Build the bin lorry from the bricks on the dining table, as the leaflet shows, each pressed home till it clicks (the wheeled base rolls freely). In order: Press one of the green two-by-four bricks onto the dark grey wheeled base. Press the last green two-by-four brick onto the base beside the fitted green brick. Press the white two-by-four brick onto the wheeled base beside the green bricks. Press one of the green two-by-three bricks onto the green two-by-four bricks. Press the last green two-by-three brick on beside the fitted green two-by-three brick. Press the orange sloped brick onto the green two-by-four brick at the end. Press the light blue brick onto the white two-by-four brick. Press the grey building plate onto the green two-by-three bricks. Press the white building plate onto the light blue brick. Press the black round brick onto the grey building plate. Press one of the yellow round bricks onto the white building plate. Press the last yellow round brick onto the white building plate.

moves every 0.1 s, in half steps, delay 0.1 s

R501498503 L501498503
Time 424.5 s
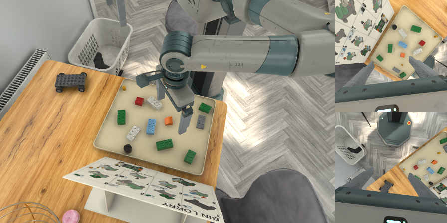C559 R452642441500600500547500412128e405585511 L505657342500600500453500588128e589578337

B500500504
B501502514
B503504527
B505505540
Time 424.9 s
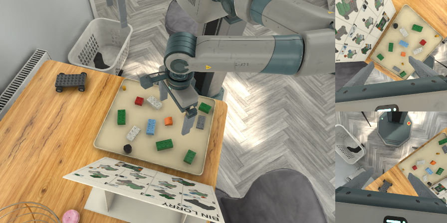C559 R453642438500600500550500413128e405585508 L509657341500600500450500587128e591578338

B506506553
B506508563
B507509570
B507510575
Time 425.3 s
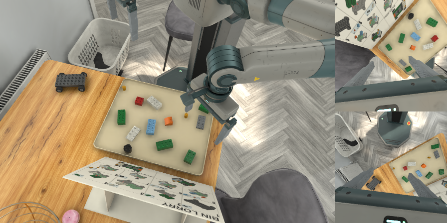C559 R463642420500600500563500422128e404585483 L533657332500600500437500578128e613578342

B507510578
B507510577
B507509573
B507508567
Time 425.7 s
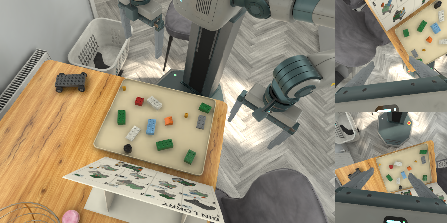C559 R482642398500600501579500438128e410585447 L570657328500600500421500562128e645578356

B506507559
B505506549
B504505537
B502503523
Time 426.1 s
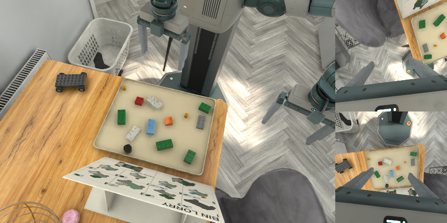C559 R498642384500600501588500452128e419585420 L596657330500600500412500548128e668578371

hold
hold
hold
hold
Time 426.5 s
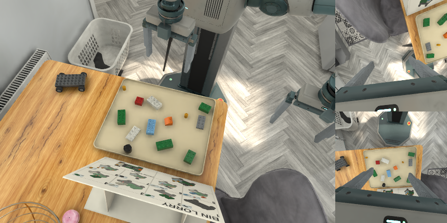C559 R501642383500600500589500454128e423585414 L600657331500600500411500546128e672578375

hold
hold
hold
hold
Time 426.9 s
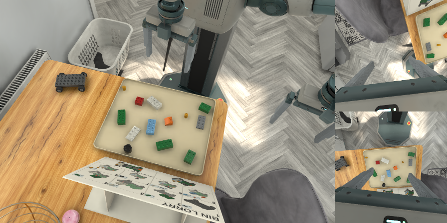C559 R501642383500600500589500454128e423585413 L601657331500600500411500546128e672578375

R482516497500506500460
R462534492500514500460
R439558485500526500460
R424572482500534500500
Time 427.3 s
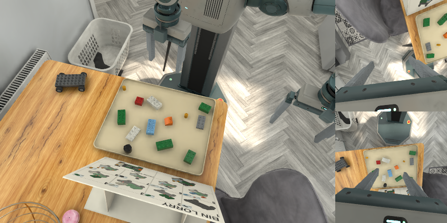C559 R498645382500600501587500450088e421587414 L600657331500600500411500546128e672578375

R416578479500542500500
R418576480500546500500
R424572480497548501500
R428568481497548501500
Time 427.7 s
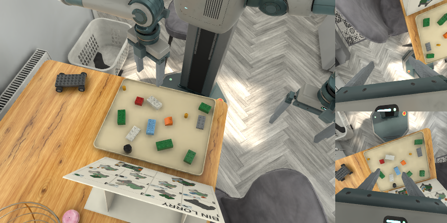C559 R485658378500600501573500431080e412595420 L600657331500600500411500546128e672578375

R430566482497548501500
R430566482500548500500e466536532
R430566482500548500500
R430568482500548500500
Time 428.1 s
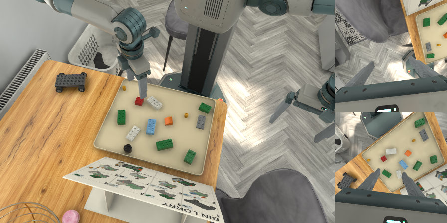C559 R473669374500600501551500414080e406603425 L600657331500600500411500546128e672578375

R431574480497548501500
R432584483497546501500
R435594484497544501500
R443602487500542500500
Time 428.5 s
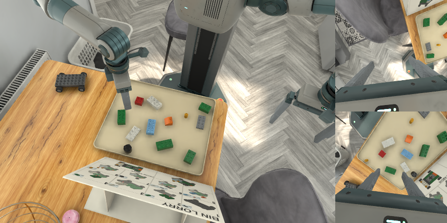C559 R462682371500600500526500403080e402609430 L600657331500600500411500546128e672578375

R457594490500532500500
R471576493499520502500
R484546496497510501500
R494522500
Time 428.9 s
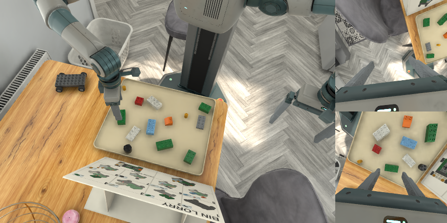C559 R455697369500600501509501400080e400619433 L600657331500600500411500546128e672578375

hold
hold
hold
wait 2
R500496504
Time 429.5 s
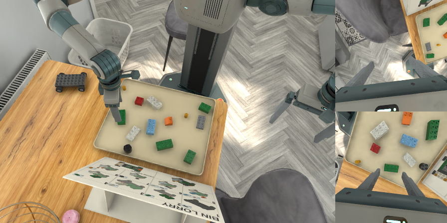C559 R454699369500600500508500400080e400621433 L600657331500600500411500546128e672578375

hold
hold
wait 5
R501512503
R504528501500498500500
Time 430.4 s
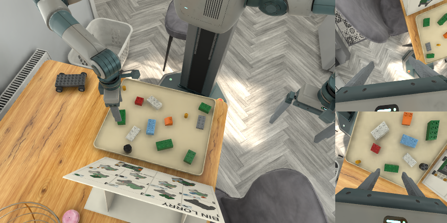C559 R454698369500600500508500400080e399620433 L600657331500600500411500546128e672578375

R506542502
R504546500
R504548501
R501546503
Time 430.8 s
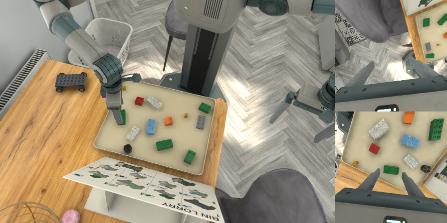C559 R455704369500600500509500400080e400624432 L600657331500600500411500546128e672578375

R499540502
R499532502
R499520502
hold
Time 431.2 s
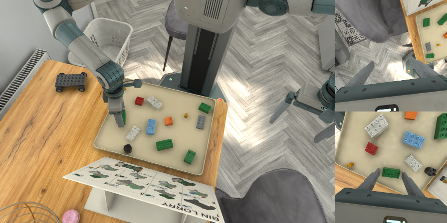C559 R456711369500600500509500400080e401628432 L600657331500600500411500546128e672578375

hold
hold
R499498504500498500460
R499498504500498500460e501494496
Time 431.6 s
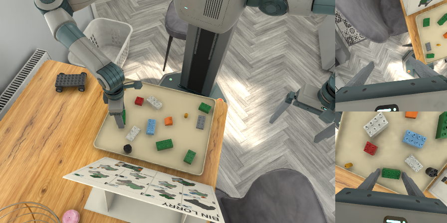C559 R456713368500600500509500400080e401629432 L600657331500600500411500546128e672578375

R499498504500500500460
R499498502500500500490
R499498502500500500490
R499498502500500500490
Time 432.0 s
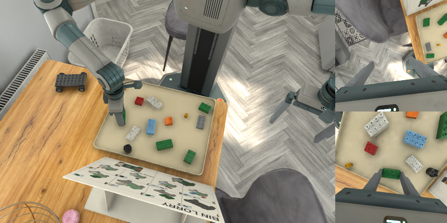C559 R455713369500600500509500400063e401628432 L600657331500600500411500546128e672578375

hold
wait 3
R499474502
R496448505
R482422519
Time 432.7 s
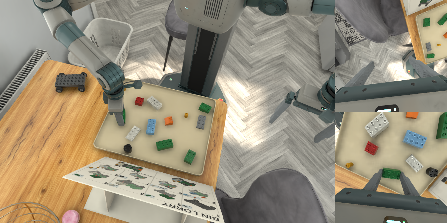C559 R455711369500600500509500400063e401628432 L600657331500600500411500546128e672578375

R461416541
R435432563
R415458583501502498500
R403480593
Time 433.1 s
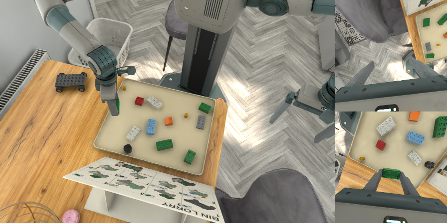C559 R449699375500600500509500400063e396621438 L600657331500600500411500546128e672578375

R397492598e445488622
R397496598e452490625
R397496598e457486629
R397496598500502500500
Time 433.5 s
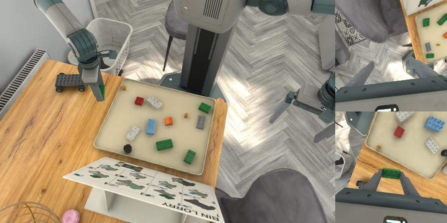C559 R432697390501600500508500400063e386618459 L600657331500600500411500546128e672578375

R399496598
R399496597
R405502592
R423518573
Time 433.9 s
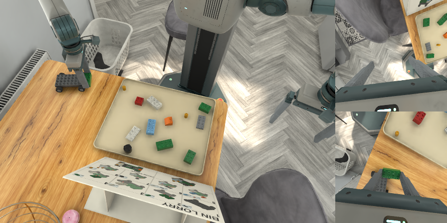C559 R415697406501600499508499400063e381617481 L600657331500600500411500546128e672578375

R446528552
R470530527
R489524513
R496514505
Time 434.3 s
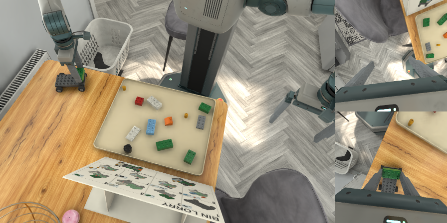C559 R406701414501600500508500400063e380618494 L600657331500600500411500546128e672578375

hold
hold
R501498503
hold
hold
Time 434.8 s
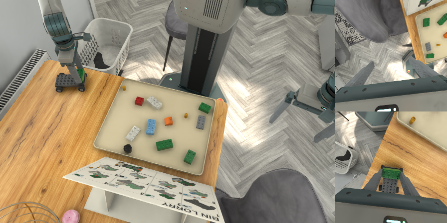C559 R406702415500600500508500400063e380619495 L600657331500600500411500546128e672578375

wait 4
R501506498
R501512496
R501516496
R503516499
R502516501
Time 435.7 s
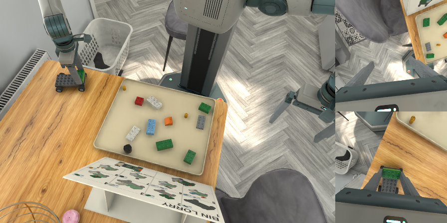C559 R406704414501600500508500400063e380620494 L600657331500600500411500546128e672578375

R501518503
R499522502e501504492
R499530502e500504494
hold
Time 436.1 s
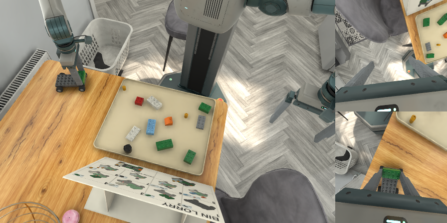C559 R406705414500600500508500400063e380620493 L601657331500600500411500546128e672578375

hold
R499514502
R499504502
R499502502
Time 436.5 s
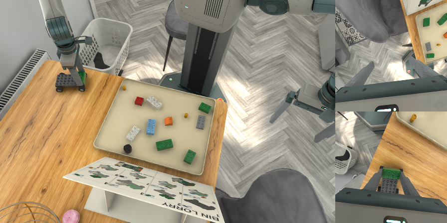C559 R406706414500600500508500400063e380620493 L601657331500600500411500546128e672578375

hold
hold
hold
hold
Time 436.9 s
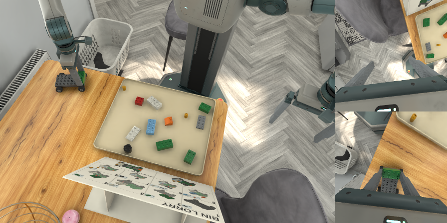C559 R406706414500600500508500400063e380620493 L600657331500600500411500546128e672578375

hold
hold
R501502503500500500518
R501500503
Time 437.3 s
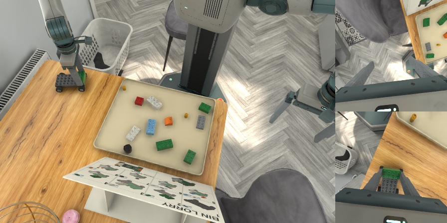C559 R406706414500600500508500400063e380620493 L600657331500600500411500546128e672578375

hold
R500496500
hold
hold
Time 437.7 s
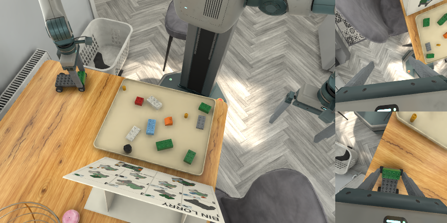C559 R406706414500600500508500400081e380620493 L600657331500600500411500546128e672578375

R501496503
R501480503
R502458501
R520438486500502500500
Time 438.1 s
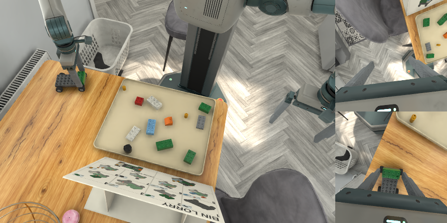C559 R406705414500600500507500400081e380620493 L600657331500600500411500546128e672578375

R545430466501508498500
R576444441501516498500
R597468424502526501500e511492382
R609488415502536501500e517498365
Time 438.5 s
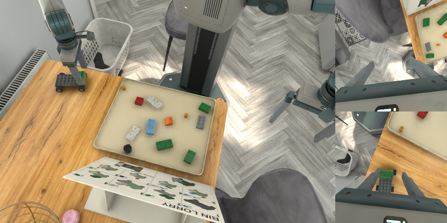C559 R414695408501600500502500400081e381617488 L600657331500600500411500546128e672578375

R613498410500542500500e525502360 Le497502497
R612502414500546500500e531506366
R608500417498548499500e537504373
R604502422498550499500e544510378
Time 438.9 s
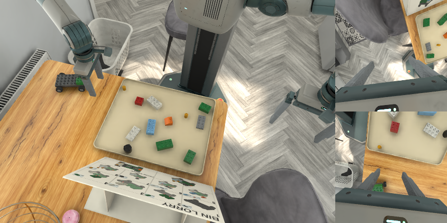C559 R432694393500600501478501402081e384617466 L600657331500600500411500546128e672578375

R599502424498550499500e548512385
R595502425498550499500e553510389
R593504428500550500500
R592502428498550499500
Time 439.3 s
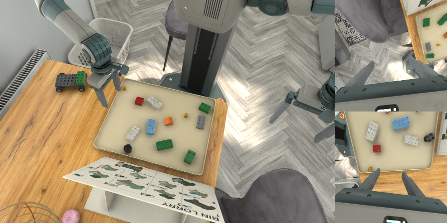C559 R448695380500600500451500413081e392618446 L600657331500600500411500546128e672578375

R592500428498550499500
R593500428498548499500
R594500427498548499500
R597502424498548499500
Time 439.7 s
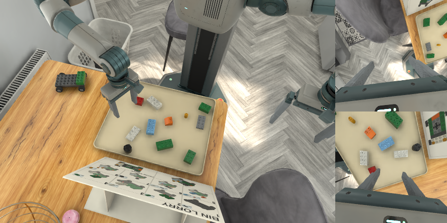C559 R464695368500600501429501430081e402620429 L600657331500600500411500546128e672578375

R600502422498550499500
R606502418497550501500
R609502415497548501500
R609506415497544501500
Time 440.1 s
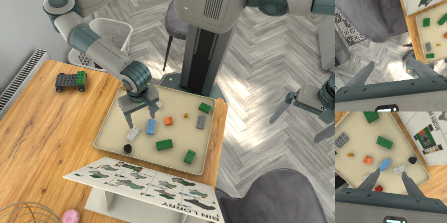C559 R480696354500600501412500453081e416621414 L600657331500600500411500546128e672578375

R606514418498538499500
R588526433498528499500
R563536451498518499500
R536534473498510499500
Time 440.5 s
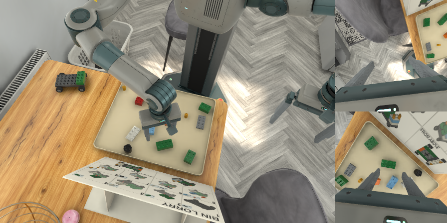C559 R497699341500600501404500472081e435624401 L601657331500600500411500546128e672578375

R516520487
hold
R502500501
hold
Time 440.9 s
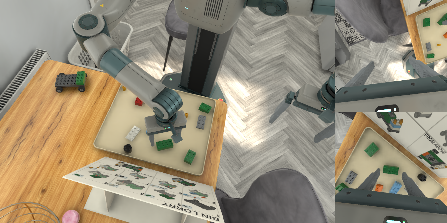C559 R500703338500600501403500475081e441627398 L600657331500600500411500546128e672578375

hold
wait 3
R499508502
R502518501
R502526501
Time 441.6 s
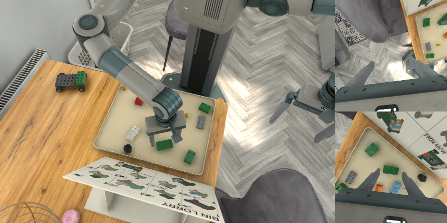C559 R501703338500600500403500475081e440627398 L600657331500600500411500546128e672578375

R502530501499498502500
R499530502
R499530502
R499526502
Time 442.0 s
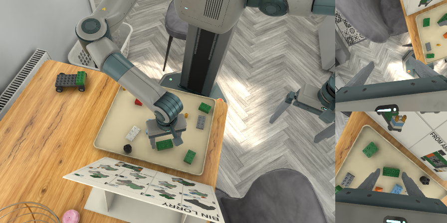C559 R501709338499600500403500474081e442630398 L600657331500600500411500546128e672578375

R499524502
hold
R499508504
hold
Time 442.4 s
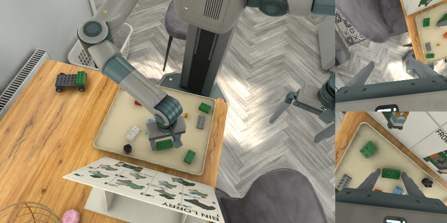C559 R501712338499600500403499474081e442632398 L600657331500600500411500546128e672578375

hold
hold
R499498502500500500460
R499498502500500500460
R499498502500500500460
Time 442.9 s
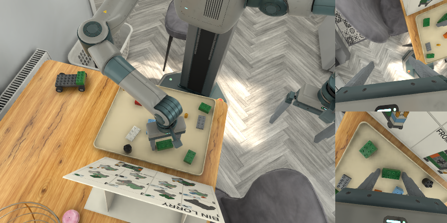C559 R501713338499600500403499474079e442632399 L600657331500600500411500546128e672578375

R499496502500500500490
R499496502500500500490
R499496502500500500490
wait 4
R499474504
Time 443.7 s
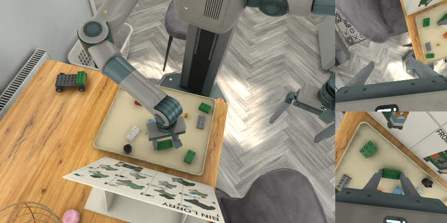C559 R501713338499600500403499474063e442632398 L600657331500600500411500546128e672578375

R495446507498498499500
R476420519498492499500
R452412537501484498500e439446526
R420430559501476498500e413452544
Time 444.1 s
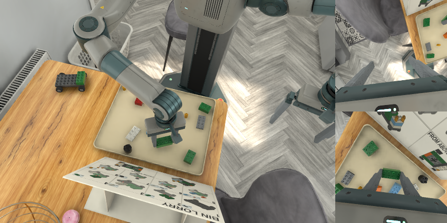C559 R499704339499600499404499472063e440629399 L600657331500600500411500546128e672578375

R397456574503468499500
R385480585502462501500
R381488588502458501500
R381492589502456501500
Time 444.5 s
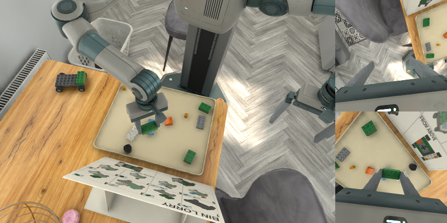C559 R483697351500600499411500455063e424622408 L600657331500600500411500546128e672578375

R381492589502454501500
R381494588502452501500
R382494586502450501500
R385494585502450501500
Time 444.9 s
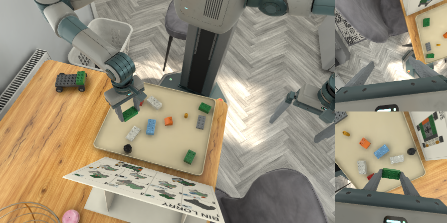C559 R463696365500600499426499433063e406620424 L600657331500600500411500546128e673578375

R385492583502450501500
R387492583500450500500e433484614
R387492583500450500500
R385492583500450500500
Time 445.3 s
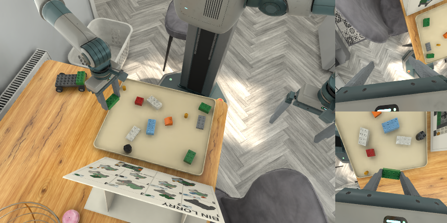C559 R444695378500600499448499415063e393619443 L600657331500600500411500546128e673579375

R383490584502450501500
R382492586502452501500
R381492588502454501500
R381492588502456501500
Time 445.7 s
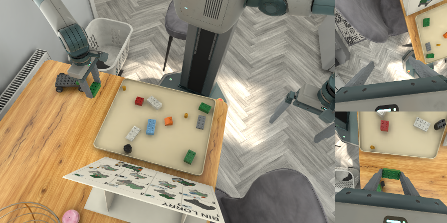C559 R425694391500600499474499403063e385617463 L600657331500600500411500546128e673579375

R381492588500458500500e480490621
R381494588500462500500e486488615
R387498583500466500500
R407512570500474500500
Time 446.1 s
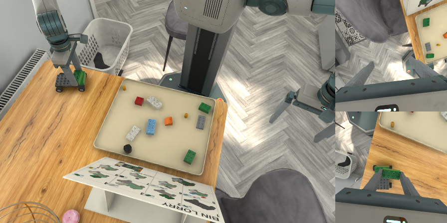C559 R405693406501600499497499400063e381615485 L600657331500600500411500546128e672578375

R432526549499482502500
R462530528
R482524514
hold
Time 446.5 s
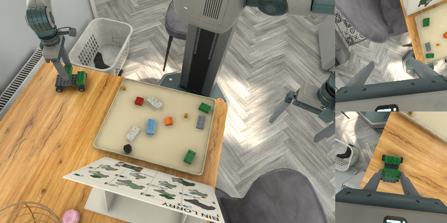C559 R394697413501600499507499400063e380616497 L600657331500600500411500546128e672578375

R499506502
hold
hold
hold
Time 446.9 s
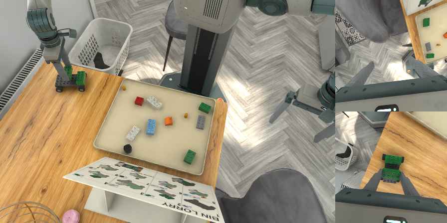C559 R394698413500600499507499400063e380617497 L600657331500600500411500546128e672578375

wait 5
R502506501
R503514499
R503520499
R503524499501500498500
R502524501
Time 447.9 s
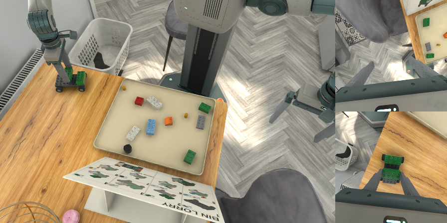C559 R394700413500600499507499400063e380618496 L600657331500600500411500546128e672578375

R501524503
R501520503
R501516503
R502516501
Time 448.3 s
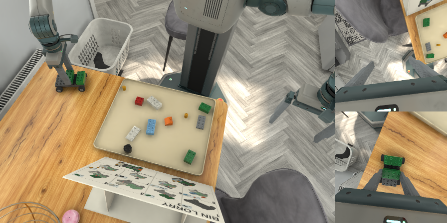C559 R394704413501600500507500400063e380619496 L600657331500600500411500546128e672578375

R500518500
R499524502
R499530502
R499532502
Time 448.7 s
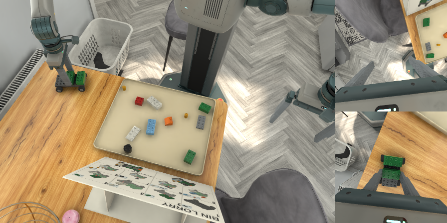C559 R394705413500600500507500400063e380620495 L601657331500600500411500546128e672578375

R501530503
R499520502
R499510502
R499508502
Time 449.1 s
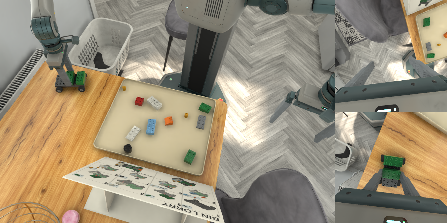C559 R394705413500600500507500400063e380620495 L601657331500600500411500546128e672578374

hold
hold
hold
hold
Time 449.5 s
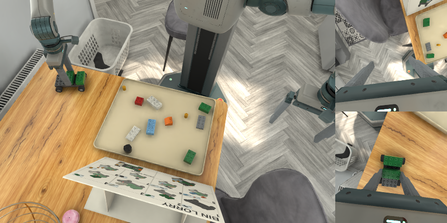C559 R394705413500600500507500400063e380620495 L600657331500600500411500546128e672578375

hold
R502506501
R502494501
R502484501
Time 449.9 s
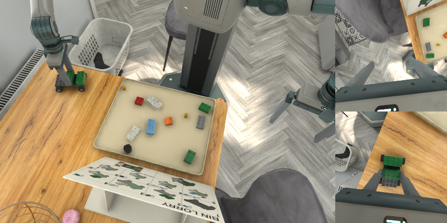C559 R394705413500600500507500400063e380620495 L600657331500600500411500546128e672578375

R499482502
hold
hold
R501496503
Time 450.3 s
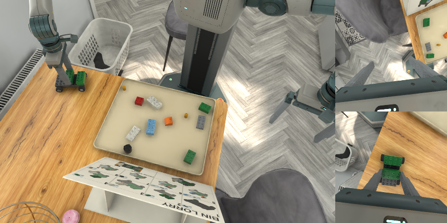C559 R394703413501600500507499400063e380619496 L600657331500600500411500546128e672578375

hold
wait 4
R500504500500498500500
R500510500
R500514500
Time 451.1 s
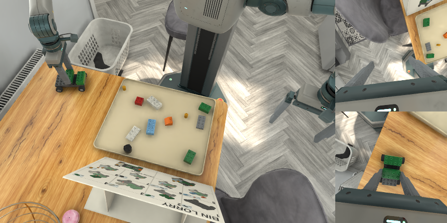C559 R394703413501600500508500400063e380619496 L600657331500600500411500546128e672578375

R500514500
R501516503
R501518503
R501522503e500504494
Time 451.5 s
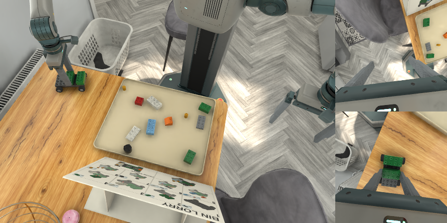C559 R394705413501600500508500400063e380620495 L600657331500600500411500546128e672578375

R499530502e500506494
R499530502e500506494
R499524502e500506494
R499514502
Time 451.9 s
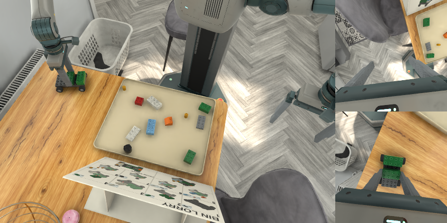C559 R394706413501600500508499400063e380620495 L601657331500600500411500546128e672578375

R499504502
R499502502
hold
hold
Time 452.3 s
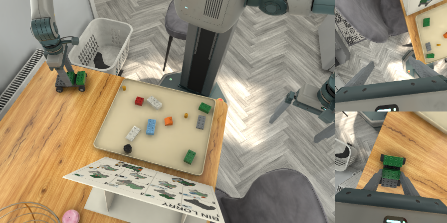C559 R394706413501600500508499400063e380620495 L600657331500600500411500546128e672578375

hold
hold
hold
R499502502500500500518
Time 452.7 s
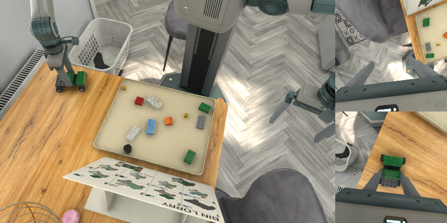C559 R394706413501600500508499400063e380620495 L600657331500600500411500546128e672578375

hold
R500498500
hold
R502494501
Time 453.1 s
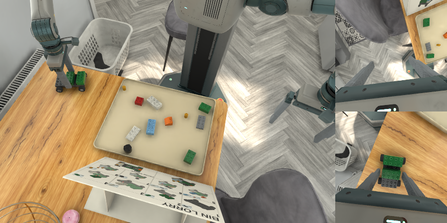C559 R394707413501600500508500400081e380620495 L600657331500600500411500546128e672578375

R501482503
R501462503
R516442497
R542428490500496500500
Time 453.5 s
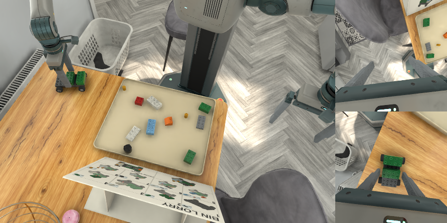C559 R394704413501600500508500400081e380619495 L600657331500600500411500546128e672578375

R577438482500492500500
R604460475500484500500
R622486471500478500500e502492426
R632498469500474500500e505498414 Le496496499
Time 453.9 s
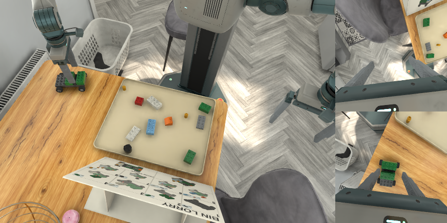C559 R404694410501600499512499401081e380616492 L600657331500600500411500546128e672578375

R634502469500470500500e512502402
R634502469500468500500e516508395
R634504469501464498500e520508392
R634504469501464498500e526510386
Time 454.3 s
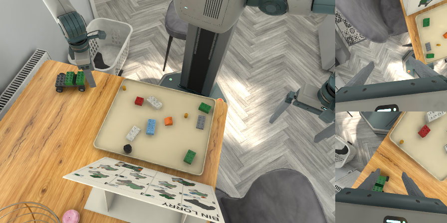C559 R426694405500600500528500404081e382616477 L600657331500600500411500546128e672577375

R634502468501462498500e532508382
R634502469500462500500e540510378
R634504469500464500500e548506375
R632504469498464499500
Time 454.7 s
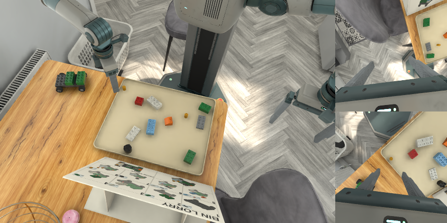C559 R448695399500600500547500412081e387618458 L600657331500600500411500546128e672578375

R632504469498466499500
R632502469501468498500
R629508470501472498500
R624516472500474500500
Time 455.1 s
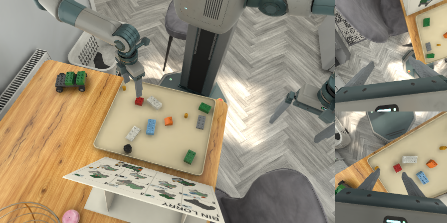C559 R470696394500600500564500423081e397619437 L600657331500600500411500546128e672578375

R603528477498480499500
R574536485
R543534493498494499500
hold
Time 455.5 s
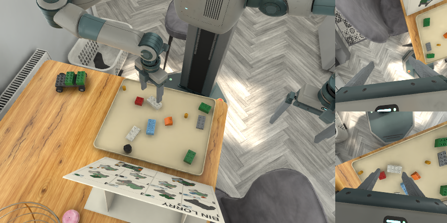C559 R488700389499600500573501431081e410623421 L601657331500600500411500546128e672578375

R508508501
hold
hold
hold
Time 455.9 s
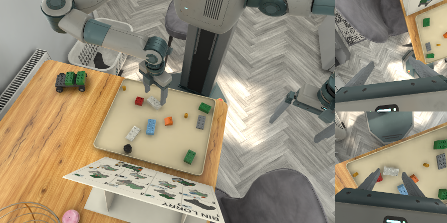C559 R490703389500600500574500432081e412625419 L600657331500600500411500546128e672578375

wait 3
R497512501e500500500
R496526500500498500500e499510502
R496538500
R497540501501498498500
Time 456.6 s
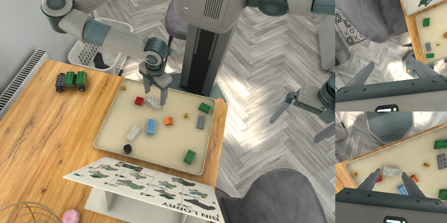C559 R490704388500600500574500432081e412625419 L600657331500600500411500546128e672578375

R499538502
R499534504
R499524504
hold
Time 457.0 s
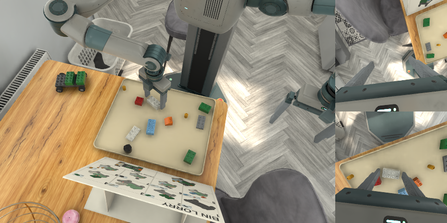C559 R490711388500600500574500433081e412630420 L600657331500600500411500546128e672578375

hold
hold
hold
R499498502500500500460
R499498502500500500460
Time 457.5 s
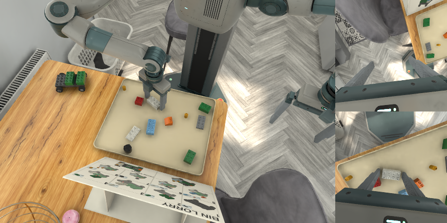C559 R490713388500600500574500433081e412631420 L600657331500600500411500546128e672578375

R499498502500500500460
R499498502500500500490
R499498502500500500490
R499498502500500500490
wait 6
R501476503
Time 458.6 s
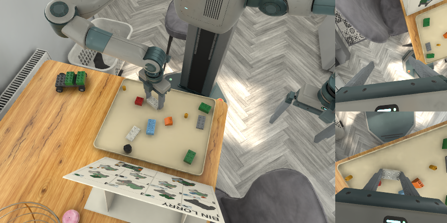C559 R490713388500600500574500433063e412631420 L600657331500600500411500546128e672578375

R497452503
R478424507500504500500
R450414513500510500500
R417428522500516500500
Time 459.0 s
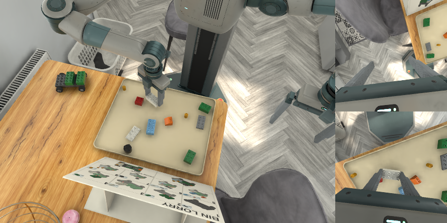C559 R488705389500600500574500432063e411627420 L600657331500600500411500546128e672578375

R389452527500520500500
R373476531500522500500
R366486532500526500500e424478617
R368490533500528500500
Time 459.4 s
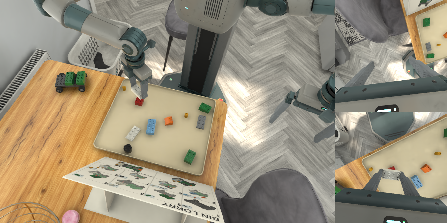C559 R470697393501600500566499425063e399620434 L600657331500600500411500546128e672578375

R368490533500530500500
R366490532500530500500
R363490534500532500500
R363490534502532501500
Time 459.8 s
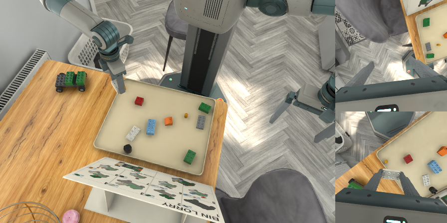C559 R449696398501600500552499415063e388618454 L600657331500600500411500546128e672578375

R365490534502532501500e469486610
R366490532499532502500
R366492532499532502500
R366492532499530502500
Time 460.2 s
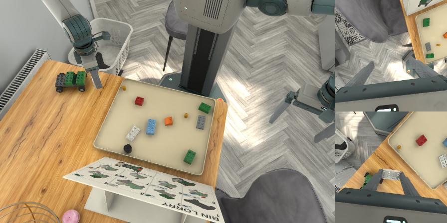C559 R426694403502600500535499406063e382616473 L600657331500600500411500546128e672578375

R366490532500528500500
R366490532500526500500
R366490532499526502500
R370496532501522503500e499496549
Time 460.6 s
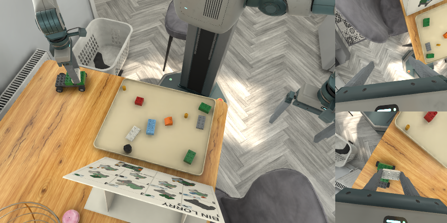C559 R404693408502600500520499402063e380616488 L600657331500600500411500546128e672578375

R382502530501518503500e500496540
R410516522499514502500e500500522
R440526516
R471528508499504502500
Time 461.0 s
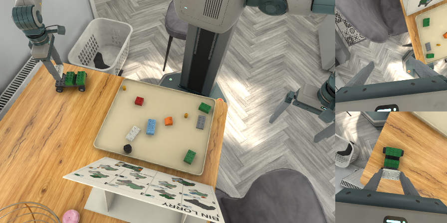C559 R386694412502600500509500400063e380615496 L600657331500600500411500546128e672578375

R488520504
hold
hold
R502500501
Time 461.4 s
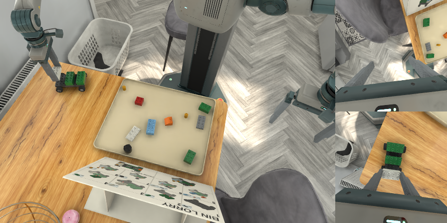C559 R383698412501600500508500400063e380616497 L600657331500600500411500546128e672578375

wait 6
R502506501
R500514500
R500522500
R500524500
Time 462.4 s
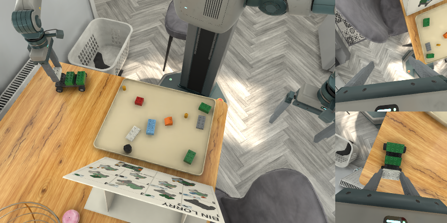C559 R383699412501600500508500400063e380617496 L600657331500600500411500546128e672578375

R502526501
R502524501
R501520503
R501516503
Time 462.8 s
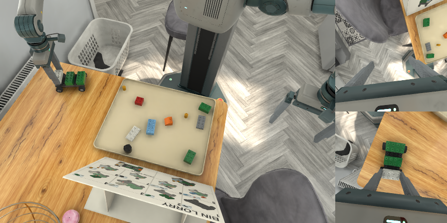C559 R383703412501600500508500400063e380618496 L600657331500600500411500546128e672578375

R501516503
R501518503
R501522503
R499528502
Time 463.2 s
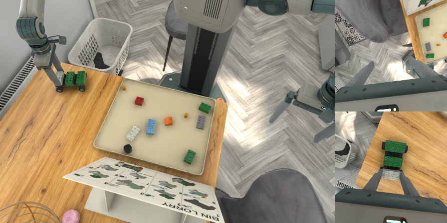C559 R383705412501600500508500400063e380619495 L600657331500600500411500546128e672578375

R499530502
R499522502
R501512503
R501504503
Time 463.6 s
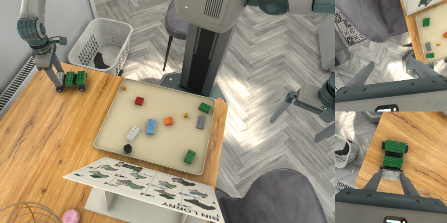C559 R383706412501600500508499400063e380620495 L601657331500600500411500546128e672578375

R499500502
hold
hold
hold
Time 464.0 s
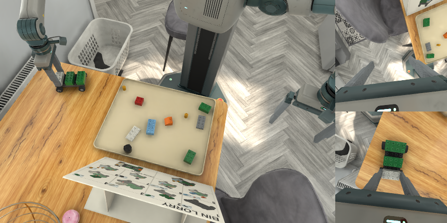C559 R383706412501600500508500400063e380620495 L600657331500600500411500546128e672578375

hold
hold
hold
R501500503501500498511
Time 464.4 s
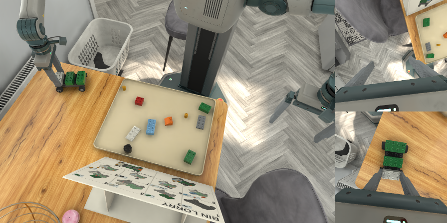C559 R383706412501600500508500400063e380620495 L600657331500600500411500546128e672578375

hold
hold
hold
R502496501
hold
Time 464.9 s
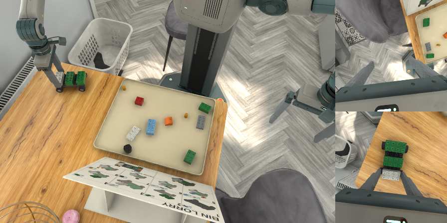C559 R383706412502600500508500400074e380620495 L600657331500600500411500546128e672578375

R502488501
R501470503
R509448499
R536432495500502500500
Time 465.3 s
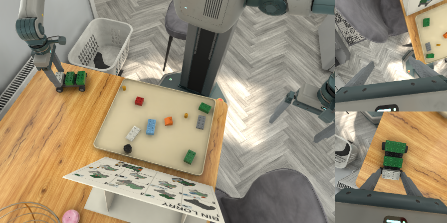C559 R383705412502600500508500400074e380619495 L600657331500600500411500546128e672578375

R571432488500504500500e498474482
R605452482500506500500
R627476480500508500500
R639494478500510500500
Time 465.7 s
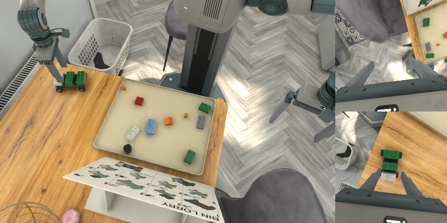C559 R392695410501600500507499400074e380616494 L600657331500600500411500546128e672578375

R641500477500512500500
R641502477500514500500
R643502477501516498500e512504406
R643502477501516498500e514500401
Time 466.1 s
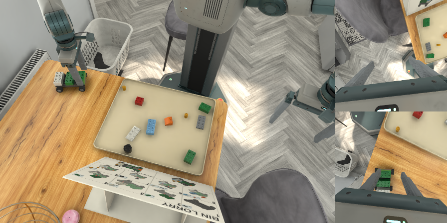C559 R415694406500600500500500400074e381616484 L600657331500600500411500546128e672578375

R643502477501516498500e522504391 Le497496497
R641502477500516500500e529510383
R642500475500518500500e536508377
R641502477501518498500
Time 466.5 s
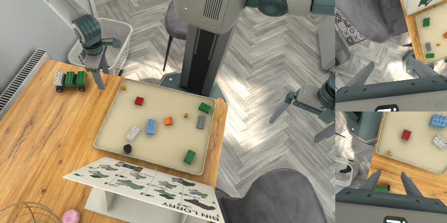C559 R439694402500600500491500400074e384617467 L600657331500600500411500546128e672578375

R641502477501518498500
R641500477499518497500
R643500477498518499500
R643500477498520499500
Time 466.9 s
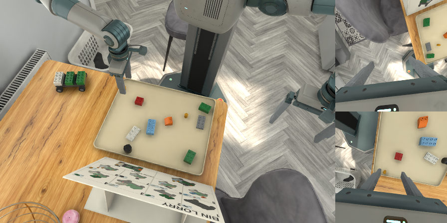C559 R462695398500600500480500402074e392619445 L600657331500600500411500546128e672578375

R643502477500520500500e591514372
R641502477500518500500e600512377
R641502477500518500500e603510385
R641502479499516497500
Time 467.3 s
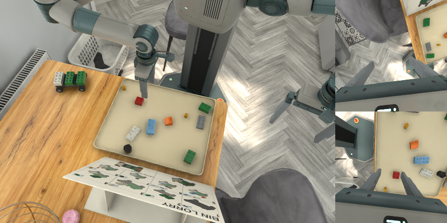C559 R486695393500600500469500405074e407621424 L600657331500600500411500546128e672578375

R641502479499516497500
R641500479498516499500
R641500477498516499500
R641500477500514500500
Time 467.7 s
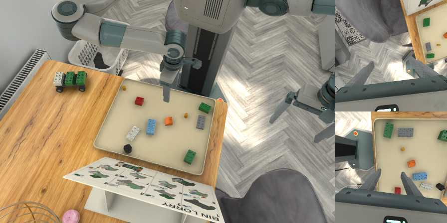C559 R509696389500600500461500408074e426624407 L600657331500600500411500546128e672578375

R640504476500512500500
R634512478498512499500
R620522481498510499500
R592532488
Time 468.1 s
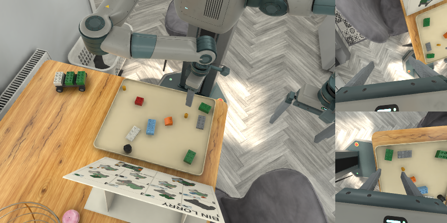C559 R532697385499600501453500412074e449626395 L600657331500600500411500546128e672578375

R561534491
R531526497
hold
hold
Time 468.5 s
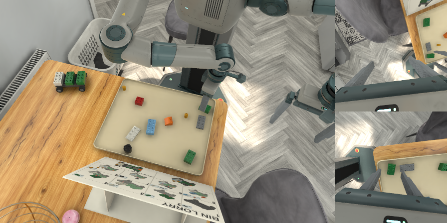C559 R545702383499600500451500413074e461630391 L600657331500600500411500546128e672578375

hold
hold
hold
hold
R498512499500500500471
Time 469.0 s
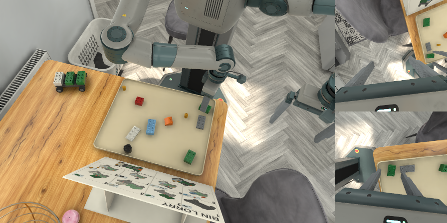C559 R545703383500600500451500413074e461631391 L600657331500600500411500546128e672578375

R498524499
R498536499
R497538501
R499538502499500497500
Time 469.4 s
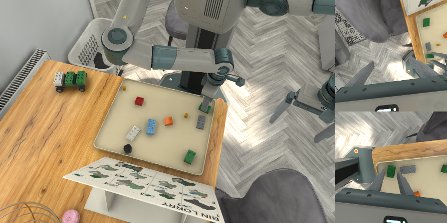C559 R545707382499600500451500413045e461633392 L600657331500600500411500546128e672578375

R499534502
R499524502
hold
R499502502
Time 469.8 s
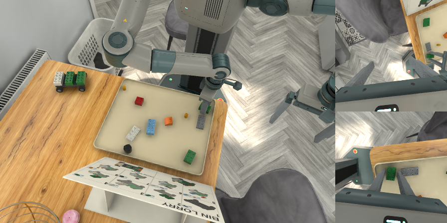C559 R545712382500600500451500413045e461636393 L600657331500600500411500546128e672578375

hold
hold
R499498502500500500460
R499498502500500500460
R499498502500500500460
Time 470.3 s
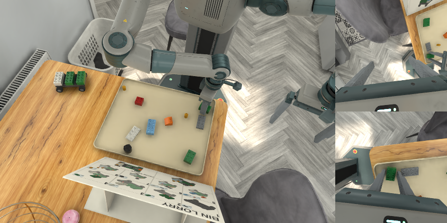C559 R545713382501600500451500413031e461637393 L600657331500600500411500546128e672578375

R499498504500500500490
R499498504500500500490
R499498504500500500490
R499498502
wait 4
R499474502
R495448502
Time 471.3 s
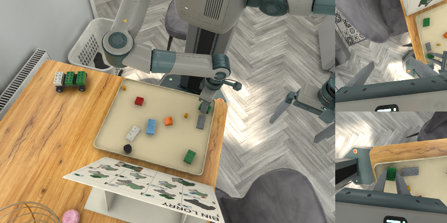C559 R545713382500600500451500413031e461637393 L600657331500600500411500546128e672578375

R474422507500496500500
R446414514500494500500
R409432519500492500500
R382456524500490500500
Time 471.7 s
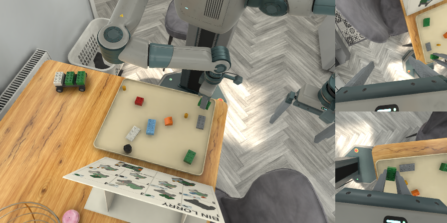C559 R542703383501600500452500412031e457630393 L601657331500600500411500546128e672578375

R366478526502488501500
R361488529502486501500
R359492528501484503500e375482570
R358492530499484502500e376476579
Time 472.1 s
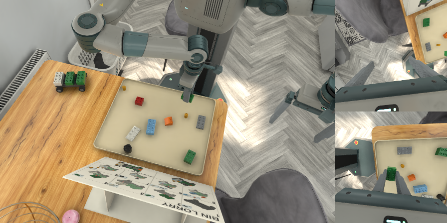C559 R521697387501600500458500409031e437626400 L600657331500600500411500546128e672578375

R358492530499484502500
R360494530500484500500
R359492528502482501500
R359492528502482501500
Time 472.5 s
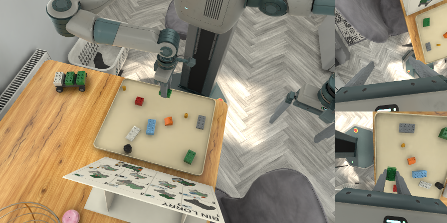C559 R498696391501600499467500406031e416623414 L600657331500600500411500546128e672578375

R359492528502480501500
R358494530500480500500e413484621
R358494530499480502500e418478625
R358492530499482502500
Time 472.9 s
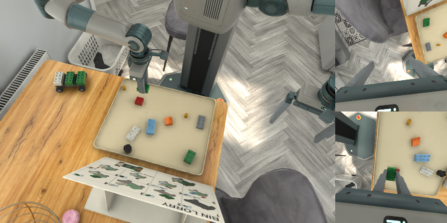C559 R475695395501600500478500403031e399620434 L600657331500600500411500546128e672578375

R359492528499482502500
R359492528500482500500
R359492528500482500500
R359492528502482501500
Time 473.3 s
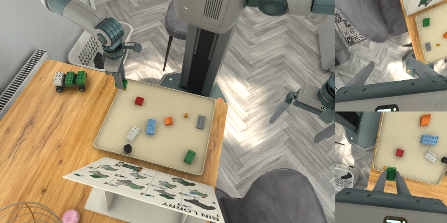C559 R452694399501600500488500401031e388617455 L600657331500600500411500546128e672578375

R359492528501484503500e473488605
R359494528499484502500e479486601
R358494530499486502500
R361494529499486502500
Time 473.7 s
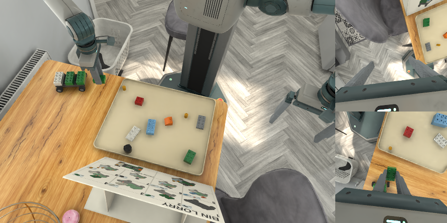C559 R428693403501600500498501400031e382616474 L600657331500600500411500546128e672578375

R363496527499488502500
R370502526499490502500
R398516521499492502500
R430526514
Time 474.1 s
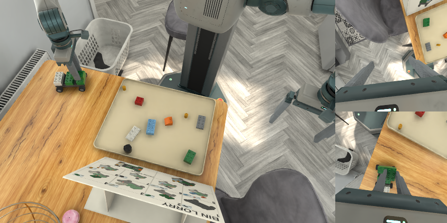C559 R406693408501600500505500400031e380615488 L600657331500600500411500546128e672578375

R465528508
R485522505
R497512503
hold
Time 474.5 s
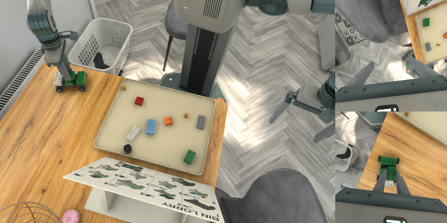C559 R397697409501600500507500400031e380617492 L600657331500600500411500546128e672578375

hold
hold
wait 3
R502504501501500498500
R503510499501498498500
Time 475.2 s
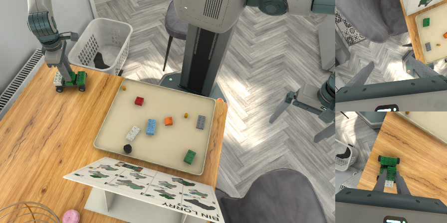C559 R397698409501600500507500400031e380617492 L600657331500600500411500546128e672578375

R503514499
R500514500
R499516502
R499516502
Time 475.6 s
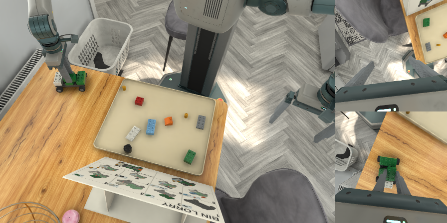C559 R397700409501600501508500400031e380618491 L600657331500600500411500546128e672578375

R501522503
R501528503
hold
hold
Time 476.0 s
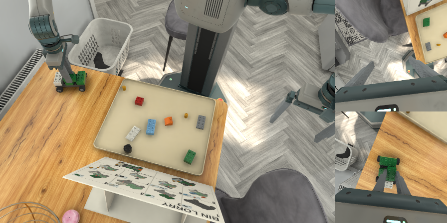C559 R397700409501600501508501400031e380618491 L601657331500600500411500546128e672578375

R499520504e500502500
R499512504e499494502
R499510504e500496500
R501510503
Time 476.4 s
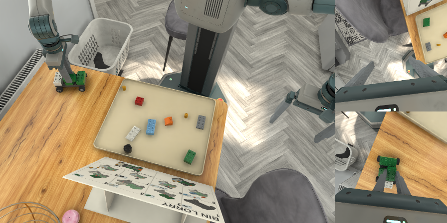C559 R397700409501600500508500400031e380618491 L600657331500600500411500546128e672578375

hold
hold
hold
hold
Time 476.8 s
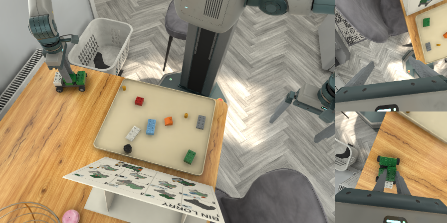C559 R397700409501600501508500400031e380617491 L600657331500600500411500546128e672578375

R501508503
R501496503
R501484503
R501482503
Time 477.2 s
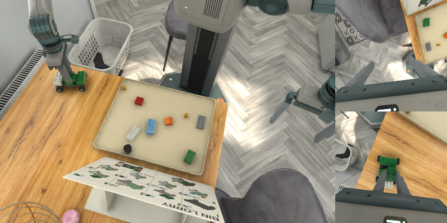C559 R397700409501600501508501400031e380617491 L600657331500600500411500546128e672578375

hold
hold
hold
hold
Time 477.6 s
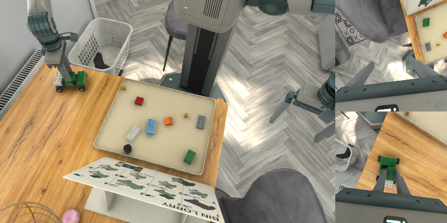C559 R397698409501600500508500400031e380617491 L600657331500600500411500546128e672578375

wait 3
R499504502
R497510501498500499500
R497514501
R499514502
R501514503
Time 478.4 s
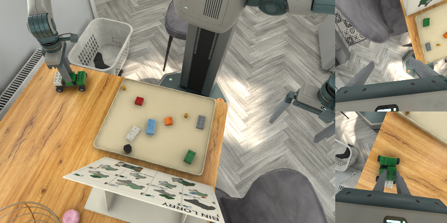C559 R397699409502600500508500400031e380617492 L600657331500600500411500546128e672578375

R501516503
R501522503
R501528503
R501530503
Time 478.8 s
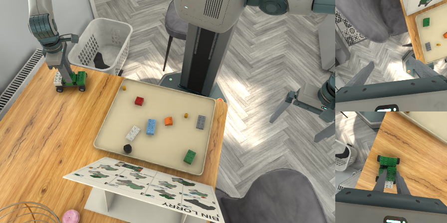C559 R397700409501600499508499400031e380617492 L601657331500600500411500546128e672578375

R499528502
R499520504
R499512504
R501510503
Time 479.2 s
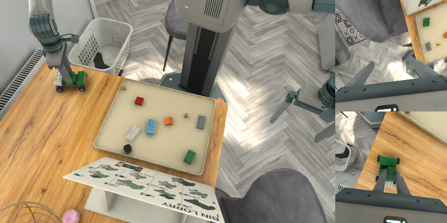C559 R397700409501600499508499400031e380618491 L601657331500600500411500546128e672577375

R501510503
hold
hold
hold
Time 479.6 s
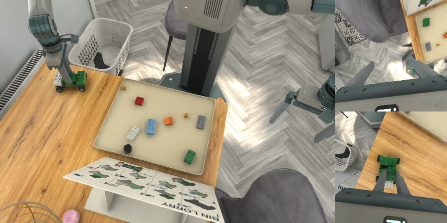C559 R396700409501600500508500400031e380618491 L600657331500600500411500546128e672578375

hold
R501496503
R501484503
R501482503
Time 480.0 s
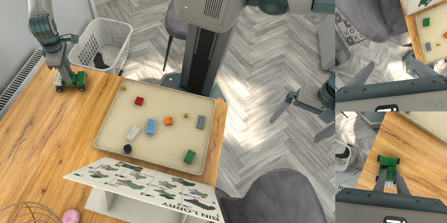C559 R397700409501600500508500400031e380618492 L600657331500600500411500546128e672578375

hold
hold
hold
hold
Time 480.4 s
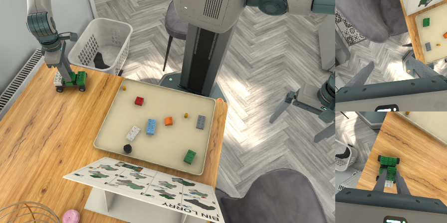C559 R397698409502600500508500400031e380617492 L600657331500600500411500546128e672578375

hold
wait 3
R502504501
R502510501501500503500
R502514501
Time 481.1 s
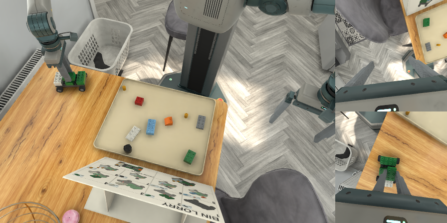C559 R397698409502600500508500400031e380617492 L600657331500600500411500546128e672578375

R501514503
R501514503
R499516502
R499520502
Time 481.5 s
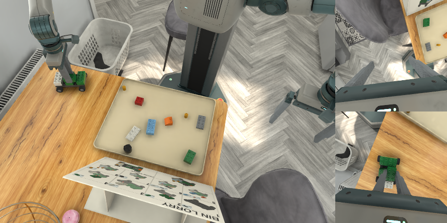C559 R397700409500600500508500400031e380618491 L600657331500600500411500546128e672578375

R499526502
hold
R501520503
R501512503
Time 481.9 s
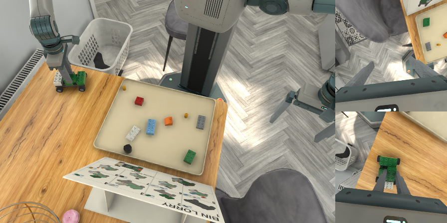C559 R397701409500600500508500400031e380618491 L601657331500600500411500546128e672578375

R501504503
R499502502
hold
hold
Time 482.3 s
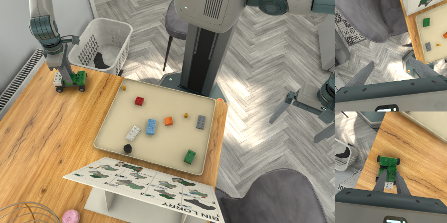C559 R397701409500600500508500400031e380618491 L600657331500600500411500546128e672578375

hold
hold
hold
hold
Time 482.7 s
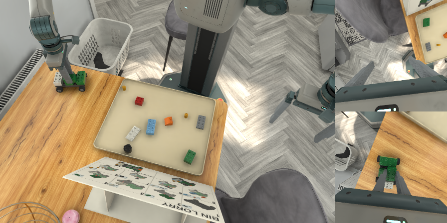C559 R397701409500600500508500400031e380618491 L600657331500600500411500546128e672578375

R502502501501500498534
hold
hold
hold
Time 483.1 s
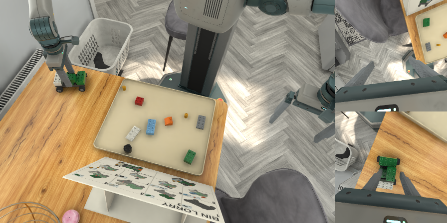C559 R397702409501600501508501400065e380619491 L600657331500600500411500546128e672578375

R501496503
hold
R499488502
R499470502
R508448497
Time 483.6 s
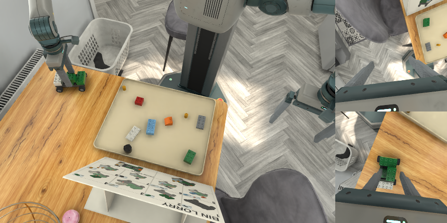C559 R397701409501600501508501400065e380618491 L600657331500600500411500546128e672578375

R533432480499502502500e499472474
R564434462499504502500e503472448
R592456443500506500500e506480417
R610482430500508500500e512492395
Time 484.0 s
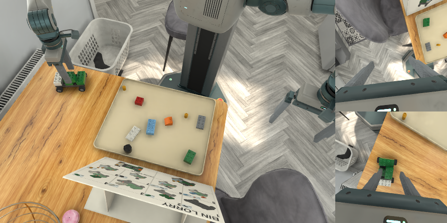C559 R401692406501600500507500400065e380615488 L600657331500600500411500546128e672578375

R618500425500512500500
R621504424500512500500
R623506425500514500500
R622506426500516500500
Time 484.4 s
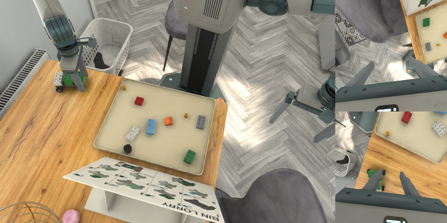C559 R419690394500600501501501400065e383614471 L600657331500600500411500546128e672578375

R623506425498516499500e546506374
R623506425498518499500e551502378
R621506424498518499500
R621506424498518499500
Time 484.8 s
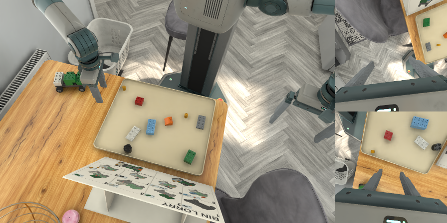C559 R439691382500600501492501400065e390615450 L600657331500600500411500546128e672578375

R621506424498518499500
R623506425498518499500
R622506426498520499500
R620506426498520499500
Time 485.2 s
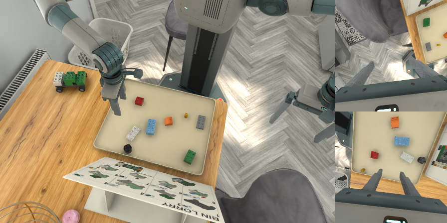C559 R459693369500600501482501402065e402616430 L600657331500600500411500546128e672578375

R621506424498520499500
R621506424498518499500e608506402
R621506424498518499500
R621506424498516499500
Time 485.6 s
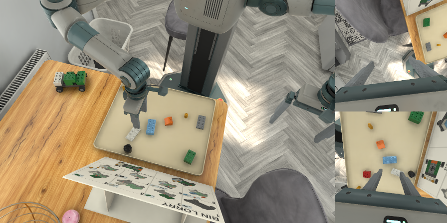C559 R480694356500600501471501404065e417618413 L600657331500600500411500546128e672578375

R620506426498516499500
R621504424498516499500
R621504424497514501500
R620508426497514501500
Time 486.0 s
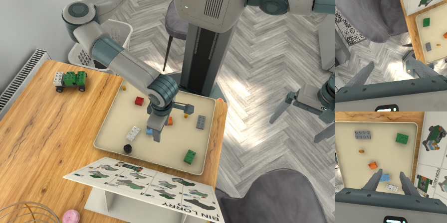C559 R500695343500600501461501408065e437619400 L600657331500600500411500546128e672577375

R615516428497512501500
R603524436496510499500
R579534451496506499500
R551536468
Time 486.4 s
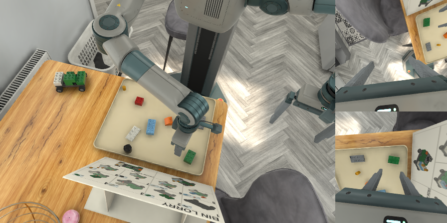C559 R519698331500600502455501411065e460622391 L601657331500600500411500546128e672577375

R525526484
hold
R500502500
hold
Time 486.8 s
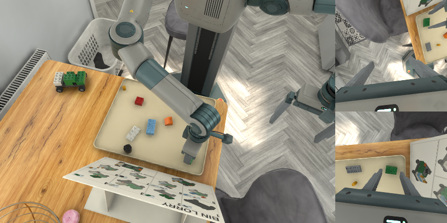C559 R526703326500600501454500411065e469625389 L600657331500600500411500546128e672577375

hold
hold
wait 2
R499510502
R501524503
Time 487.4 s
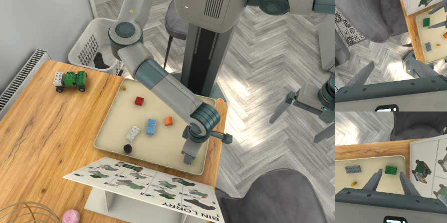C559 R526703326500600500454500411065e468625389 L600657331500600500411500546128e672577375

R501534503
R501538503
R499536502
R499532502
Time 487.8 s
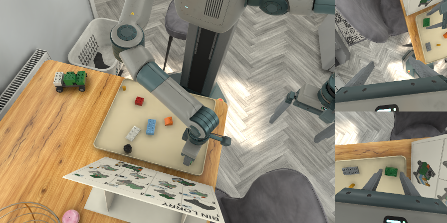C559 R526708326500600500454500411065e469628389 L600657331500600500411500546128e672577375

R499522502
hold
hold
hold
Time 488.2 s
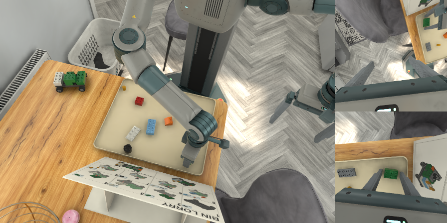C559 R526713326500600500454500411065e470630390 L600657331500600500411500546128e672577375

hold
R499498504500500500460
R499498504500500500460
R499496504500500500460
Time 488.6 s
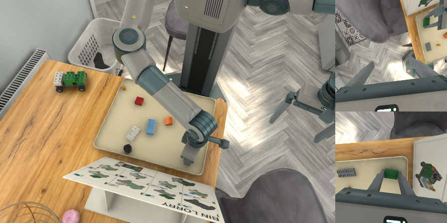C559 R526713326500600500454500411047e470630390 L600657331500600500411500546128e672577375

R499496502500500500490
R499496502500500500490
R499498502500500500490
hold
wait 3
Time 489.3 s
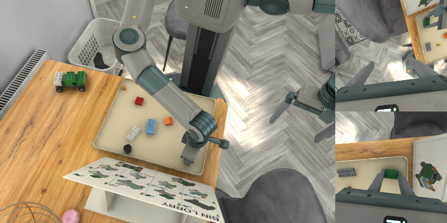C559 R526713326500600500454500411047e470630390 L600657331500600500411500546128e672577375

R499474504
R496448505500502500500
R479420516500504500500
R458412533500508500500
R428426554500512500500
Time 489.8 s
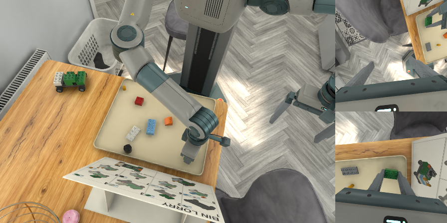C559 R525706327500600500453500412047e468627389 L600657331500600500411500546128e672577375

R405452569500516500500
R390474580503520499500
R385484583503522499500
R385488585503524499500
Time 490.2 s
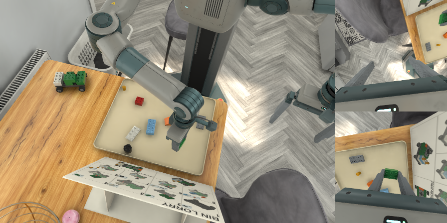C559 R512697336500600499446499416047e449620394 L600657331500600500411500546128e672577375

R384490586502526501500
R384490586502526501500
R382490586502528501500
R382490586502528501500
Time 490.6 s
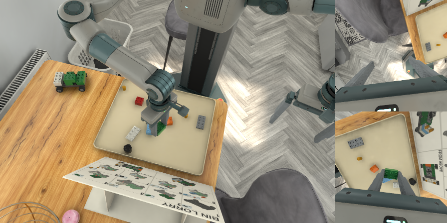C559 R493695349500600499435499424047e428619405 L600657331500600500411500546128e672577375

R383490584503530499500
R383490584503530499500
R383488584502530501500
R385488585502530501500e413488604
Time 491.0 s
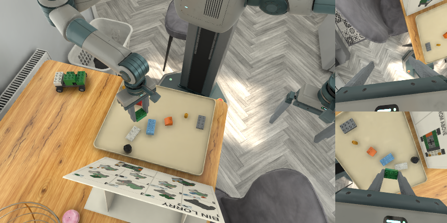C559 R474694363500600499423500436047e410618420 L600657331500600500411500546128e672577375

R385488585500532500500e420488609
R385490585500532500500e424488615
R385490585502530501500
R385490585502530501500
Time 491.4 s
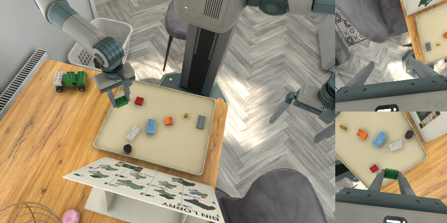C559 R454692376500600499413500451047e396616438 L600657331500600500411500546128e672578375

R385488585502528501500
R385488583500528500500
R385490585500526500500e458490627
R385490583500526500500
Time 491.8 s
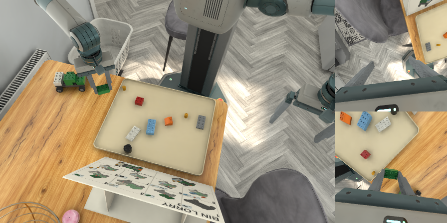C559 R435690389500600500406500466047e386615459 L600657331500600500411500546128e672578375

R385490583502524501500
R385490585502524501500
R385490583502522501500
R388494582500520500500
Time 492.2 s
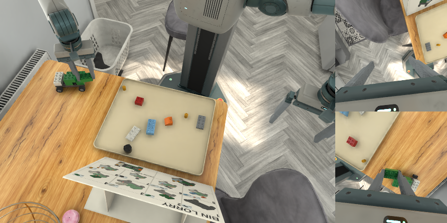C559 R416689403500600500402500479047e381614480 L600657331500600500411500546128e672578375

R397500574500516500500
R420514558499512502500
R449524538e501502543
R473528520
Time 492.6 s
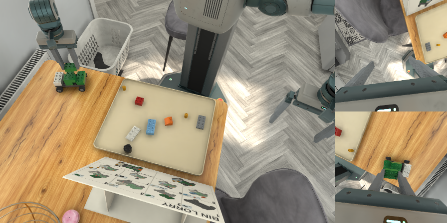C559 R399689415501600499401501489047e380615498 L600657331500600500411500546128e672578375

R488520508
hold
R501504503
hold
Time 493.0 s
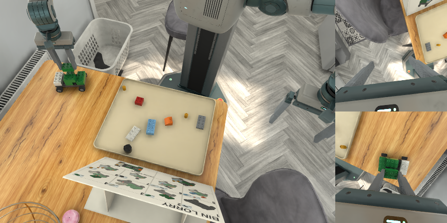C559 R396693417500600500400500491047e380615501 L600657331500600500411500546128e672578375

hold
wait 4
R500506500
R501514498
R501522498
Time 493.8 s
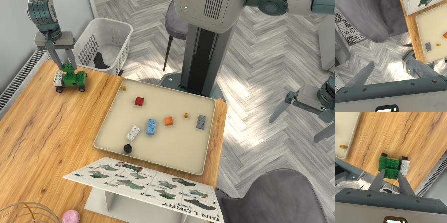C559 R396693417500600500400500491047e381615501 L600657331500600500411500546128e672578375

R501524498499502497500
R503524499
R502522501
R502518501
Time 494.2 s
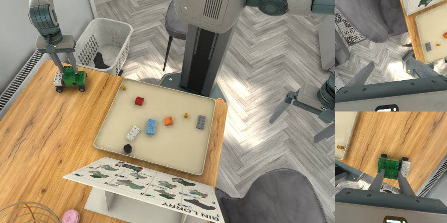C559 R396697417501600499400501491047e380617500 L600657331500600500411500546128e672578375

R500516500
R500516500
R500516500
R502520501
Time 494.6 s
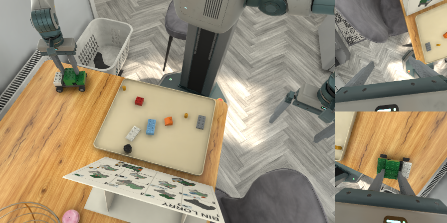C559 R396700417501600499400501492047e380618500 L600657331500600500411500546128e672578375

R502524501
hold
hold
R499510502
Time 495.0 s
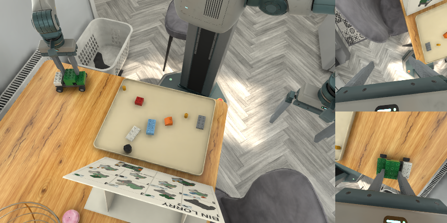C559 R396701417500600500400500492047e380618499 L601657331500600500411500546128e672578375

R499502502
R499500502
hold
hold
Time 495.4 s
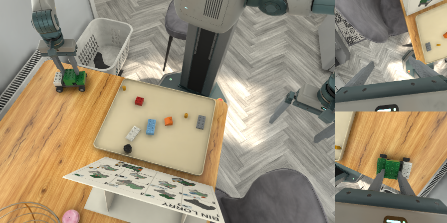C559 R396701417500600500400500492047e380618499 L600657331500600500411500546128e672578375

R502500501
hold
hold
R502500501498500499511
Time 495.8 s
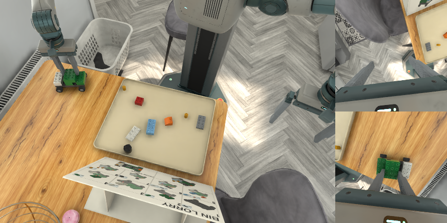C559 R396701417500600500400500492047e380618499 L600657331500600500411500546128e672578375

hold
hold
R499496502
R499494502
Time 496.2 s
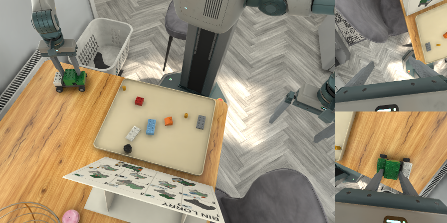C559 R396701416501600499400501492058e381618500 L600657331500600500411500546128e672578375

R502480501
R504458501
R525440490500502500500
R553432477501508498500
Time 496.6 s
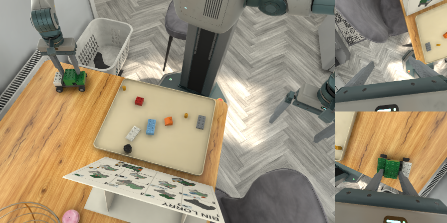C559 R396699416501600499400501492058e381618500 L600657331500600500411500546128e672578375

R588450461503518499500e498482433
R609472449503528499500e501486408
R621494445502538501500
R624504444500544500500
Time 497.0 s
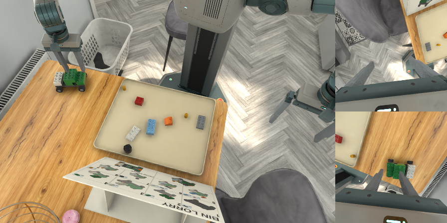C559 R407690411501600499400501500058e380615492 L600657331500600500411500546128e672578375

R621508447500546500500
R613508449500548500500
R608506451498548499500e524508391
R603506454498550499500e526508399
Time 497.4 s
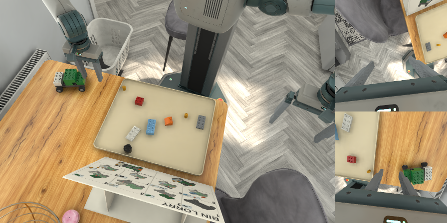C559 R427691402500600500403500525058e382616474 L600657331500600500411500546128e672578375

R600506457499550497500e532506399
R597506458501550498500
R595506459501548498500
R593506458500548500500
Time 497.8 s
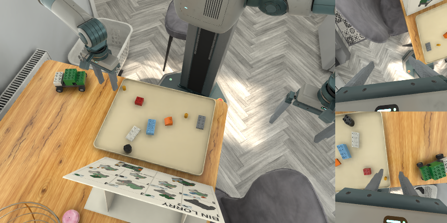C559 R444692394500600500414500551058e387617457 L600657331500600500411500546128e672578375

R593506458498548499500
R595504457498550499500
R597506458500550500500e558512404
R597506458500550500500e561508406
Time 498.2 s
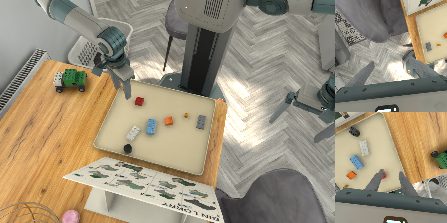C559 R459694387500600500432500573058e394619441 L600657331500600500411500546128e672578375

R600506457500548500500
R603506454500548500500
R609506449500548500500
R616506448500548500500
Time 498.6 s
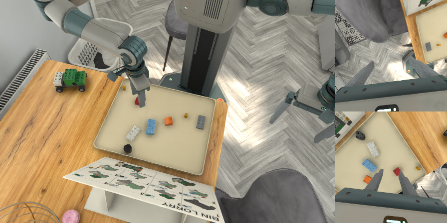C559 R476695379500600500455500589058e405621426 L600657331500600500411500546128e672578375

R619512447498546499500
R618520448498542499500
R600532457498532499500
R572540469498520499500
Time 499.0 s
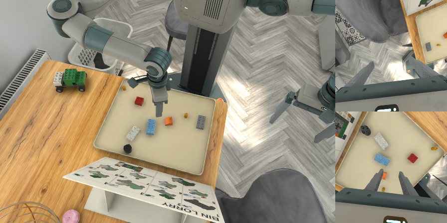C559 R495697370500600501480499598058e421624411 L600657331500600500411500546128e672578375

R541534483498510499500
R517520494
hold
hold
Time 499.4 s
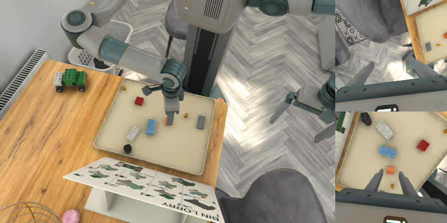C559 R505703366500600500489499599058e430629405 L600657331500600500411500546128e672578375

hold
hold
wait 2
R499510502500500500490e503502499
R498524499e502512501
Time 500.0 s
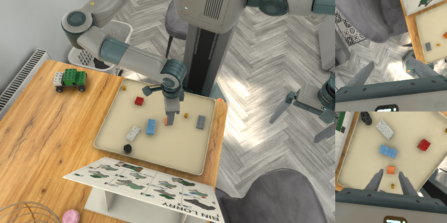C559 R505703365500600500489500599057e430629405 L600657331500600500411500546128e672578375

R498536499e504520501
R498538499e504522501
R499536502
R499534502
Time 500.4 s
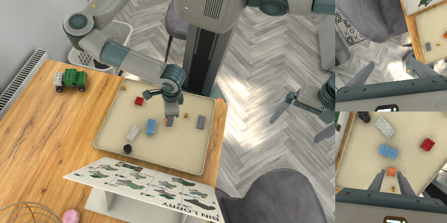C559 R505709365500600500489500599048e430631405 L600657331500600500411500546128e672578375

R499522502
hold
R499502502
hold
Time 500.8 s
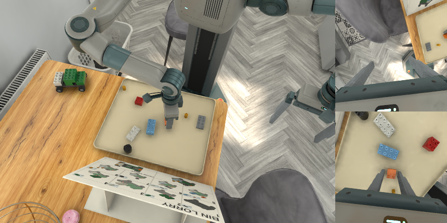C559 R505712365500600500489500599048e431634405 L600657331500600500411500546128e672578375

hold
R499498502501500498460
R499498502501500498460
R499498502498500499467
hold
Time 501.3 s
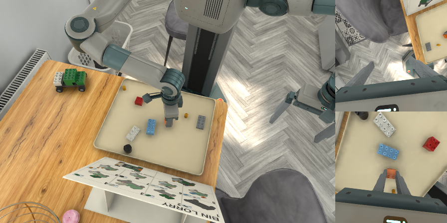C559 R505713365500600501489499599031e431634405 L600657331500600500411500546128e672578375

hold
R499498502500500500500
hold
hold
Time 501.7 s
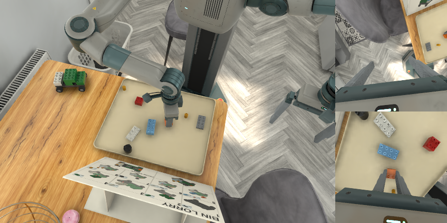C559 R505713365500600500489500599031e430634405 L600657331500600500411500546128e672578375

hold
R499472504
R496446505500496500500
R483422511500484500500
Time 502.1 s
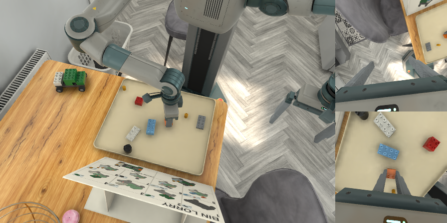C559 R505712365500600500489500599031e430634405 L600657331500600500411500546128e672578375

R467418520500470500500
R451434528500458500500
R438454534500452500500
R433474536502450501500
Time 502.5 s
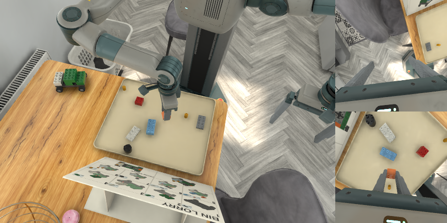C559 R500700367500600499476501597031e425626407 L600657331500600500411500546128e672578375

R433484535502450501500
R436490533502450501500
R439492532500450500500
R441492531500450500500
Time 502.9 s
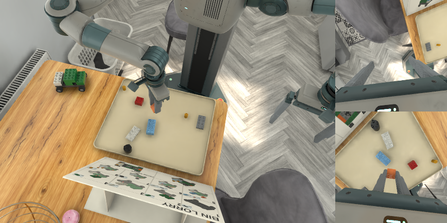C559 R490696372500600500449500586031e416623415 L600657331500600500411500546128e672578375

R444492530500450500500
R446492529500450500500e461484541
R446492529502450501500
R449492528500450500500
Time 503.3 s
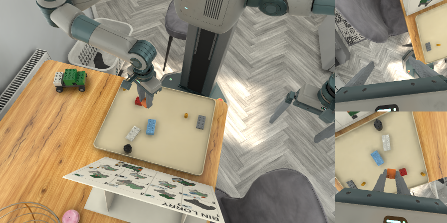C559 R480695377500600500427500568031e408621422 L600657331500600500411500546128e672578375

R449494528500450500500
R451494527500450500500
R451494527500450500500
R451492527500450500500
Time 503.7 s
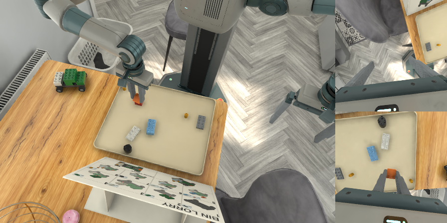C559 R472694381500600500410500544031e402619429 L600657331500600500411500546128e672578375

R451492527500450500500
R451492527500450500500
R451494527500450500500
R452494525500450500500
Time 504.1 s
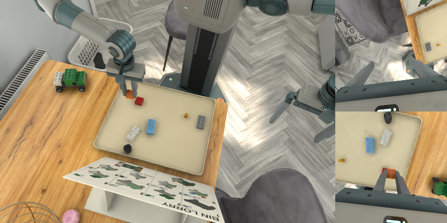C559 R464693385500600500401500517031e397618437 L600657331500600500411500546128e672578375

R454494525500450500500e475490544
R454494525500450500500e477488543
R454494525502450501500e478486541
R451494527500450500500
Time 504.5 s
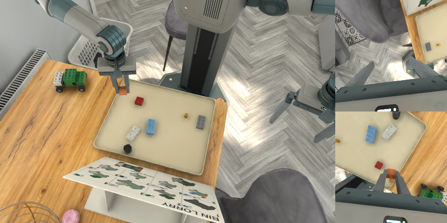C559 R456693389500600500401500488031e392616445 L600657331500600500411500546128e672578375

R451494527500450500500
R451492527500450500500
R451492527500450500500
R451494527500450500500
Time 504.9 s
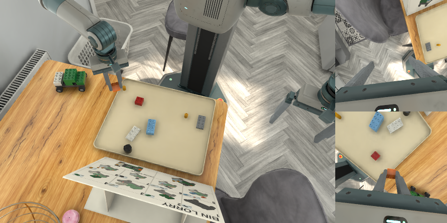C559 R448692393500600500408500460031e389615453 L600657331500600500411500546128e672578375

R451494527500450500500
R451494527500450500500
R450492526499450502500
R449492528499450502500
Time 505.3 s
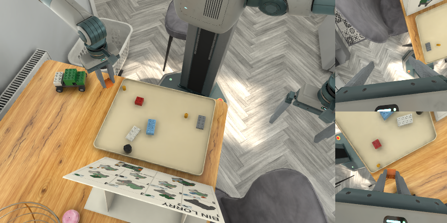C559 R440691397500600500424500435031e385614461 L600657331500600500411500546128e672578375

R447492527499450502500
R446494529500450500500e488490553
R444492528502450501500
R444492530502450501500
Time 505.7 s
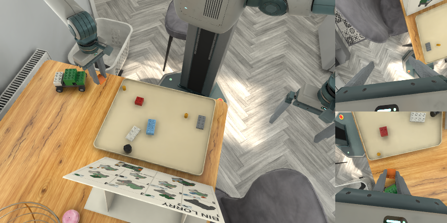C559 R432690401500600500445500416031e383614470 L600657331500600500411500546128e672578375

R440492533500450500500
R436492533500450500500
R433492536500450500500
R428494539500450500500
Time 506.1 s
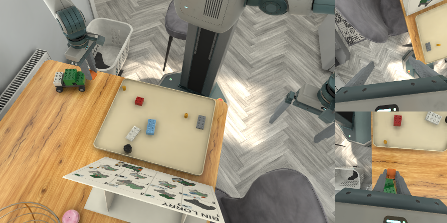C559 R422689406500600500471500404031e381612480 L600657331500600500411500546128e672578375

R425500540500450500500
R433512535499458502500
R447524527499468502500
R469528518
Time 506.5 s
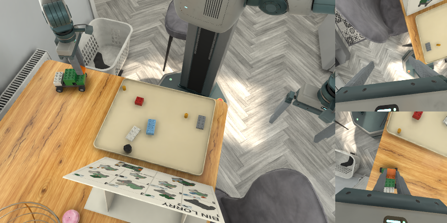C559 R410689412500600500499500400031e380613491 L600657331500600500411500546128e672578375

R486522510
R497512503
R499504502500498500500
hold
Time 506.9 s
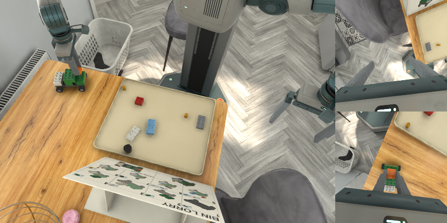C559 R406693414499600500507500400031e380614494 L600657331500600500411500546128e672577375

hold
hold
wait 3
R502506501
R504514501
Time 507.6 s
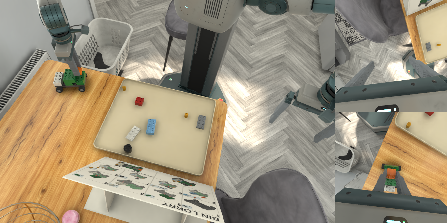C559 R406693414500600500507500400031e380615494 L600657331500600500411500546128e672577375

R503522503
R501524503
R499524502
R499522502
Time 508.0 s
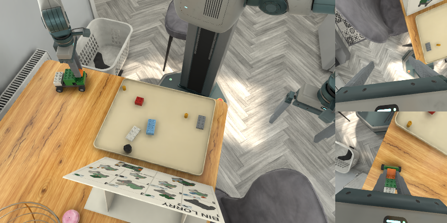C559 R406697414500600500507500400031e380616494 L600657331500600500411500546128e672577375

R499518502
R500514500
R502514501
R501516503e500500494
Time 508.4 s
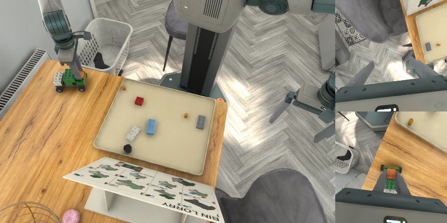C559 R406700414500600500507500400031e380617493 L600657331500600500411500546128e672577375

R501518503
R501522503
hold
hold
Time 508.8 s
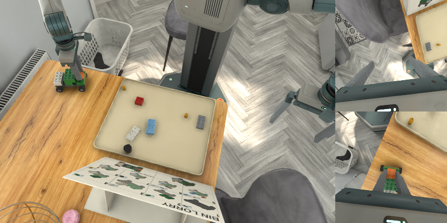C559 R406701414499600500507500400031e380617493 L600657331500600500411500546128e672577375

R499510502
R499502502
hold
hold
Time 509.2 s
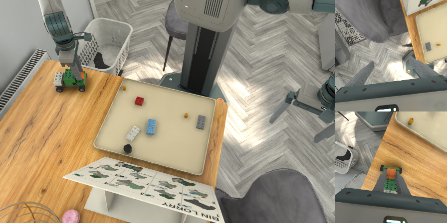C559 R406701414500600500507500400031e380617493 L600657331500600500411500546128e672577374

R501500503
hold
hold
hold
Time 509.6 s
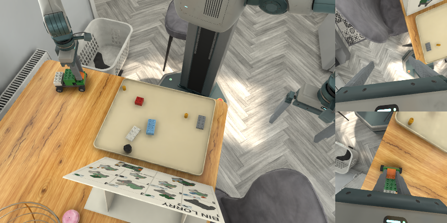C559 R406701414500600500507500400031e380617493 L600657331500600500411500546128e672577375

hold
R501500503500500500540
R499500502500500500540
R499500502500500500540
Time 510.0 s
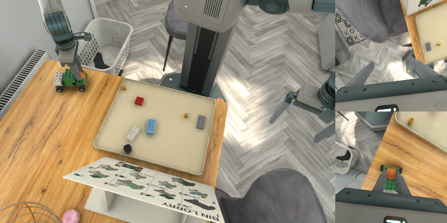C559 R406701414500600500507500400048e380617493 L600657331500600500411500546128e672577375

R499498502500500500517
hold
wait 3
R502496501
R502482501
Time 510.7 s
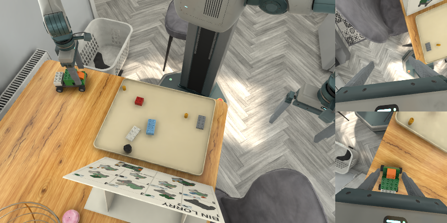C559 R406701414500600500507500400080e380617493 L600657331500600500411500546128e672577375

R502462501
R517442489
R540432474
R569446453500502500500
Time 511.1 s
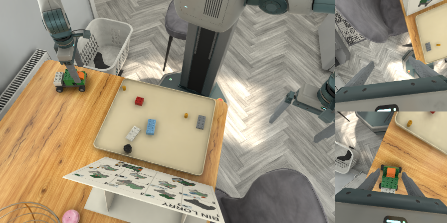C559 R407697413500600500507500400080e380615493 L600657331500600500411500546128e672577375

R592474439502504501500
R606496429500506500500e513496381
R611506427500506500500
R611508427500508500500
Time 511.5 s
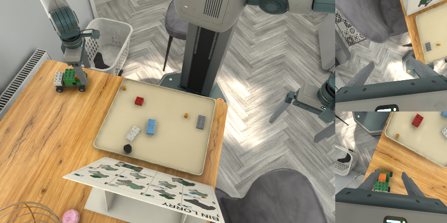C559 R420691404500600500506500400080e381614479 L600657331500600500411500546128e672577375

R612508425500508500500
R612510425501508498500
R612510425498508499500
R612510425498510499500e555510378
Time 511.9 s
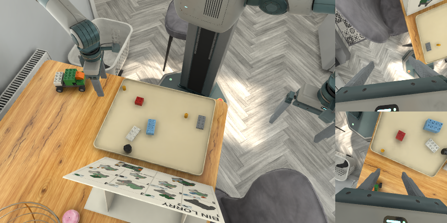C559 R438692392499600501501501400080e387615458 L600657331500600500411500546128e672577375

R611510427498510499500e563506379
R611510427498508499500
R609510426498508499500
R610510424498508499500
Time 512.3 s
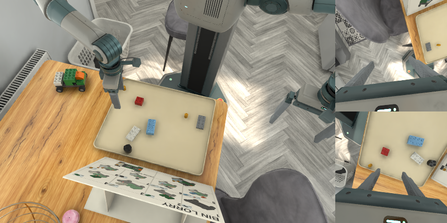C559 R457694379499600501496501400080e397616437 L600657331500600500411500546128e672577375

R610510424498508499500
R607516427498506499500
R600524433498506499500
R583532446
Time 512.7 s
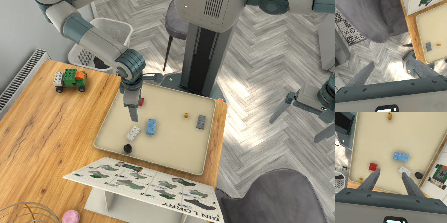C559 R475696366499600501491501400080e410619420 L600657331500600500411500546128e672577375

R559538463
R534532479
hold
hold
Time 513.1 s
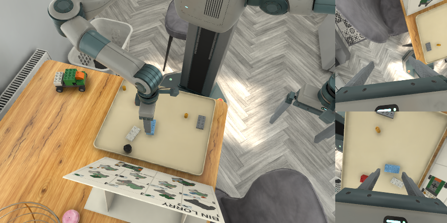C559 R486702358499600501489501401080e421623411 L600657331500600500411500546128e672577375

hold
hold
hold
hold
hold
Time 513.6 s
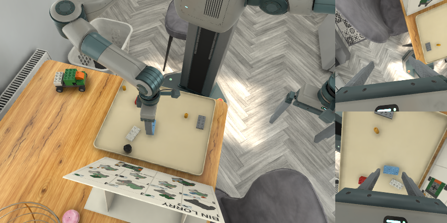C559 R487703358500600500489500401080e421624410 L600657331500600500411500546128e672577375

R499512502
R501524503
R501536503
R499538502
R499538502
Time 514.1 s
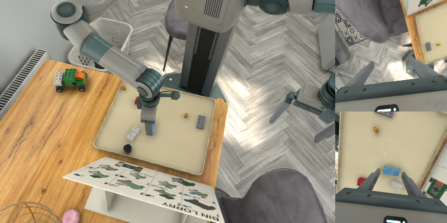C559 R487706358500600500489500401080e422626410 L600657331500600500411500546128e672577375

R499534502
R499522502
hold
hold
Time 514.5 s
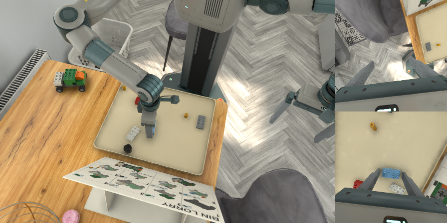C559 R487712358500600500489500401080e422629411 L600657331500600500411500546128e672577375

hold
hold
R499498502498500499460
R499498502498500499460
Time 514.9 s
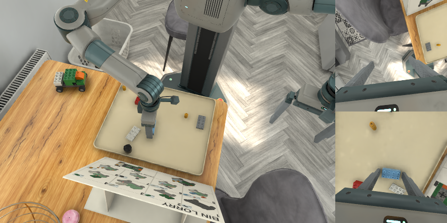C559 R487713358500600500489500401078e422630411 L600657331500600500411500546128e672577375

R499498504500500500460
R499498504500500500490
R499498502500500500490
R499498502500500500490
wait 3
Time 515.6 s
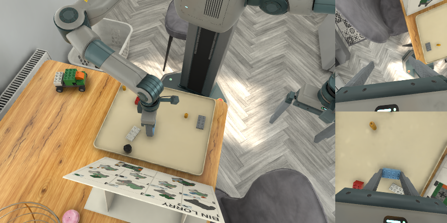C559 R487713358500600500489500401063e422630411 L600657331500600500411500546128e672577375

hold
R499472502
R496446505
R475418514
R448410530500498500500e451440533
R416428547e429450558
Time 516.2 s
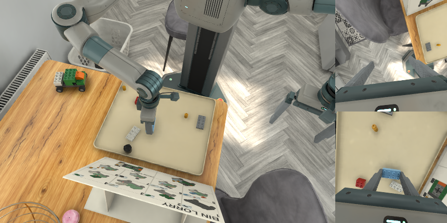C559 R486706358500600500489500401063e421626411 L600657331500600500411500546128e672577375

R390452559501496498500e414462581
R376474568501494498500
R371482571
R371484571502494501500
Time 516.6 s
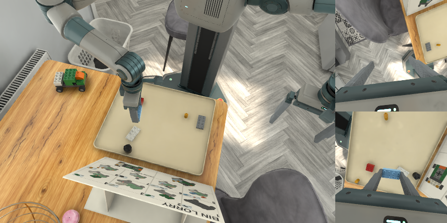C559 R470696366500600499492499400063e407619423 L600657331500600500411500546128e672577375

R371484571502494501500
R371484571502492501500
R371484571500492500500
R369486570499492502500
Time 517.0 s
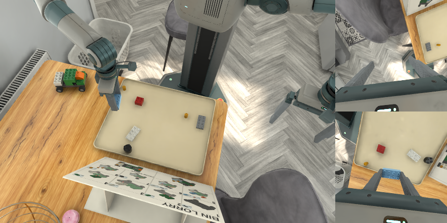C559 R449694378501600500495500400063e394617442 L600657331500600500411500546128e672577375

R369486570501492503500e454484615 Le495498496
R369486570502492501500e461484614
R371484569502492501500e466484611
R371484571500494500500e473488612
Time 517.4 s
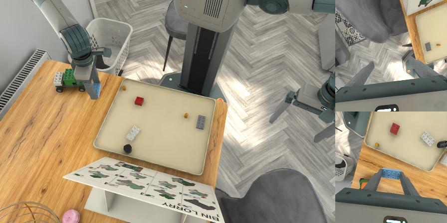C559 R427692389500600500500500400063e385614462 L600657331500600500411500546128e672577375

R371484569499494502500
R371484571500494500500
R371486569502494501500
R374490568502494501500
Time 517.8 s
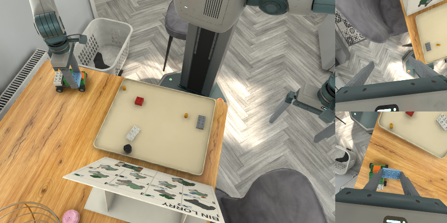C559 R406690400501600500504499400063e381613481 L600657331500600500411500546128e672578375

R382496564
R408510551499496502500
R438524534
R469528518
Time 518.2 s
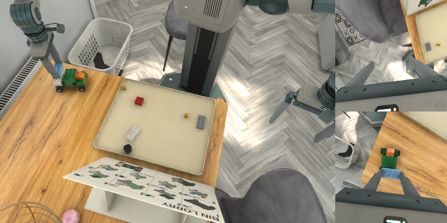C559 R386689410501600500507500400063e380613495 L600657331500600500411500546128e672578375

R488522510
R497512503
hold
hold
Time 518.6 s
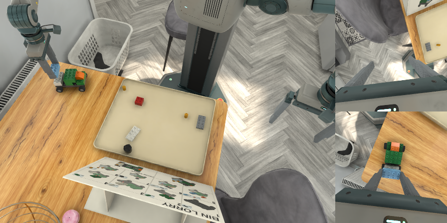C559 R382693412500600500508500400063e380615497 L600657331500600500411500546128e672578375

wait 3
R504498501
hold
hold
R502498501
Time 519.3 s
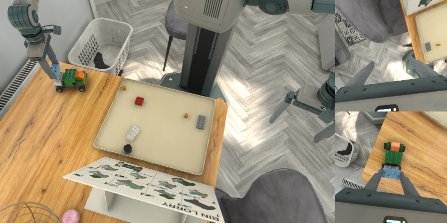C559 R382693412500600500508500400063e380615497 L600657331500600500411500546128e672578375

hold
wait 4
R499506502
R500514500e500498489
R500520500
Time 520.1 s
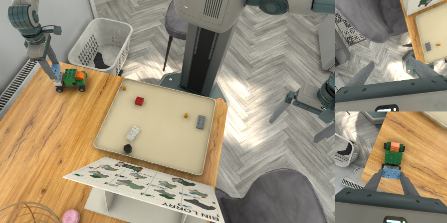C559 R382694412500600500508500400063e380615497 L600657331500600500411500546128e672578375

R502522501
R501524503
R501522503
R499518502
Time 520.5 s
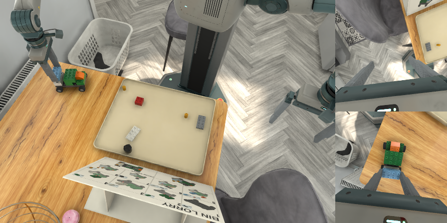C559 R383698412500600500508500400063e380615496 L600657331500600500411500546128e672577375

R500514500
R499516502
R501518503
R501522503
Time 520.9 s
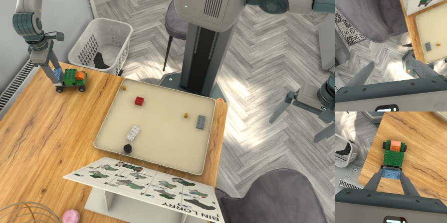C559 R382700412500600500508500400063e380616496 L600657331500600500411500546128e672577375

R501528503
R501530503
R499524502
R499512502
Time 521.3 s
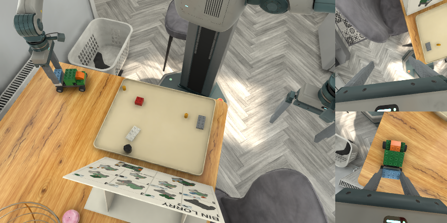C559 R383701412500600500508500400063e380617495 L601657331500600500411500546128e672577374

R499504502
R499500502
hold
hold
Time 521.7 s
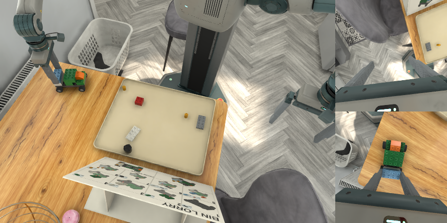C559 R382701412500600500508500400063e380617495 L600657331500600500411500546128e672577374

hold
hold
hold
R501500503500500500518
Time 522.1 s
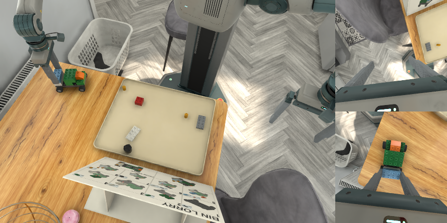C559 R382701412500600500508500400063e380617495 L600657331500600500411500546128e672577375

hold
hold
hold
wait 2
R500496500
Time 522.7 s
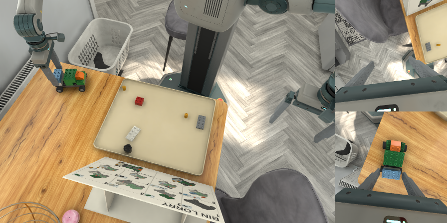C559 R383701412500600500508500400081e380617496 L600657331500600500411500546128e672577375

R500482500
R502460501
R521442495
R550432487500502500500
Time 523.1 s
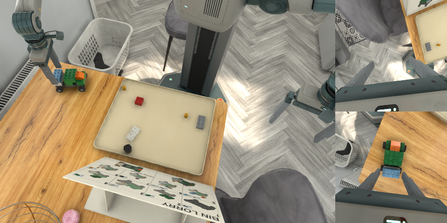C559 R382698412500600500508500400081e380616496 L600657331500600500411500546128e672577375

R584444476
R610466469500504500500e500488449
R627490465501506498500e501492434
R634502463501506498500
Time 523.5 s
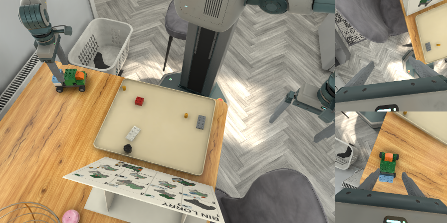C559 R396690408500600500506500400081e380614492 L600657331500600500411500546128e672577375

R636506464501506498500
R636506462500506500500
R636506462500508500500
R636506462500508500500e521508393
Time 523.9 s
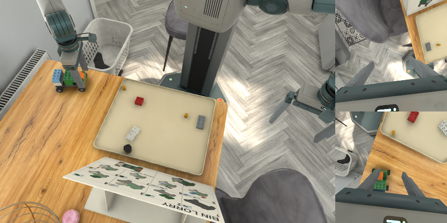C559 R418691401500600500502500400081e381614479 L600657331500600500411500546128e672577375

R636504462501510498500e527504388
R636504462499510497500e535506385
R636504462499510497500e540506385
R636506464498510499500
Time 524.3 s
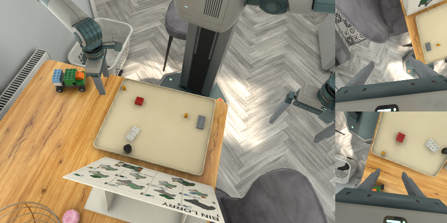C559 R441692394500600500496500400081e385614461 L600657331500600500411500546128e672577375

R636506464500510500500
R636504464500510500500
R636506462501508498500
R636506462499510497500
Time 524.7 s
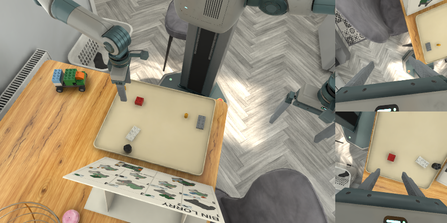C559 R463693388499600500491500400081e394616441 L600657331500600500411500546128e672578375

R634506463499510497500
R634506463498510499500e592510394
R634506463498508499500
R636506464498508499500
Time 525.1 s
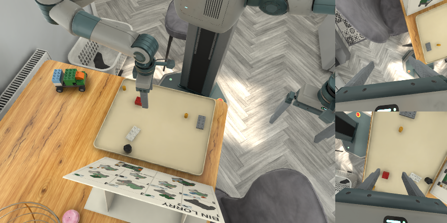C559 R485694381500600500485500401081e408619422 L600657331500600500411500546128e672578375

R636506464498508499500
R636504464498508499500
R635504461498508499500
R634504463498508499500
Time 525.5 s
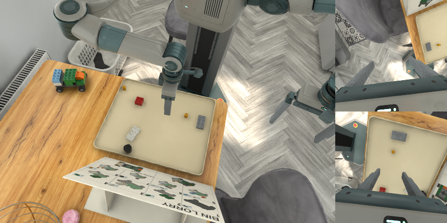C559 R508696375499600500480500402081e427621406 L600657331500600500411500546128e672577375

R631510464
R626520467498506499500
R605530471
R576538480
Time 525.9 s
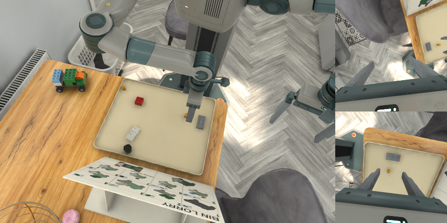C559 R529698368499600500477500403081e447623395 L600657331500600500411500546128e672577375

R543532488
R519520496
hold
hold
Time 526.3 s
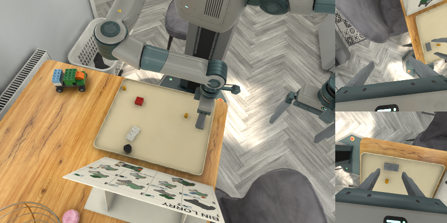C559 R537703366499600500476500403081e457627392 L600657331500600500411500546128e672577375

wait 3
R499498504
R497498503
hold
hold
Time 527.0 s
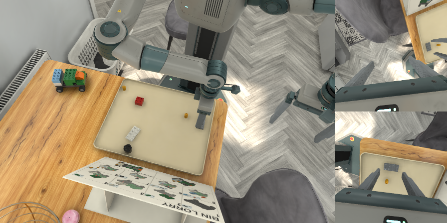C559 R537703366499600500476500403081e457627392 L600657331500600500411500546128e672577375

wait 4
R508506501
R517516500501502498500
R519526501
R513534501
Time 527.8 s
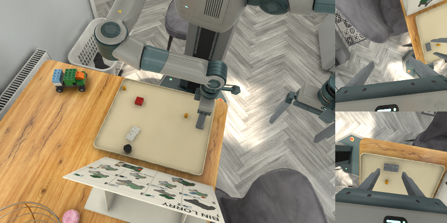C559 R538704366500600500476500403081e458628392 L600657331500600500411500546128e672577375

R506536500
R503538503
R501534503
R501528503
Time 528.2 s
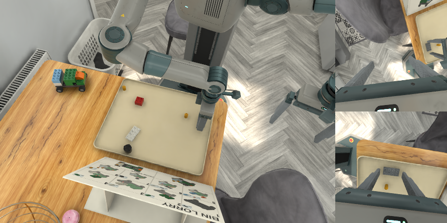C559 R540710366500600500475500403081e459632392 L600657331500600500411500546128e672577375

R499518502
hold
hold
hold
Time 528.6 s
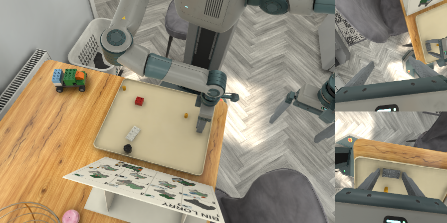C559 R540714366500600500475500403081e460634393 L600657331500600500411500546128e672577375

R499498502500500500460
R499498502500500500460
R499498502500500500460
R499498502500500500490
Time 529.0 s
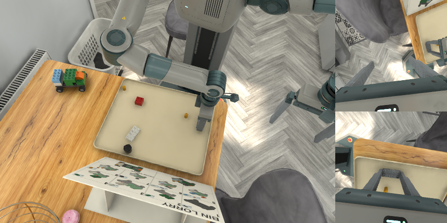C559 R540714366500600500475500403063e460634393 L600657331500600500411500546128e672577375

R499498502500500500490
R499498502500500500490
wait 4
R499474504
R496448505
R477420510500506500500
R450412519500512500500
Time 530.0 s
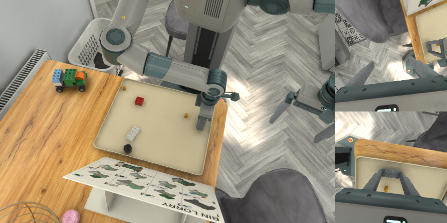C559 R540711366500600500475500403063e459632392 L600657331500600500411500546128e672577375

R414428529500518500500
R389452539500522500500
R372474545502526501500
R366484548502530501500e377482560
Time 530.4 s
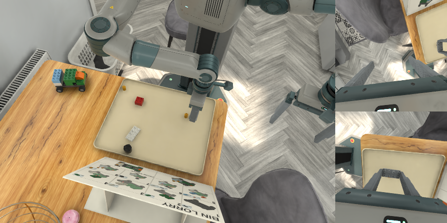C559 R528699369500600500467500406063e447625395 L600657331500600500411500546128e672577375

R366488550502532501500
R366488550502534501500
R366488550502536501500
R365488547500538500500
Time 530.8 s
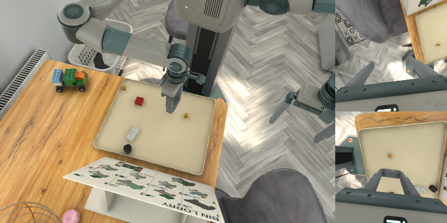C559 R506697377501600500451500413063e426623406 L600657331500600500411500546128e672577375

R365488547500538500500
R365488547500538500500
R366488550502540501500
R366488550502542501500e414486615
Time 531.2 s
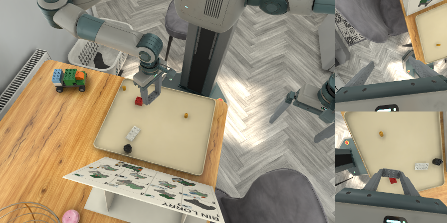C559 R484695384501600499433500425063e408622423 L600657331500600500411500546128e672577375

R366488550501542503500e422482616
R365488547501540503500e425482624
R365488547499540502500e435486625
R365488547500540500500e443486628
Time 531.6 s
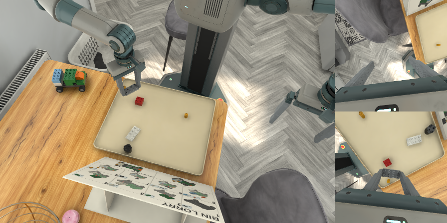C559 R462693392501600500418500443063e394619443 L600657331500600500411500546128e672577375

R365490547500538500500
R365488547500538500500
R366488548500536500500
R366488550501534503500
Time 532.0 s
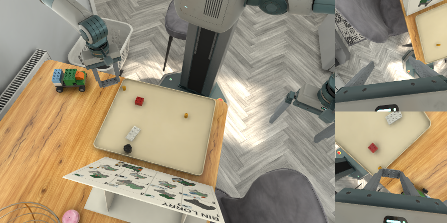C559 R440692399501600499407501463063e385617465 L600657331500600500411500546128e672578375

R364488549501532503500
R366488548501530503500e486490604
R369492547500526500500e492490593
R377498543500522500500e496490578
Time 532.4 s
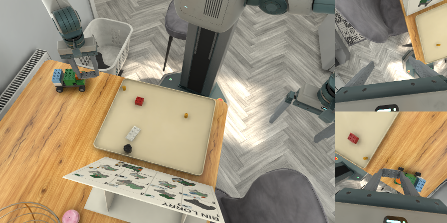C559 R417690407501600500402501481063e381616484 L600657331500600500411500546128e672577375

R404512534499516502500
R433524524499510502500
R465528513499506502500
R485522507
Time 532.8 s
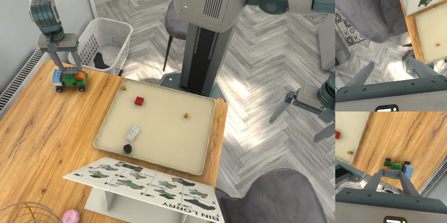C559 R400691413501600500400501492063e380615495 L600657331500600500411500546128e672577375

R497512503
hold
hold
hold
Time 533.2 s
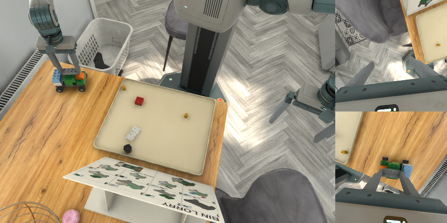C559 R398694413500600500400500493063e380616496 L600657331500600500411500546128e672577375

hold
hold
R502498501
hold
hold
R502500501
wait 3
R502504501
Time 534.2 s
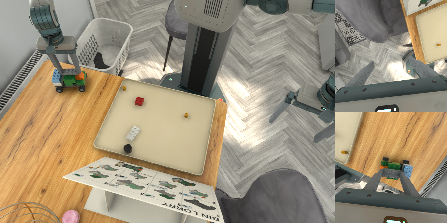C559 R398695413500600499400500493063e380616496 L600657331500600500411500546128e672577375

R503510499499498502500
R503514499
R500514500
R499514502
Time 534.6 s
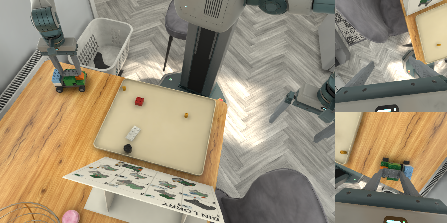C559 R399696413500600499400500492063e380617496 L600657331500600500411500546128e672577375

R499518502
R499526502
R499532502
hold
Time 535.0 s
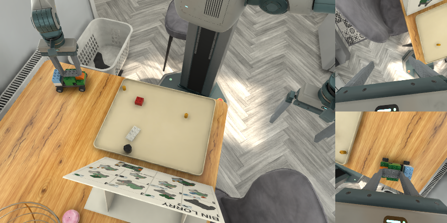C559 R399697413500600500400500492063e380617495 L601657331500600500411500546128e672577375

hold
R499522504
R499512504
R499510504
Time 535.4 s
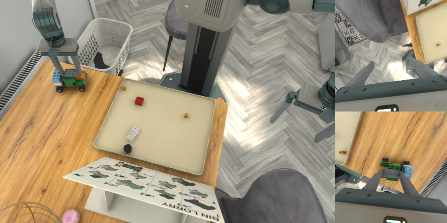C559 R399697413499600499400499492063e380618495 L601657331500600500411500546128e672577374

hold
hold
hold
hold
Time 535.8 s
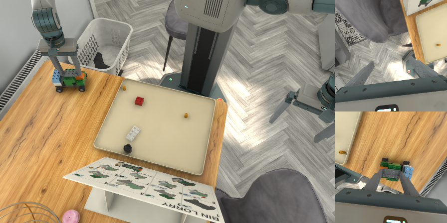C559 R398697413499600499400499492063e380618495 L600657331500600500411500546128e672577375

hold
hold
R501496503
R501486503
R501484503
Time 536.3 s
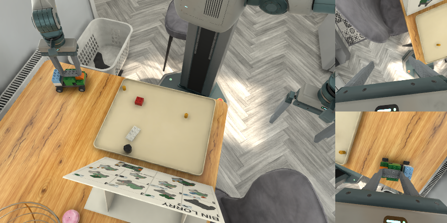C559 R399697413499600499400499492063e380618495 L600657331500600500411500546128e672577375

hold
R501492503
hold
hold
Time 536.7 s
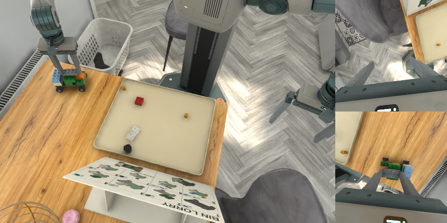C559 R399695413500600499400500492063e380617496 L600657331500600500411500546128e672577375

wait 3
R501498503
hold
hold
R499504502498502499500
R499508504496502499500
R499512504
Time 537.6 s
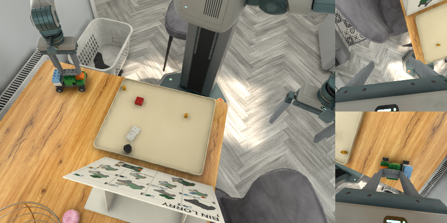C559 R398695413500600499400500492063e380617496 L600657331500600500411500546128e672577375

R500512504
R501516503
R502518501
R501522503
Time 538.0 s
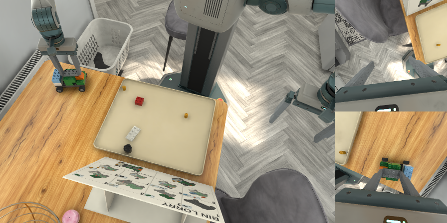C559 R398697413500600498400500493063e380618497 L600657331500600500411500546128e672577375

R499530502
R499530502500500500500
R499522502
R499514502
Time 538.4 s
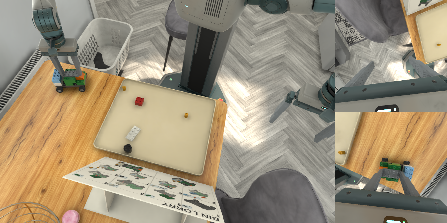C559 R398698413500600498400500493063e380618497 L601657331500600500411500546128e672577374

R499504502
R499502504
R499502502
hold
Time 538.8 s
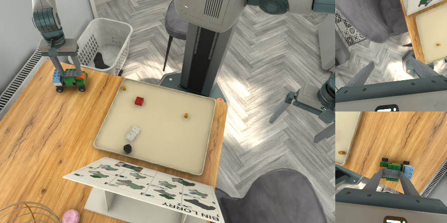C559 R398698413500600498400500493063e380618497 L600657331500600500411500546128e672577374

hold
hold
hold
R499502502500500500511
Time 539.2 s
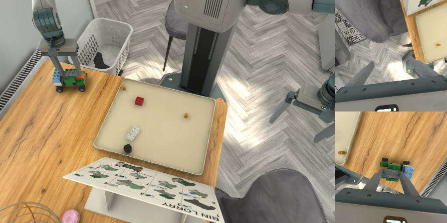C559 R398698413500600498400500493063e380618497 L600657331500600500411500546128e672577375

hold
R499500502
hold
R501496503
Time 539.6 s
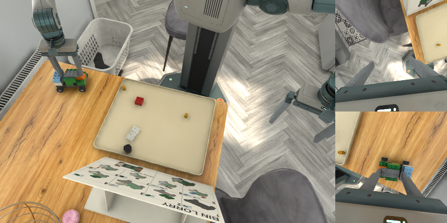C559 R398698413500600498400500493074e380618497 L600657331500600500411500546128e672577375

R502480501
R504458500
R524446481500502500500e498480476
R552446458501506498500e499480440
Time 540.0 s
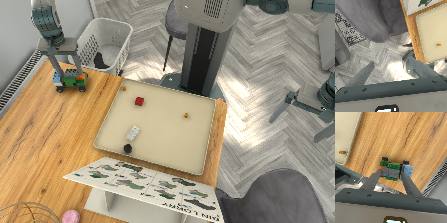C559 R398696413500600498400500493074e380618497 L600657331500600500411500546128e672577375

R581466434501510498500e502488409
R597486419501516498500e508496383
R605502414503522499500
R610512413500526500500
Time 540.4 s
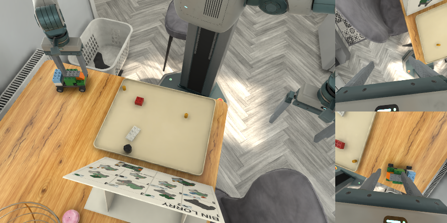C559 R409689404500600498400500498074e381615486 L600657331500600500411500546128e672577375

R610512413500528500500 L501498503
R611514411500530500500
R609512411500532500500
R609512411500532500500
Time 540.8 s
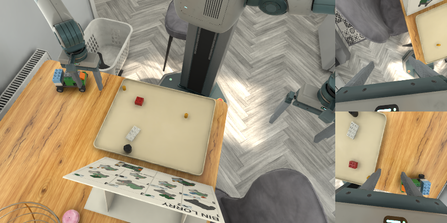C559 R427691389500600499401500513074e385617464 L600657331500600500411500546128e672578375

R609512411500532500500e560514371
R611514411500532500500e567514374
R611514411498530499500e571512381
R610514413498530499500
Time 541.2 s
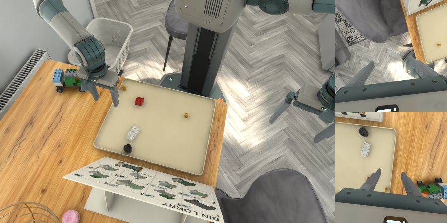C559 R445694374500600500405500532074e394619442 L600657331500600500411500546128e672577375

R605518416498526499500
R600524418500522500500
R583534433500516500500
R561542452500510500500
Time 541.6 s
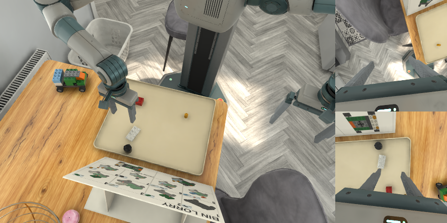C559 R462697359500600500411500546074e407622424 L600657331500600500411500546128e672577375

R533534474498506499500
R515520489
hold
hold
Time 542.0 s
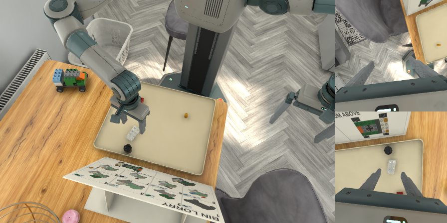C559 R470703353500600501414499551074e415626416 L600657331500600500411500546128e672577375

hold
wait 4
R499498504
R497498503
hold
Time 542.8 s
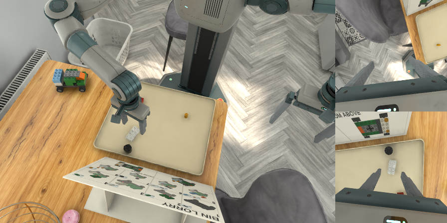C559 R471703353500600500414500550074e415626416 L600657331500600500411500546128e672577375

hold
R499498504
hold
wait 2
R494508493500500500474
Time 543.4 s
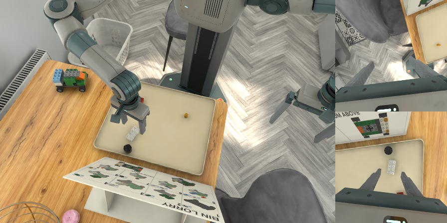C559 R470703353500600500414500550074e414626417 L600657331500600500411500546128e672577375

R490518488
R490528486
R491534490
R495536496
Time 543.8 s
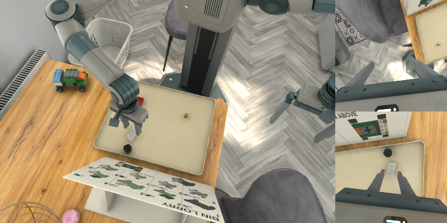C559 R469706351500600500414500551048e415628416 L600657331500600500411500546128e672577375

R498538499
R499534502
R499528502
R499518502
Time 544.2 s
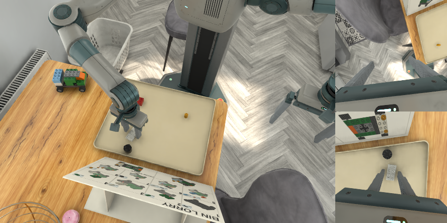C559 R469712350500600500414500550048e416631416 L600657331500600500411500546128e672577375

hold
hold
hold
hold
R499498504500500500460
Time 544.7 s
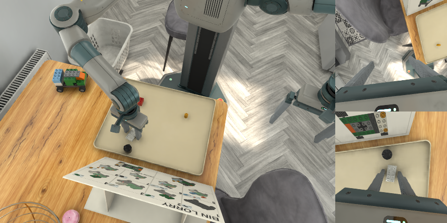C559 R469714350500600500414500550048e417633416 L600657331500600500411500546128e672577375

R499498504500500500460
R499498502500500500466
R499498502
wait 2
R499472502
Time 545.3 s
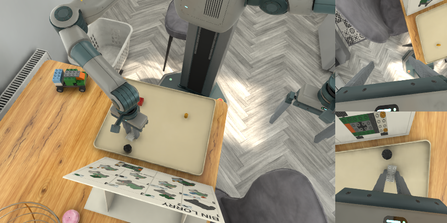C559 R469714350500600500414500550031e417633416 L600657331500600500411500546128e672577375

R496446505
R477418517500496500500
R452410535500490500500
R423424556500486500500e435450559
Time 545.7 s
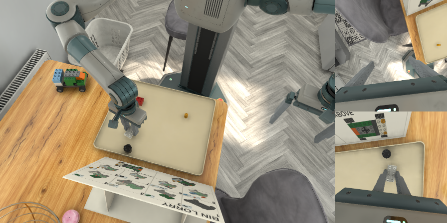C559 R467706351500600500413500550031e415629417 L600657331500600500411500546128e672577375

R400448573500482500500e422460582
R387470583501480498500
R382478586503478499500
R381482588502476501500
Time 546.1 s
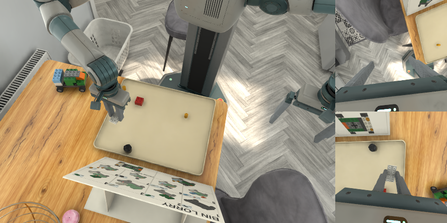C559 R451697363500600499408500540031e403622429 L600657331500600500411500546128e672577375

R383482588502474501500
R381482588500472500500
R382480586500472500500
R382482586500472500500e454480615
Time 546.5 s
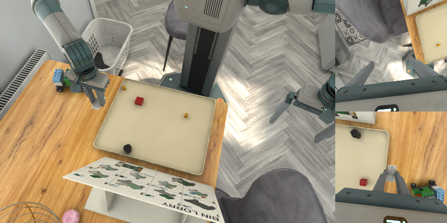C559 R432694377500600500403500526031e391620448 L600657331500600500411500546128e673578375

R382482586502472501500
R381482588502472501500
R381482588502474501500
R381482588499476502500
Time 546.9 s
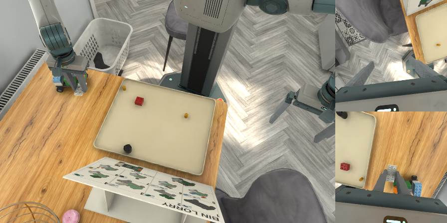C559 R412692390500600500401500510031e384617468 L600657331500600500411500546128e673578375

R382482586499478502500
R383484584499480502500
R390490580502482501500
R413506565502486501500e498498561
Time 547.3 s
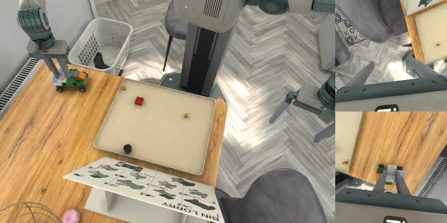C559 R392689404500600499400500497031e381615487 L600657331500600500411500546128e672578375

R440522546e500500540
R467526524
R485522511499498502500
R497512503
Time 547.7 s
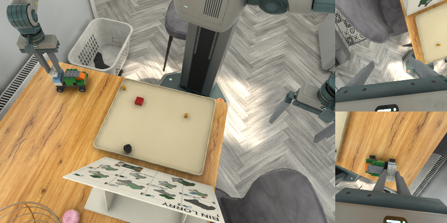C559 R382692411500600500400500492031e380615496 L600657331500600500411500546128e672577375

hold
hold
hold
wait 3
R504498501
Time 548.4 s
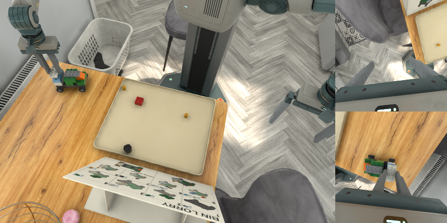C559 R382693411499600500400499492031e380616496 L600657331500600500411500546128e672577375

hold
hold
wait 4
R502504501500502500500
R503510503498504499500
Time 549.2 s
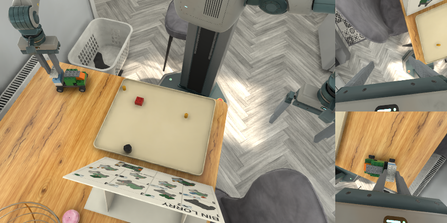C559 R383693411499600500400499492031e380616496 L600657331500600500411500546128e672577375

R503514503498506499500
R502514505
R503514503
R501512503
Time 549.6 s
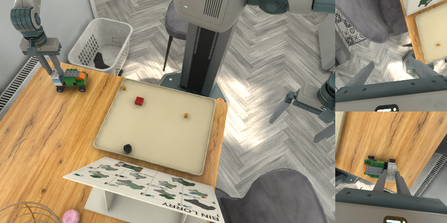C559 R383696412500600499400500495031e380617497 L600657331500600500411500546128e672577375

R502516501
R502518501
R502524501
R499530502
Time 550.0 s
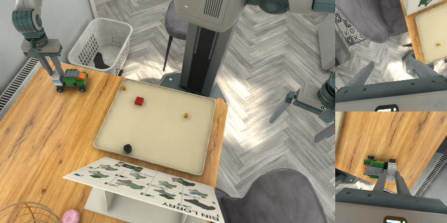C559 R383697412499600499400499495031e380617496 L600657331500600500411500546128e672577375

R499530502
R499524502
R499514502
R499504502
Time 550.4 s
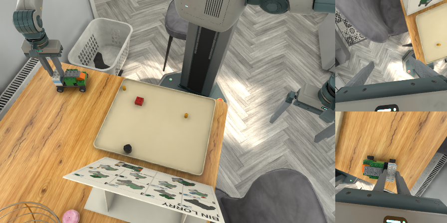C559 R383698412499600499400499495031e380618496 L601657331500600500411500546128e672577374

R497502501
R499502502
hold
hold
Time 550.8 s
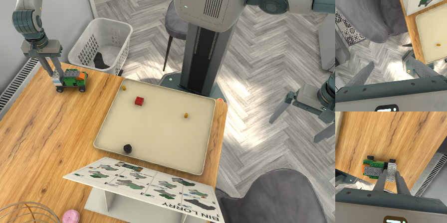C559 R383698412499600499400499495031e380618496 L600657331500600500411500546128e672577374

hold
hold
hold
R499502502500500500510
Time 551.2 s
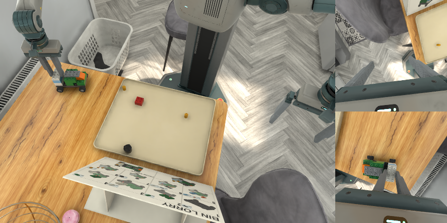C559 R383698412499600499400499495031e380618496 L600657331500600500411500546128e672577375

R500502500500500500508
R500500500
hold
R501496503
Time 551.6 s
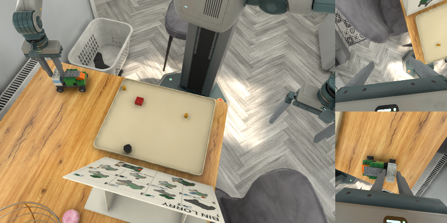C559 R383699411500600499400500495039e380618496 L600657331500600500411500546128e672577375

R501496503
R501496503
R502480501
R505458498
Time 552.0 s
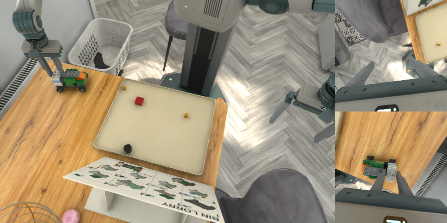C559 R383698412500600499400499495039e380618496 L600657331500600500411500546128e672577375

R523444479
R549444456500502500500
R573462431e501488423
R589484418500504500500e505492401
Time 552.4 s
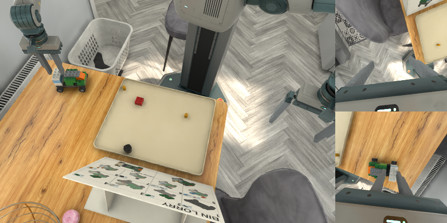C559 R387690407499600499400499495039e380616494 L600657331500600500411500546128e672577375

R596502410500506500500
R599508407500508500500
R602510406501508498500
R602510406501508498500
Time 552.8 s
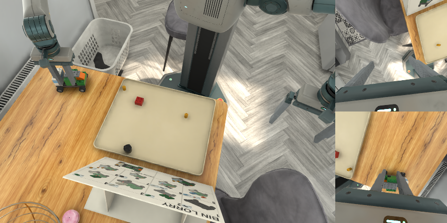C559 R403690392499600500400499499039e382615477 L600657331500600500411500546128e672577375

R602510406500508500500
R600510405498510499500e542510379
R599510407498510499500e547508381
R599510407498510499500e554508381
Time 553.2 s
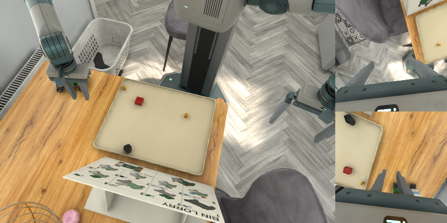C559 R419692376500600500400500504039e387617457 L600657331500600500411500546128e672577375

R601512408500508500500e558508385
R601510408498508499500
R602508406498510499500
R599510407498510499500
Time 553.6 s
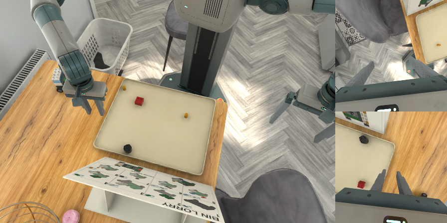C559 R436694361500600500400500509039e396618438 L600657331500600500411500546128e672577375

R599510407500508500500
R599510407500508500500
R596516410
R590524414497506501500
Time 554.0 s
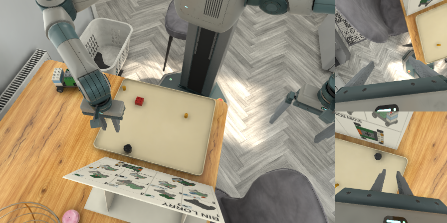C559 R453696345500600501401500514039e410620421 L600657331500600500411500546128e672577375

R572534433
R552540453
R528532476498502499500
R511518489
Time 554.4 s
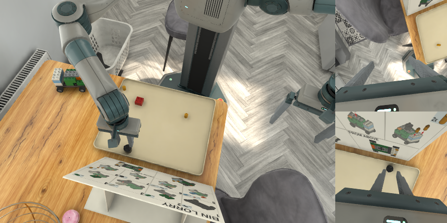C559 R465702334500600501401500516039e423624409 L601657331500600500411500546128e672577375

hold
R499500502
hold
hold
hold
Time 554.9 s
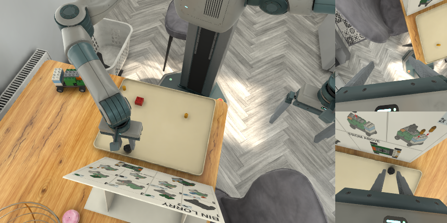C559 R465703333500600501401500517039e425625408 L600657331500600500411500546128e672577375

hold
R499498504
hold
hold
R499498504
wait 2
R499510502500500500505
R499522502
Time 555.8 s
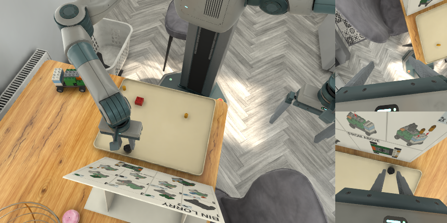C559 R465703333500600501401500517039e425625408 L600657331500600500411500546128e672577375

R499534502
R499536502
R499536502497500501500
R499532502
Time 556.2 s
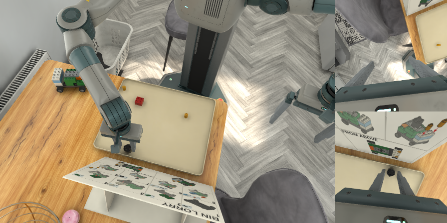C559 R465709333500600501401500517044e426628408 L600657331500600500411500546128e672577375

R499522504
hold
hold
hold
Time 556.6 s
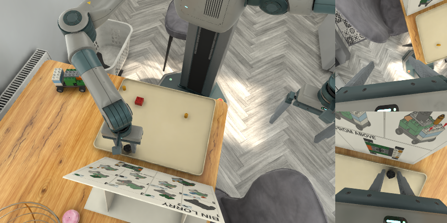C559 R465712333500600500401500517044e426630408 L600657331500600500411500546128e672577375

R499498502500500500460
R499498502500500500460
R501498503500500500460
R501498503500500500490
R501498503500500500490
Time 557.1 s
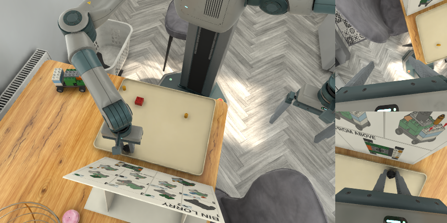C559 R465713333500600500401500517031e426630408 L600657331500600500411500546128e672577375

R499498502500500500490
hold
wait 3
R499474504
R495448507
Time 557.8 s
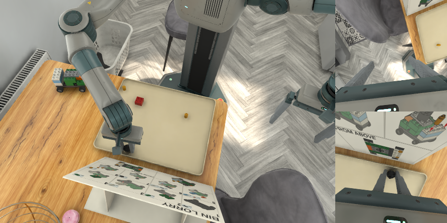C559 R465713333499600500401499517031e426630408 L600657331500600500411500546128e672577375

R483418521498502499500
R466410545500504500500
R441422572500508500500
R424446593503510499500
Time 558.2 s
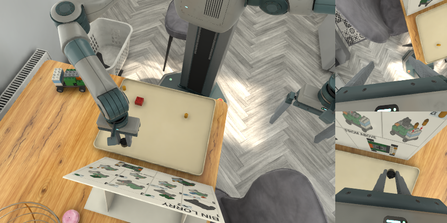C559 R462700337499600499402499518031e422625410 L601657331500600500411500546128e672577375

R413468606503510499500
R409478611503512499500
R408482613503512499500e413482606
R408482613503514499500
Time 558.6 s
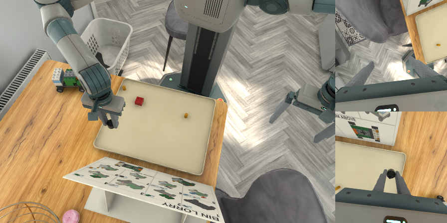C559 R448695353499600499403500524031e406620424 L600657331500600500411500546128e672577375

R407482615502514501500
R407482615502516501500
R408482613502516501500
R408482613501516498500
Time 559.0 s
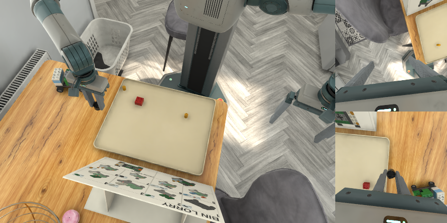C559 R433692371499600499405499532031e393618443 L600657331500600500411500546128e673578375

R408482613501514498500
R408482613502514501500
R410482613502512501500
R411482612502512501500e475482623
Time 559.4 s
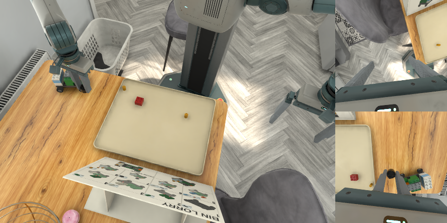C559 R418689390500600500408500540031e384616465 L600657331500600500411500546128e673578375

R411486610500510500500
R416492603500510500500
R435508582
R455520558502504501500
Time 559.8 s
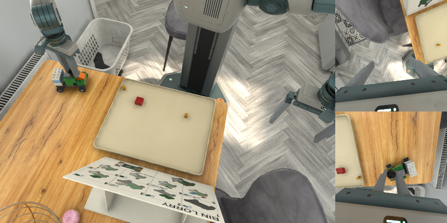C559 R403687407500600499411500545031e381614487 L600657331500600500411500546128e672578375

R475526531
R489522513
R496512505
hold
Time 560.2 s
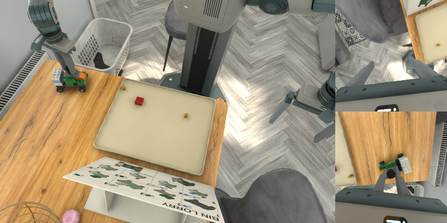C559 R399691412499600500411499546031e380615495 L600657331500600500411500546128e672578375

R501500503
hold
hold
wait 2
R502498501
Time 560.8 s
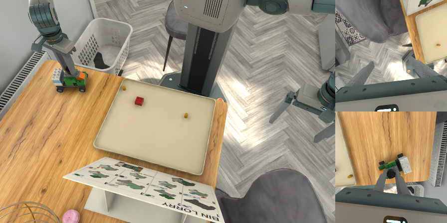C559 R399692412499600500411499546031e380616495 L600657331500600500411500546128e672578375

R503498499
hold
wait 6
R500504504
R500508506
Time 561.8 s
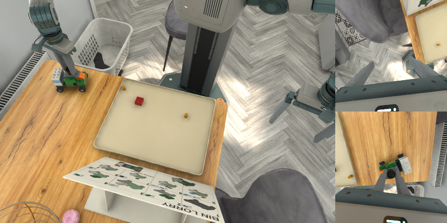C559 R399692412499600500411499546031e380616494 L600657331500600500411500546128e672578375

R500512506
R500512504
R500514504
R501518503
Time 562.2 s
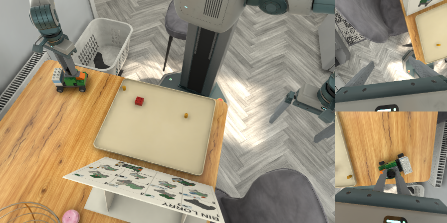C559 R399693412499600500411499546031e380616495 L600657331500600500411500546128e672578375

R501520503
R501524503
R499522502
hold
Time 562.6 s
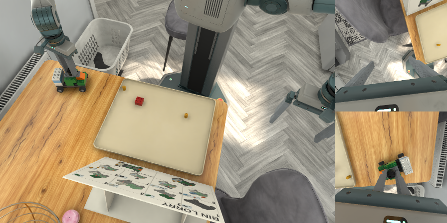C559 R399695413499600500411499546031e380617495 L601657331500600500411500546128e672577375

hold
R499520502
R499512502
R499502502
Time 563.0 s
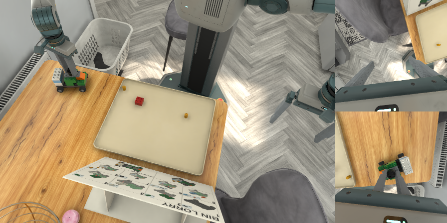C559 R399695413499600500411499546031e380617495 L601657331500600500411500546128e672577374

hold
R499500502
hold
hold
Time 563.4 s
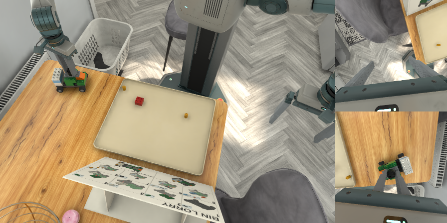C559 R399695413499600500411499546031e380617495 L600657331500600500411500546128e672577375

R501500503500500500510
R501500503500500500508
hold
hold
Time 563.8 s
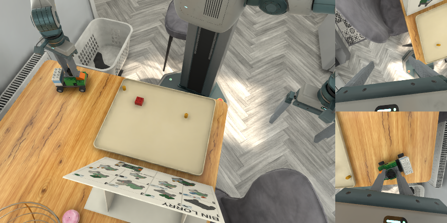C559 R399695413499600500411499546039e380617495 L600657331500600500411500546128e672578375

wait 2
R500492500
R502472501
R507452498
R536440490
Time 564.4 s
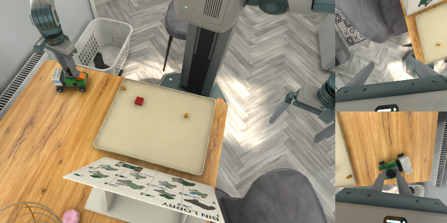C559 R399693413499600500411499546039e380617495 L600657331500600500411500546128e672578375

R570442479500496500500e499476457
R606464468500494500500
R624488460500490500500
R635508459500490500500
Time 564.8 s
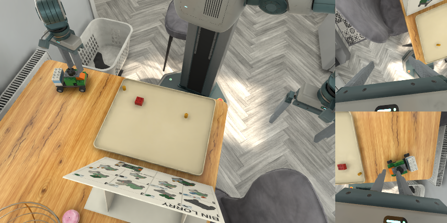C559 R410685409499600500410499544039e380613490 L600657331500600500411500546128e672577375

R638514458501488498500
R638514458501486498500e522508380
R640514457501484498500
R640514457501484498500
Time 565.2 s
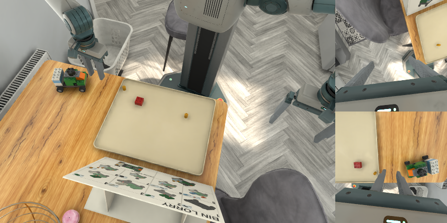C559 R433687401499600500407499538039e383615472 L600657331500600500411500546128e672577375

R639514456498484499500
R638514458499482497500
R638516458499482497500
R638514458501482498500e573512369
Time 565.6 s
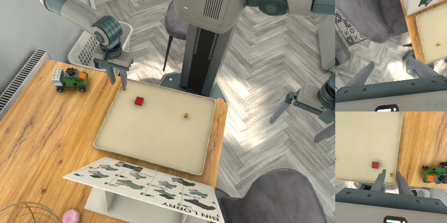C559 R456689394499600500404499529039e390617450 L600657331500600500411500546128e672578375

R639514456500482500500
R639514456498482499500
R640516459498482499500
R638516458499484497500
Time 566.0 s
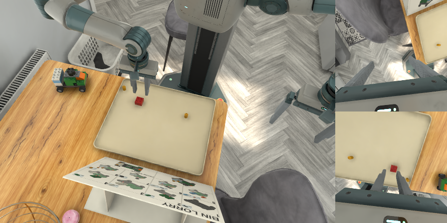C559 R479692386499600501402499519039e403619428 L600657331500600500411500546128e672577375

R638514458499484497500
R638514458499486497500
R638514458498486499500e617514412
R633522460498488499500e620518421
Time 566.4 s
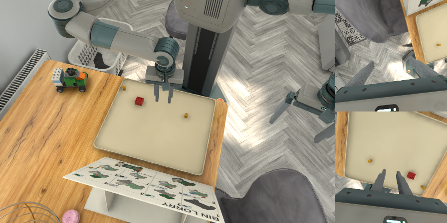C559 R502695379499600501400499510039e420623411 L600657331500600500411500546128e672577375

R623528463498490499500e613518434
R596538472499492497500
R565540480
R534530489
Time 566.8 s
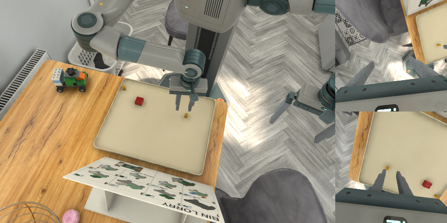C559 R521700373499600501400499504039e439626399 L601657331500600500411500546128e672577375

hold
R504504501
R501500503
hold
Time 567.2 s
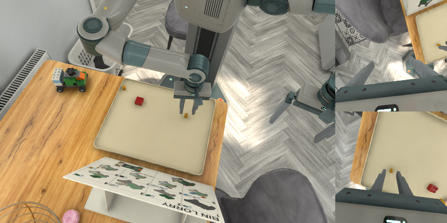C559 R524703372500600500400500504039e443628398 L600657331500600500411500546128e672577375

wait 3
R497498503
hold
hold
R499498504
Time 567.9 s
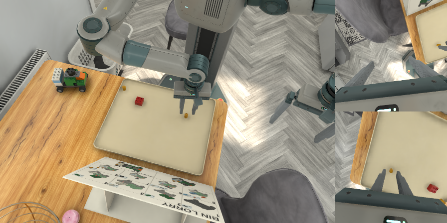C559 R524703372500600500400500504039e443629398 L600657331500600500411500546128e672577375

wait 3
R499498502
hold
hold
R499510502500500500493
R499524502
R499534504
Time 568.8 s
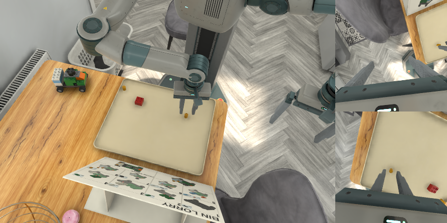C559 R524704372500600500400500504031e443629398 L600657331500600500411500546128e672577375

R499538502
R500536504
R499532502
R499522502
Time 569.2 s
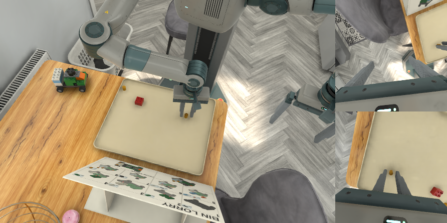C559 R524710372500600501400500504032e443633398 L600657331500600500411500546128e672577375

hold
hold
hold
hold
R499498502499500502468
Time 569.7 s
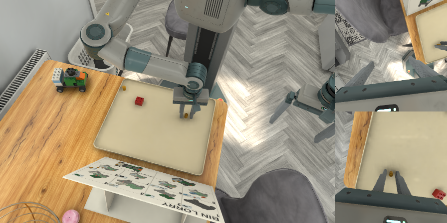C559 R524713372500600500400500504032e444634399 L600657331500600500411500546128e672577375

hold
hold
hold
hold
hold
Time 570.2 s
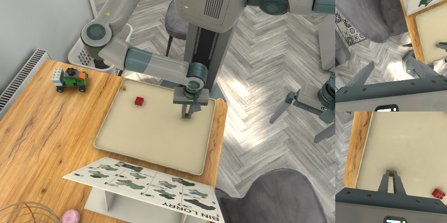C559 R524713372499600500400499504014e444634398 L600657331500600500411500546128e672577375

R499474504
R496450505
R477422509
R452410514
R415424521500498500500
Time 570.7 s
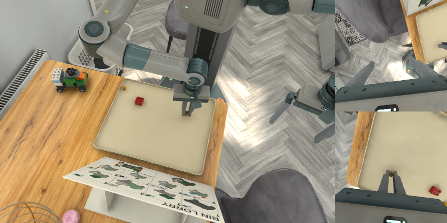C559 R523706372499600500400499504014e443631398 L600657331500600500411500546128e672577375

R389446528
R372468533
R366478532
R363482534502498501500
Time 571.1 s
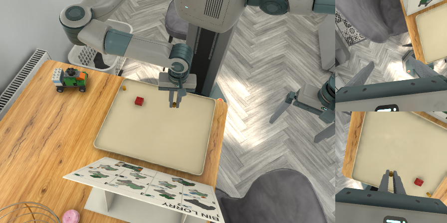C559 R507696376500600499400500503014e428624406 L600657331500600500411500546128e672577375

R362482536e394478593
R362482536502496501500e401478597
R363482534e409478600
R363484534e416478603
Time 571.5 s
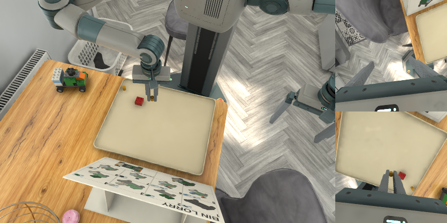C559 R485693381500600500400500502014e410620421 L600657331500600500411500546128e672577375

R363482534500498500500
R365482534
R363482534499496502500
R362482536
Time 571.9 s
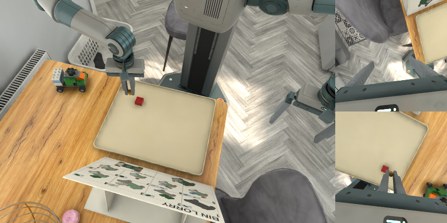C559 R462691386500600500400500500014e396617439 L600657331500600500411500546128e672578375

R362482536
R363482534502498501500
R363482534e464482602
R363482534500498500500
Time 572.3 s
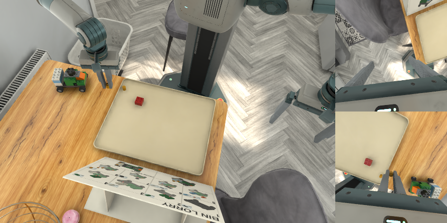C559 R440688391500600500400500499014e387615458 L600657331500600500411500546128e673578375

R363482534499498502500
R365482534
R365482534499496502500
R363482534
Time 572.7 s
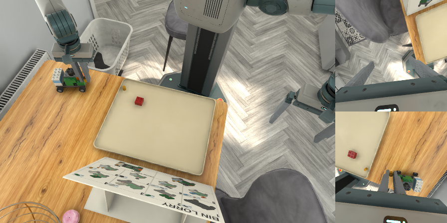C559 R417685396500600500400500497014e382613474 L600657331500600500411500546128e672578375

R363484534e493490564
R368488533
R377494532
R403508525
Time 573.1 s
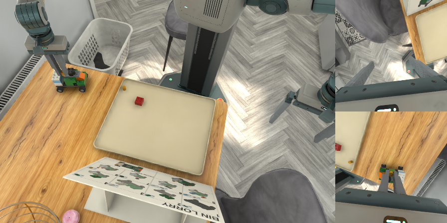C559 R395683402500600500400500496014e381612486 L600657331500600500411500546128e672577375

R433522518501498503500
R464526510
R485520505
R497510503
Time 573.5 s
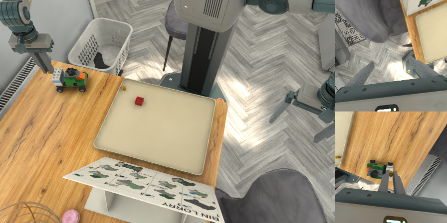C559 R381685405500600501400500495014e380613490 L600657331500600500411500546128e672577375

hold
R502500501
hold
hold
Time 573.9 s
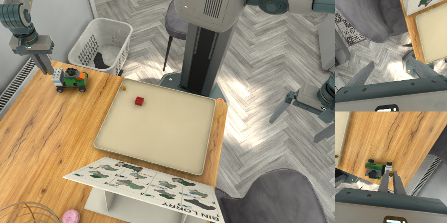C559 R381687405499600501400499495014e380614490 L600657331500600500411500546128e672577375

hold
hold
R502498501
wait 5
R504508501504500500500
R506520502509500499500
R506530500515500501500
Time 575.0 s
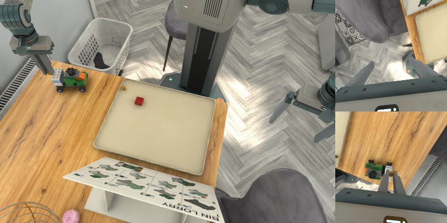C559 R381687405499600501400499495014e380614489 L600657331500600500411500546128e672577375

R504532500515500501500
R502528501512500502500
R501522503
R500512504
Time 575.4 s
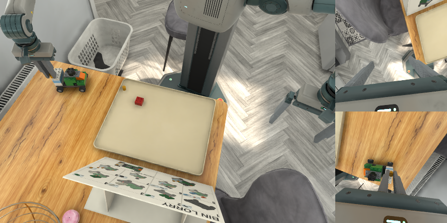C559 R382692404499600509400499495014e381615483 L600657331500600500411500546128e672577375

R500504504
R500500506
R500500506498500499500
R500500506494500500500
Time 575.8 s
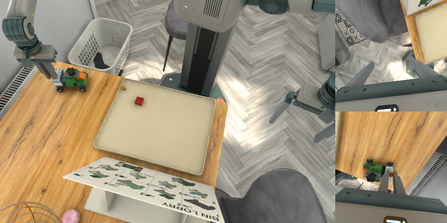C559 R382694405498599510400499495014e381616483 L600657331500600500411500546128e672577375

R500500504488500498500
R500500504485500499500
R500500504485500499500
R501504503489500500500
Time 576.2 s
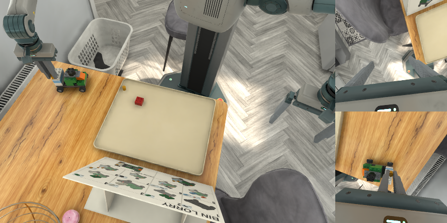C559 R381694405499600505400499495014e381616487 L600657331500600500411500546128e672577375

R501506503
R501508503
R499510502
hold
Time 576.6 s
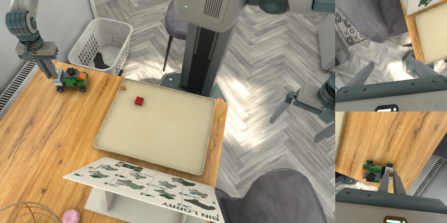C559 R382695405499600500400499495014e380617490 L600657331500600500411500546128e672577375

hold
R501502503
R501498503
hold
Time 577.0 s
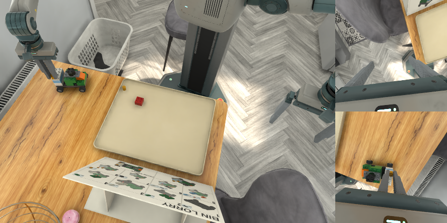C559 R381695405499600500400499495014e380617490 L600657331500600500411500546128e672577375

hold
hold
hold
hold
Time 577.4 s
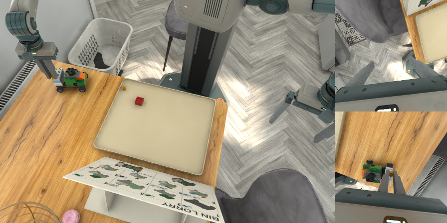C559 R381695405499600500400499495014e380617490 L600657331500600500411500546128e672577375

hold
R502498501500500500530
hold
hold
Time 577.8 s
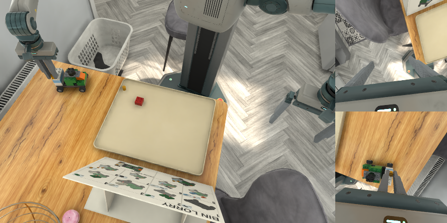C559 R381695405499600500400499495029e380617490 L600657331500600500411500546128e672577375

R499496502
hold
hold
R502496501
R502480501
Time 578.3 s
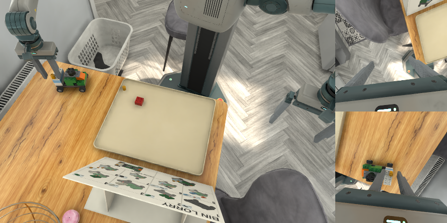C559 R381694405499600500400499495044e380617490 L600657331500600500411500546128e672577375

R504456501
R532444501
R570446503500502500500e498476493
R608470503
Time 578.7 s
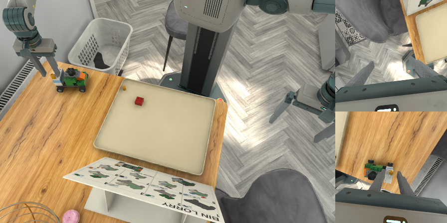C559 R382689405499600500400499495044e380615490 L600657331500600500411500546128e672577375

R630496502501504498500
R642516503501504498500
R646526504501506498500
R646528504501506498500
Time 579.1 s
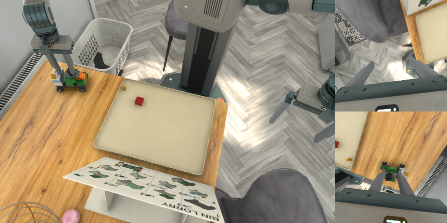C559 R402687405499600500400499497044e380614488 L600657331500600500411500546128e672577375

R646528504501506498500e509516431
R646528504501506498500e513518421
R647528502e517520410
R644534503499504497500e520522407
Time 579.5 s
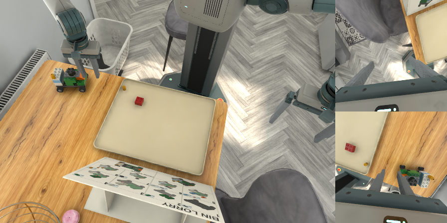C559 R425692406499600500400499501044e382616477 L600657331500600500411500546128e672577375

R638540503499504497500e526530403
R614544505
R584546504
R550538504501502498500
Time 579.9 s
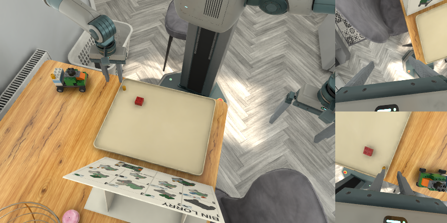C559 R448698406499600500400499503044e386621462 L600657331500600500411500546128e672577375

R525522503
hold
hold
hold
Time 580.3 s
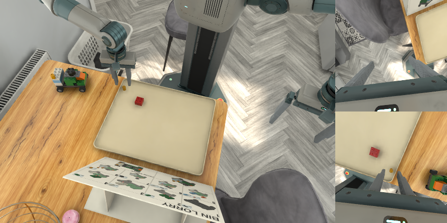C559 R455703406500600500400500504044e388625457 L600657331500600500411500546128e672577375

hold
hold
R497500501
R497500503
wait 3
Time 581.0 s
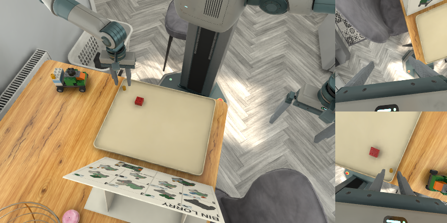C559 R454703406500600500400500504044e388625457 L600657331500600500411500546128e672577375

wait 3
R499510502500500500488
R499520502
R499530502
R499532502
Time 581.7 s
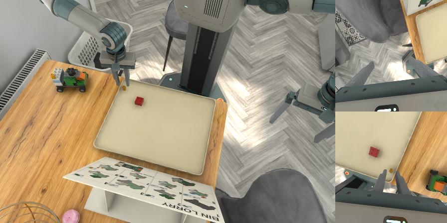C559 R454704406500600501400500504032e388626457 L600657331500600500411500546128e672577375

R499532502498500499500
R501530503
R501522503
hold
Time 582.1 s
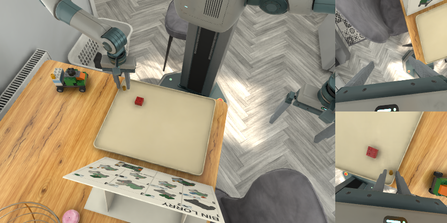C559 R454710406500600500400500504032e388629458 L600657331500600500411500546128e672577375

R499502502
hold
hold
R499498502500500500468
hold
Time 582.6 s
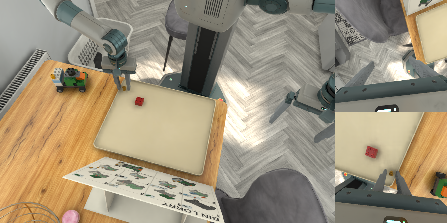C559 R454711406500600500400500504032e388630458 L600657331500600500411500546128e672577375

hold
hold
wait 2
R499474502
R497448503
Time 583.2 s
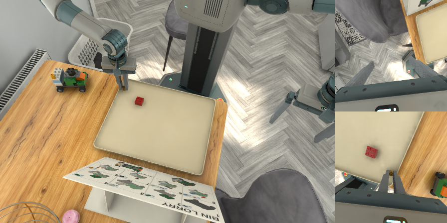C559 R454711406500600500400500504014e388630458 L600657331500600500411500546128e672577375

R481418506e488448515
R460406509500498500500e480436535
R425414512
R397434519500496500500
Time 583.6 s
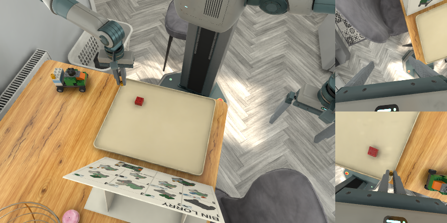C559 R452701406500600500400500503014e386623460 L600657331500600500411500546128e672577375

R376454522
R367464522500496500500
R365468524502496501500
R363468523502496501500
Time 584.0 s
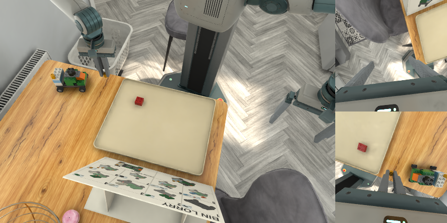C559 R434691409501600500400501501014e382617477 L600657331500600500411500546128e672577375

R363468523501496503500e493478581
R365468524499496502500
R366470522499496502500
R366470522500496500500
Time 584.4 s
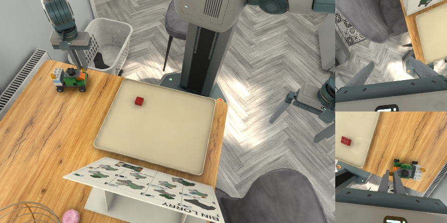C559 R411686412500600500400500499014e380614492 L600657331500600500411500546128e672577375

R368474521
R376480522499496502500
R403498519
R433514513
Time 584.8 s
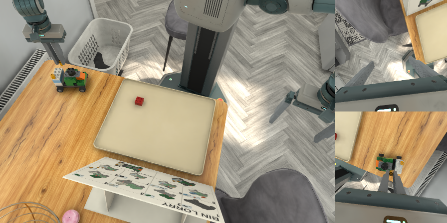C559 R389682416501600500400501497014e380613500 L600657331500600500411500546128e672577375

R465522508501500503500
R484520503
hold
hold
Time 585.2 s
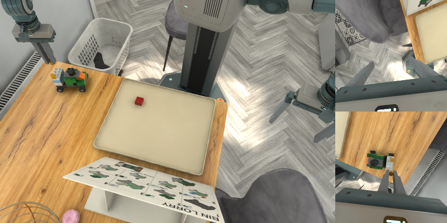C559 R380685417500600501400500496014e381613502 L600657331500600500411500546128e672577375

R501500503
hold
hold
hold
hold
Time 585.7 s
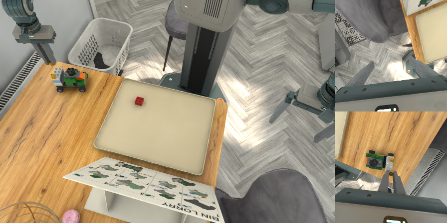C559 R380686417500600501400500496014e381614502 L600657331500600500411500546128e672577375

hold
R502498501
hold
hold
R502498501
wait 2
R504510506494500500500
R505520508487500499500
R507530511483500500500
R505530508483500500500
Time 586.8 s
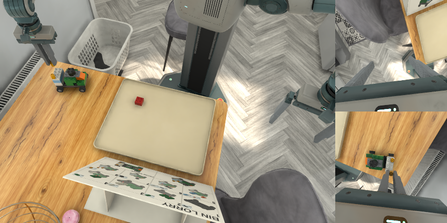C559 R381687417500600498400500496014e381614504 L600657331500600500411500546128e672577375

R502526507487500499500
R501520503
R500512500
R501506498
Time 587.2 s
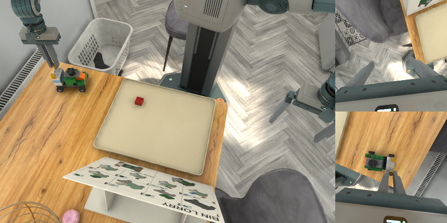C559 R381692418500600490400500496014e381616509 L600657331500600500411500546128e672577375

R501500496
R501500496
R501500496504500500500
R501500498511500500500
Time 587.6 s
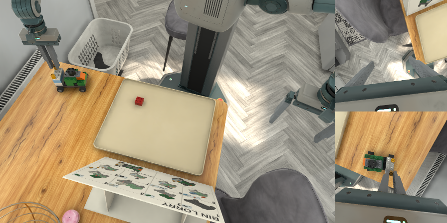C559 R381693418500600490400500496014e381616509 L600657331500600500411500546128e672577375

R501500498515500501500e495494457
R501500498515500501500
R503504499511500500500
R500506500506500500500
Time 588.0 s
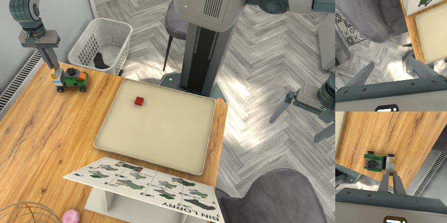C559 R381693417500600497400500496014e381615504 L600657331500600500411500546128e672577375

R502508501
R499510502
hold
hold
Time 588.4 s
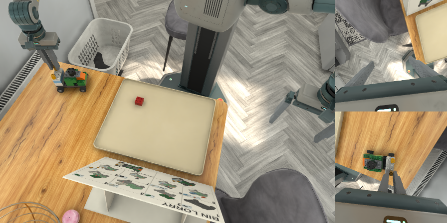C559 R381693417500600501400500496014e381615501 L600657331500600500411500546128e672577375

R501502503
R501498503
hold
hold
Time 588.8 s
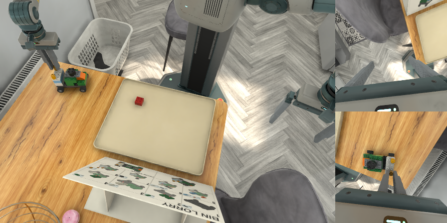C559 R381693417500600500400500496014e381615501 L600657331500600500411500546128e672577375

hold
R500498500500500500540
R500498500500500500540
R500496500500500500538
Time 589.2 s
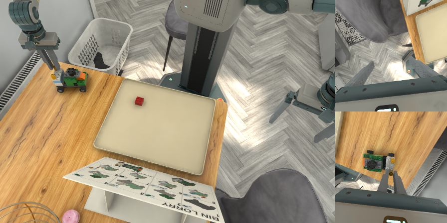C559 R381693417500600500400500496032e381615502 L600657331500600500411500546128e672577375

R501496503
hold
hold
hold
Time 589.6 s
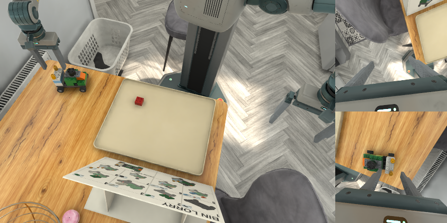C559 R381693417500600501400500496070e381615501 L600657331500600500411500546128e672577375

R502482501
R502456501
R506422507
R518394515
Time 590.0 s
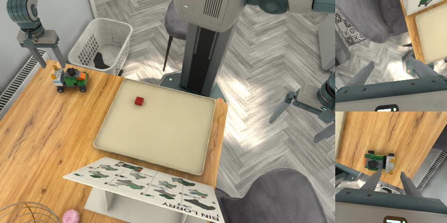C559 R381690417500600501400500496070e381615502 L600657331500600500411500546128e672577375

R538386529
R562394545
R570418552
R566440551
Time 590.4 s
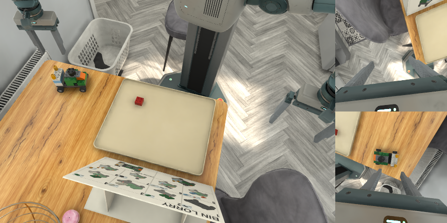C559 R388672422500600500400500496070e381610506 L600657331500600500411500546128e672577375

R548464537
R528480521
hold
hold
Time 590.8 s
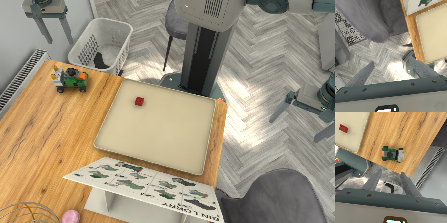C559 R395666427500600500400500496070e382609511 L600657331500600500411500546128e672577375

hold
hold
hold
hold
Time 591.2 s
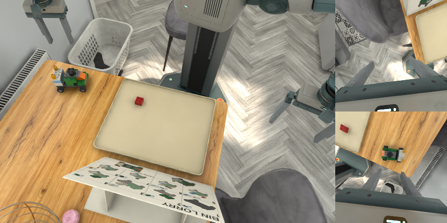C559 R395666427500600500400500496070e382609511 L600657331500600500411500546128e672577375

hold
hold
hold
hold
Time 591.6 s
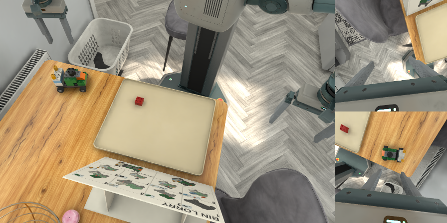C559 R395666427500600500400500496070e382609511 L600657331500600500411500546128e672577375

done
